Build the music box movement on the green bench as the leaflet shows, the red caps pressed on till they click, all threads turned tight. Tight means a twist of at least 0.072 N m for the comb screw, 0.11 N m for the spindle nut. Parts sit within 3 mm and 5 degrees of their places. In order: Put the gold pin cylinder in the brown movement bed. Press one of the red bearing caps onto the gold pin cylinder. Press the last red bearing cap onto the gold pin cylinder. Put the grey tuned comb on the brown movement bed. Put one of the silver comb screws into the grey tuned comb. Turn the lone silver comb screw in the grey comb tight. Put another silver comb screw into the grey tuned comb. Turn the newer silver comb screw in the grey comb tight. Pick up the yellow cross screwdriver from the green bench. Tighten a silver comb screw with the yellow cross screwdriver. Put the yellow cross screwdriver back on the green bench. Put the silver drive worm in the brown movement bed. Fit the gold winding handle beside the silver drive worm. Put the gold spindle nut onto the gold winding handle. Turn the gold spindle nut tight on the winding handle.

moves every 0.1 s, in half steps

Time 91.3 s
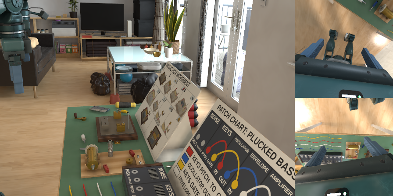C521 R412571447500600500456500590110e383530380 L389570522500600500543500410110e343529580

hold
B501501499
B505505497
B510510493
B515515490
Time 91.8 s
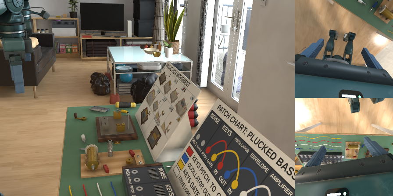C521 R413571449501600501457500590110e383531382 L391570524500600500543500410110e345528583

B520520487
B524524484
B527528481
B530531480
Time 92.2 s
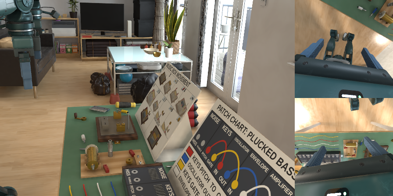C521 R416571457501600501461500592110e382531392 L397570534500600500538500408110e355528594

B533533478
B534534477
B535535476
B536536476
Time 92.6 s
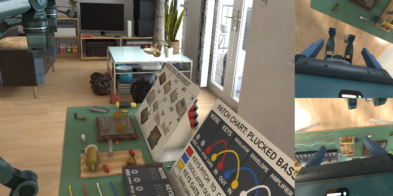C521 R420571469501600501467500594110e383531407 L407570546500600500533500405110e369529611

B536535476
B535534477
B533533478
B531531479
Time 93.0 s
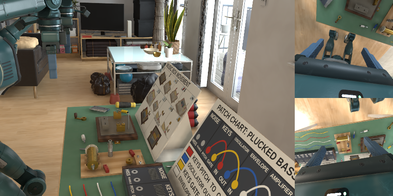C521 R427571482501600500474500596110e385531422 L419570560500600500526500403110e386529627

B527527481
B523524484
B519520487
B515515490
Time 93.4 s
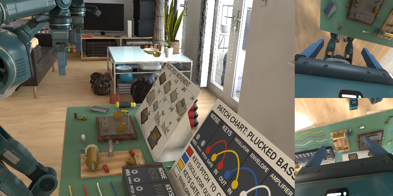C521 R432571491501600500479500598110e387530433 L428570569500600500520500402110e398529637

B511510493
B506506496
hold
hold
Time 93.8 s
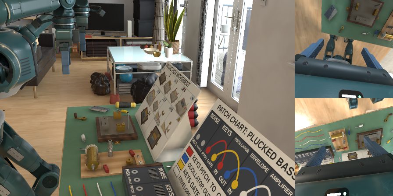C521 R434571494501600500481500598110e388530436 L432570572500600500519500402110e402529640

hold
hold
hold
hold
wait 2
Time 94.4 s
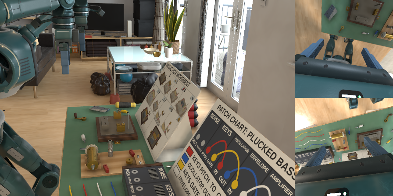C521 R434571494501600500481500598110e388530436 L431570572500600500519500402110e402529640

R502500496500504500500
R503502489502508499500
R505504481502514499500
R508508474502522499500e485512488
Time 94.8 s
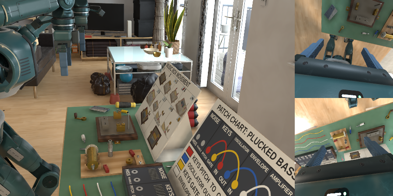C521 R435572491501600501489499599110e387532435 L431570572500600500519500402110e402529640

R509510469503528498500e479514485
R509512461505532497500e477522481
R511516456505536497500e477528479
R511520456503538498500e479532478
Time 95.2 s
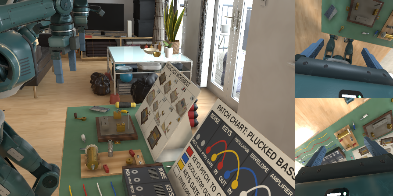C521 R436574483503600504511495599110e382537431 L431570572500600500519500402110e402529640

R511526456504542500500e484538477
R511532453507544500500e483544475
R511538456508546502500e484546477
R511544460509546504500
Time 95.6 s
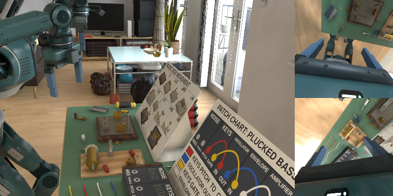C521 R439581474505600509543490590110e379547425 L431570572500600500519500402110e402528640

R511548468508544505500
R513552476507544507500e504556483
R513554483507542507500e510558487
R515556491505538509500e514556489
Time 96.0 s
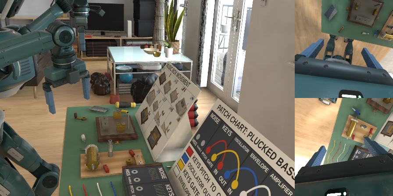C521 R442594468503599514573488568110e379559422 L431570572500600500519500402110e402529640

R516556499502536508500e519552493
R517556508501534509500e526550496
R518552515501530509500e532546499
R519548519498526508500e535538504
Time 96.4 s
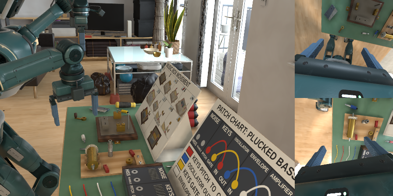C521 R446606470500599515588493548110e384569421 L431570572500600500519500402110e402529640

R518542522496524505500
R517538525493522504500
R517534525493520504500e540520511 Le502500499
R516530523492518502500e535510511
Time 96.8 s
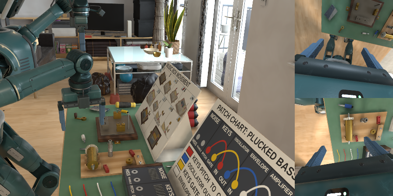C521 R450613475499599511594498534110e392576423 L431570572500600500519500402110e402529640

R519526523491518501500e537506510
R515522521491514501500e535504511
R514516515491512501500e527500509 Le500498500
R510512513492510498500e524500509
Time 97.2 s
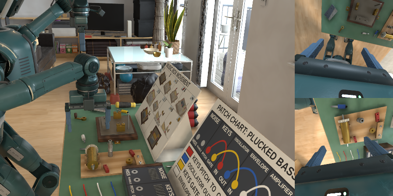C521 R453618479499600504597500523110e400576425 L431570572500600500519500402110e402528640

R508510509492506498500e519500507
R506506506494504499500e515498505
R505504504497504499500e508496502
hold
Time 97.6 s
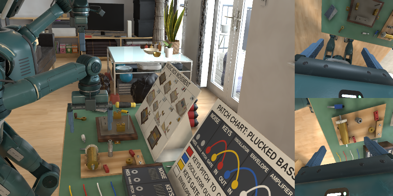C521 R455619480500600500598500520110e403576427 L431570572500600500519500402110e402529640

hold
hold
R498516501500500500460 L499506517500498500460
R498534501500500500460 L498514539500496500460
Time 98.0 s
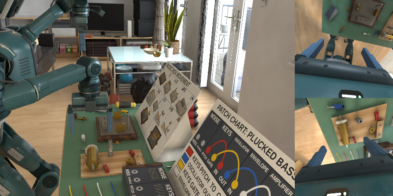C521 R455621480500600500598500519103e403576427 L431571575500600500520500402105e401529641

R498554501500500500460 L498522565500492500460
R498564501500500500460 L495526583500490500460
R500556500500500500467 L494532597500490500461e457530578
R500540500 L493536607501490502500e448534579
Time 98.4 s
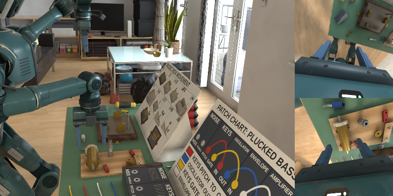C521 R455634480500600500598500519067e402578426 L430577593501600500526500404069e395535656

R500520500 L493536610501488502500e446540576
L493536610500488500500e443546572
R500500500 L493536607500488500500e441546564
L493536610501488502500e437546555
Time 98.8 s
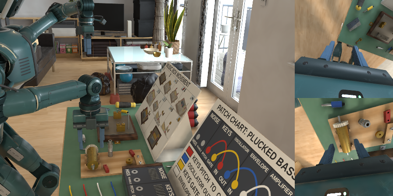C521 R455635480500600500598500519057e402579426 L429584615501600500534499406052e382544672

L493536610501488502500e438546548
L494534609500488500500e438544540
L494534609502488499500
L493536607503488501500
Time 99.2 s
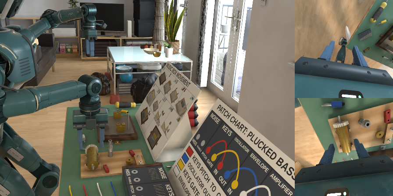C521 R454635480500600500598500519057e402579426 L428592642500600500544500410052e368554681

L494534600501490502500
L495532588500490500500
L498534558
L499534529
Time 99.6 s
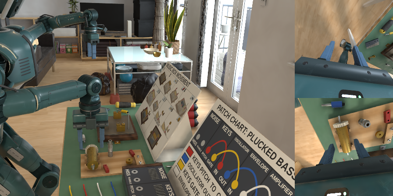C521 R454635480500600500598500519057e402579426 L427600658500600499549499413052e359562685

L499520510503498501500
L501506502
L502500499500500500500
hold
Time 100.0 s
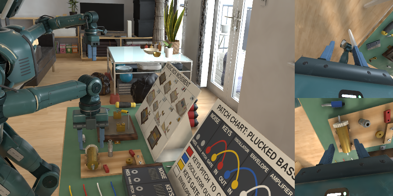C521 R454635480500600500598500519057e402579426 L427602658500600500549500413052e359563685

R500502500
R502516499
R502532499500498500500
R502540499
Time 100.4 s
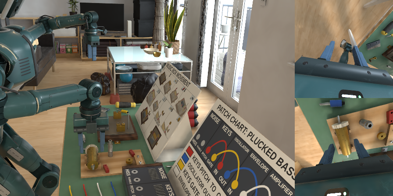C521 R455640480500600500598500520057e402579427 L427602658500600500549500413052e359563685

R500540500
R500536500
R500530500
R500518500
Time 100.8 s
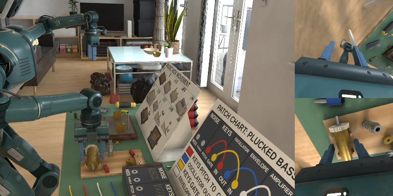C521 R455647480500600500598500520057e403581427 L427602658500600500549500413052e359563685

hold
hold
R500498500500500500460
R500500500500500500460
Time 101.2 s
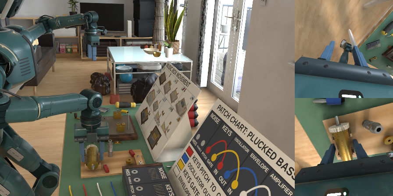C521 R455647480500600500598500520047e403581427 L427602658500600500549500413052e359563685

R500500500502500499460
R500500500500500500460
R500500500500500500464
hold
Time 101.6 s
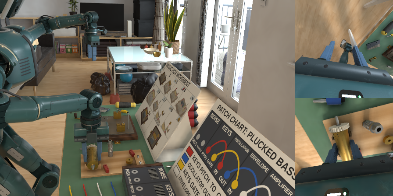C521 R455647480500600500598500520035e403581427 L427602658500600500549500413052e359563685

R500496500
R500480500
R502458503500502500500
R503434512500514500500
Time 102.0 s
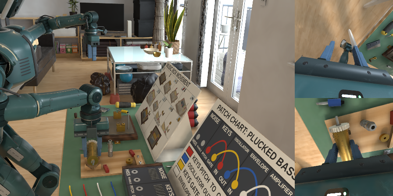C521 R455641481500600500598500518035e402580427 L427602658500600500549500413052e359563685

R506422525500532500500
R511440545500556500500
R516468561500576500500e554502530
R518488567500586500500e556506534
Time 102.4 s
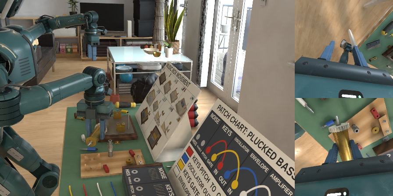C521 R457631489500600500598500481035e410580430 L427601658500600500549500413052e359563685

R516496568500588500500e556506538
R516500568500588500500
R516498568500588500500
R516500568500588500500
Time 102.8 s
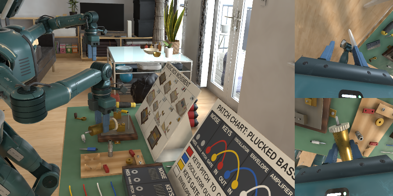C521 R461630506500600500559500419035e422582440 L427602658500600500549500413052e359563685

R517500569500588500500
R518500567500588500500
R518498567502588499500
R516498568502588499500
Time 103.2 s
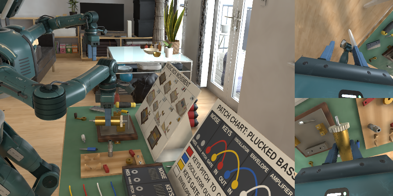C521 R465630521501600500497500400035e432584451 L427602658500600500549500413052e359563685

R516498568500588500500e538500559
R516500568500588500500
R516500568500588500500
R516500568500588500500
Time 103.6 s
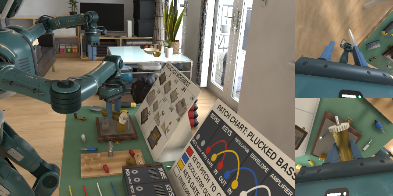C521 R468630534500600500443500418035e440585464 L427602658500600500549500413052e359563685

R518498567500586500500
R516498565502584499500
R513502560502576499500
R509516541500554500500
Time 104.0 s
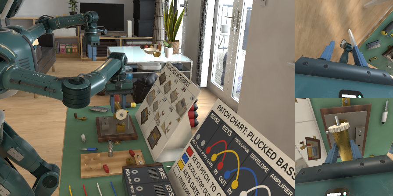C521 R471630548500600500406500467035e444586478 L427602658500600500549500413052e359563685

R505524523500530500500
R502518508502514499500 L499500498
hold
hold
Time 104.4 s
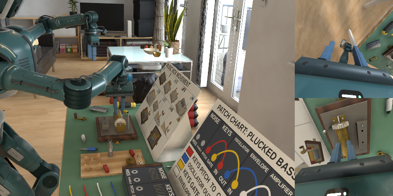C521 R472634551501600501402501481013e445588481 L427602658500600500549500413052e359563685

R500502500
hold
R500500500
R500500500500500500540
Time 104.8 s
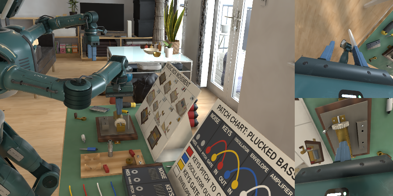C521 R472634551501600501402501481000e445588481 L427602658500600500549500413052e359563685

R500500500500500500540
R500500500500500500540
R500500500500500500539
hold
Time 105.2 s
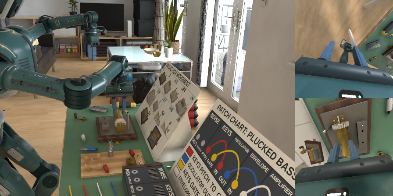C521 R472634551501600501402501481031e445588481 L427602658500600500549500413052e359563685

hold
hold
hold
hold
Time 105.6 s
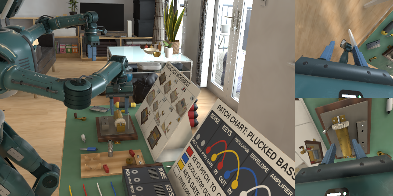C521 R472634551501600501402501481048e445588481 L427602658500600500549500413052e359563685

R498512501
R497528502
R497536502498500501500
R498534501
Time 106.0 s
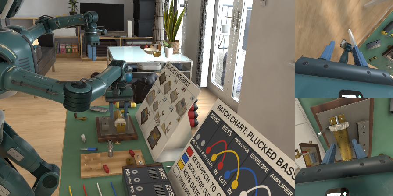C521 R472640551500600500402500481048e444590481 L427602658500600500549500413052e359563685

R500522500
hold
R500502500
hold
R500500500501502502460
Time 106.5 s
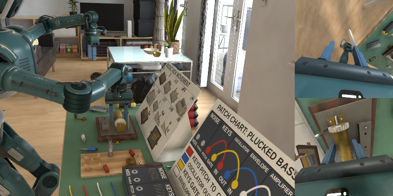C521 R472642551500600500402500481048e444592481 L427602658500600500549500413052e359563685

R500500500501500502460
R502500499500500500460
R500500500500500500461
R500500500
R500496500
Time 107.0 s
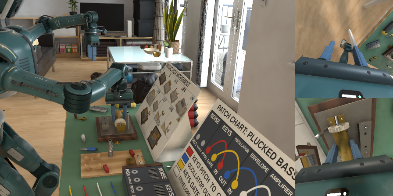C521 R472642551500600500402500481035e444592481 L427602658500600500549500413052e359563685

R500492500
R500490500
R500490500
hold
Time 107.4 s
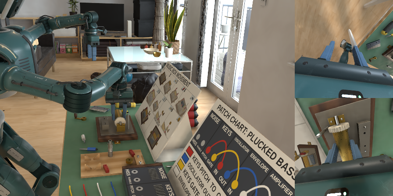C521 R472640551500600500402500481035e444591481 L427602658500600500549500413052e359563685

R500498500
R500504500
R500508500
R500508500
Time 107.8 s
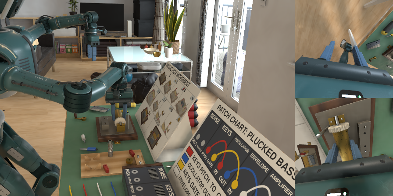C521 R472641551500600500402500481035e444591481 L427602658500600500549500413052e359563685

R500506500
hold
hold
R500502500500500500510
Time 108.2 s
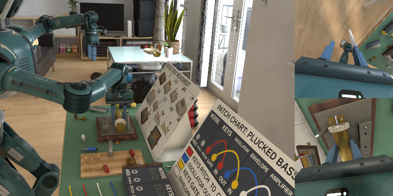C521 R472642551500600500402500481035e444592481 L427602658500600500549500413052e359563685

R500502500500500500508
hold
R500500500
R500498500
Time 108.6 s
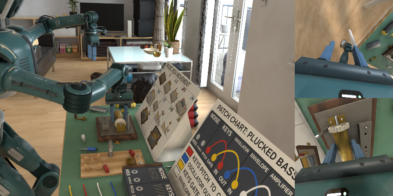C521 R472642551500600500402500481043e444592481 L427602658500600500549500413052e359563685

R500482500
R500460500
R506438487500486500500
R513426468500468500500
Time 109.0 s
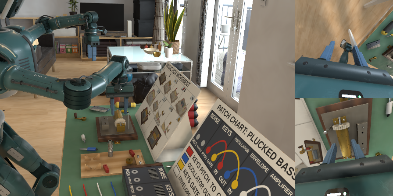C521 R473632549500600500404500474043e445588480 L427602658500600500549500413052e359563685

R523446446500442500500
R529478426500420500500
R533498416500410500500
R533502416502408499500
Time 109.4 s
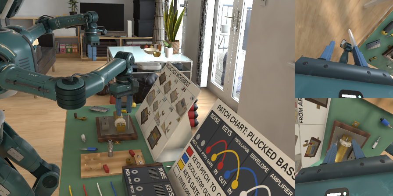C521 R479627533500600501435500424043e442584470 L427602658500600500549500413052e359563685

R535500415500408500500
R534500414499408498500
R534508414499406498500
R533516416500408500500
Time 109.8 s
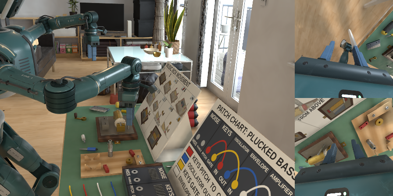C521 R485628517500600500490500401043e437583459 L427602658500600500549500413052e359563685

R529538428500420500500
R522560444500438500500
R512566467500462500500
R504558483500482500500
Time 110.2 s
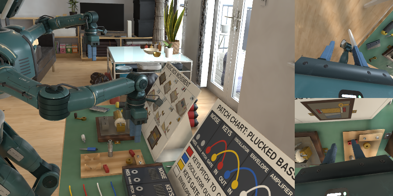C521 R490640504499600500537501407043e434586454 L427602658500600500549500413052e359563685

R501538494
hold
hold
hold
hold
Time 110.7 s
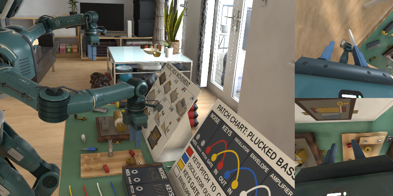C521 R490643504499600500538500407043e434588454 L427602658500600500549500413052e359563685

R499510503501500497500
R499522503501502497500
R499530503
R498528501
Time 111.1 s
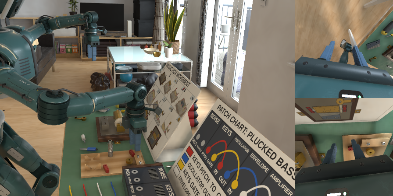C521 R490648504500600500537500407043e433589454 L427602658500600500549500413052e359563685

R494518499
R492508495500502500500
R492502495500514500500
R494502494500526500500
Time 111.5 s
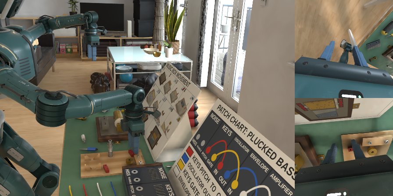C521 R489650503501600500530500405043e432590453 L427602658500600500549500413052e359563685

R495500496500528500500
R497498495500524500500
R499488498
R499478498500504500500
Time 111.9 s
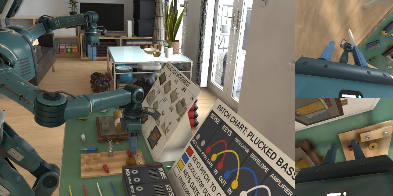C521 R488649502501600500517500401043e432590452 L427602658500600500549500413052e359563685

R494474487
R487476475
R483484468
R483494468
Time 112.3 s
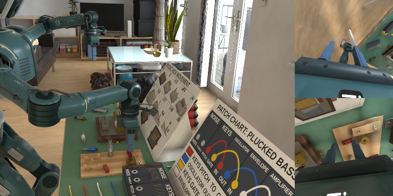C521 R486644498501600500517500401043e429588448 L427602658500600500549500413052e359563685

R487500480
R496500493
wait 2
R500500500
R500502500500498500500
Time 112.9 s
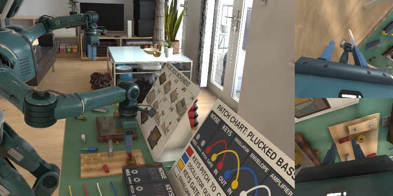C521 R484644495501600500517500401043e427588446 L427602658500600500549500413052e359563685

R501510497498486501500
R500520496499474503500
R501526497501478502500
R500528500500490500500
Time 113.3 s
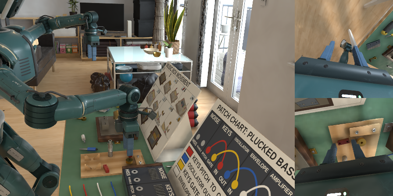C521 R484648495500600500530500405043e427589446 L427602658500600500549500413052e359563685

R500518500
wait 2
R500500500
hold
R500500500500500500460
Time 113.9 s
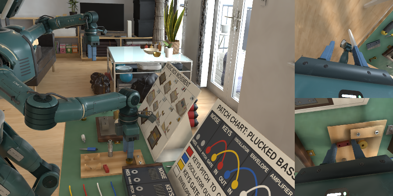C521 R485650495500600500531500405043e427590446 L427602658500600500549500413052e359563685

R500500500500500500460
R500500500500500500461
hold
R500490500
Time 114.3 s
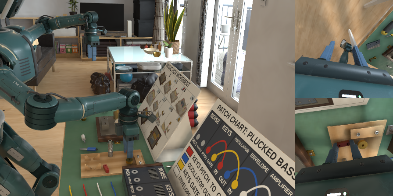C521 R485650495500600500531500405033e427590446 L427602658500600500549500413052e359563685

R500472500
R497456511500488500500
R493450530500468500500e512478509
R489454551500446500500e517480516
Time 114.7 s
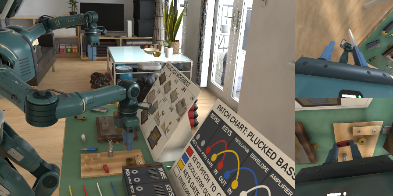C521 R484642498500600500541500409033e428586447 L427602658500600500549500413052e359563685

R484468566500430500500e524490528
R481480575500422500500e529492536
R480484578500418500500e529496539
R482482577501418502500
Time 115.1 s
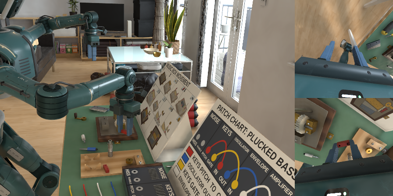C521 R480637511500600499579499439033e434585454 L427602658500600500549500413052e359563685

R482482577501418502500
R482484574502422499500
R484484569502428499500
R488496552500444500500
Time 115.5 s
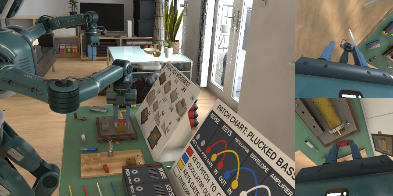C521 R476632529500600500600500502033e440584464 L427602658500600500549500413052e359563685

R492514533500466500500
R496520517500484500500
hold
R500502500500498500500
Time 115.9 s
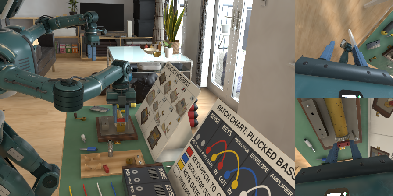C521 R475635534500600500598500518033e441585467 L427602658500600500549500413052e359563685

hold
hold
R500502500
R500508500
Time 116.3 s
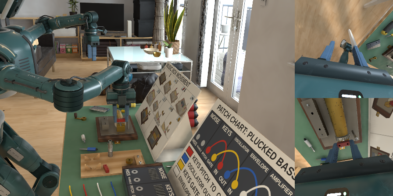C521 R475635534500600500598500519033e441585467 L427602658500600500549500413052e359563685

R500512500501500502500
R500512500
R501510502
R500510500
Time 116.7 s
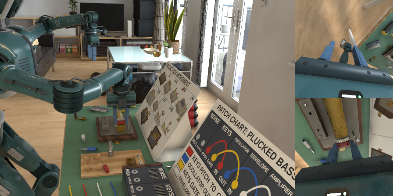C521 R475638534500600500598500519033e441586467 L427602658500600500549500413052e359563685

R500512500
R500516500
R500516500500500500500
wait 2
R502502499
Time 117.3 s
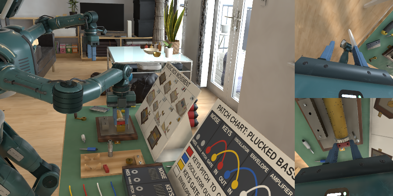C521 R475638534500600500598500519033e441586467 L427602658500600500549500413052e359563685

hold
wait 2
R500500500
hold
hold
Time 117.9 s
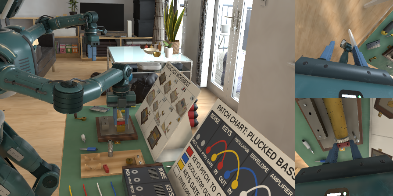C521 R475638534500600500598500519033e441586467 L427602658500600500549500413052e359563685

hold
R500500500500500500510
R500500500500500500509
hold
hold
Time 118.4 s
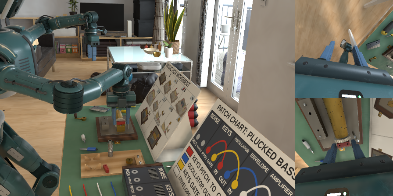C521 R475638534500600500598500519042e441586467 L427602658500600500549500413052e359563685

R500498500
R500488500
R500476493500504500500
R498468471500518500500
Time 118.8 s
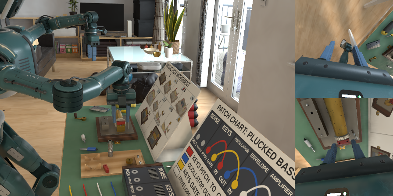C521 R475634533500600500599500516042e441585467 L427602658500600500549500413052e359563685

R493466443500534500500
R490480415500552500500
R488496397501564502500
R487504388499570503500
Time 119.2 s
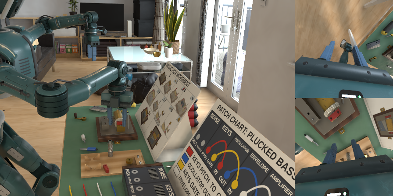C521 R473631513500600501597500475042e433583453 L427602658500600500549500413052e359563685

R489502387498572501500
R489502387498570501500
R489504387498570501500
R487504388500570500500
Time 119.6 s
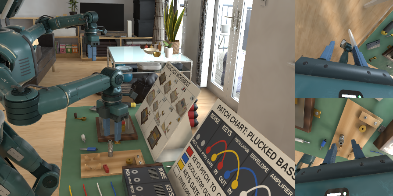C521 R470632489500600500570500429042e419582437 L427602658500600500549500413052e359563685

R488510392500566500500
R490528412498554501500
R493546436498540501500
R495552465500522500500
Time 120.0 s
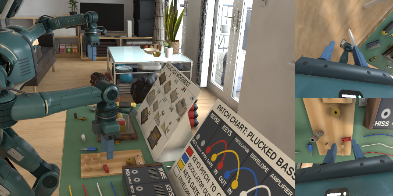C521 R468639472500600501540501408042e407581429 L427602658500600500549500413052e359563685

R498544485500508500500
R500524496
hold
hold
R501502502
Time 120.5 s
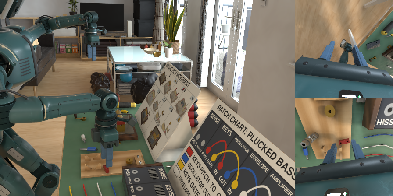C521 R468643471500600500538501408042e406582429 L427602658500600500549500413052e359563685

R501516502500502500500
R500530500
R500532500
R500526500499500498500
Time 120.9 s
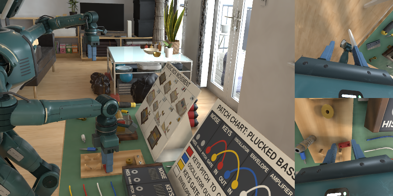C521 R468649471500600500537500407042e406583429 L427602658500600500549500413052e359563685

R500516500
hold
hold
hold
R500500500500500500460
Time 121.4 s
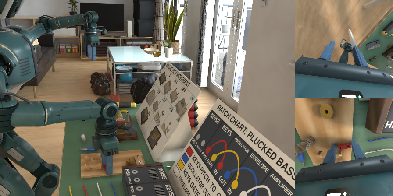C521 R468650471500600500537500407042e406584429 L427602658500600500549500413052e359563685

R500500500500500500460
R500500500500500500464
hold
R500488500
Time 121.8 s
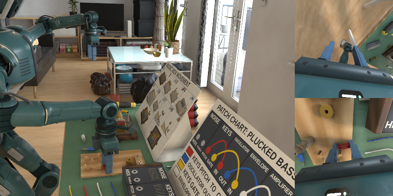C521 R468650471500600500537500407033e406584429 L427602658500600500549500413052e359563685

R500468500
R501442509500496500500
R500418523499490503500
R503414550499480503500e531486516
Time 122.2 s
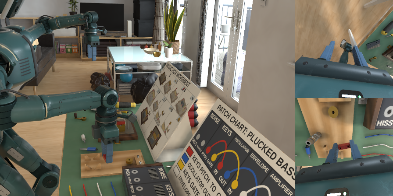C521 R468638473500600500541500409033e407582429 L427602658500600500549500413052e359563685

R502432583500466500500e547486527
R500458608500456500500e565498545
R499482620500452500500e572510557
R499498625501450502500e572514564
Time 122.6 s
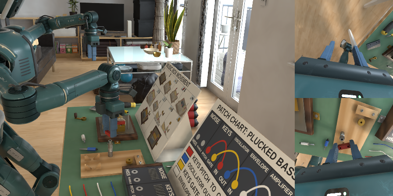C521 R469628495500600499566500425033e420581438 L427601658500600500549500413052e359563685

R499502625501448502500e570510572
R500502627502448499500e569506582
R500502627502450499500
R501500624502450499500
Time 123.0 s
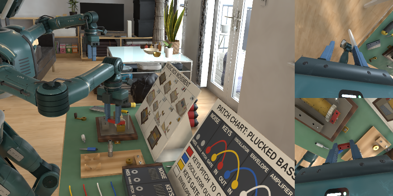C521 R469629519500600499588500452033e435583456 L427602658500600500549500413052e359563685

R501500624502450499500
R501500624502450499500
R499500625500448500500
R499504620500450500500
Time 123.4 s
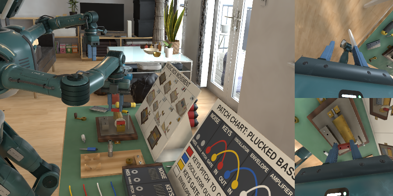C521 R469628549499600499600501493033e445583479 L427602658500600500549500413052e359563685

R500510608502456499500
R500522580502468499500
R501536544502482499500
R501534516
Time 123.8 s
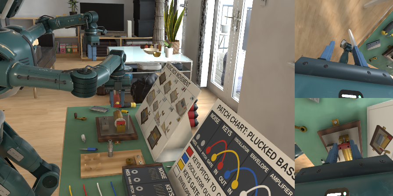C521 R469633567500600499598501518033e447585496 L427602658500600500549500413052e359563685

R499516503
hold
R502500499500500500500
hold
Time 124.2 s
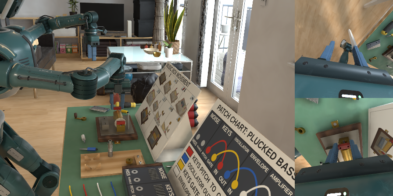C521 R469635568500600500598500519033e447586496 L427602658500600500549500413052e359563685

hold
R500502500
R500506500
R500512500
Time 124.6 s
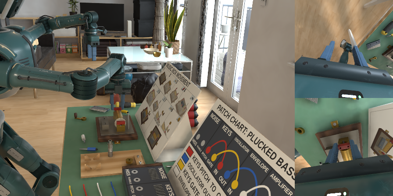C521 R469636568500600500598500519033e447586496 L427602658500600500549500413052e359563685

R500512500502498499500
R500512500
R500516500
R500520500
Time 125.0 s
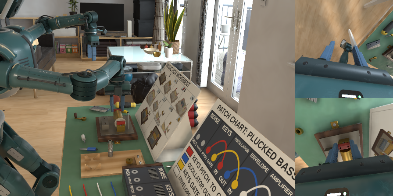C521 R469638568500600500598500520033e447587496 L427602658500600500549500413052e359563685

R500516500
hold
hold
R503502501
hold
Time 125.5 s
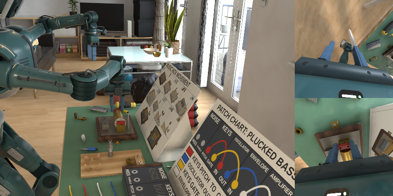C521 R469638568500600500598500520033e447587496 L427602658500600500549500413052e359563685

hold
hold
R500500500500500500500
hold
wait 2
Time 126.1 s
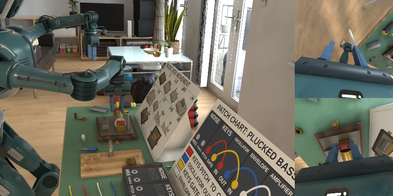C521 R469638568500600500598500520033e447587496 L427602658500600500549500413052e359563685

R500500500500500500540
R500504500500500500540
R501512502500500500540
R503512501501500502540
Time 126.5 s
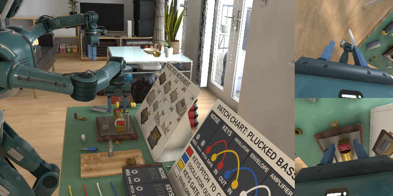C521 R469639568500600500598500519053e447587496 L427602658500600500549500413052e359563685

R500506500500500500540
R500500500500500500538
R500500500
hold
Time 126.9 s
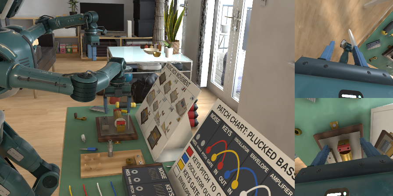C521 R469640568500600500598500520094e447588496 L427602658500600500549500413052e359563685

hold
hold
hold
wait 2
R500488500
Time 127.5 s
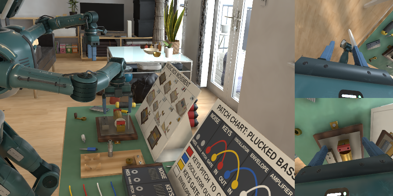C521 R469640568500600500598500520100e447588496 L427602658500600500549500413052e359563685

R500470500
R490464518500508500500
R473470545500522500500
R459488570500532500500
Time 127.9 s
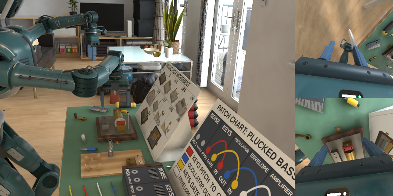C521 R465633574500600500600500509100e447585499 L427602658500600500549500413052e359563685

R447510586500540500500
R441524595500544500500
R440526598500544500500
R443524591500542500500
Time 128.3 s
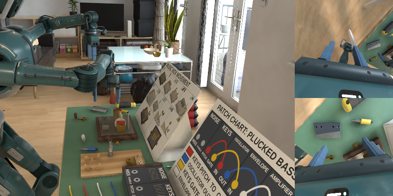C521 R452638595500600500597500477100e444587518 L427602658500600500549500413052e359563685

R450522580500538500500
R464526560500528500500
R479532534502516499500
R492526514502506499500
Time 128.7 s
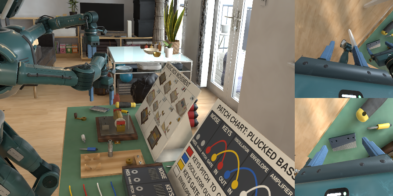C521 R446644605500600500591500459100e439590530 L427602658500600500549500413052e359563685

R498510504
hold
R500500500
hold
R498510501
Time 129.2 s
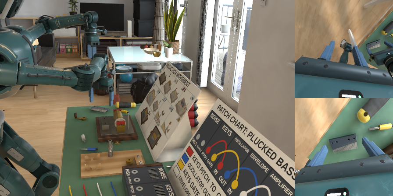C521 R446645606500600500591500459100e438591531 L427602658500600500549500413052e359563685

R494526501500502500500
R494536501
R498536501
R500524500
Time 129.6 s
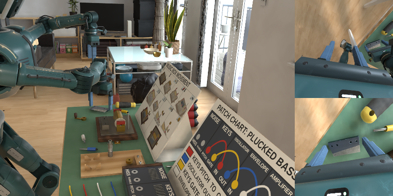C521 R445651606500600500591500459100e437594531 L427602658500600500549500413052e359563685

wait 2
R500500500500500500460
R500500500500500500460
R500500500500500500460
hold
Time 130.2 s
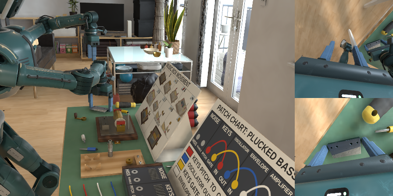C521 R445652606500600500591500459100e437594531 L427602658500600500549500413052e359563685

hold
R502500499500500500460
R500500500500500500490
R500488500500500500490
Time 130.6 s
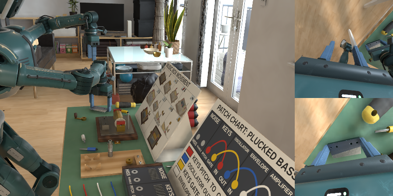C521 R445652606500600500591500459088e437594531 L427602658500600500549500413052e359563685

R500468500500498500490
R504442491500488500500
R506422475500474500500
R511428453500450500500
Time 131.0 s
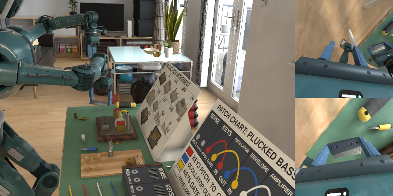C521 R446641604500600500595500468088e440589528 L427602658500600500549500413052e359563685

R515452432500428500500
R517476421500416500500e526492428
R518488419498412501500e520500422
R516494420498412501500
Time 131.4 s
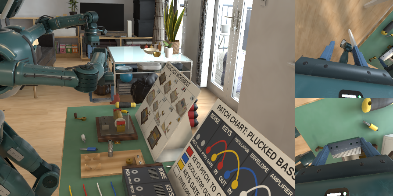C521 R449634588500600500596500527088e445586512 L427602658500600500549500413052e359563685

R517496421500412500500
R517496421500412500500
R516496420500412500500
R516494420498412501500
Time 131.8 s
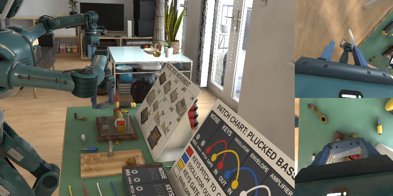C521 R453633570500600501559499581088e447585495 L427602658500600500549500413052e359563685

R518494419498412501500
R518496423500414500500
R516498427500420500500
R512506443500438500500
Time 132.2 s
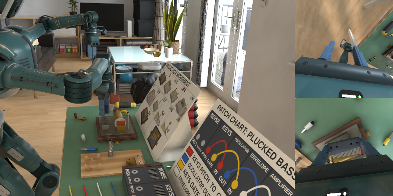C521 R456633553500600501500499600088e445583479 L427602658500600500549500413052e359563685

R508518467500462500500
R502520485497480499500
R500510496
hold
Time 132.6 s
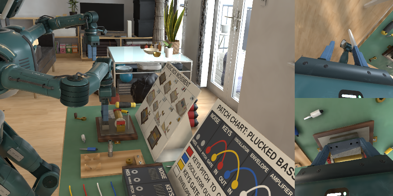C521 R457636548500600500481500598088e444584475 L427602658500600500549500413052e359563685

hold
hold
R502502499
R502506499503502501500
R500510500
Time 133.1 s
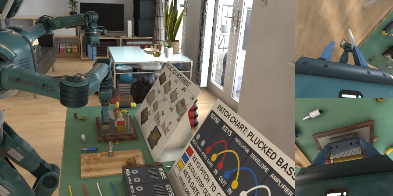C521 R458637548500600501482499598088e444585474 L427602658500600500549500413052e359563685

R500510500
R500510500
R500510500
R500510500
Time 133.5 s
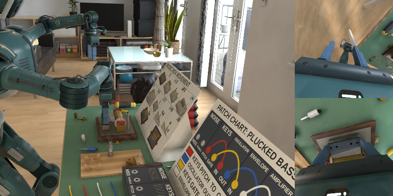C521 R458639548500600501482499598088e443586474 L427602658500600500549500413052e359563685

R498510501
R500512500
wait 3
R500500500500500500500
hold
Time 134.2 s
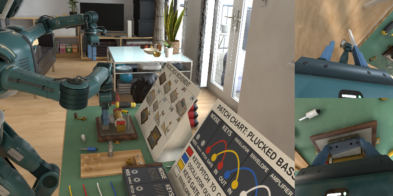C521 R458641549500600500482500598088e443587475 L427602658500600500549500413052e359563685

hold
hold
R500500500500500500510
R500500500500500500508
hold
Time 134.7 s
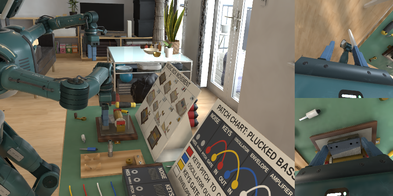C521 R458641549500600500482500598096e443587475 L427602658500600500549500413052e359563685

hold
R500494500
R500480500502500499500
R502470499
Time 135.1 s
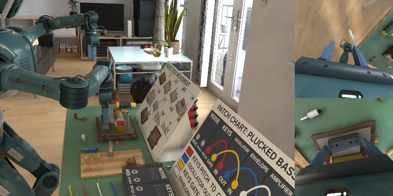C521 R458638549501600501482500598096e443586474 L427602658500600500549500413052e359563685

R500468500
R500474500
hold
hold
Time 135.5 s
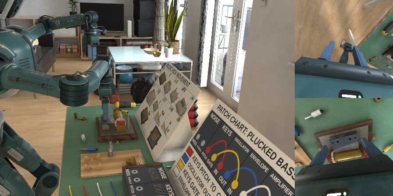C521 R458634548501600501482499598096e444583474 L427602658500600500549500413052e359563685

hold
R503482493499502503460
R510464482499504503460
R527470455500510500460
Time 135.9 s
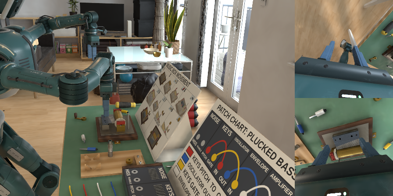C521 R459630547499600500483500599085e443582473 L427602658500600500549500413052e359563685

R543488429500518500460
R553500411498522501460
R558504403498522501460
R559506401499524498461
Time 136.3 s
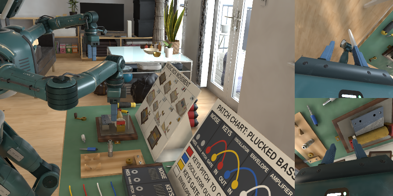C521 R471629526499600500500500600044e438581461 L427602658500600500549500413052e359563685

R559506398499524498500
R560508400500524500500
R559508401500524500500
R559508401497524499500
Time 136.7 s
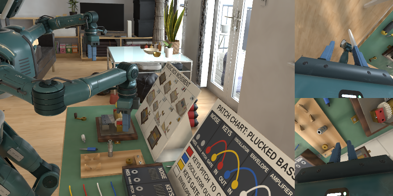C521 R482630507499600501516499599019e432581451 L427602658500600500549500413052e359563685

R556512404497524499500
R547530420499520498500
R535548439499514498500
R520552464
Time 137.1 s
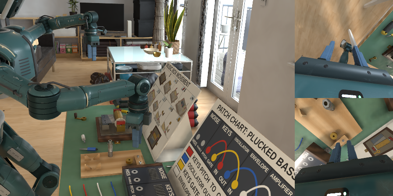C521 R493638488499600500531500595019e429583448 L427602658500600500549500413052e359563685

R506544487500502500500
R502526499500502500500
hold
hold
hold
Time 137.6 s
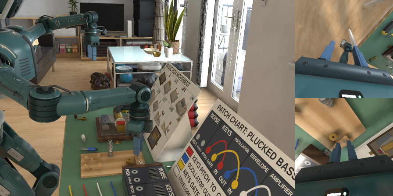C521 R493643487499600500532500595019e429585448 L427602658500600500549500413052e359563685

R500512500499500498500
R500524500
R500526500
R501520502502498499500
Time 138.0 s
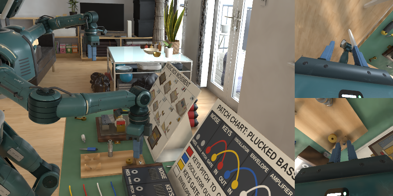C521 R493646487500600500532500595019e429586448 L427602658500600500549500413052e359563685

hold
R500502500
R500500500
hold
R500500500500500500481
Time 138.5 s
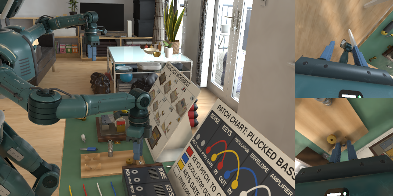C521 R493648487500600500531500595019e429587448 L427602658500600500549500413052e359563685

hold
hold
hold
R500498500
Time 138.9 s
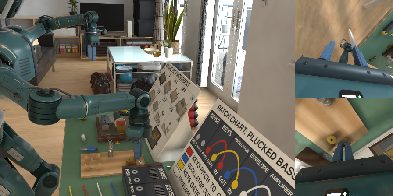C521 R493648487500600500531500595008e429587448 L427602658500600500549500413052e359563685

R500488500
R500476500
R499466503
R497462507498498501500
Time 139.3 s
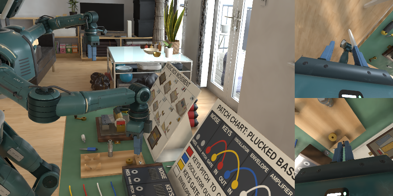C521 R493642488500600500531500595008e429585448 L427602658500600500549500413052e359563685

R486458523498486501500e502478499
R472456543500472500500
R456468567500458500500
R445484586501446502500
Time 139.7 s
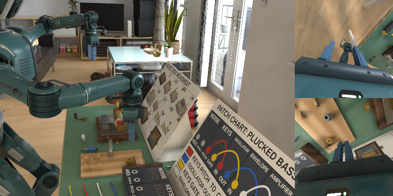C521 R486635499501600500507500600008e430582448 L427602658500600500549500413052e359563685

R442492597501440502500
R442494597500440500500
R439494596500440500500
R438494594501440502500
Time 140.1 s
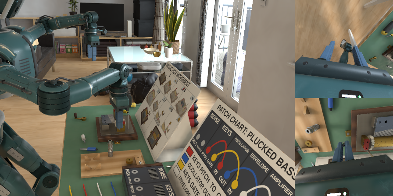C521 R473633520501600500462501593008e434582454 L427602658500600500549500413052e359563685

R441494595501440502500
R443494591501444502500
R447494582500450500500
R458498568500458500500
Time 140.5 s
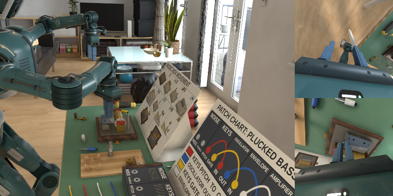C521 R461632539501600499429501570008e440582465 L427602658500600500549500413052e359563685

R472512546501470502500
R484524524501484502500
R494518509
hold
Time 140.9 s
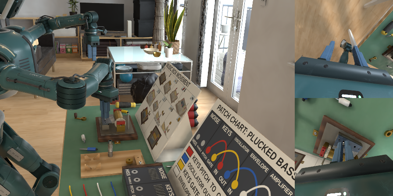C521 R458635544500600500421500562008e442584470 L427602658500600500549500413052e359563685

hold
R500500500500498500500
R500502500500486500500
R500502500502476499500e500494500
R500506500502482499500
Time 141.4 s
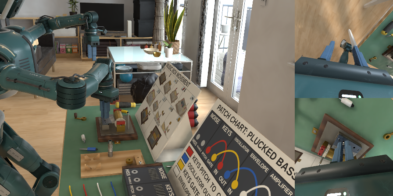C521 R458635544500600500416500554008e442584470 L427602658500600500549500413052e359563685

R499510498500492500500
R499512498
R500512500
R500512500
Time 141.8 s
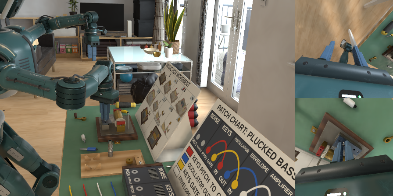C521 R458638544500600500414500551008e442585470 L427602658500600500549500413052e359563685

R500510500
R500506500
hold
hold
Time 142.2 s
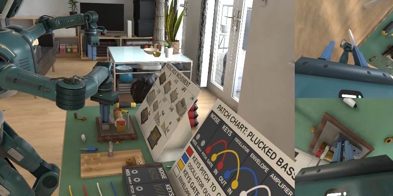C521 R458639544500600500414500551008e442585470 L427602658500600500549500413052e359563685

R500504500500544500500
R500504500500590500500
R500504500500606500500
R500504500500608500500
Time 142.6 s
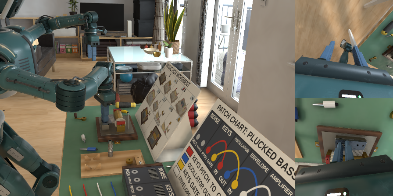C521 R458639544501600500460500592008e442586470 L427602658500600500549500413052e359563685

R500504500500610500500
R500502500500608500500
R500502500500608500500
R500502500500610500500
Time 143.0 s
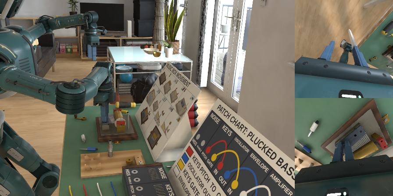C521 R458639544501600500539500592008e442588470 L427602658500600500549500413052e359563685

R500502500501610502500
R500502500501608502500e499504498
R500502500500608500500
R500502500500608500500
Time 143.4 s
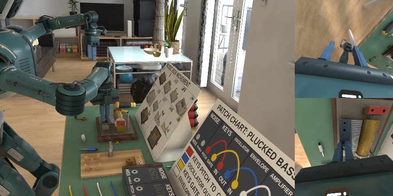C521 R458639544501600500594499535008e441589470 L427602658500600500549500413052e359563685

R500502500500608500500
R500502500500608500500
R500502500500608500500
R500502500500608500500
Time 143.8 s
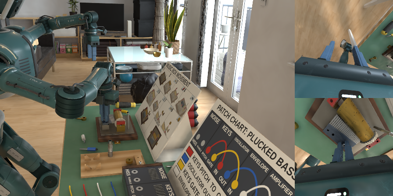C521 R458639544501600500590499456008e441592470 L427602658500600500549500413052e359563685

R500502500501608502500
R500502500501608502500
R500502500500608500500
R500502500498606501500
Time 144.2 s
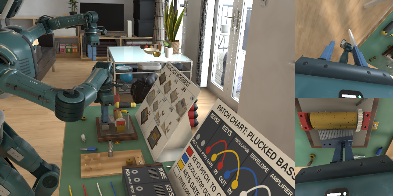C521 R458639544501600500530500405008e440594471 L427602658500600500549500413052e359563685

R500502500500606500500
R500502500500608500500
R500502500500608500500
R500502500500608500500
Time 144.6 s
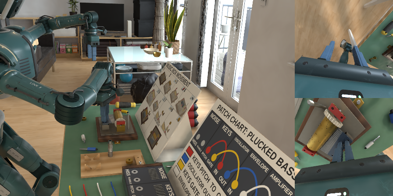C521 R458639544501600500452500412008e440597471 L427602658500600500549500413052e359563685

R500502500501608502500e498510504
R500502500501608502500
R500502500500606500500
R500502500500600500500
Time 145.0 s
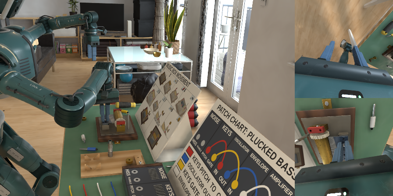C521 R458639544501600500404501474008e439600472 L427602658500600500549500413052e359563685

R500502500500562500500
R500502500500522500500
hold
R500502500500500500500
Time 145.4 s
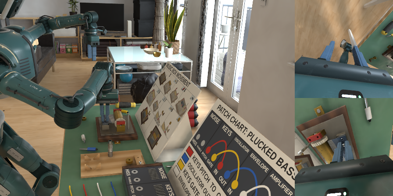C521 R458639544500600500400500492008e439601473 L427602658500600500549500413052e359563685

R500502500500492500510
R500502500500454500508
R500502500500410500500
R502502499500390500500
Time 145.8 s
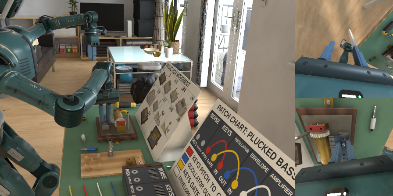C521 R458639544500600500413500450016e439600472 L427602658500600500549500413052e359563685

R502502499500388500500
R500502500500390500500
R500502500500388500500
R500502500500388500500
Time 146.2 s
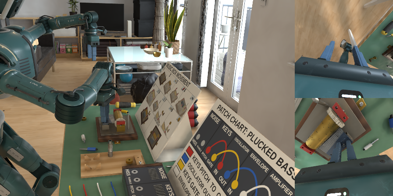C521 R458639543500600499479500402016e440596472 L427602658500600500549500413052e359563685

R500502500502388499500
R498502501500388500500
R502502499500388500500
R503502501500388500500
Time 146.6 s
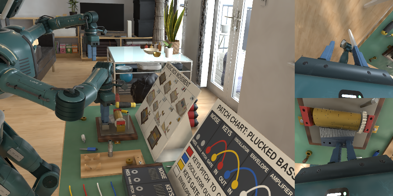C521 R458639543500600500559500419016e441594471 L427602658500600500549500413052e359563685

R500502500500390500500
R501502502500388500500
R500502500500388500500
R500502500502388499500
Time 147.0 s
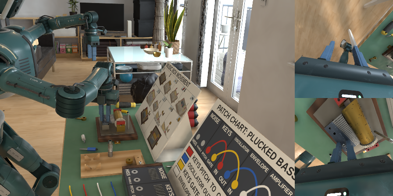C521 R458639544501600500599499489016e441591471 L427602658500600500549500413052e359563685

R500502500500388500500
R501502497500388500500
R502502499500388500500
R500502500500388500500
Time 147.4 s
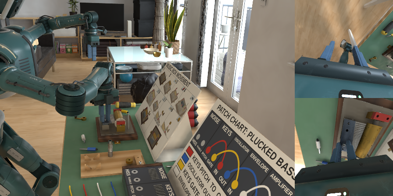C521 R458639544500600500574500567016e441590470 L427602658500600500549500413052e359563685

R500502500500388500500
R502502499500390500500
R502502499500390500500
R500502500500388500500
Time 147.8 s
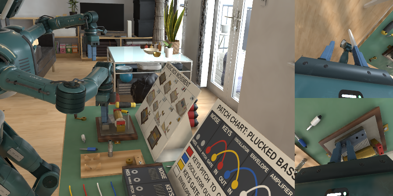C521 R458639544500600500510500599016e442588470 L427601658500600500549500413052e359563685

R500502500500388500500
R501502502502388499500
R500502500500396500500
R502502499500436500500
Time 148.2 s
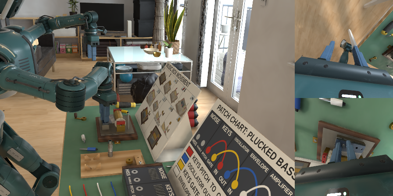C521 R458639543501600500430501572016e442586470 L427601658500600500549500413052e359563685

R503502501500476500500
hold
hold
R501502502500510500484
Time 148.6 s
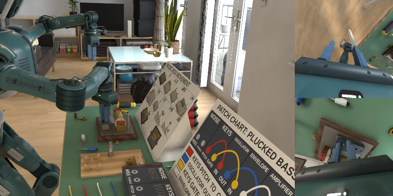C521 R458639543500600500427501569016e442586470 L427602658500600500549500413052e359563685

R501502502500524500500
R501502502500558500500e501496502
R500502500500592500500
R500502500500608500500
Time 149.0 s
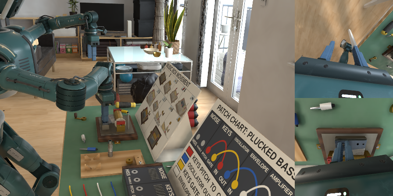C521 R458639544501600500460501592008e442586470 L427601658500600500549500413052e359563685

R500502500500612500500
R500502500500610500500
R500502500500610500500
R500502500500610500500
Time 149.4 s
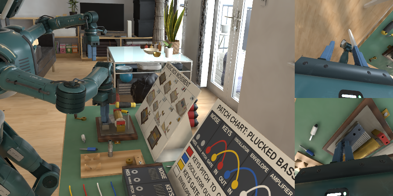C521 R458639544500600500540500592008e442588470 L427602658500600500549500413052e359563685

R501502502500612500500
R501502502500610500500
R501502502500610500500
R501502502500610500500
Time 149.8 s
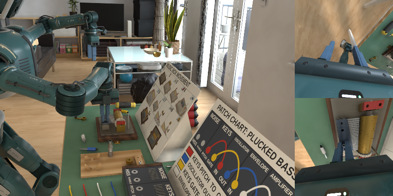C521 R458639544500600500597500522008e441590471 L427601658500600500549500413052e359563685

R501502502500612500500
R501502502500612500500
R501502502500610500500
R501502502500610500500
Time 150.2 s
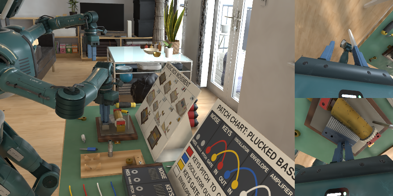C521 R458639544500600500582500443008e441592471 L427602658500600500549500413052e359563685

R501502502500610500500
R501502502500610500500
R501502502500610500500
R501502502500610500500e499506503
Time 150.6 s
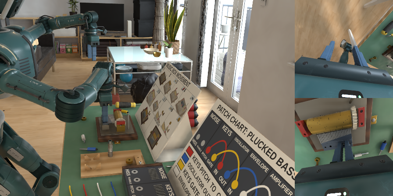C521 R458639544500600500513500401008e441595471 L427602658500600500549500413052e359563685

R501502502500610500500
R501502502500610500500
R501502502500610500500
R501502502500610500500
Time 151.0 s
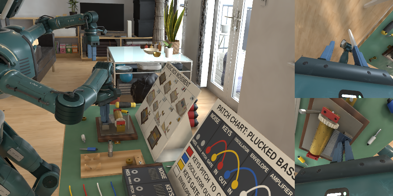C521 R458639544500600500436500423008e440597472 L427601658500600500549500413052e359563685

R501502502500610500500
R501502502500610500500
R501502502500602500500
R501502502500564500500
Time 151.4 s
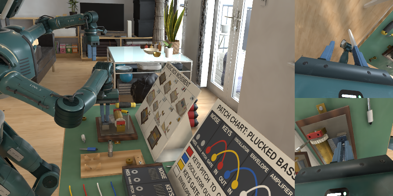C521 R458639544500600500401500488008e439600472 L427601658500600500549500413052e359563685

R501502502500524500500
hold
hold
R501502502502452499510
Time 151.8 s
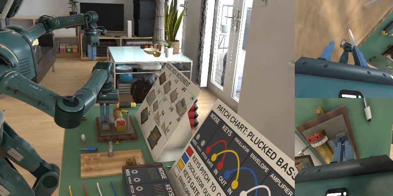C521 R458639544500600500401500490008e439601473 L427601658500600500549500413052e359563685

R501502502502406499508
R500502500500388500500
R501502497500386500500
R502502499500386500500
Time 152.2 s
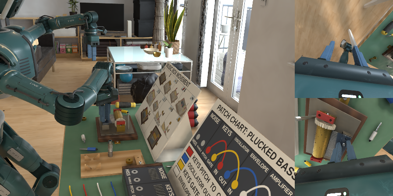C521 R458639544500600500440500420016e440598472 L427602658500600500549500413052e359563685

R502502499500388500500
R500502500499388498500
R500502500502390499500
R501502502500388500500
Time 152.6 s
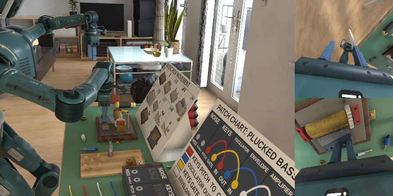C521 R458639544500600500519500402016e440595471 L427602658500600500549500413052e359563685

R500502500500388500500
R501502502500388500500
R499502498500388500500
R500502500502386499500
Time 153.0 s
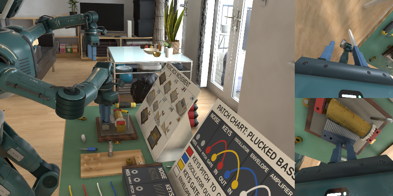C521 R458639544500600500586499449016e441592471 L427602658500600500549500413052e359563685

R500502500500388500500
R501502502500388500500
R500502500500388500500
R499502498500390500500
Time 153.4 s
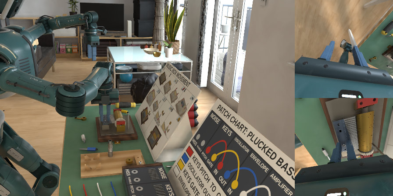C521 R458639544501600500598500520016e441590471 L427602658500600500549500413052e359563685

R500502500500388500500
R502502499500388500500
R502502499500390500500
R500502500500390500500
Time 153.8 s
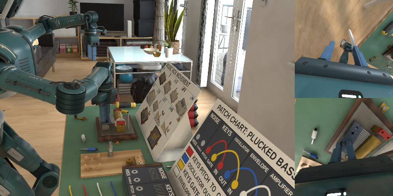C521 R458639544501600500551500586016e442588470 L427602658500600500549500413052e359563685

R500502500500388500500
R500502500500388500500
R502502499500388500500
R501502502500388500500
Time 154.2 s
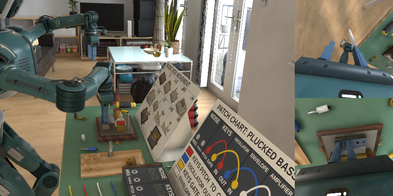C521 R458639544501600500460500592016e442587470 L427602658500600500549500413052e359563685

R500502500500394500500
R500502500500434500500
R502502499
hold
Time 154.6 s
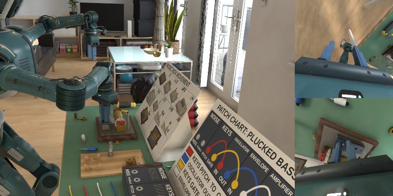C521 R458639544501600500428501569016e442586470 L427602658500600500549500413052e359563685

hold
hold
R500502500500508500484
R500502500500522500500
R500502500500558500500e500500500
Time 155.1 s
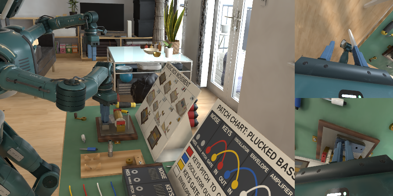C521 R458639544501600500437501578008e442586470 L427602658500600500549500413052e359563685

R500502500500592500500
R500502500500608500500
R500502500500612500500
R500502500500612500500
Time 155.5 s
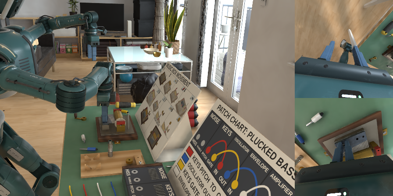C521 R458639544501600500510500599008e442587470 L427602658500600500549500413052e359563685

R501502502500612500500
R501502502500612500500
R501502502500612500500
R500502500500612500500
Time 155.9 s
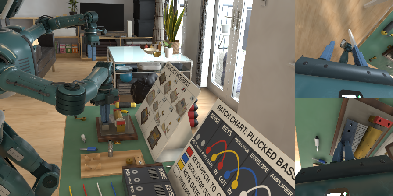C521 R458639544500600500581500559008e442589470 L427602658500600500549500413052e359563685

R501502502500610500500e499504498
R501502502500610500500
R501502502500612500500
R501502502500612500500
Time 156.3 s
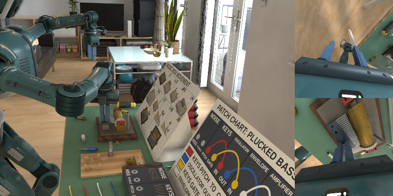C521 R458639544500600500600500491008e441590471 L427601658500600500549500413052e359563685

R501502502500610500500
R501502502500612500500
R501502502500612500500
R501502502500610500500
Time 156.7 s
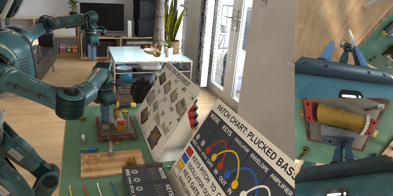C521 R458639544500600500553500415008e441593471 L427602658500600500549500413052e359563685

R501502502500610500500
R501502502500612500500
R501502502500612500500
R501502502500612500500
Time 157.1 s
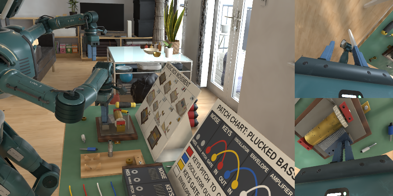C521 R458639544500600500473500404008e440596471 L427602658500600500549500413052e359563685

R501502502500612500500
R501502502500612500500
R501502502500612500500
R501502502500610500500e497510499
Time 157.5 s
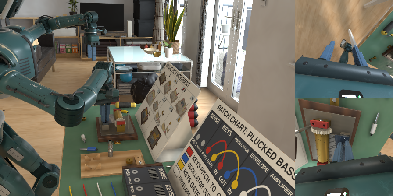C521 R458639544500600500416500446008e440599472 L427602658500600500549500413052e359563685

R501502502500604500500
R501502502500566500500
hold
hold
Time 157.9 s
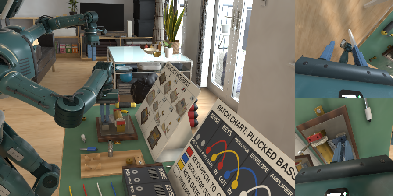C521 R458639544500600500400500492008e439600472 L427601658500600500549500413052e359563685

R501502502502502499500
hold
hold
R501502502500454500510
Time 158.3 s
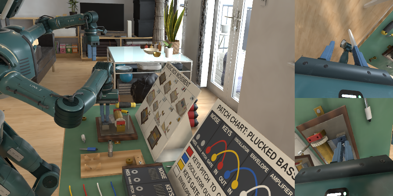C521 R458639544500600500401500488009e439600472 L427601658500600500549500413052e359563685

R501502502500406500508
R500502500500390500500
R500502500500388500500
R500502500500388500500
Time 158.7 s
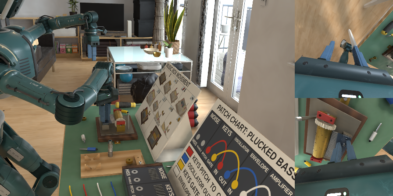C521 R458639544500600500441500419016e440597472 L427602658500600500549500413052e359563685

R500502500500388500500
R500502500500388500500
R500502500500388500500
R500502500500388500500
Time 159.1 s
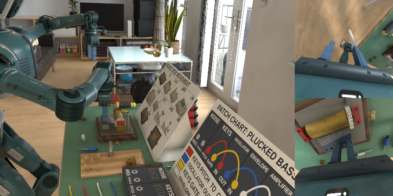C521 R458639544501600500510500400016e441594471 L427602658500600500549500413052e359563685

R498502501500388500500
R500502500500390500500
R499502498500388500500
R499502498500388500500
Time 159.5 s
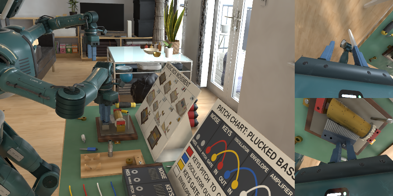C521 R458639544501600500581499441016e441592471 L427602658500600500549500413052e359563685

R500502500500388500500
R502502499500390500500
R502502499500388500500
R502502499500388500500
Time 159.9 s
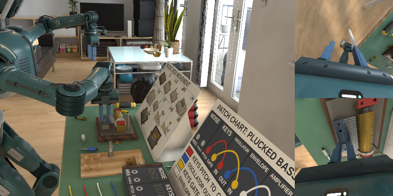C521 R458639544500600500595500531016e441590471 L427602658500600500549500413052e359563685

R500502500500390500500
R500502500500388500500
R502502499500388500500
R502502499500390500500
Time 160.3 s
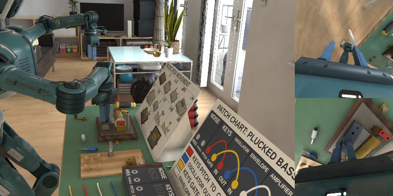C521 R458639544500600500541500591016e442588470 L427602658500600500549500413052e359563685

R500502500500390500500
R500502500500388500500
R500502500500388500500
R500502500500390500500
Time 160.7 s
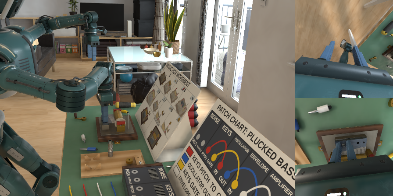C521 R458639544500600500460500592016e442587470 L427602658500600500549500413052e359563685

R500502500500396500500
R500502500500434500500
R503502501500476500500
hold
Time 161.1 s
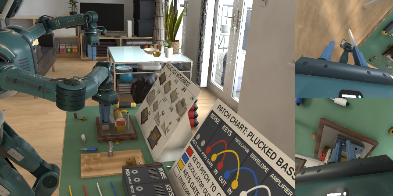C521 R458639544500600500427501569016e442586470 L427602658500600500549500413052e359563685

hold
R501502502500508500484
R500502500500522500500
R500502500500558500500
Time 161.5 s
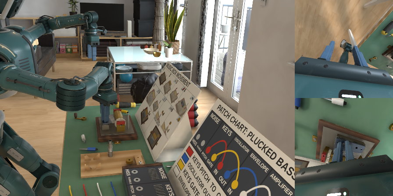C521 R458639544500600500437501577008e442586470 L427602658500600500549500413052e359563685

R500502500500592500500e500500500
R500502500500608500500
R500502500500612500500
R500502500500612500500
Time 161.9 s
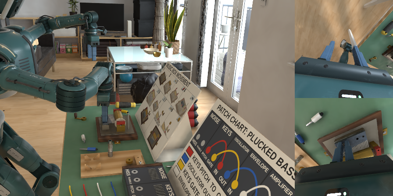C521 R458639544501600500511500599008e442587470 L427602658500600500549500413052e359563685

R500502500500610500500
R500502500500610500500
R500502500500612500500
R501502502500612500500
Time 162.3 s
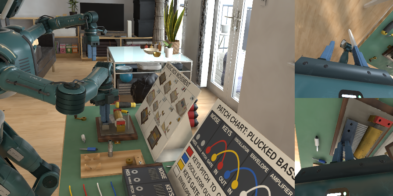C521 R458639544500600500580500559008e442589470 L427602658500600500549500413052e359563685

R501502502500610500500
R501502502500610500500
R501502502500610500500
R501502502500612500500
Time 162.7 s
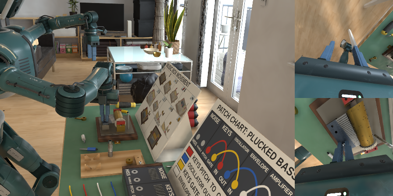C521 R458639544500600500598500481008e441591471 L427602658500600500549500413052e359563685

R501502502500612500500
R501502502500612500500
R501502502500610500500e499506503
R501502502500610500500
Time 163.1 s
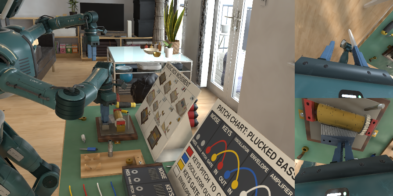C521 R458639544500600500553500415008e441593471 L427601658500600500549500413052e359563685

R501502502500612500500
R501502502500612500500
R501502502500610500500
R501502502500610500500
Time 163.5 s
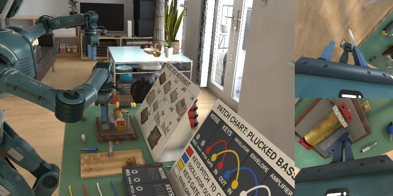C521 R458639544500600500473500404008e440595471 L427602658500600500549500413052e359563685

R503502501500610500500
R503502501500612500500
R503502501500610500500
R503502501500610500500
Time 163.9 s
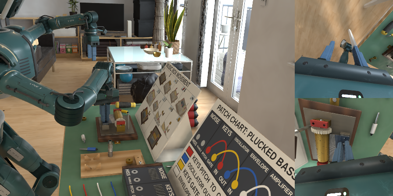C521 R458639544500600500411500454008e440598472 L427602658500600500549500413052e359563685

R501502502500604500500
R501502502500566500500
R501502502500524500500
hold
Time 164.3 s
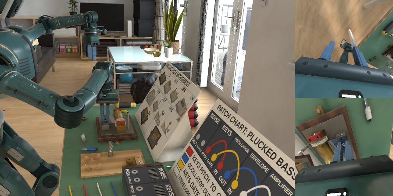C521 R458639544500600500400500493008e439600473 L427602658500600500549500413052e359563685

hold
R501502502502454499510
R501502502502408499508
R500502500500390500500
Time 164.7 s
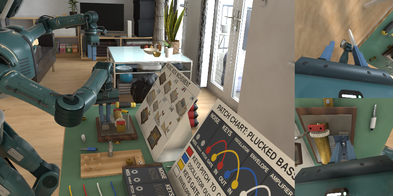C521 R458639544500600500413500451016e440599472 L427602658500600500549500413052e359563685

R502502499499390498500
R502502499500390500500
R502502499500390500500
R502502499500390500500
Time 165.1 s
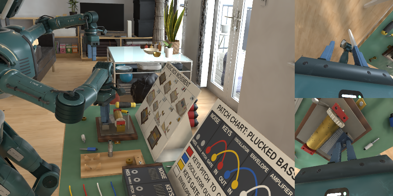C521 R458639544500600500477500403016e440596472 L427602658500600500549500413052e359563685

R500502500500390500500
R500502500500390500500
R500502500500390500500
R498502501500390500500
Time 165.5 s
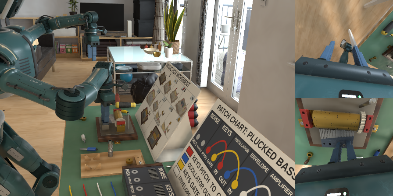C521 R458639544501600500556499417016e441593471 L427602658500600500549500413052e359563685

R499502498500390500500
R499502498500390500500
R500502500500390500500
R500502500500390500500
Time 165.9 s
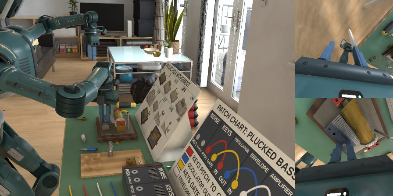C521 R458639544501600500599499485016e441591471 L427602658500600500549500413052e359563685

R500502500500390500500
R500502500500390500500
R502502499500390500500
R502502499500390500500
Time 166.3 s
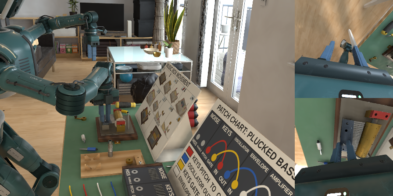C521 R458639544500600500584500554016e441589470 L427602658500600500549500413052e359563685

R500502500500398500500
R500502500500436500500
R500502500500476500500
hold
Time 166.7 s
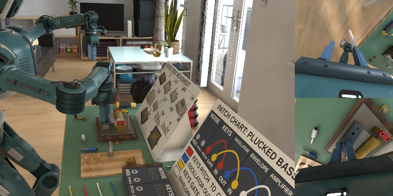C521 R458639544501600500548500588016e442588470 L427602658500600500549500413052e359563685

hold
R502502499500510500484
R502502499500524500500
R502502499500558500500
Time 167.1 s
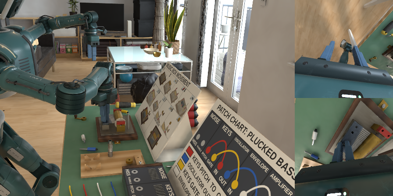C521 R458639544501600500559500581008e442588470 L427601658500600500549500413052e359563685

R502502499500590500500e500500500
R502502499500608500500
R502502499500612500500
R503502501500612500500
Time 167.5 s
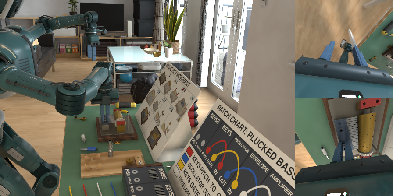C521 R458639544500600500599500516008e441589470 L427602658500600500549500413052e359563685

R503502501500612500500
R503502501500612500500
R503502501500612500500
R503502501500612500500
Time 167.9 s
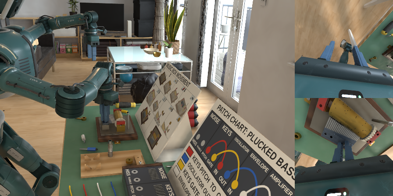C521 R458639544500600500584500446008e441592471 L427601658500600500549500413052e359563685

R503502501500612500500
R503502501500612500500
R503502501500612500500
R503502501500612500500
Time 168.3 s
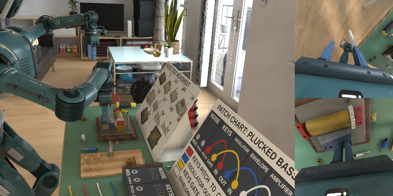C521 R458639544500600500507500400008e441594471 L427602658500600500549500413052e359563685

R503502501500612500500
R503502501500612500500
R503502501500612500500
R503502501500612500500
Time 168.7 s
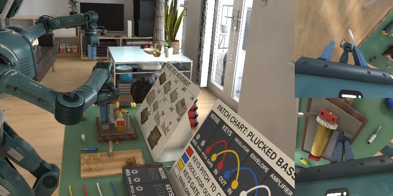C521 R458639544500600500432500427008e440597472 L427601658500600500549500413052e359563685

R503502501499604498500
R503502501499566498500
R503502501500526500500
hold
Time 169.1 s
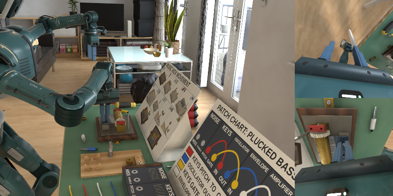C521 R458639543500600500409500459008e440599472 L427601658500600500549500413052e359563685

hold
R500500500500500500500
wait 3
R500500500500500500511
hold
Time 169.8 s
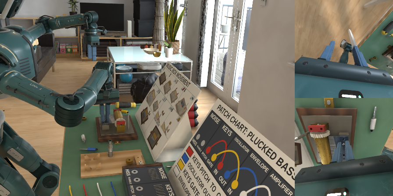C521 R458639543500600500409500459009e440599472 L427602658500600500549500413052e359563685

hold
hold
hold
R502486499
R505468497500496500500e507474496
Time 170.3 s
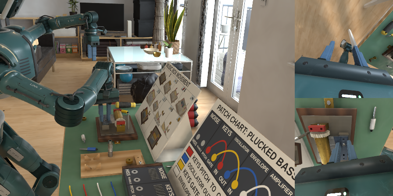C521 R458638543500600500409500459019e440599472 L427602658500600500549500413052e359563685

R516464476502478499500e503456475
R529472452500454500500
R540486428500434500500
R548500414500422500500
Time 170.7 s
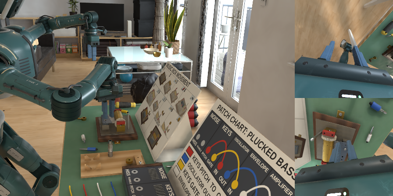C521 R464632534500600500426500433019e438591464 L427602658500600500549500413052e359563685

R552506409500416500500
R551508408500412500500
R552508409500412500500
R553508406500412500500
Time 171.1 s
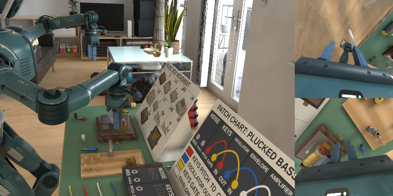C521 R475634514500600500480500402019e432589453 L427602658500600500549500413052e359563685

R553508406499412498500
R553508406499412498500
R554506408499412498500
R552506409500414500500
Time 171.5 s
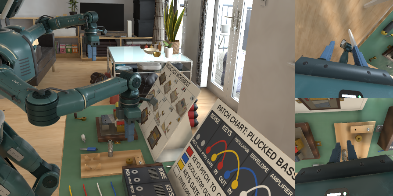C521 R487635494500600500544500410019e428587447 L427602658500600500549500413052e359563685

R547512417500422500500
R540518428499432498500
R527528453499452498500
R513536476499476498500
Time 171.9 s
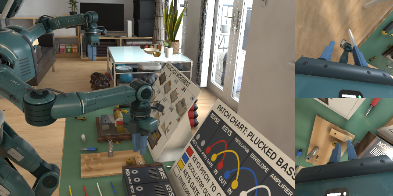C521 R495639478500600500581500442019e427586446 L427602658500600500549500413052e359563685

R505526492499490498500
R502510499
R501502502500500500500
hold
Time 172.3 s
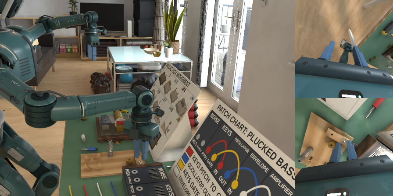C521 R496642477500600500584500445019e427588446 L427602658500600500549500413052e359563685

hold
R498510501
R497522499500502500500
R497526499
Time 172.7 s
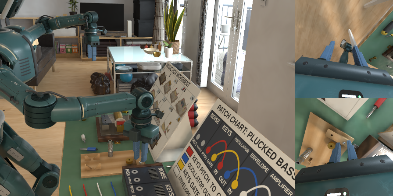C521 R495645477500600500583500445019e427588446 L427602658500600500549500413052e359563685

R498522501
R498512501
R500504500
hold
hold
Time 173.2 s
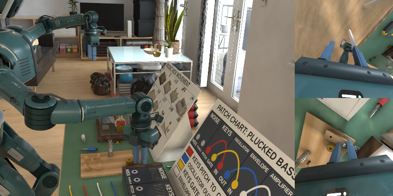C521 R495648477500600500583500444019e427589446 L427602658500600500549500413052e359563685

R500500500500500500481
hold
hold
hold
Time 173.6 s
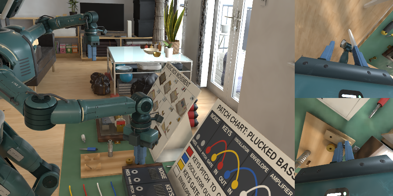C521 R495648477500600500583500444008e427590446 L427602658500600500549500413052e359563685

hold
R500490500
R500476500
R500466500500498500500
R499460503501496502500
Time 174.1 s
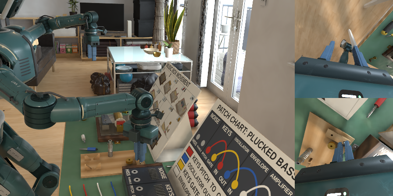C521 R495644477500600500583500445008e427588446 L427602658500600500549500413052e359563685

R492452517501480502500
R484444535500460500500
R473458552500438500500
R465480566501424502500
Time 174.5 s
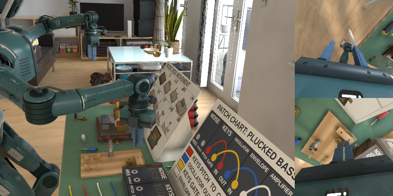C521 R492633484500600500596500470008e427585446 L427602658500600500549500413052e359563685

R463494570501416502500
R464496571500416500500e508496509
R462498572502416499500e514494515
R462498572501416502500
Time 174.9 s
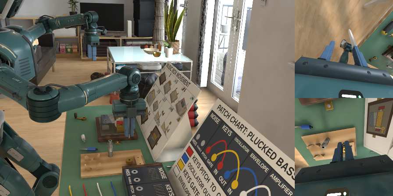C521 R484632500500600500594500533008e429584448 L427602658500600500549500413052e359563685

R461498571501414502500
R463498570500414500500
R464498571502416499500
R464498571503416501500
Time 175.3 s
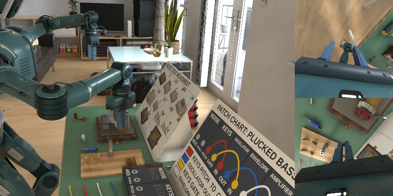C521 R476632515500600500555500583008e433585453 L427602658500600500549500413052e359563685

R463498570501416502500
R461498571500416500500
R462496572502416499500
R464498571502414499500
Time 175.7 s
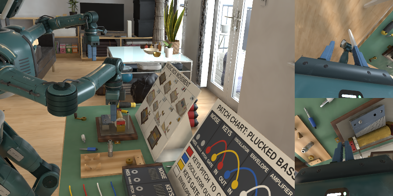C521 R468631531500600500495500600008e438585462 L427602658500600500549500413052e359563685

R463498570500414500500
R463498570500416500500
R466498568500420500500
R468500562502426499500
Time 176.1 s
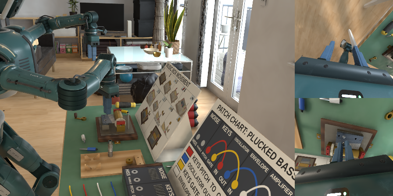C521 R461631545500600500442500581008e443585473 L427602658500600500549500413052e359563685

R476510545503446501500
R485522526501470502500
R495520510500486500500
hold
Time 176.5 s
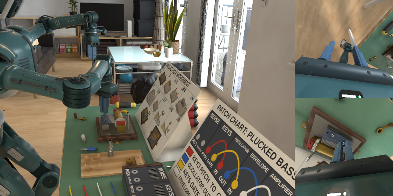C521 R456634553500600500417500556008e444587479 L427602658500600500549500413052e359563685

R500502500
hold
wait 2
R500502500500496500500
R498506501500484500500
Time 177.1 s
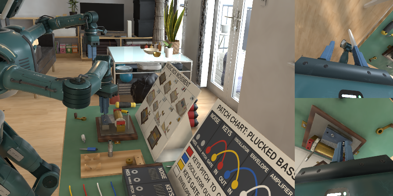C521 R456634553500600501416500555008e444587479 L427602658500600500549500413052e359563685

R498508501500480500500
R498510501500486500500
R500512500
R500512500
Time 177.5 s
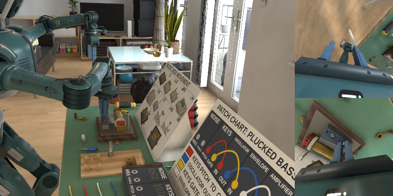C521 R456636553500600500411500546008e444588479 L427602658500600500549500413052e359563685

R500510500
R500510500
R500510500
hold
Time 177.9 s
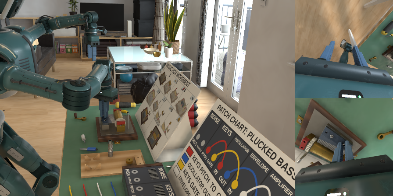C521 R456639553500600501411500546008e444589479 L427602658500600500549500413052e359563685

hold
R500502500498544501500
R500502500498590501500
R500502500498608501500
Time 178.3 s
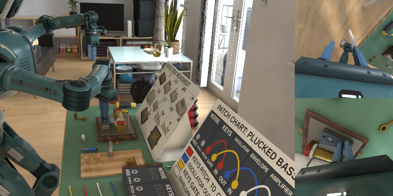C521 R456639553500600500431500572008e444590479 L427602658500600500549500413052e359563685

R500502500498608501500
R500502500500606500500
R502502499500608500500
R502502499498608501500
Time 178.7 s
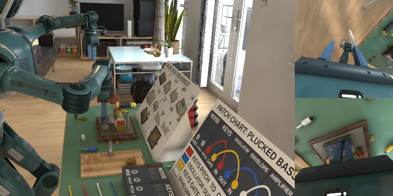C521 R456639553500600500504500600008e444592479 L427602658500600500549500413052e359563685

R501502497498608501500
R501502497500608500500
R501502497500608500500
R501502497498608501500
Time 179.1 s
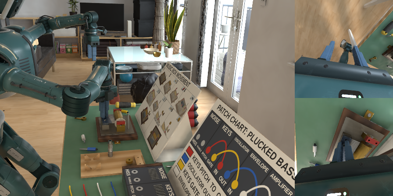C521 R456639554500600501575500566008e443594479 L427602658500600500549500413052e359563685

R501502497498608501500
R501502497498608501500
R501502497498608501500
R501502497498608501500
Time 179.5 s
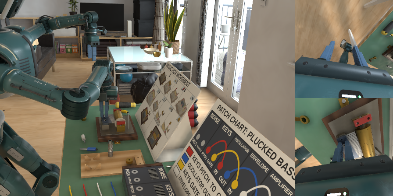C521 R456639554500600501600500491008e443597480 L427602658500600500549500413052e359563685

R499502498498608501500
R499502498498608501500e502490496
R499500498498608501500
R499500498498608501500
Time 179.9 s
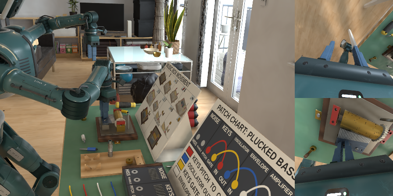C521 R456639554500600500570500428008e443597480 L427602658500600500549500413052e359563685

R499500498498608501500
R499500498500608500500e501492494
R499500498501608502500
R499500498499608503500
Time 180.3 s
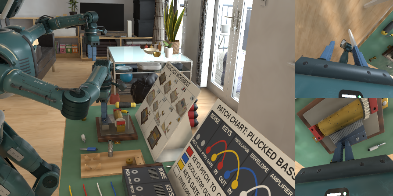C521 R456639553500600500486500401008e443597480 L427602658500600500549500413052e359563685

R499500498498608501500
R499500498500608500500e502492499
R499500498500608500500
R499500498498608501500e500500500
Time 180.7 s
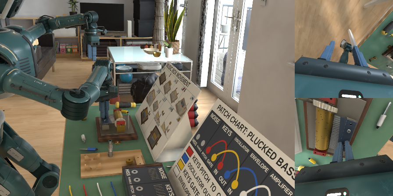C521 R456639553500600500418500442008e442597480 L427602658500600500549500413052e359563685

R500500500499600503500
R500500500500562500500
R500500500500524500500
hold
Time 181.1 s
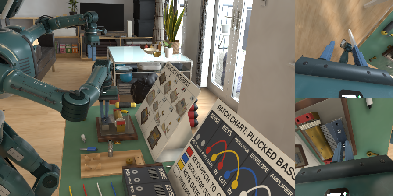C521 R456639553500600500401500486008e442598481 L427602658500600500549500413052e359563685

hold
R500500500500452500510
R500500500500406500508
R500500500500390500500
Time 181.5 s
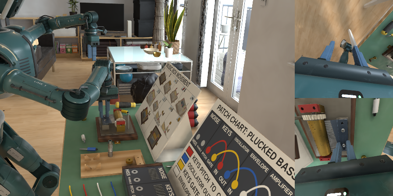C521 R456639553500600500411500455016e443597480 L427602658500600500549500413052e359563685

R500502500500388500500
R500502500501388502500
R498502501501388502500
R498502501502388499500
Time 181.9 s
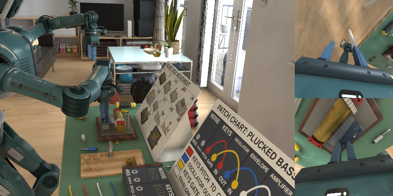C521 R456639553500600500474500403016e443594480 L427602658500600500549500413052e359563685

R498502501502388499500
R500502500500388500500
R502502499500388500500
R503502501502388499500
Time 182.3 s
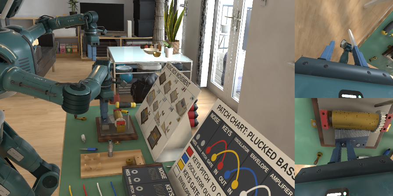C521 R456639553500600500545500411016e444592479 L427602658500600500549500413052e359563685

R501502502503388501500
R501502502500390500500
R500502500500390500500
R501502502503388501500
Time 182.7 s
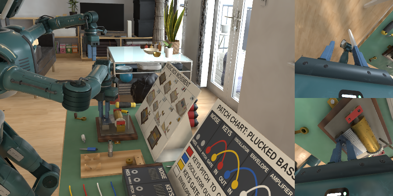C521 R456639553500600499596500474016e444589479 L427602658500600500549500413052e359563685

R501502502503388501500
R499502503500388500500
R498502501500388500500
R499502503501388502500
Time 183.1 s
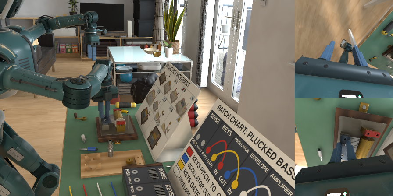C521 R456639553500600500578500563016e444587479 L427602658500600500549500413052e359563685

R498502501501388502500
R498502501502388499500
R498502501502388499500
R500502500500388500500
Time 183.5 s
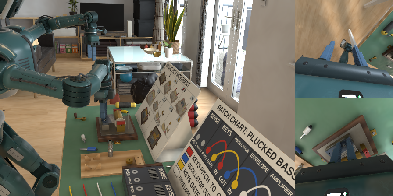C521 R456639553500600500506500600016e445586479 L427602658500600500549500413052e359563685

R503502501500388500500
R503502501500390500500
R503502501500396500500
R503502501502434499500
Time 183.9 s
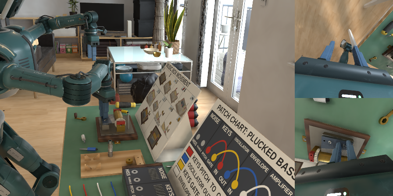C521 R456639553500600499431500572016e445584479 L427601658500600500549500413052e359563685

hold
R501502502500496500500
hold
hold
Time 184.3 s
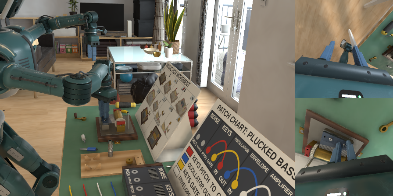C521 R456639553500600499423500564016e445584479 L427602658500600500549500413052e359563685

R501500502500510500484
R502500503500524500500
R501500502500556500500
R501500502500590500500
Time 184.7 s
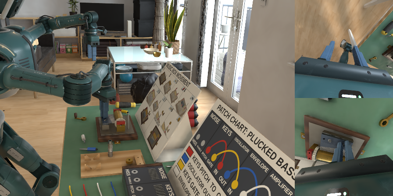C521 R456639553500600499439500579008e445585479 L427602658500600500549500413052e359563685

R501500502500606500500
R501500502500610500500
R501500502500610500500
R501500502500610500500
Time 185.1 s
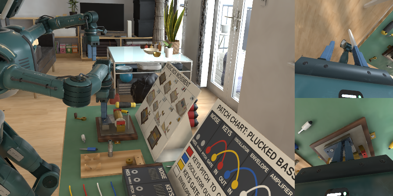C521 R456639554500600500515500599008e445586479 L427601658500600500549500413052e359563685

R501500502500612500500
R501500502500610500500e500500500
R500500500500610500500
R500500500500610500500
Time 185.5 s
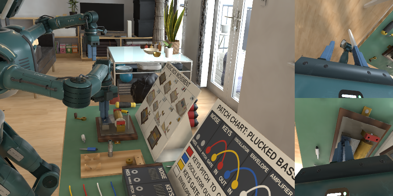C521 R456639554500600500577500564008e445587479 L427601658500600500549500413052e359563685

R500500500500610500500
R500500500498610501500
R500500500498610501500
R500500500500610500500
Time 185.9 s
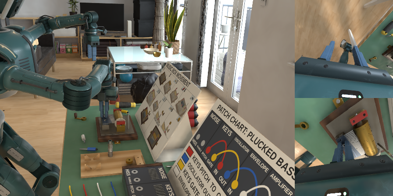C521 R456639554500600500597500477008e444589480 L427602658500600500549500413052e359563685

R500500500500610500500
R500500500500610500500
R500500500500610500500
R500500500500610500500
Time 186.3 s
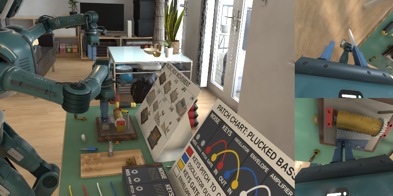C521 R456639554500600500557500418008e444592480 L427602658500600500549500413052e359563685

R500500500498610501500
R500500500498610501500
R500500500500610500500
R501500502500610500500
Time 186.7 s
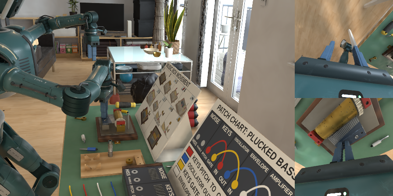C521 R456639553500600500479500402008e443594480 L427602658500600500549500413052e359563685

R501500502500610500500
R501500502500610500500
R501500502500610500500
R501500502500602500500e498508501
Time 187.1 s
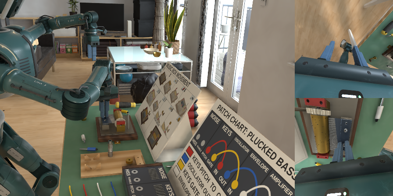C521 R456639553500600500409500459008e442598481 L427602658500600500549500413052e359563685

R501500502500564500500
hold
hold
hold
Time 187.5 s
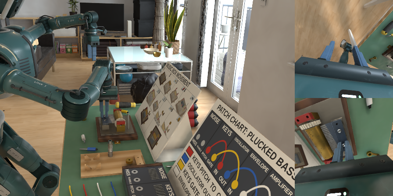C521 R456639553500600499401500486008e442598481 L427602658500600500549500413052e359563685

R501500502502454499510
R501500502502406499508
R500500500500388500500
R500500500500390500500
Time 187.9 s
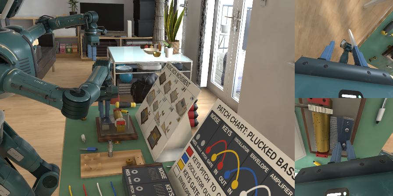C521 R456639554500600500423500436016e443596480 L427602658500600500549500413052e359563685

R500500500500390500500
R500500500500388500500
R500500500500388500500
R500500500500388500500
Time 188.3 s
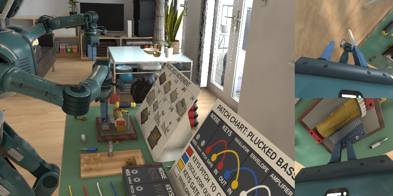C521 R456639554500600500495500400016e444593480 L427602658500600500549500413052e359563685

R500500500502388499500
R500500500503390501500
R500500500501388502500
R500500500500388500500
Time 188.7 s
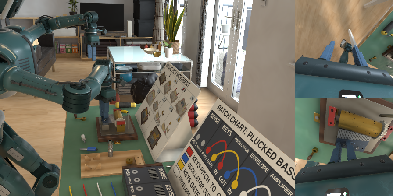C521 R456639554500600500571500430016e444591479 L427602658500600500549500413052e359563685

R500500500502388499500
R500500500502390499500
R500500500500390500500
R500500500500390500500
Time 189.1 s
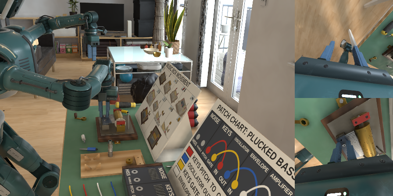C521 R456639554500600500600500506016e444589479 L427602658500600500549500413052e359563685

R500500500500388500500
R500500500502388499500
R500500500502388499500
R500500500500390500500
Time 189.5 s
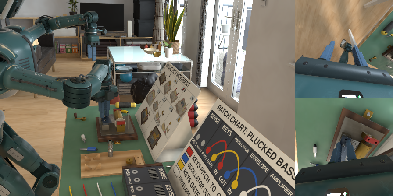C521 R456639554500600500562500578016e445587479 L427602658500600500549500413052e359563685

R500500500500390500500
R500500500500388500500
R500500500500388500500
R500500500500388500500
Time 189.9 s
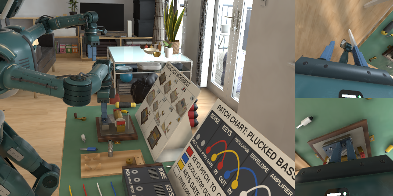C521 R456639554500600500484500599016e445585479 L427602658500600500549500413052e359563685

R500500500500390500500
R500500500500396500500
R500500500501436502500
R500500500501478502500
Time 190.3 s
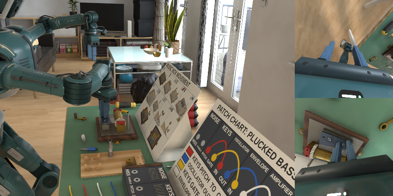C521 R456639554500600500424500566016e445584479 L427602658500600500549500413052e359563685

hold
hold
R502500499499508498484
R502500499499522498500
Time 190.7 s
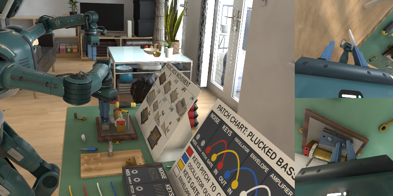C521 R456639554500600500425500566016e445584479 L427602658500600500549500413052e359563685

R500500500500556500500
R500500500500590500500
R500500500500608500500
R500500500500610500500
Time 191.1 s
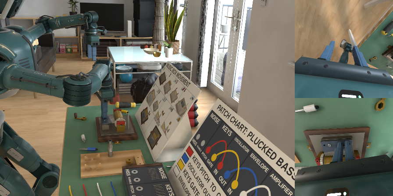C521 R456639554500600500474500597008e445585479 L427602658500600500549500413052e359563685

R500500500500610500500
R500500500500610500500
R500500500500610500500e500500500
R500500500500610500500
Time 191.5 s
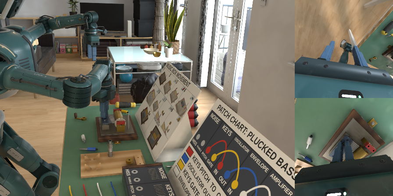C521 R456639553500600500545500589008e445587479 L427602658500600500549500413052e359563685

R500500500500610500500
R500500500500610500500
R500500500500610500500
R501500502500610500500
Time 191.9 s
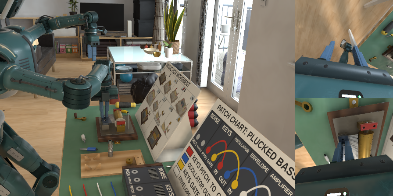C521 R456639553500600500598500517008e444588479 L427602658500600500549500413052e359563685

R501500502499610503500
R501500502501608502500
R501500502500610500500
R501500502500610500500
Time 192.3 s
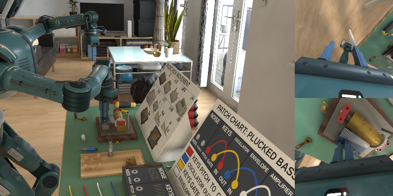C521 R456639553500600500586500448008e444590479 L427602658500600500549500413052e359563685

R501500502500610500500
R501500502500610500500
R501500502500610500500
R501500502500610500500
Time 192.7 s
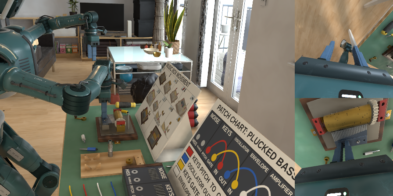C521 R456639553500600500509500400008e444593480 L427602658500600500549500413052e359563685

R503500501498610501500
R503500501498610501500
R503500501500610500500
R502500499500610500500
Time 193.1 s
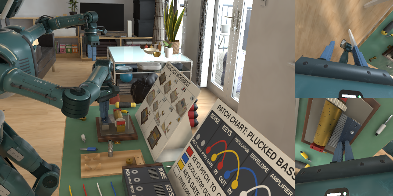C521 R456639553499600500441500419008e443596480 L427602658500600500549500413052e359563685

R502500499500610500500
R502500499498602501500e498506501
R502500499498564501500
R500500500499524498500
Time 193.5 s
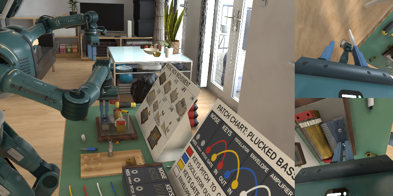C521 R456639554500600500401500484008e442598480 L427601658500600500549500413052e359563685

hold
R500500500500500500500
R502500499500492500510
R502500499500452500508
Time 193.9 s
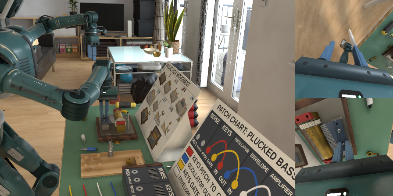C521 R456639554500600500401500486009e442598480 L427602658500600500549500413052e359563685

R500500500500410500500
R498500501500392500500
R498500501500390500500
R500500500500388500500
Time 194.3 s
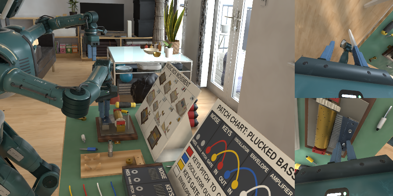C521 R456639554500600500430500429016e443595480 L427602658500600500549500413052e359563685

R500500500500388500500
R500500500502390499500
R500500500503388501500
R500500500500388500500
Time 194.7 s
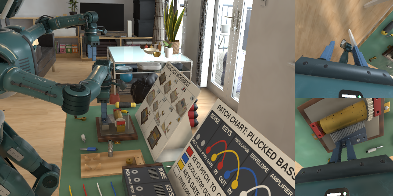C521 R456639554500600500516500401016e444592479 L427602658500600500549500413052e359563685

R502500499500388500500
R500500500500388500500
R500500500502390499500
R500500500502388499500
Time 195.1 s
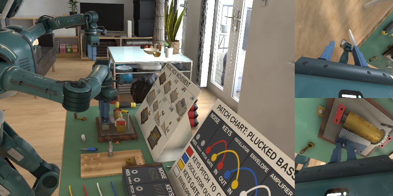C521 R456639554500600500584500446016e444590479 L427602658500600500549500413052e359563685

R500500500500388500500
R500500500500388500500
R500500500500388500500
R500500500500390500500
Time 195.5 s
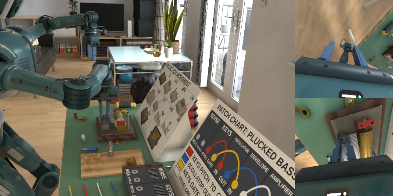C521 R456639553500600500596500527016e444588479 L427602658500600500549500413052e359563685

R500500500501390502500
R500500500501388502500
R500500500502388499500
R500500500502388499500
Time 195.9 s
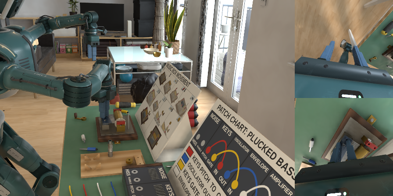C521 R456639553500600500554500584016e445586479 L427602658500600500549500413052e359563685

R500500500500388500500
R500500500500388500500
R500500500500388500500
R500500500500388500500
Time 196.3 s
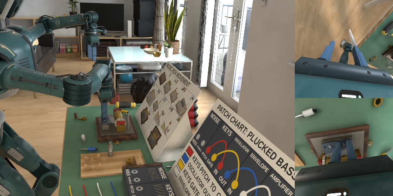C521 R456639553500600500464500593016e445585479 L427602658500600500549500413052e359563685

R500500500500396500500
R500500500500436500500
R500500500500478500500
hold
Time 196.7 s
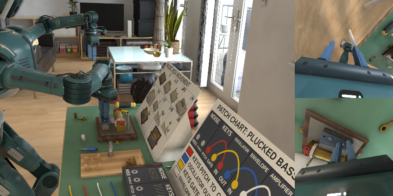C521 R456639553500600500423500564016e445584479 L427602658500600500549500413052e359563685

hold
R500500500500508500484
R500500500500522500500
R500500500500556500500
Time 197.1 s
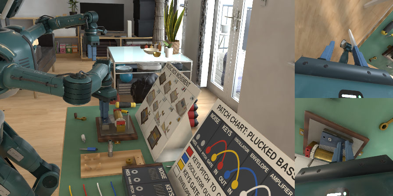C521 R456639554500600500428500570009e445584479 L427602658500600500549500413052e359563685

R500500500500590500500
R500500500500606500500
R500500500500610500500
R500500500500612500500
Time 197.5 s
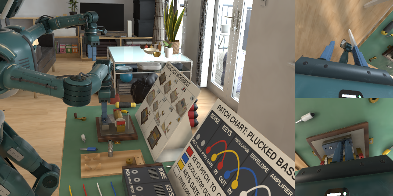C521 R456639553500600500495500600008e445586479 L427602658500600500549500413052e359563685

R500500500500610500500
R500500500500610500500e500500500
R500500500498610501500
R500500500498610501500
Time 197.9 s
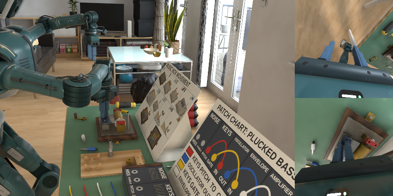C521 R456639553500600500570500571008e445586479 L427602658500600500549500413052e359563685

R500500500500610500500
R500500500500610500500
R500500500500610500500
R500500500500610500500
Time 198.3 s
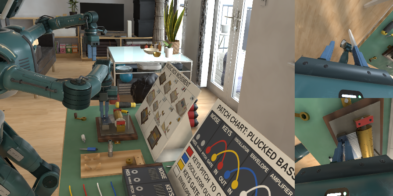C521 R456639553500600500600500497008e444589479 L427602658500600500549500413052e359563685

R500500500500610500500
R500500500498610501500
R500500500498610501500
R500500500500610500500
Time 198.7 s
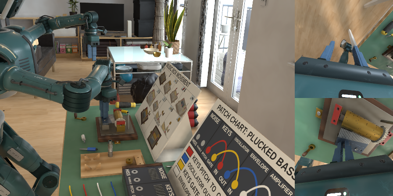C521 R456639553500600500566500424008e444591480 L427602658500600500549500413052e359563685

R500500500500610500500
R500500500500610500500
R500500500500610500500
R500500500500608500500
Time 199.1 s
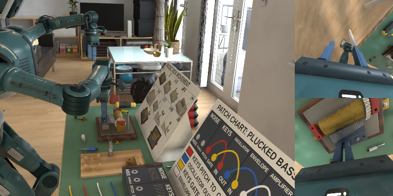C521 R456639553500600500489500401008e443593480 L427602658500600500549500413052e359563685

R500500500500610500500
R500500500499610503500
R500500500499610503500
R500500500500610500500
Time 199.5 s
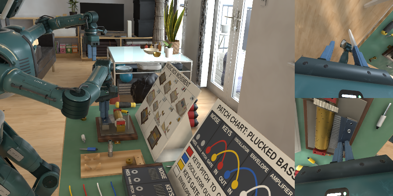C521 R456639553500600500420500441008e443596480 L427602658500600500549500413052e359563685

R500500500500602500500e498506501
R500500500500564500500
R500500500498524501500
hold
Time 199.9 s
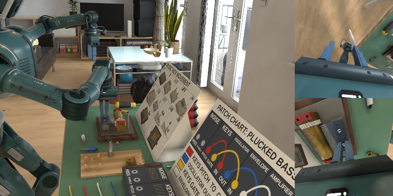C521 R456639553500600500401500486008e442597480 L427602658500600500549500413052e359563685

R500500500500500500500
R500500500500492500510
R500500500500456500508
R500500500500418500500
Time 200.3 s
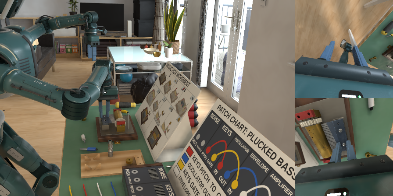C521 R456639553500600500404500472018e443597481 L427602658500600500549500413052e359563685

R500500500502402499500
R501500502502398499500
R500500500500396500500
R500500500500396500500
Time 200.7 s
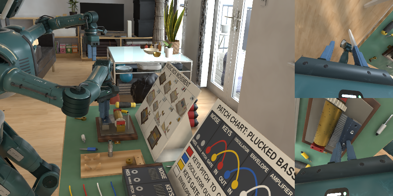C521 R456639554500600500449500414016e443594480 L427602658500600500549500413052e359563685

R500500500500396500500
R500500500500398500500
R500500500502398499500
R502500499502398499500
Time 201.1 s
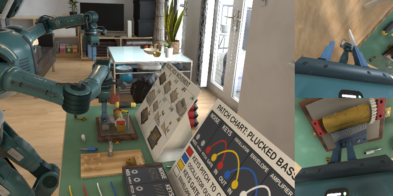C521 R456639554500600500514500401016e444592480 L427602658500600500549500413052e359563685

R500500500500398500500
R500500500500398500500
R500500500500396500500
R500500500500396500500
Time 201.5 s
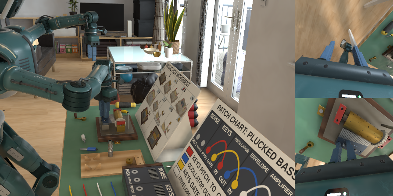C521 R456639554500600500579500439016e444590479 L427602658500600500549500413052e359563685

R500500500501396502500
R500500500501398502500
R500500500502398499500
R500500500502398499500
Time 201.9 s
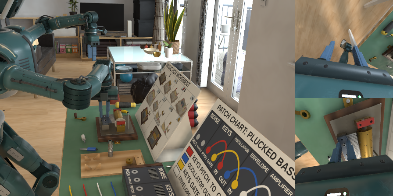C521 R456639554500600500598500522016e444588479 L427602658500600500549500413052e359563685

R500500500500398500500
R500500500500398500500
R500500500500396500500
R500500500500402500500
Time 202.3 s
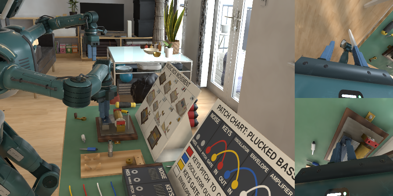C521 R456639553500600500555500584016e445586479 L427602658500600500549500413052e359563685

R500500500500440500500
R500500500500480500500
hold
hold
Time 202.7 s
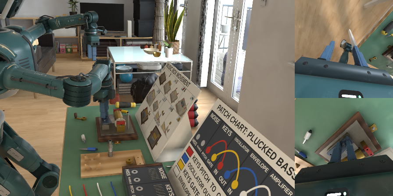C521 R456639554500600500530500595016e445586479 L427602658500600500549500413052e359563685

R500500500500508500484
R500500500500522500500
R500500500500554500500
R500500500500584500500
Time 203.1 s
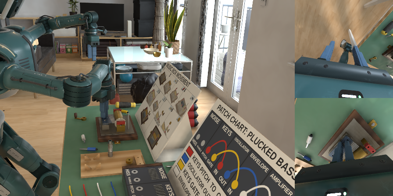C521 R456639553500600500549500587008e445586479 L427602658500600500549500413052e359563685

R500500500500598500500
R500500500500602500500
R500500500500602500500
R500500500500602500500
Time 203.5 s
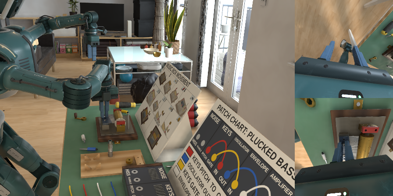C521 R456639553500600500592500539008e444588479 L427602658500600500549500413052e359563685

R500500500500602500500
R500500500498602501500
R500500500498602501500e500502500
R501500502500602500500
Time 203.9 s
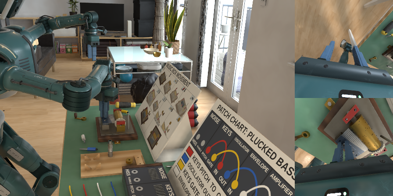C521 R456639553500600500590500456008e444590479 L427602658500600500549500413052e359563685

R501500502500602500500
R500500500500602500500
R500500500500602500500
R500500500500602500500
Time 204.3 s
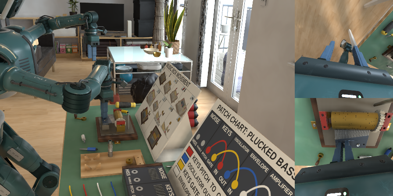C521 R456639553500600500534500406008e444592479 L427602658500600500549500413052e359563685

R500500500498602501500
R501500502498604501500
R501500502500602500500
R500500500500602500500
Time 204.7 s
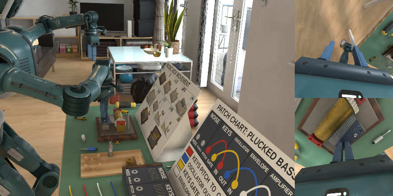C521 R456639553500600500467500406008e443594480 L427602658500600500549500413052e359563685

R500500500500602500500
R500500500500594500500
R500500500500558500500
R500500500500522500500
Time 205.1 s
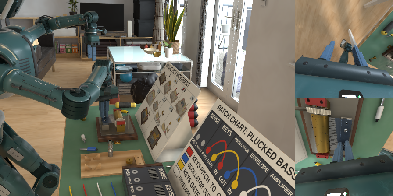C521 R456639553500600500414500449008e443596480 L427602658500600500549500413052e359563685

hold
hold
R501500502500500500528 L513510487500502500500
L533522473500506500500
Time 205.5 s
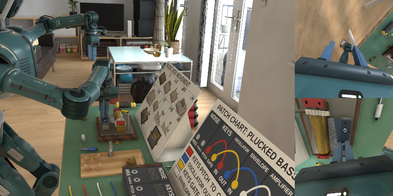C521 R456639554500600500412500453012e443597480 L428602657500600500549500413052e360563685

L553536456500510500500
R499496498 L569546441500514500500
R501480497500498500500 L580552432500516500500
R502460496498490501500 L585556429502516499500
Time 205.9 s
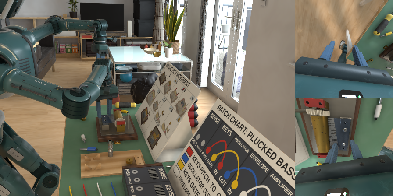C521 R456637553500600500412500452036e443596480 L442612645499600500540500408052e376562680

R502446487498466501500e508452490 L587558428501516497500e596498450
R501440476500440500500e507436477 L587558428499516498500
R502442466500424500500e502432468 L587558428499516498500
R503450463498414501500e496446463 L587558428501518497500
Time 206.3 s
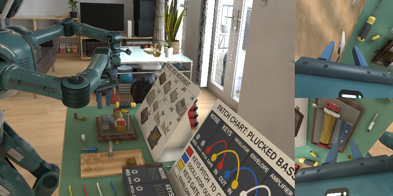C521 R457625549500600499437500422036e444584476 L461624629499600500529500404052e397563668

R503452463501412502500e492460465 L584556430501516497500
R505454462501410502500e491458466 L574552438501514497500
R505452462500410500500e489458471 L551546457501510497500
R504452465500410500500e489466474 L527540479
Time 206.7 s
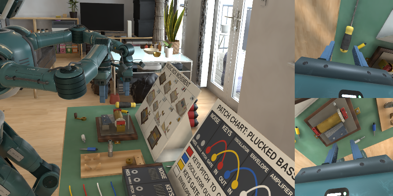C521 R458614540500600499500499400036e442574469 L476636616500600500519500402052e412569653

R502454466500410500500e486466469 L510524494499502498500
R503452463500410500500e484462470 L504508500
R503452463498410501500e482456471
R503454463499410503500e483464475
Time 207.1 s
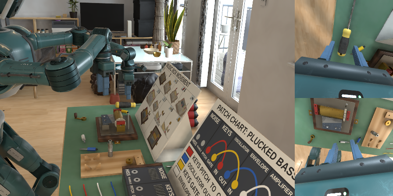C521 R458604532500600499563499422036e439566462 L477639615500600500518500402052e413571652

R506452464501410502500e479462473
R505454462500410500500e478468471
R504454465500412500500e478466476
R503460467501418502500e481476481
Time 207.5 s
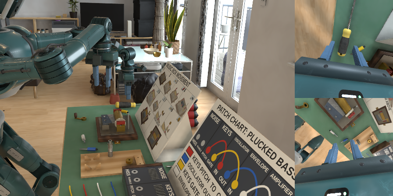C521 R459594525500600499598500478036e434559456 L477639615500600500518500402052e413571652

R501482476500438500500
R501506483500460500500
R500510493498480501500
hold
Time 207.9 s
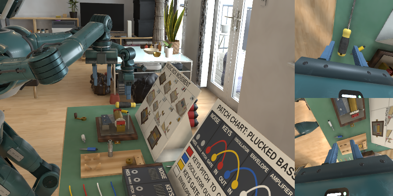C521 R459592520500600499599500511036e432559454 L477639615500600500518500402052e413571652

R500500500500500500500
R500500500
L499502498
L495514496501500502500
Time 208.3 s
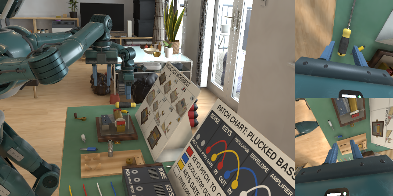C521 R459592521500600499599500511036e432559454 L477639615500600500518500402052e413571652

L492530495
L495540496
L499544498
L500540500
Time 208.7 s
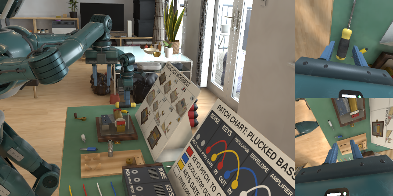C521 R459593521500600499599500511036e432559454 L476647614499600500518500402052e413575651

L500534500
L500518500
hold
L500500500
hold
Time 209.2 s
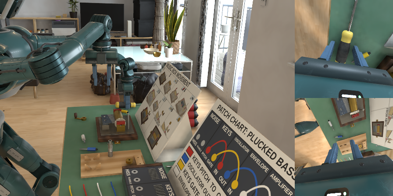C521 R459593521500600499599500511036e432559454 L476652614500600500518500402052e414577650

R500500500500500500516 L500500500500500500460
L500500500500500500460
L500500500500500500460
L500500500500500500460
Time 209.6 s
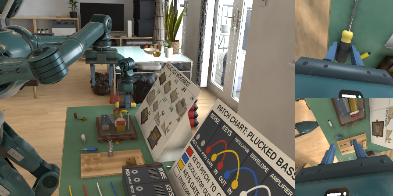C521 R459593521500600499599500511052e432559454 L476652614500600500518500402033e414577650

L500500500500500500467
hold
L500496500
L500478500
L500456500500498500500
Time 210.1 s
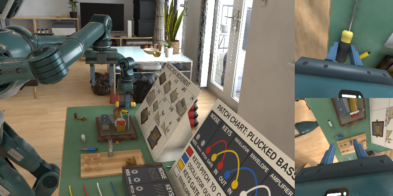C521 R459593521500600499599500511052e432559454 L476651614499600500518500402032e413576651

L497426495497494499500
L494404487494488501500
L489392471486472504500
L482394455477456509500
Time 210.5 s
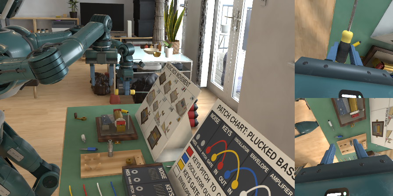C521 R459593521500600499599500511052e432559454 L475631611499600495529495404032e411568653

L474410443470444516500
L471428433467438523500e491482508
L471442431467436527500e493488507
L471452431466436528500e490498513
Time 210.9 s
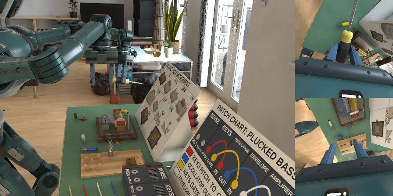C521 R459592521500600499599500511052e432559454 L469614597491595470569484430032e410564654

L470460429467436527500e483506522
R499498503 L471462426466436525500e483502522
R498488515507494503500 L473466425465440519500
R497474533515486505500 L476472426464442515500
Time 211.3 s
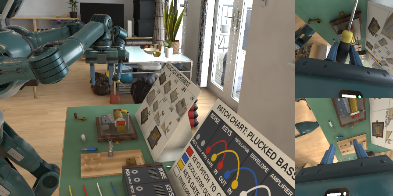C521 R459592522499600501599501513052e433559454 L462605581496582443595487473032e406564660

R493458554524476509500 L478476429464444510500
R490446572532468511500 L479480431464446506500
R489444585536466509500 L480484433463452501500
R488452587535470507500 L482486436461456498500
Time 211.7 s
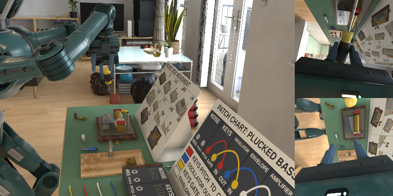C521 R457581537490597522594502535052e436558461 L457601566518565426598491515032e400565666

R492474571524482504500 L484488444463462497500
R494494551511490503500e512496528 L487488452466468495500e494452494
R496502531506496501500 L489490462473478498500e499436484
R498502513 L486492473481488500500e502458485
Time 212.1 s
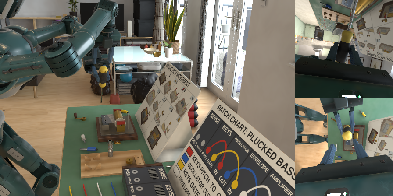C521 R455578548485594531590500544052e439557467 L455599556536546419592495539032e399557665

L490496483487492501500e503504498
L494498490491494501500e504520502
Le500510504
hold
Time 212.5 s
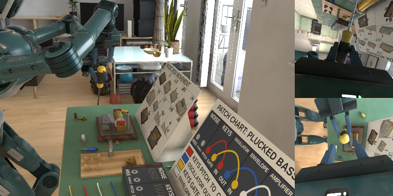C521 R455578549485594532590500544052e439558467 L453598553541539418590499544032e399558665

R500500500
hold
R499510506
R498520513
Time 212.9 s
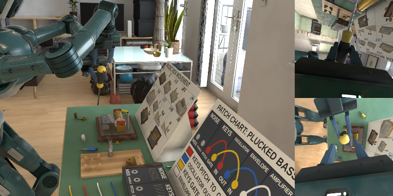C521 R455579550485594532590500544052e439558467 L453598553541539418590499544032e399558665

R498532515499498498500
R495538515
R492540514
R492540514
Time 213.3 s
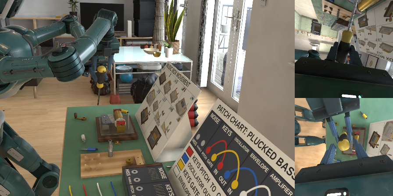C521 R454587553486594531590499544052e441561468 L453598553541539418590499544032e399558665

R494536513
R496530509
R498516504
R498506501
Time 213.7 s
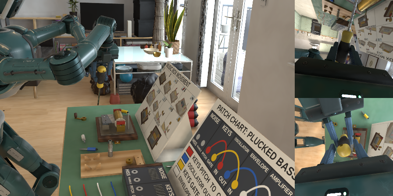C521 R453593555486594531590499544052e441564468 L453598553541539418590499544032e399558665

hold
hold
R500498500500500500460
R500498500500500500460
R500500500500500500460
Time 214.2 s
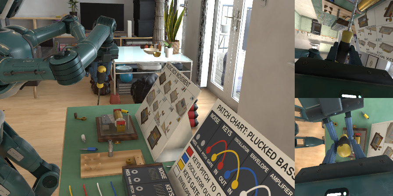C521 R453593555486594531590499544039e441564468 L453598553541539418590499544032e399558665

R500500500500500500461
hold
hold
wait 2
L500500500500500500521
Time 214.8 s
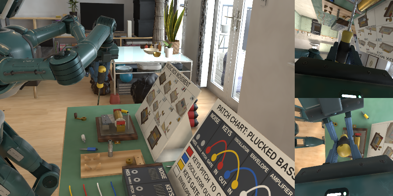C521 R453593555486594531590499544033e441564468 L453598553541539418590499544032e399558665

hold
hold
hold
hold
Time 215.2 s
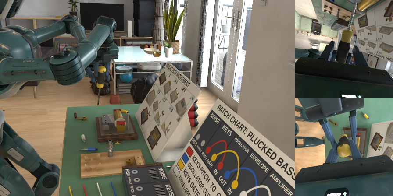C521 R453593555486594531590499544033e441564468 L453598553541539418590499544053e399558665

hold
L497496507
L488488522
L479480539
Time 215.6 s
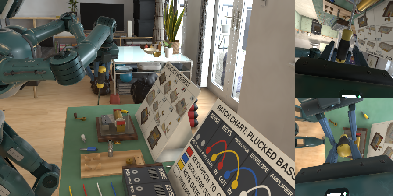C521 R453593555486594531590499544033e441564468 L451596556541539418590499544053e397555666

L477476547
L478474549499500498500e441384480
R502500496497504499500 L479476546e442418486
R507500496487514498500 L478482541e449446494
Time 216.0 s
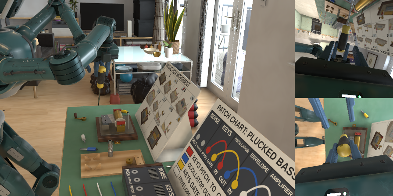C521 R454593554487595530591500542033e441564468 L446591567541539417590499544053e385534664

R513498490474526495500 L483488529e463468497
R518494484461536491500 L492494514e483486499
R520494483460538489500 L498500504501500502500e494496499
R515494486469530491500 L500500500
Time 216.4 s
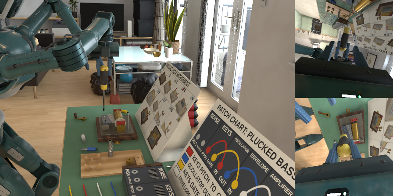C521 R457592551497600506598502517033e442556476 L445590570541539418590499544053e380530664

R508496490480520494500
R504496495491510496500
hold
R500500500
hold
R499502503
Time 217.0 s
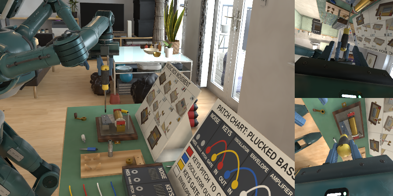C521 R458591550499600500599501511033e442553479 L445590569541539418590499544053e380530663

R495508510502500499500
R492514517
R492514517
R494512513
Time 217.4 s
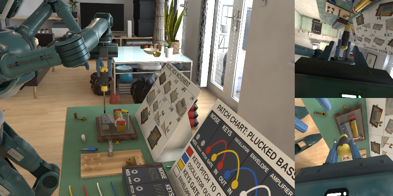C521 R456594553500600500599500511033e443554480 L445590570541539418590499544053e380530663

R497510507
R498510501
R499510498
R500510500
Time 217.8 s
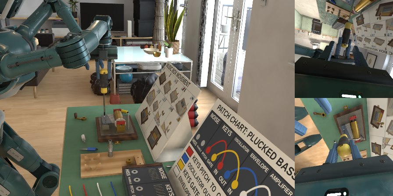C521 R456596554500600500599500511033e443555481 L445590569541539418590499544053e380530663

R500508500
R500508500
R500510500
R500510500
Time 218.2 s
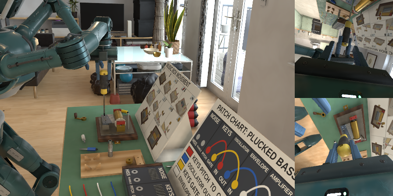C521 R456597554500600500599500511033e443556481 L445590569541539418590499544053e380530664

hold
hold
hold
R502510499500514500500
R502510499500530500500
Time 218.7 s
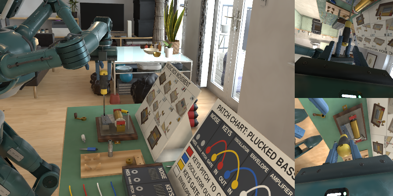C521 R456597554500600500600500503033e443556481 L445590570541539418590499544053e380530664

R502508499500536500500
R500508500500538500500
R500508500500538500500
R500508500500538500500
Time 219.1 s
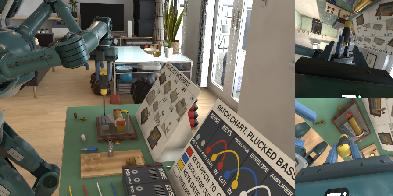C521 R456597554500600500597500476033e443555480 L445590569541539418590499544053e380530664

R502508499500538500500
R502508499501536502500
R503508501501528502500
R500500500500492500500
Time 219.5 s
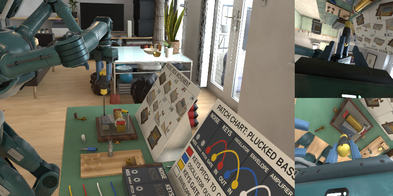C521 R456597554500600500590500457033e443554480 L445590569541539418590499544053e380530664

hold
R500500500
hold
hold
R500488500
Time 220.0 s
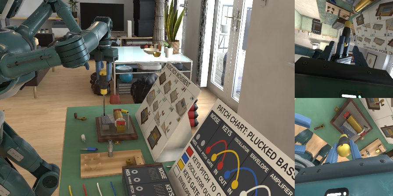C521 R456597554500600500593500464033e443554480 L445590569541539418590499544053e380530663

R502476499500496500500
R505470492500486500500
R509474488500476500500
R509484485500476500500
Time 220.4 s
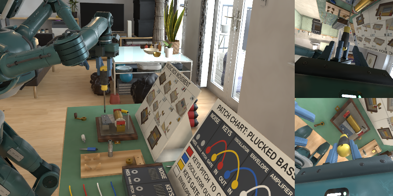C521 R457593553500600500596500470033e442553480 L445590570541539418590499544053e380530663

R509492488500482500500
R506498494500490500500
hold
R500500500
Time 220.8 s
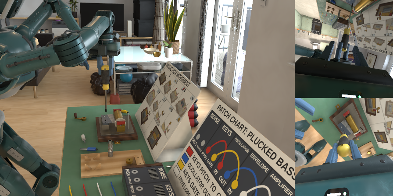C521 R458591551500600500598500482033e442553479 L445590569541539418590499544053e380530663

hold
R500500496
R498506482
R497512469
R497514469
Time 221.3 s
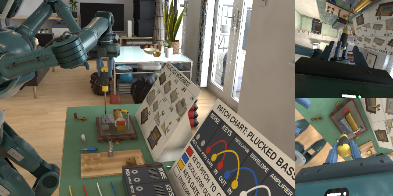C521 R458592548500600500598500482033e441554475 L445590570541539418590499544053e380530664

R500514477
R500512488498500501500
R500510496
R500508500
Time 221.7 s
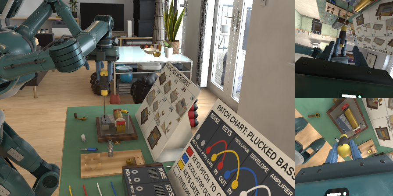C521 R458595544499600500598501482033e441556472 L445590569541539418590499544053e380530664

R500508500
R500508500
R500510500
R500510500
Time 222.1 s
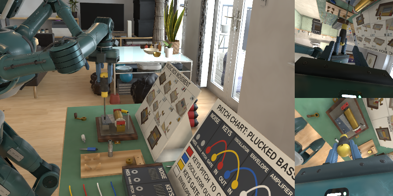C521 R458597544500600500598500482033e441557472 L445590569541539418590499544053e380530663

R499510498
R499510498
hold
R500510500
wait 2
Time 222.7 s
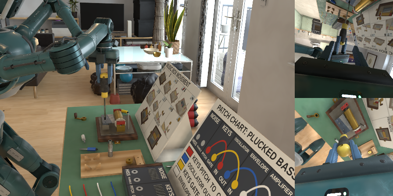C521 R458597544500600500598500482033e441557472 L445590569541539418590499544053e380530664

R499510498500514500500
R499510498500530500500
R502510499498538501500
R502510499498538501500
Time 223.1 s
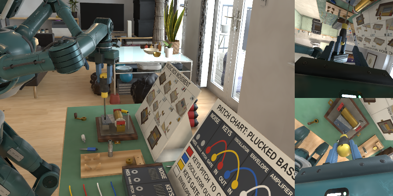C521 R458597544500600500592500461033e441557471 L445590569541539418590499544053e380530664

R500510500498538501500
R499510498498538501500
R500510500498538501500
R500510500498536501500
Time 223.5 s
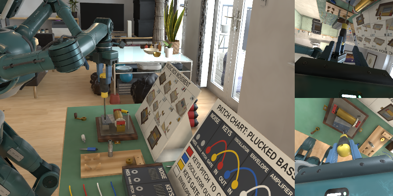C521 R458597544500600500578500438033e440556471 L445590569541539418590499544053e380530664

R499510498500528500500
R501510497501520502500
R503500501500496500500
hold
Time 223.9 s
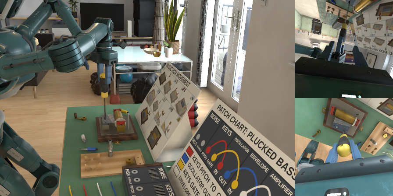C521 R458597544500600501573500432033e440556471 L445590569541539418590499544053e380530664

hold
R500500500
hold
R500496500500498500500
R500480500
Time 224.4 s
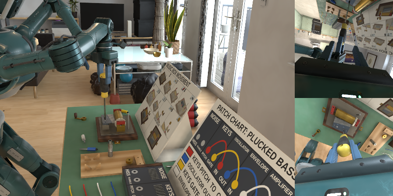C521 R458597544500600500575500434033e440555472 L445590569541539418590499544053e380530663

R498466504503490501500
R496468512509466504500
R493478519517444504500
R490492522521432504500
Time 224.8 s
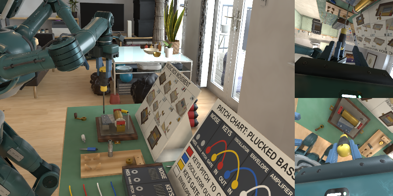C521 R457591546498600506588505454033e440555472 L445590570541539418590499544053e380530663

R490502522524428501500
R489506523525428499500
R489506523526428496500
R490504522525432494500
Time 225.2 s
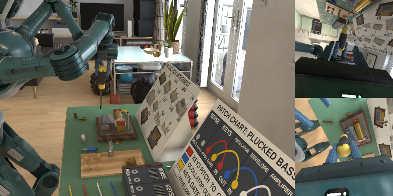C521 R455592551491597521599508508033e441562470 L445590569541539418590499544053e380530663

R491504520524440493500 L502502496
R492504514519454493500e499516491 L507508484
R496502509513470494500 L514516473
R499500506506486499500 L521520461
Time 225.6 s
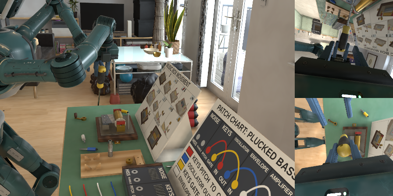C521 R453593554486594531591499542033e442566469 L446591566541539418590499544053e384534664

R499500503502496499500 L524524455
L525526452
R500500500500500500500 L523524458500500500500
L517518466
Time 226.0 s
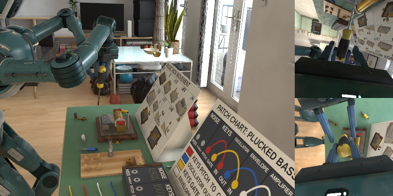C521 R453593555486594531590499544033e442566469 L451597556540540418590500544053e396551665

L511510477
L507504489
hold
hold
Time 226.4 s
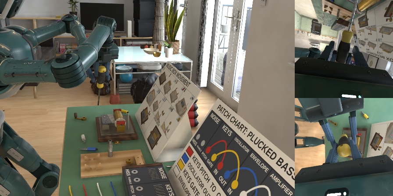C521 R453593555486594531590499544033e442566469 L453598553541539418590499544053e399557664

L498500501500500500460
L498500501500500500460
L500500500500500500460
L500500500500500500460
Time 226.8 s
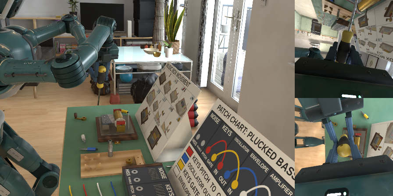C521 R453593555486594531590499544033e442566469 L453598553541539418590499544036e399557664

hold
hold
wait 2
R500500500500500500513
hold
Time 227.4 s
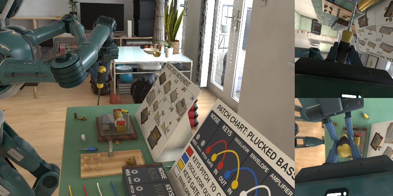C521 R453593555486594531590499544038e442566469 L453598553541539418590499544032e399557664

hold
hold
R501494497
R505478492 L500500500
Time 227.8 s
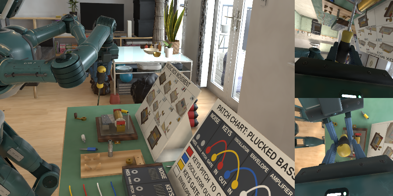C521 R453592554486594531590499544046e442566469 L453598553541539418590499544032e399557664

R508456486
R511436477498502501500
R514430466494514501500
R514456454484540505500
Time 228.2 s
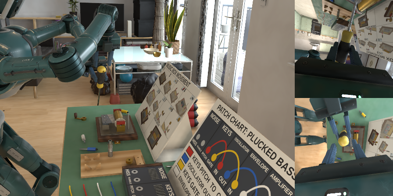C521 R456580549486594530592500540046e441560469 L453598553541539418590499544032e399557664

R513484452477554509500
R509498469484536505500 Le499506503
Le502526503
R500500500 L500500500e500540512
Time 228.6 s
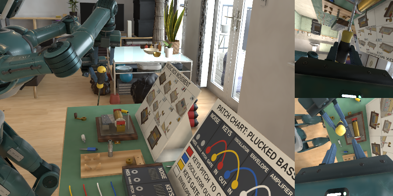C521 R457578543490597523599507515046e439557466 L453598553541539418590499544032e399559665

Le500548512
L500500500e501552509
R502502492497512502500 L502502503503502501500e500532504
R507510470484542505500 L507504515512508500500e497494502
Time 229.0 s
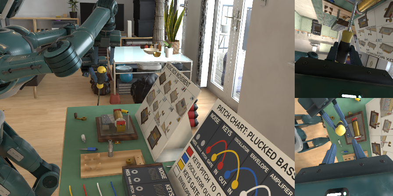C521 R458578542490597522599507512046e439557466 L453598553540540418590499544032e400568667

R512516450477568505500 L512506528522514501500e495486503
R513518445476576503500 L515508540529522501500
R512522443478578502500 L514512550534532502500
R514526442482582502500e480494468 L516514556534538502500
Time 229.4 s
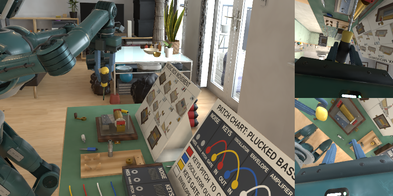C521 R460582531496599509590508458046e435555461 L456600562527557422596493528032e399568667

R514530442486584499500e478496464 L517514558536544501500
R514536442487586498500e478504464 L517514562535548500500
R512542443490586499500e478510464 L519518566535548495500
R512546443493586500500 L523522568534552491500e530498468
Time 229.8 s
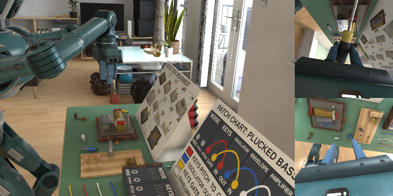C521 R463590518500600501546501411046e430556453 L460603575502575434599489491032e404569663

R512550443497586499500 L524526570534556486500e530500468
R512556443500586500500 L527534570533558482500
R511556446500586500500 L528538572533558477500
R510560444498588501500 L530542571534560475500
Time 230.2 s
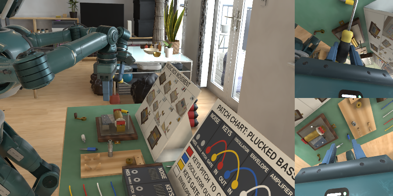C521 R466600507500600501491501400046e425561444 L465609588490588453587485453032e409569657

R511564446498586501500 L531544570534562472500
R510576452500576500500 L529550567533564473500
R508584460500562500500 L528558565532562476500
R505586474500542500500 L526568557530556479500
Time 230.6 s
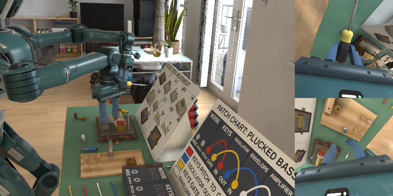C521 R468618495500600500432500427046e420567438 L472621605494598483548488413032e411569654

R502578485500524500500 L522572547524548485500
R500560493 L515574536518536491500
R499538498 L510570524513524494500
R500516500 L507568515510514496500
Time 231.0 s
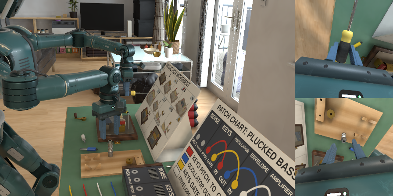C521 R469631493500600500425500434046e419572437 L476637613499600498521498402032e412575653

R500504500 L502560508505506497500e504518495
Re501496502 L500548504
L500532500
L500516500500500500500
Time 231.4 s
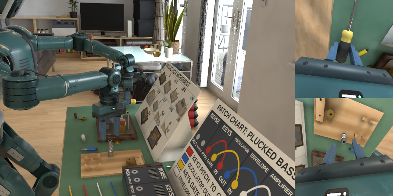C521 R469632493500600500425500434046e419571437 L476648614500600500518500402032e413578652

hold
hold
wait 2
L500502500
L500506500
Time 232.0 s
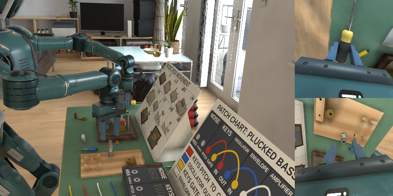C521 R469632493500600500425500434046e419571437 L476648614500600500518501402032e413579652

L502510499
L502510499
L502510499499502498500
L500510500
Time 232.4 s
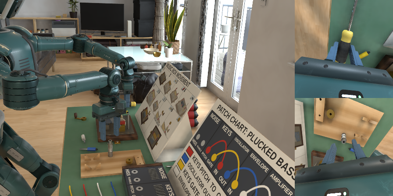C521 R469632493500600500425500434046e419571437 L476651614500600500518500402032e413580651

L500510500
hold
hold
R502514499500502500485 L500502500500500500512
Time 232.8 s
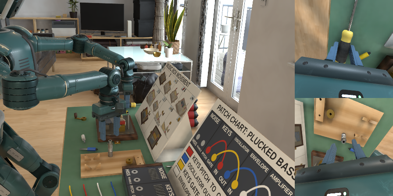C521 R468632493500600500425500434046e419571437 L476652614500600500517500402032e413581651

R502530499 L500500500
R502538499500502500500 L500480500
R500538500 L498454501
R500532500 L487426510500498500500
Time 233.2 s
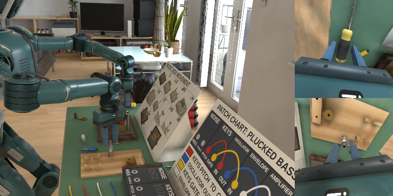C521 R469638493500600500424500435031e419574437 L476649614500600500517500402044e412578652

R500526500 L472410524500494500500
R498514501 L451414546498490501500
R498504501 L429426565498486501500
L418434574498484501500
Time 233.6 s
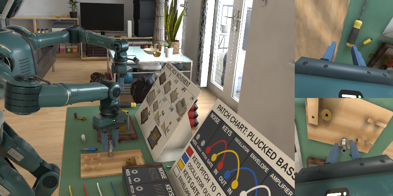C521 R469643493500600500424500435031e420575437 L466629623501600500524500403044e402570664

L416434573500482500500
L417434572501482502500
L417434575499484503500
R500500500 L417436575499484503500
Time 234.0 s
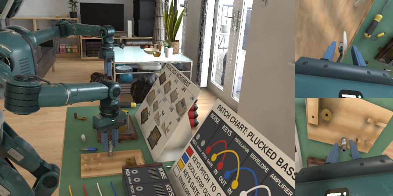C521 R469643493500600500424500435031e420575437 L448615639501600500536499407044e383565678

L418436574499484503500
L423438569499484503500
L430446562501486502500e424498521
L447474547501490502500e440498513
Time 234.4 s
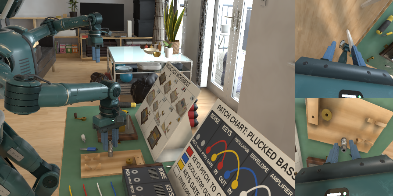C521 R469643493500600500424500435031e420575437 L432601654501600500547500412044e364565684

L467500530499494503500e465508508
L488508515e482506504
Le498502501
L500500500
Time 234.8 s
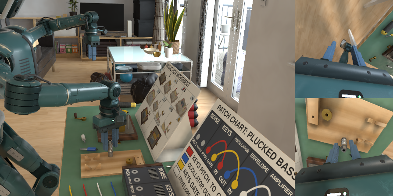C521 R469643493500600500424500435031e420575437 L427601658500600500549500413044e359566686

hold
R500502500500500500469
R500500500
hold
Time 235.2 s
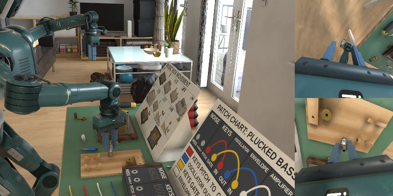C521 R469643493500600500424500435018e420574437 L427602658500600500549500413044e360566686

hold
R500496500
R500484500
R500470500
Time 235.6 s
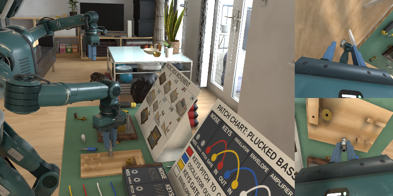C521 R469641493500600500424500435016e419574437 L427602658500600500549500413044e360566686

R501458502498498501500
R504452510498494501500
R513448537500478500500
R519448566500458500500
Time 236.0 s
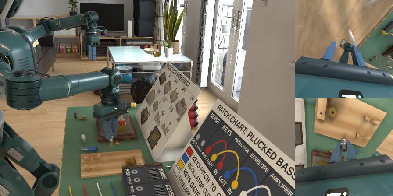C521 R469633495500600500426500432016e421571439 L427602658500600500549500413044e360566686

R527452594500440500500e562474567
R533458611500430500500e570474586
R533462616500426500500e565478594
R532462617500426500500e556478599
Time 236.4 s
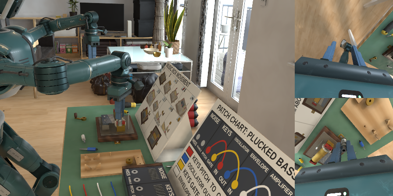C521 R476622519499600499472499404016e435566456 L427602658500600500549500413044e360566686

R530464606502432499500
R525472590502442499500
R517496562502460499500
R510514536502476499500
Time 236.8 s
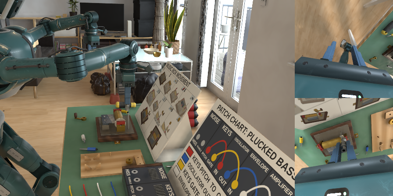C521 R482616539500600499514499401016e443564474 L427602658500600500549500413044e360566686

R507514515
R502506503500498500500
hold
hold
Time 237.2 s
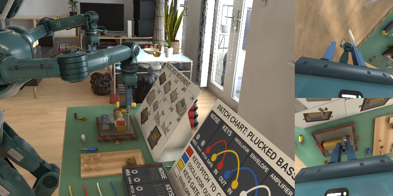C521 R482618540500600500519500402016e444565476 L427602658500600500549500413044e360566686

hold
R499504498502506499500
R499508498502512499500
R499510498500512500500
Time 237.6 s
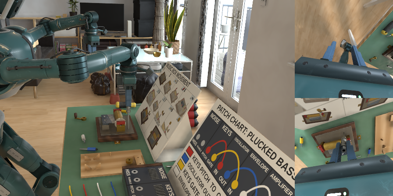C521 R482620540500600500513500401016e444565475 L427602658500600500549500413044e360566686

R500512500
R500512500
R500510500
R500510500
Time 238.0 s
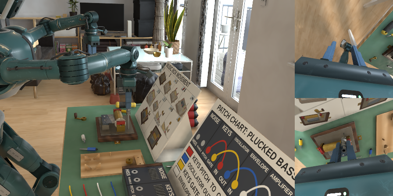C521 R482622540500600500512500401016e444566475 L427602658500600500549500413044e360566686

R500510500
R500510500
R500506500
hold
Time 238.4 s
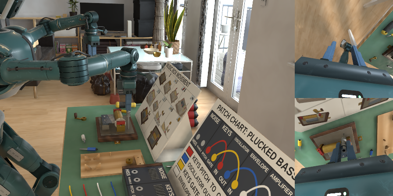C521 R482624540500600500512500401016e444567475 L427602658500600500549500413044e360566686

hold
R500516500
R500532500
R500540500
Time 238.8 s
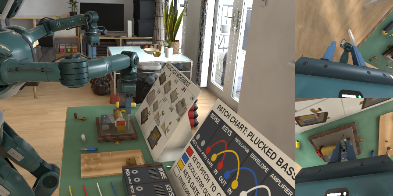C521 R482627540500600500512500401016e444569475 L427602658500600500549500413044e360566686

R500542500
R500540500
R500536500
R500528500
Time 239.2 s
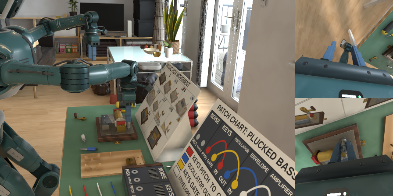C521 R482636540500600500512500401016e445573476 L427602658500600500549500413044e360566686

R500520500
hold
hold
hold
R499502498500500500519
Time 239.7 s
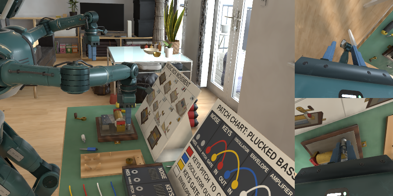C521 R482638540500600500512500401016e445574476 L427602658500600500549500413044e360566686

hold
R500502500
hold
hold
hold
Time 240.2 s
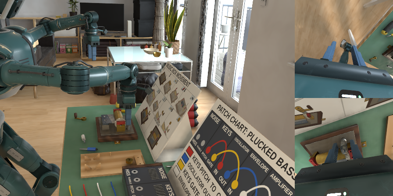C521 R482639540500600500512500401035e445574476 L427602658500600500549500413044e360566686

R500490500
R500472500
R498448501
R493424504500502500500
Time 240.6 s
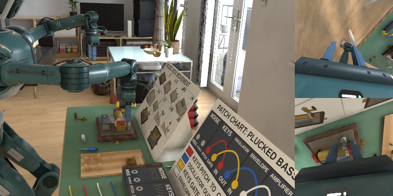C521 R482633540500600500512500401035e444572475 L427602658500600500549500413044e360566686

R472434520500508500500
R436476541500514500500
R413512558500518500500e504492518
R404526561500520500500
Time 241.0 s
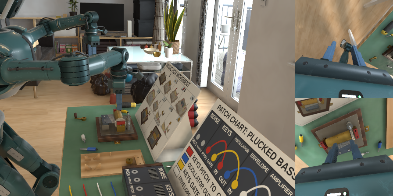C521 R470626548501600500502500400035e445567477 L427602658500600500549500413044e360566686

R404530561500520500500
R406534560501520502500
R406532560501522502500
R406530560501522502500
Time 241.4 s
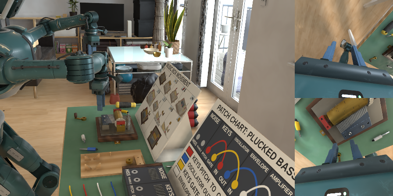C521 R450633561501600500487500401035e447569487 L427602658500600500549500413044e360566686

R409530558499520503500
R419530552498518501500
R437530539500514500500
R463532523
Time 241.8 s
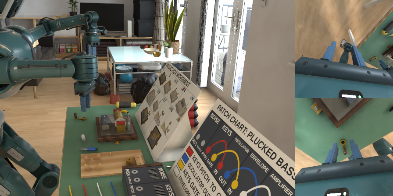C521 R432640573501600499474500404035e447572500 L427602658500600500549500413044e360566686

R485526509501502502500
hold
R500504500
hold
hold
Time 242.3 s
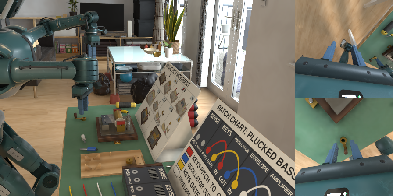C521 R430643574500600500473500404035e447575502 L427602658500600500549500413044e360566686

R499518503500502500500
R500536504
R500542504
R498536501
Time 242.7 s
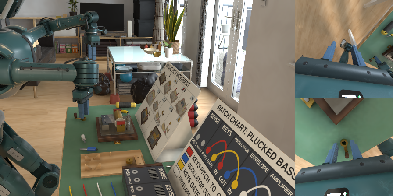C521 R431648575500600500472500404035e447578503 L427602658500600500549500413044e360566686

R500520500
R500506500
hold
hold
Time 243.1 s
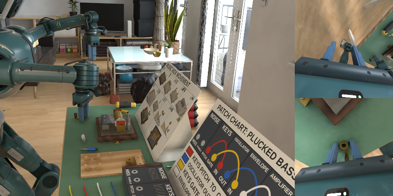C521 R430652575500600500472500404035e447580504 L427602658500600500549500413044e360566686

R500500500500502500465
hold
R500500500500500500500
hold
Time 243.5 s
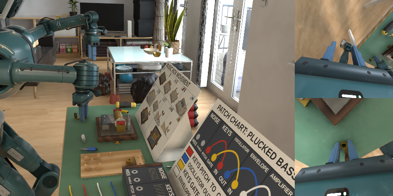C521 R430652575500600500471500404023e447580504 L427602658500600500549500413044e360566686

R500496500e500492500
R500480500e502482499
R503462498500498500500 Le497500499
R515444491500484500500
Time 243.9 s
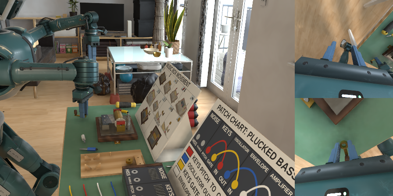C521 R430648574500600500472500404022e447576503 L427602658500600500549500413044e360566685

R531430481500466500500
R548446468500444500500
R565462457500426500500
R574472452500418500500
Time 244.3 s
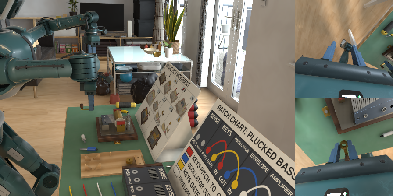C521 R442635567500600500519500402022e447570494 L427602658500600500549500413044e359565685

R576474451502416499500
R573476451500416500500
R575474449500414500500
R576474451500414500500
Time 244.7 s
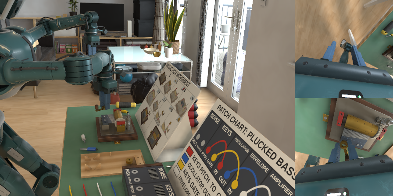C521 R459629556499600500573501432022e446569483 L427602658500600500549500413044e359565685

R576476451501414497500
R574476452501414497500
R573476451500416500500
R566478455500424500500
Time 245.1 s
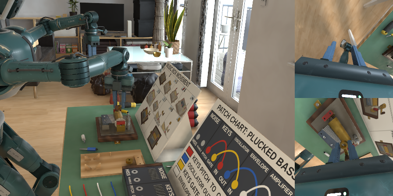C521 R474624545499600500599501488022e444569476 L427602658500600500549500413044e359565685

R557484463499434498500e496492490
R541500475499452498500e498494497
R524516485500474500500e500508496
R510516494500488500500e501510497 Le498502501
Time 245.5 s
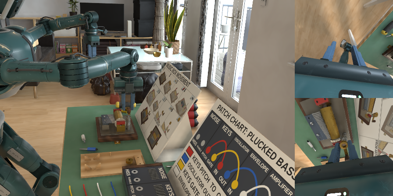C521 R482625540499600500598501518022e444569475 L427601658500600500549500413044e359565685

hold
hold
hold
R500502500
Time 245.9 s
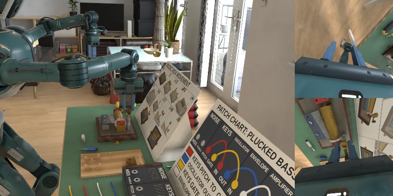C521 R482625540500600500598500518022e444569475 L427602658500600500549500413044e359566686

R500506500
R499510503500498500500
R499512503
R501512502
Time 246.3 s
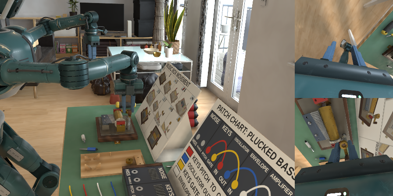C521 R482627540500600500598500519022e444570475 L427602658500600500549500413044e359566686

R501510502
R500510500
R500510500
R500512500
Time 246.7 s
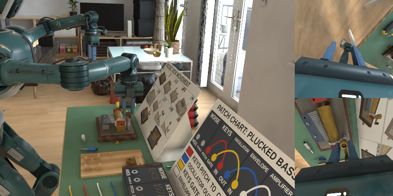C521 R482629540500600500598500519022e444571475 L427602658500600500549500413044e359566686

R500512500
R500512500
R500510500
R500510500
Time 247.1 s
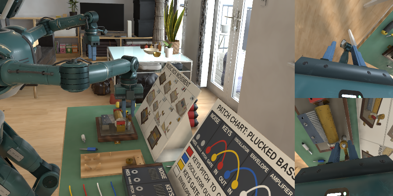C521 R482632540500600500598500519022e444572475 L427602658500600500549500413044e359566685

R500508500
R500506500
hold
hold
R500500500
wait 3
R500500500500500500512
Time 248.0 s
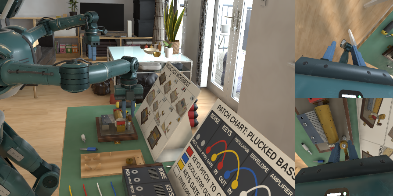C521 R482632540500600500598500519022e444573475 L427602658500600500549500413044e359566686

hold
hold
hold
R500496500
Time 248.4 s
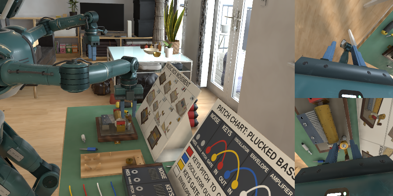C521 R482632540500600500598500519034e444573475 L427602658500600500549500413044e359566686

R500484500
R501466497500496500500
R501448483500488500500
R503446463500478500500
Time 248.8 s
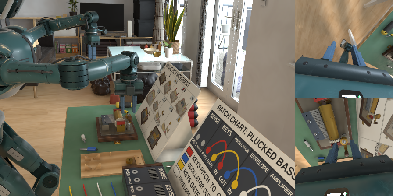C521 R482627540500600500598500522034e444570474 L427602658500600500549500413044e359566686

R505472431500456500500
R506506403500438500500
R507524390500430500500
R507526390500428500500
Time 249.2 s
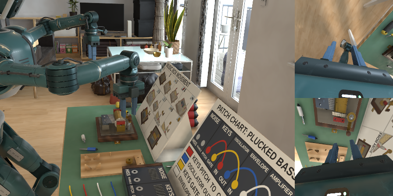C521 R484624520500600500580500560034e438570460 L427602658500600500549500413044e359566686

R507524390500428500500
R506524388500428500500
R506526391500428500500
R507530397497432499500e461506456
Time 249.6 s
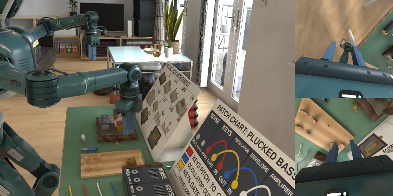C521 R485629499500600501543499590034e428574446 L427602658500600500549500413044e359566686

R506544419497446499500
R505556443500462500500
R502556468500478500500
R501544486
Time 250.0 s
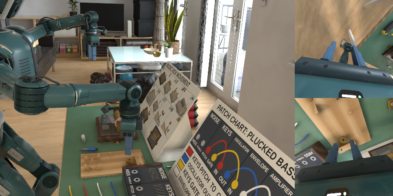C521 R486640482500600500508500600034e423577441 L427602658500600500549500413044e359566686

R501524497
R500508500500500500500
hold
hold
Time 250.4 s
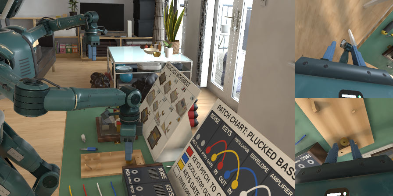C521 R486644482500600500507500600034e423578441 L427602658500600500549500413044e359566686

R501512502
R502526503
R501530502
R500524500
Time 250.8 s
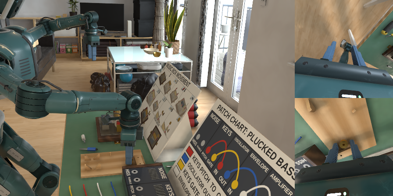C521 R486648482500600500507500600034e424579442 L427602658500600500549500413044e359566685

R499514498
hold
R500500500
hold
R500500500500500500466
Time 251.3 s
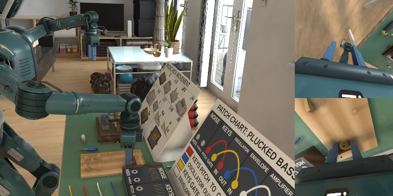C521 R486650482500600500507500600034e424580442 L427602658500600500549500413044e359566685

hold
hold
hold
R500496500
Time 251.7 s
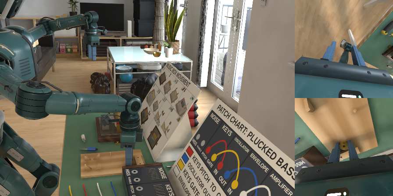C521 R486650482500600500507500600022e424580442 L427602658500600500549500413044e359566685

R500478500
R500454504500498500500
R499426517498494501500
R499408536498488501500
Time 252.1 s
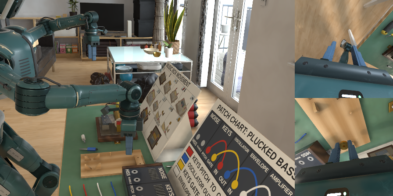C521 R486640484500600500505500600022e424577442 L427602658500600500549500413044e360566686

R497414568500478500500e525466525 Le500500500
R494436597500470500500
R493460615500464500500
R491478623501460502500
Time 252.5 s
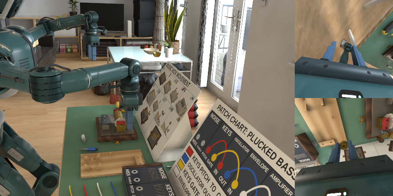C521 R485625506500600500480500598022e431572450 L427602658500600500549500413044e360566686

R491486627501458502500
R491488627500458500500
R492488617500462500500e538490580
R493492603502466499500e530488575
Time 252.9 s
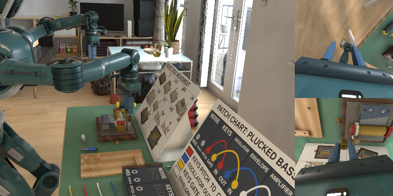C521 R483623532499600499452501588022e442570467 L427602658500600500549500413044e360566686

R496506573502476499500
R496522540500488500500
R499518514500494500500
hold
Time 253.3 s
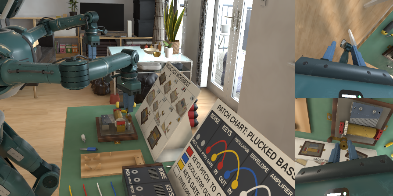C521 R482625540500600499444501583022e444570476 L427602658500600500549500413044e360566686

R500500500
hold
hold
R499504498502490499500
R499510498503478501500
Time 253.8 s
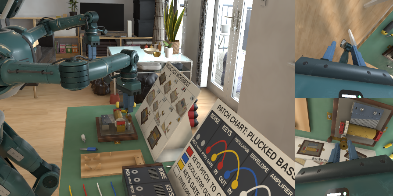C521 R482626540500600500439500579022e444571475 L427602658500600500549500413044e360566686

R499512498501480502500
R500512500
R498510501
R498510501
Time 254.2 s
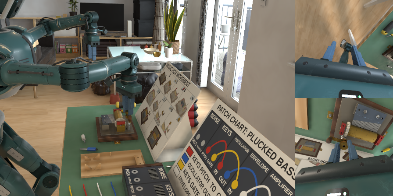C521 R482629540500600500434500575022e444572475 L427602658500600500549500413044e360566686

R500506500
R500500500
hold
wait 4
R498500501500544500500
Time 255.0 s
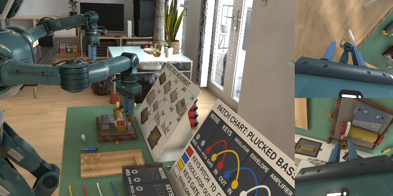C521 R482629540500600500434500575022e444572475 L427602658500600500549500413044e360566686

R498500501500590500500
R498500501500606500500
R500500500500606500500
R500500500501608502500
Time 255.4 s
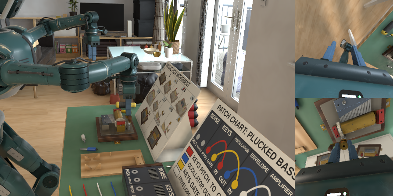C521 R482629540500600500501500600022e444572475 L427602658500600500549500413044e360566686

R500500500500610500500
R500500500500608500500e499492498
R500500500500606500500
R499500498498608501500
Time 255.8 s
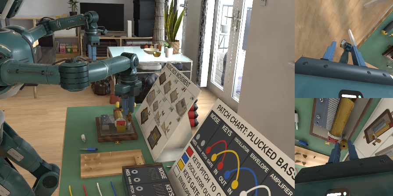C521 R482629540500600501566499575022e444571475 L427602658500600500549500413044e360566686

R499500498498608501500
R499500498501608502500
R499498498501608502500
R499498498498608501500
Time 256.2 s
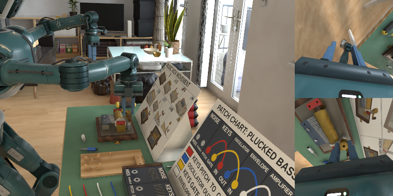C521 R482629540500600501600500494022e444571475 L427602658500600500549500413044e360566686

R497498499498608501500e500488504
R497498499499608503500
R497498499499608503500
R497498499499608503500
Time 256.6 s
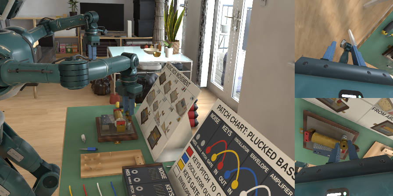C521 R482629540500600501572500430022e444570475 L427602658500600500549500413044e360566685

R497498499499606503500
R497498499499606503500
R497498499498608501500
R497498499498608501500
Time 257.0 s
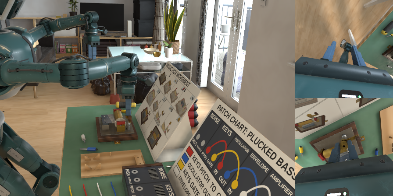C521 R482629540500600500489500401022e444570475 L427602658500600500549500413044e360566685

R497498499499608503500
R497498499499608503500e499492498
R497498499498608501500
R497498499498608501500
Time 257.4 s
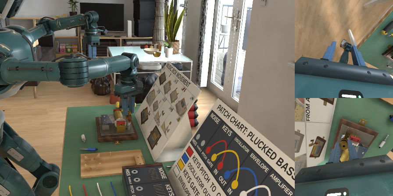C521 R482629540500600501427501432022e444568475 L427601658500600500549500413044e360565686

R497498499499608503500
R497498499499608503500e499490503
R498498501499600503500
R498498501498562501500
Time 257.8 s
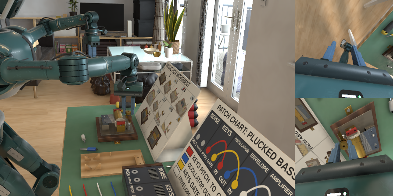C521 R482629540500600500401500514022e444567475 L427602658500600500549500413044e360566686

R498498501500522500500
hold
hold
R498498501500452500510
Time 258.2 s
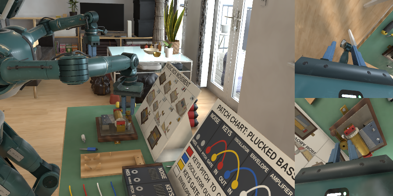C521 R482629540500600500403500524022e444567476 L427602658500600500549500413044e360566686

R498498501500406500508
R500500500500390500500
R502502499500390500500
R500500500500388500500
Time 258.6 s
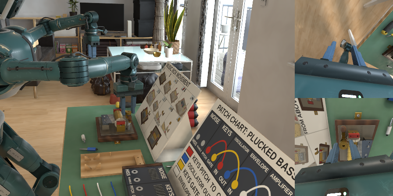C521 R482629540500600500413500450030e444568475 L427602658500600500549500413044e360566686

R500500500500388500500
R500500500502388499500
R500500500502390499500e500496500
R500500500500388500500
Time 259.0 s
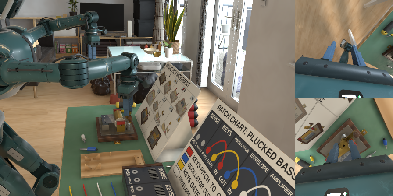C521 R482629540500600500479500402030e444569475 L427602658500600500549500413044e360566686

R500500500500388500500
R500500500502390499500
R500500500502388499500
R500500500500388500500
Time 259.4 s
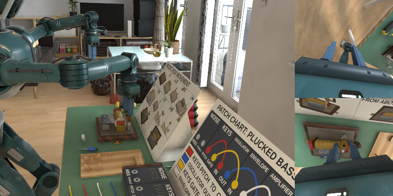C521 R482629540500600501559500419030e444570475 L427602658500600500549500413044e360566686

R500500500500388500500
R500500500502390499500
R500500500502388499500
R502500499500388500500
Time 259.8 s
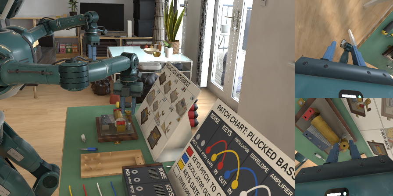C521 R482629540500600501598500479030e444571475 L427602658500600500549500413044e360566686

R500500500500390500500e499498498
R500500500500390500500
R500500500502388499500
R500502500502388499500
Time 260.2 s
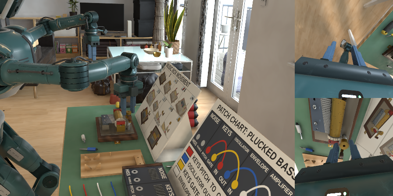C521 R482629540500600500574500567030e444572475 L427602658500600500549500413044e359565686

R500500500500388500500
R500498500500390500500
R500500500500388500500
R500500500500388500500
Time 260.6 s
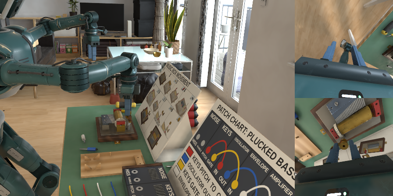C521 R482629540500600500500500600030e444573475 L427602658500600500549500413044e359565686

R500500500502398499500e500496500
R500500500502436499500
hold
R500500500500496500500
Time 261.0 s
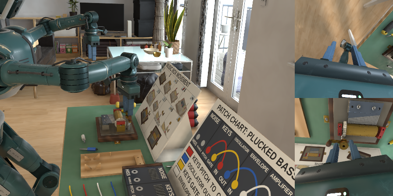C521 R482629540500600501452499588030e444572475 L427602658500600500549500413044e360566686

hold
hold
R500500500500508500470
R500500500500522500500
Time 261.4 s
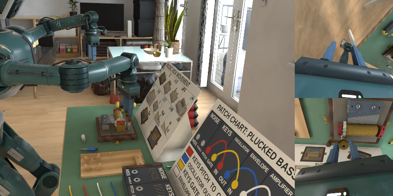C521 R482629540500600501454499589030e444572475 L427602658500600500549500413044e360566686

R500500500498558501500
R500500500498592501500
R500500500500606500500
R500500500500610500500
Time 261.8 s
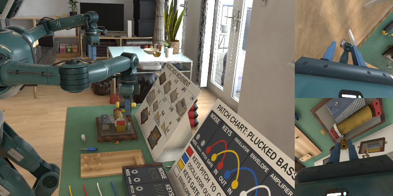C521 R482629540500600501521499598022e444572475 L427602658500600500549500413044e360566686

R500500500498610501500
R500500500500610500500
R499500498500610500500e501492502
R499500498498610501500
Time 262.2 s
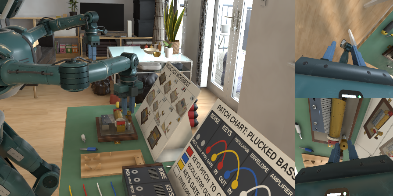C521 R482629540500600501586499551022e444572475 L427602658500600500549500413044e360566686

R499500498498610501500
R499500498498610501500
R499500498499610503500
R499500498499610503500
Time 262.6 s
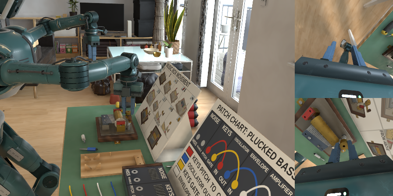C521 R482629540500600501595500470022e444571475 L427602658500600500549500413044e360566686

R499500498499610503500e499494498
R497500499498610501500
R497500499498610501500
R497500499499610503500
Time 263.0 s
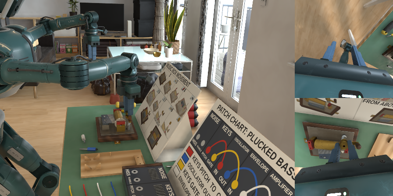C521 R482629540501600500543500410022e444570475 L427602658500600500549500413044e359565686

R497500499499610503500e499490503
R497500499499610503500
R497500499499610503500
R497500499500610500500
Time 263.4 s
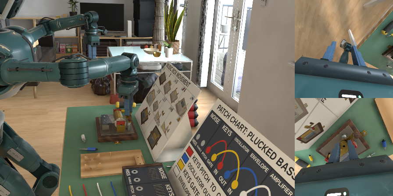C521 R482629540500600500462500407022e444569475 L427602658500600500549500413044e360566686

R497500499500610500500
R497500499499610503500
R497500499499610503500
R498500501499610503500
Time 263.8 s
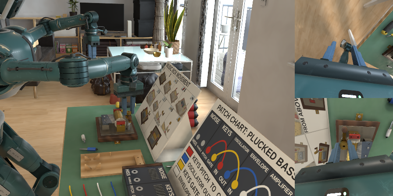C521 R482629540500600500406501465022e444568475 L427602658500600500549500413044e360566686

R498500501499610503500
R498500501500602500500e500486504
R498500501500564500500
R498500501501522502500
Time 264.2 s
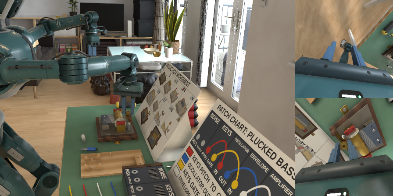C521 R482629540501600500403500523022e444566475 L427602658500600500549500413044e360566686

hold
hold
R498500501500454500510
R498500501500408500508
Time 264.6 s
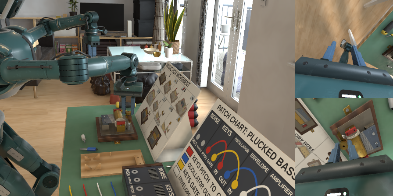C521 R482629540500600500400500501028e444567475 L427602658500600500549500413044e360566686

R498500501501388502500
R500500500500388500500
R502500499500390500500
R500500500500390500500
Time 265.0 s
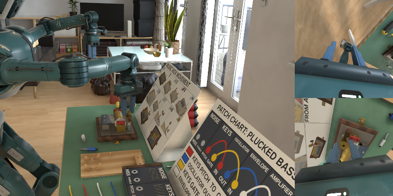C521 R482629540500600500433500426030e444569475 L427602658500600500549500413044e360566686

R500500500502388499500
R500500500502388499500
R502500499500390500500
R500500500500390500500
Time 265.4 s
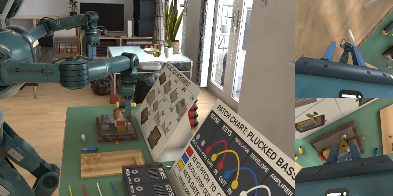C521 R482629540500600500509500400030e444570475 L427602658500600500549500413044e360566686

R500500500502388499500e500496500
R500500500502388499500
R500498500500388500500
R500500500500388500500
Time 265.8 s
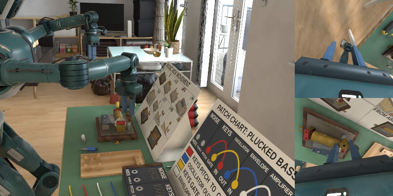C521 R482629540500600500581500441030e444570475 L427602658500600500549500413044e360566686

R500500500502390499500
R500500500502390499500
R500500500500388500500
R500500500500388500500
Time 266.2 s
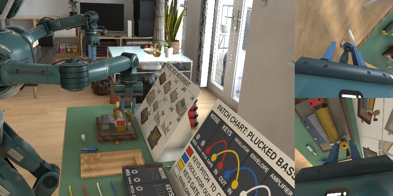C521 R482629540500600500598500520030e444571475 L427602658500600500549500413044e360566686

R500500500502388499500
R500500500502388499500
R500500500500390500500e499498498
R500500500500390500500
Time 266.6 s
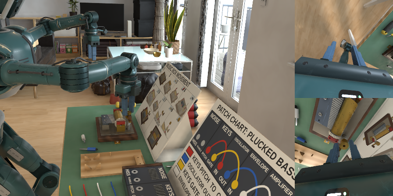C521 R482629540500600500551500586030e444572475 L427601658500600500549500413044e360566686

R500502500500388500500
R500502500500388500500
R500500500502388499500
R500500500502396499500
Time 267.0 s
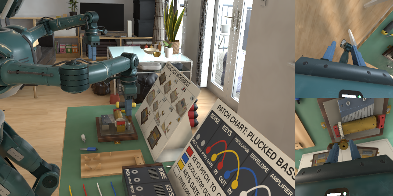C521 R482629540500600501480499598030e444573475 L427602658500600500549500413044e359565686

R500500500500436500500
R500500500500476500500
hold
hold
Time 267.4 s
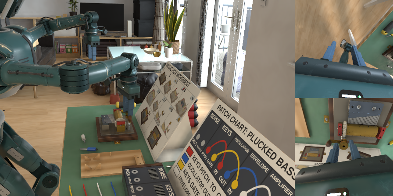C521 R482629540500600501452499588030e444573475 L427602658500600500549500413044e359565686

R500500500500510500470
R500500500500524500500
R500500500498556501500e500492504
R500500500498590501500 Le500504500
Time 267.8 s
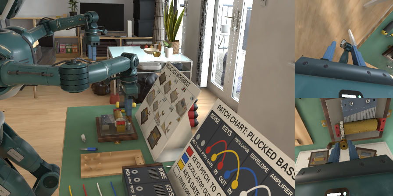C521 R482629540500600500481500598024e444573475 L427602658500600500549500413044e360566685

R500500500500606500500
R500500500500610500500
R500500500498610501500
R500500500498612501500
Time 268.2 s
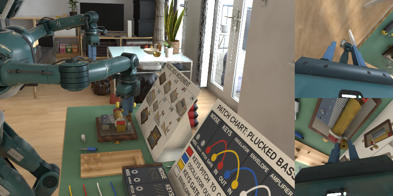C521 R482629540500600500559500581024e444571475 L427602658500600500549500413044e360566686

R499500498500610500500
R499500498500610500500
R499500498498610501500
R499500498498610501500
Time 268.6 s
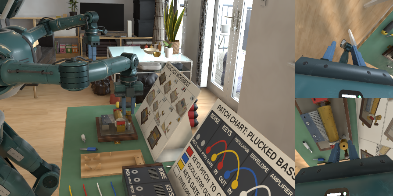C521 R482629540500600501598499521023e444571475 L427602658500600500549500413044e360566686

R499500498498610501500
R499500498499612503500
R499500498499612503500
R497500499498610501500
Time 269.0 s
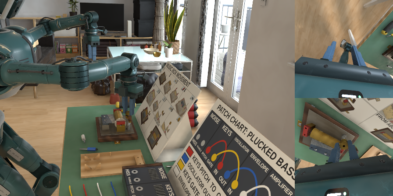C521 R482629540500600500582500442023e444571475 L427602658500600500549500413044e360566686

R497500499498610501500e499492498
R497500499500610500500
R497500499500610500500
R497500499499610503500
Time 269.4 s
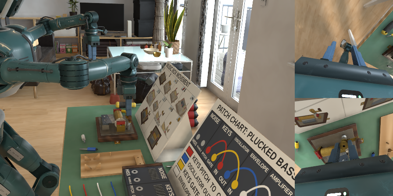C521 R482629540501600500513500401023e444570475 L427602658500600500549500413044e359565686

R497500499499610503500e499492503
R497500499499610503500
R497500499498610501500
R497500499498610501500
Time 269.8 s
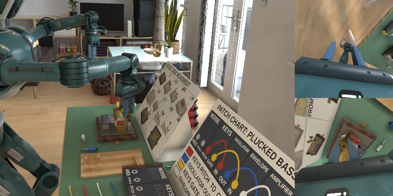C521 R482629540500600500436500423023e444569475 L427602658500600500549500413044e360566686

R497500499500610500500
R498500501501610502500
R498500501499610503500
R498500501498602501500e499488503
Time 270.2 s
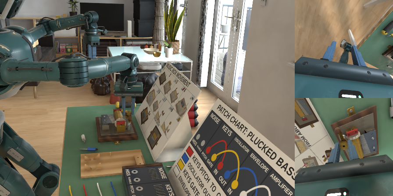C521 R482629540500600500400500495023e444568475 L427602658500600500549500413044e360566686

R498500501500564500500
R498500501501524502500
hold
hold
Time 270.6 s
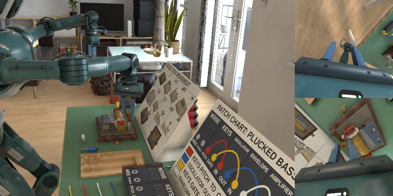C521 R482629540500600500403500524023e444567476 L427602658500600500549500413044e360566686

R498500501500454500510
R498500501500406500507
R500500500500390500500
R502500499500388500500
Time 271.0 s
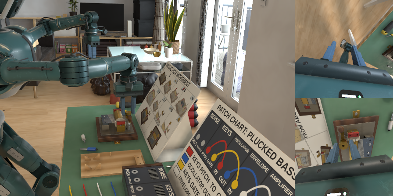C521 R482629540500600500408500460030e444568476 L427602658500600500549500413044e359566686

R502498499502388499500
R500498500502388499500
R500500500500390500500
R500502500500390500500
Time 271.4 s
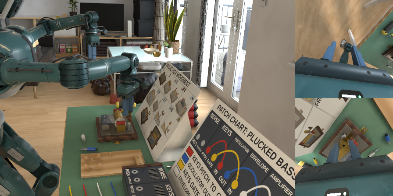C521 R482629540500600500468500405030e444570475 L427602658500600500549500413044e359566686

R500500500500390500500
R500500500502388499500e499496498
R500500500502388499500
R500500500500388500500
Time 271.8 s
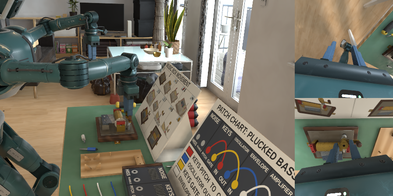C521 R482629540500600500549500413030e444570475 L427602658500600500549500413044e360566686

R500500500500388500500
R500500500502390499500
R500500500502388499500
R500500500500388500500
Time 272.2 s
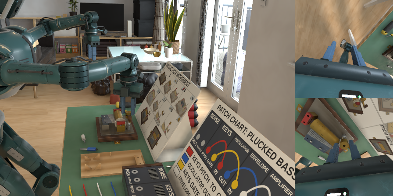C521 R482629540500600500598500478030e444571475 L427602658500600500549500413044e360566686

R500500500500388500500
R500500500502388499500
R500500500502390499500
R500500500500390500500e499498498
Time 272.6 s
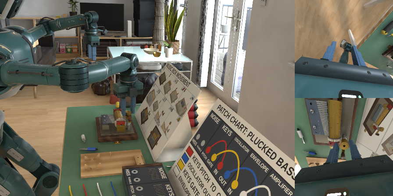C521 R482629540500600501581500558030e444572475 L427602658500600500549500413044e360566686

R500500500500390500500
R500500500500388500500
R500500500500388500500
R500500500502388499500
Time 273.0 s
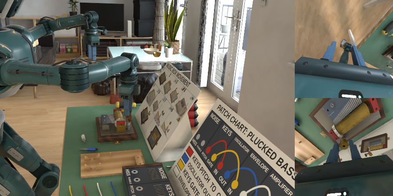C521 R482629540500600500511500599030e444573475 L427602658500600500549500413044e359565686

R500500500502388499500
R500500500500396500500
R500500500500436500500
R500500500500478500500
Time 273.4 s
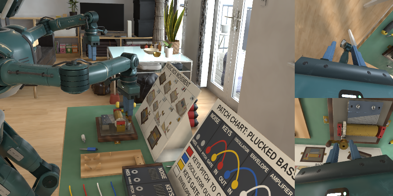C521 R482629540500600500453499588030e444573475 L427602658500600500549500413044e359565686

hold
hold
R500500500500508500470
R500502500500522500500
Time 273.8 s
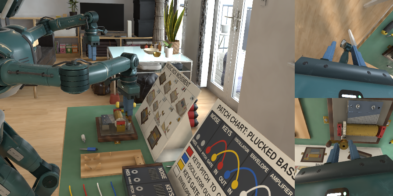C521 R482629540500600500455500589028e444573475 L427602658500600500549500413044e359565686

R500502500500556500500e499494498
R500502500500590500500
R500502500500606500500
R500502500500610500500
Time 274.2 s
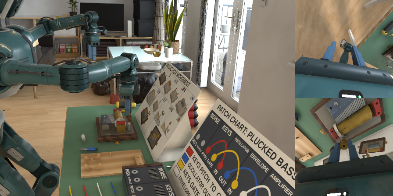C521 R482629540500600501522499598024e444573475 L427602658500600500549500413044e359565686

R500502500498610501500
R500502500498610501500e500494504
R499502498500610500500
R499502498500610500500
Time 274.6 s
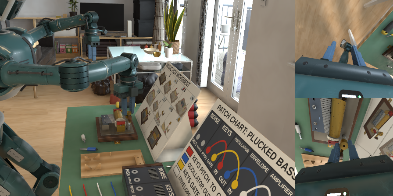C521 R482629540500600501586499550024e444572475 L427602659500600500549500413044e360567685

R499502498499612503500
R499502498499610503500
R499500498498608501500
R499500498498610501500
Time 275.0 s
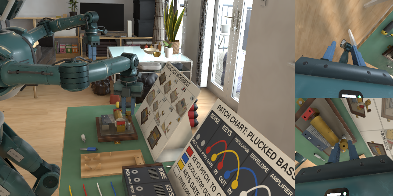C521 R482629541500600500596500471024e444572475 L427602658500600500549500413044e360567685

R499500498499610503500e500492500
R497500499499610503500
R497500499498610501500
R497500499498610501500
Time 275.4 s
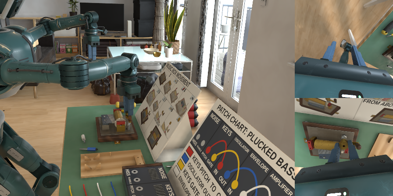C521 R482629540500600500552500415024e444570475 L427602658500600500549500413044e360565686

R497500499498610501500
R497500499499610503500
R497500499501610502500
R497500499498610501500e499490503
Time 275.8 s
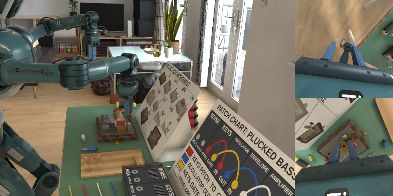C521 R483629540500600501472501404024e444570475 L427602658500600500549500413044e360566686

R496500500498610501500
R496500500501610502500
R496500500499608503500
R498500501499608503500
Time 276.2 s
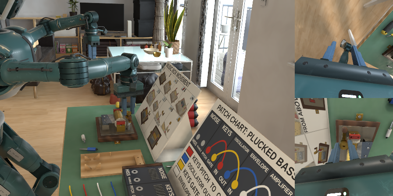C521 R482629540500600500406500465024e444569475 L427602658500600500549500413044e360566685

R498500501498610501500
R498500501498602501500
R498500501501564502500
hold
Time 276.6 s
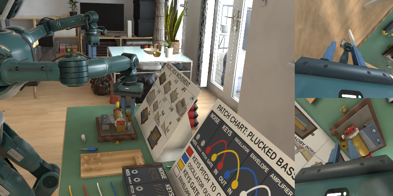C521 R482629540500600500402500522024e444568475 L427602658500600500549500413044e360566685

R498500501
hold
R498500501500492500510
R498500501500456500507e501498502
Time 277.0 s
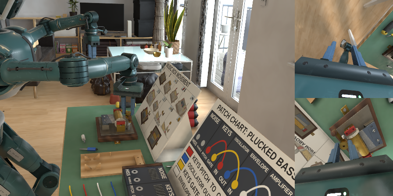C521 R482629540500600500401500517029e444568475 L427602658500600500549500413044e360566685

R498500501501414502500
R500500500500396500500
R502500499500392500500
R502500499500392500500
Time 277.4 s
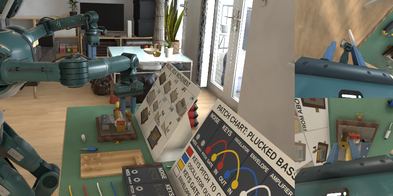C521 R482629540500600500418500443031e444569475 L427602658500600500549500413044e360566686

R500500500502392499500
R500500500502392499500
R500500500500392500500e499500498
R500500500500392500500
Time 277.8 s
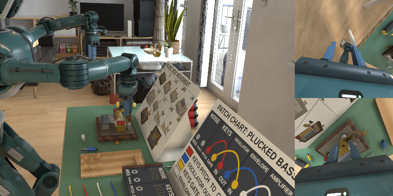C521 R482629540500600500484500401031e444570475 L427602658500600500549500413044e360566686

R500500500502392499500
R500500500502390499500
R500500500500392500500
R500500500500392500500
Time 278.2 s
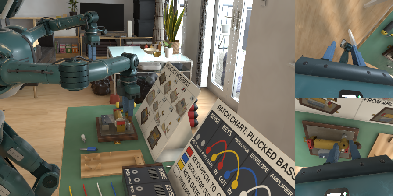C521 R482629540500600500561500421031e444571475 L427602658500600500549500413044e359565686

R500500500502392499500
R502500499502392499500e499496498
R500500500500392500500
R500500500500392500500
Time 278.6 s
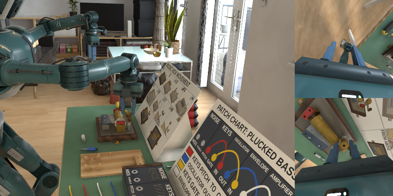C521 R482629540500600500600500490031e444571475 L427602658500600500549500413044e360566686

R500500500502392499500
R500500500502392499500
R500500500500392500500
R500500500500392500500
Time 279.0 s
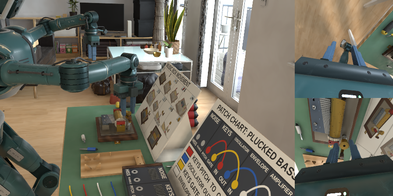C521 R482629540500600500582500557031e444572475 L427602658500600500549500413044e360566686

R500500500502392499500
R500500500502392499500
R500500500500400500500e500498500
R500500500500436500500
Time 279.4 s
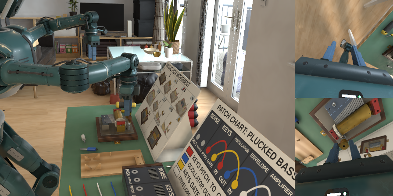C521 R482629540500600501517500599031e444573475 L427602658500600500549500413044e359565686

hold
hold
hold
R500500500500508500469
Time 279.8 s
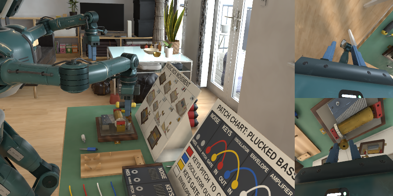C521 R482629540500600501507499600031e444573475 L427602658500600500549500413044e359565686

R500500500500522500500
R500502500500554500500
R500502500498588501500
R500500500498604501500
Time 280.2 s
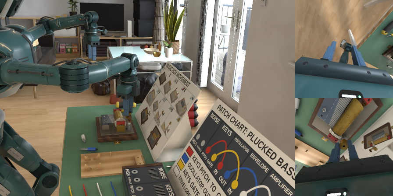C521 R482629540500600500553500585022e444573475 L427602658500600500549500413044e359565686

R500500500498606501500
R499500498500608500500
R499500498498608501500
R499500498498606501500
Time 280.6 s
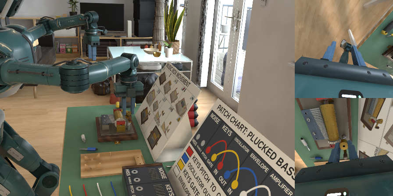C521 R482629541500600501598500520022e444573475 L427602658500600500549500413044e359565686

R499500498498606501500e499494498
R499500498498606501500
R499500498498606501500
R498500497499608503500
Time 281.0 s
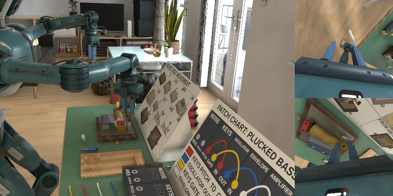C521 R482629541501600500583500444022e444572475 L427602658500600500549500413044e359564686

R496500498499606503500e499496498
R496500498499606503500
R497500499499606503500
R497500499499606503500
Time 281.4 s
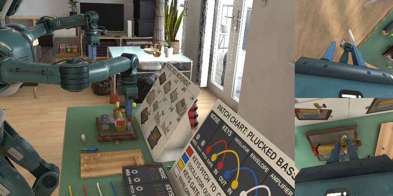C521 R483629540500600500518500402022e444572475 L427602658500600500549500413044e359564686

R497500499499608503500
R497500499499608503500e498492501
R500500500500472500500 Le500500500
Re502508499
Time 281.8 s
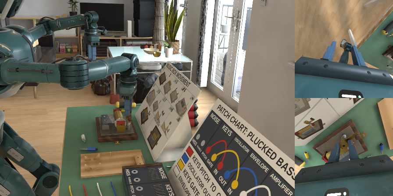C521 R482629540500600500493500400023e444570475 L427601658500600500549500413044e359565686

R503500501 Le498492501
hold
hold
hold
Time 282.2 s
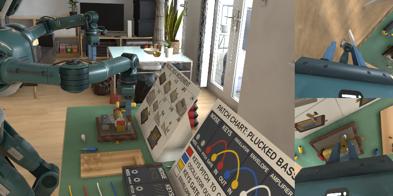C521 R482629540500600500500500400022e444573475 L427602658500600500549500413044e359564686

hold
hold
hold
R500500500
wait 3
R500500500500500500514
hold
hold
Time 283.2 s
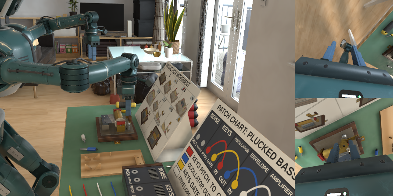C521 R482629540500600500500500400028e444573475 L427602658500600500549500413044e359564686

hold
hold
R500484500
R501462497499500498500
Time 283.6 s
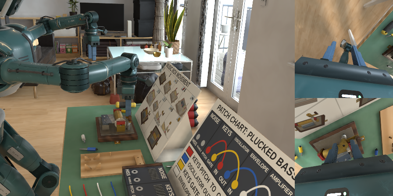C521 R482628540500600500500500400036e444572475 L427602658500600500549500413044e359564686

R492446475
R481440446
R470446417
R462456399
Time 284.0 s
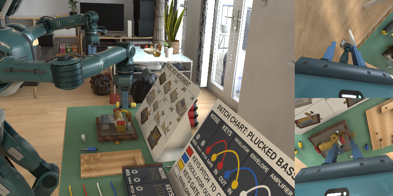C521 R479616530501600500500500400036e440567465 L427602658500600500549500413044e359564686

R458462390
R457464388
R457466388
R459466387
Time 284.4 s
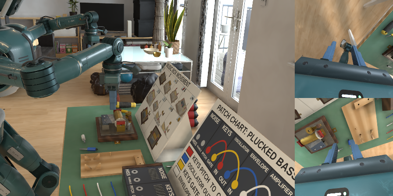C521 R469608505501600500500500400036e426566444 L427602658500600500549500413044e359564686

R461466395
R464470403
R474488427
R483510454
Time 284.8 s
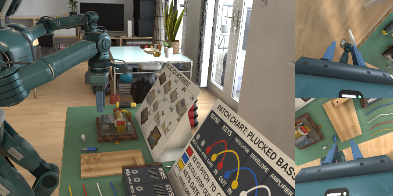C521 R462603485501600500500500400036e411567432 L427602658500600500549500413044e359564686

R493516481
R499508494
hold
hold
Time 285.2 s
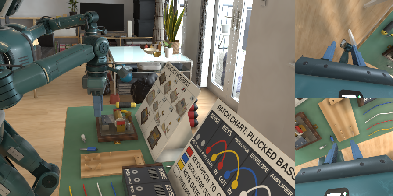C521 R461605482501600500500500400036e409568430 L427602658500600500549500413044e359564686

hold
hold
hold
hold
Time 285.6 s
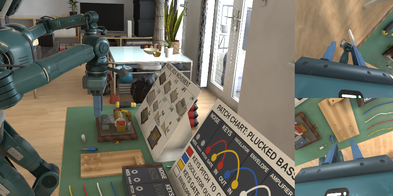C521 R461605482501600500500500400036e409568430 L427602658500600500549500413044e359564686

hold
hold
hold
hold
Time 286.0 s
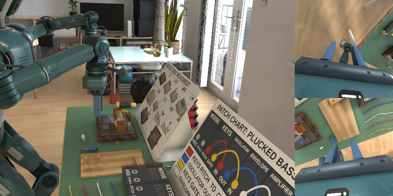C521 R461605482501600500500500400036e409568430 L427602658500600500549500413044e359564686

done
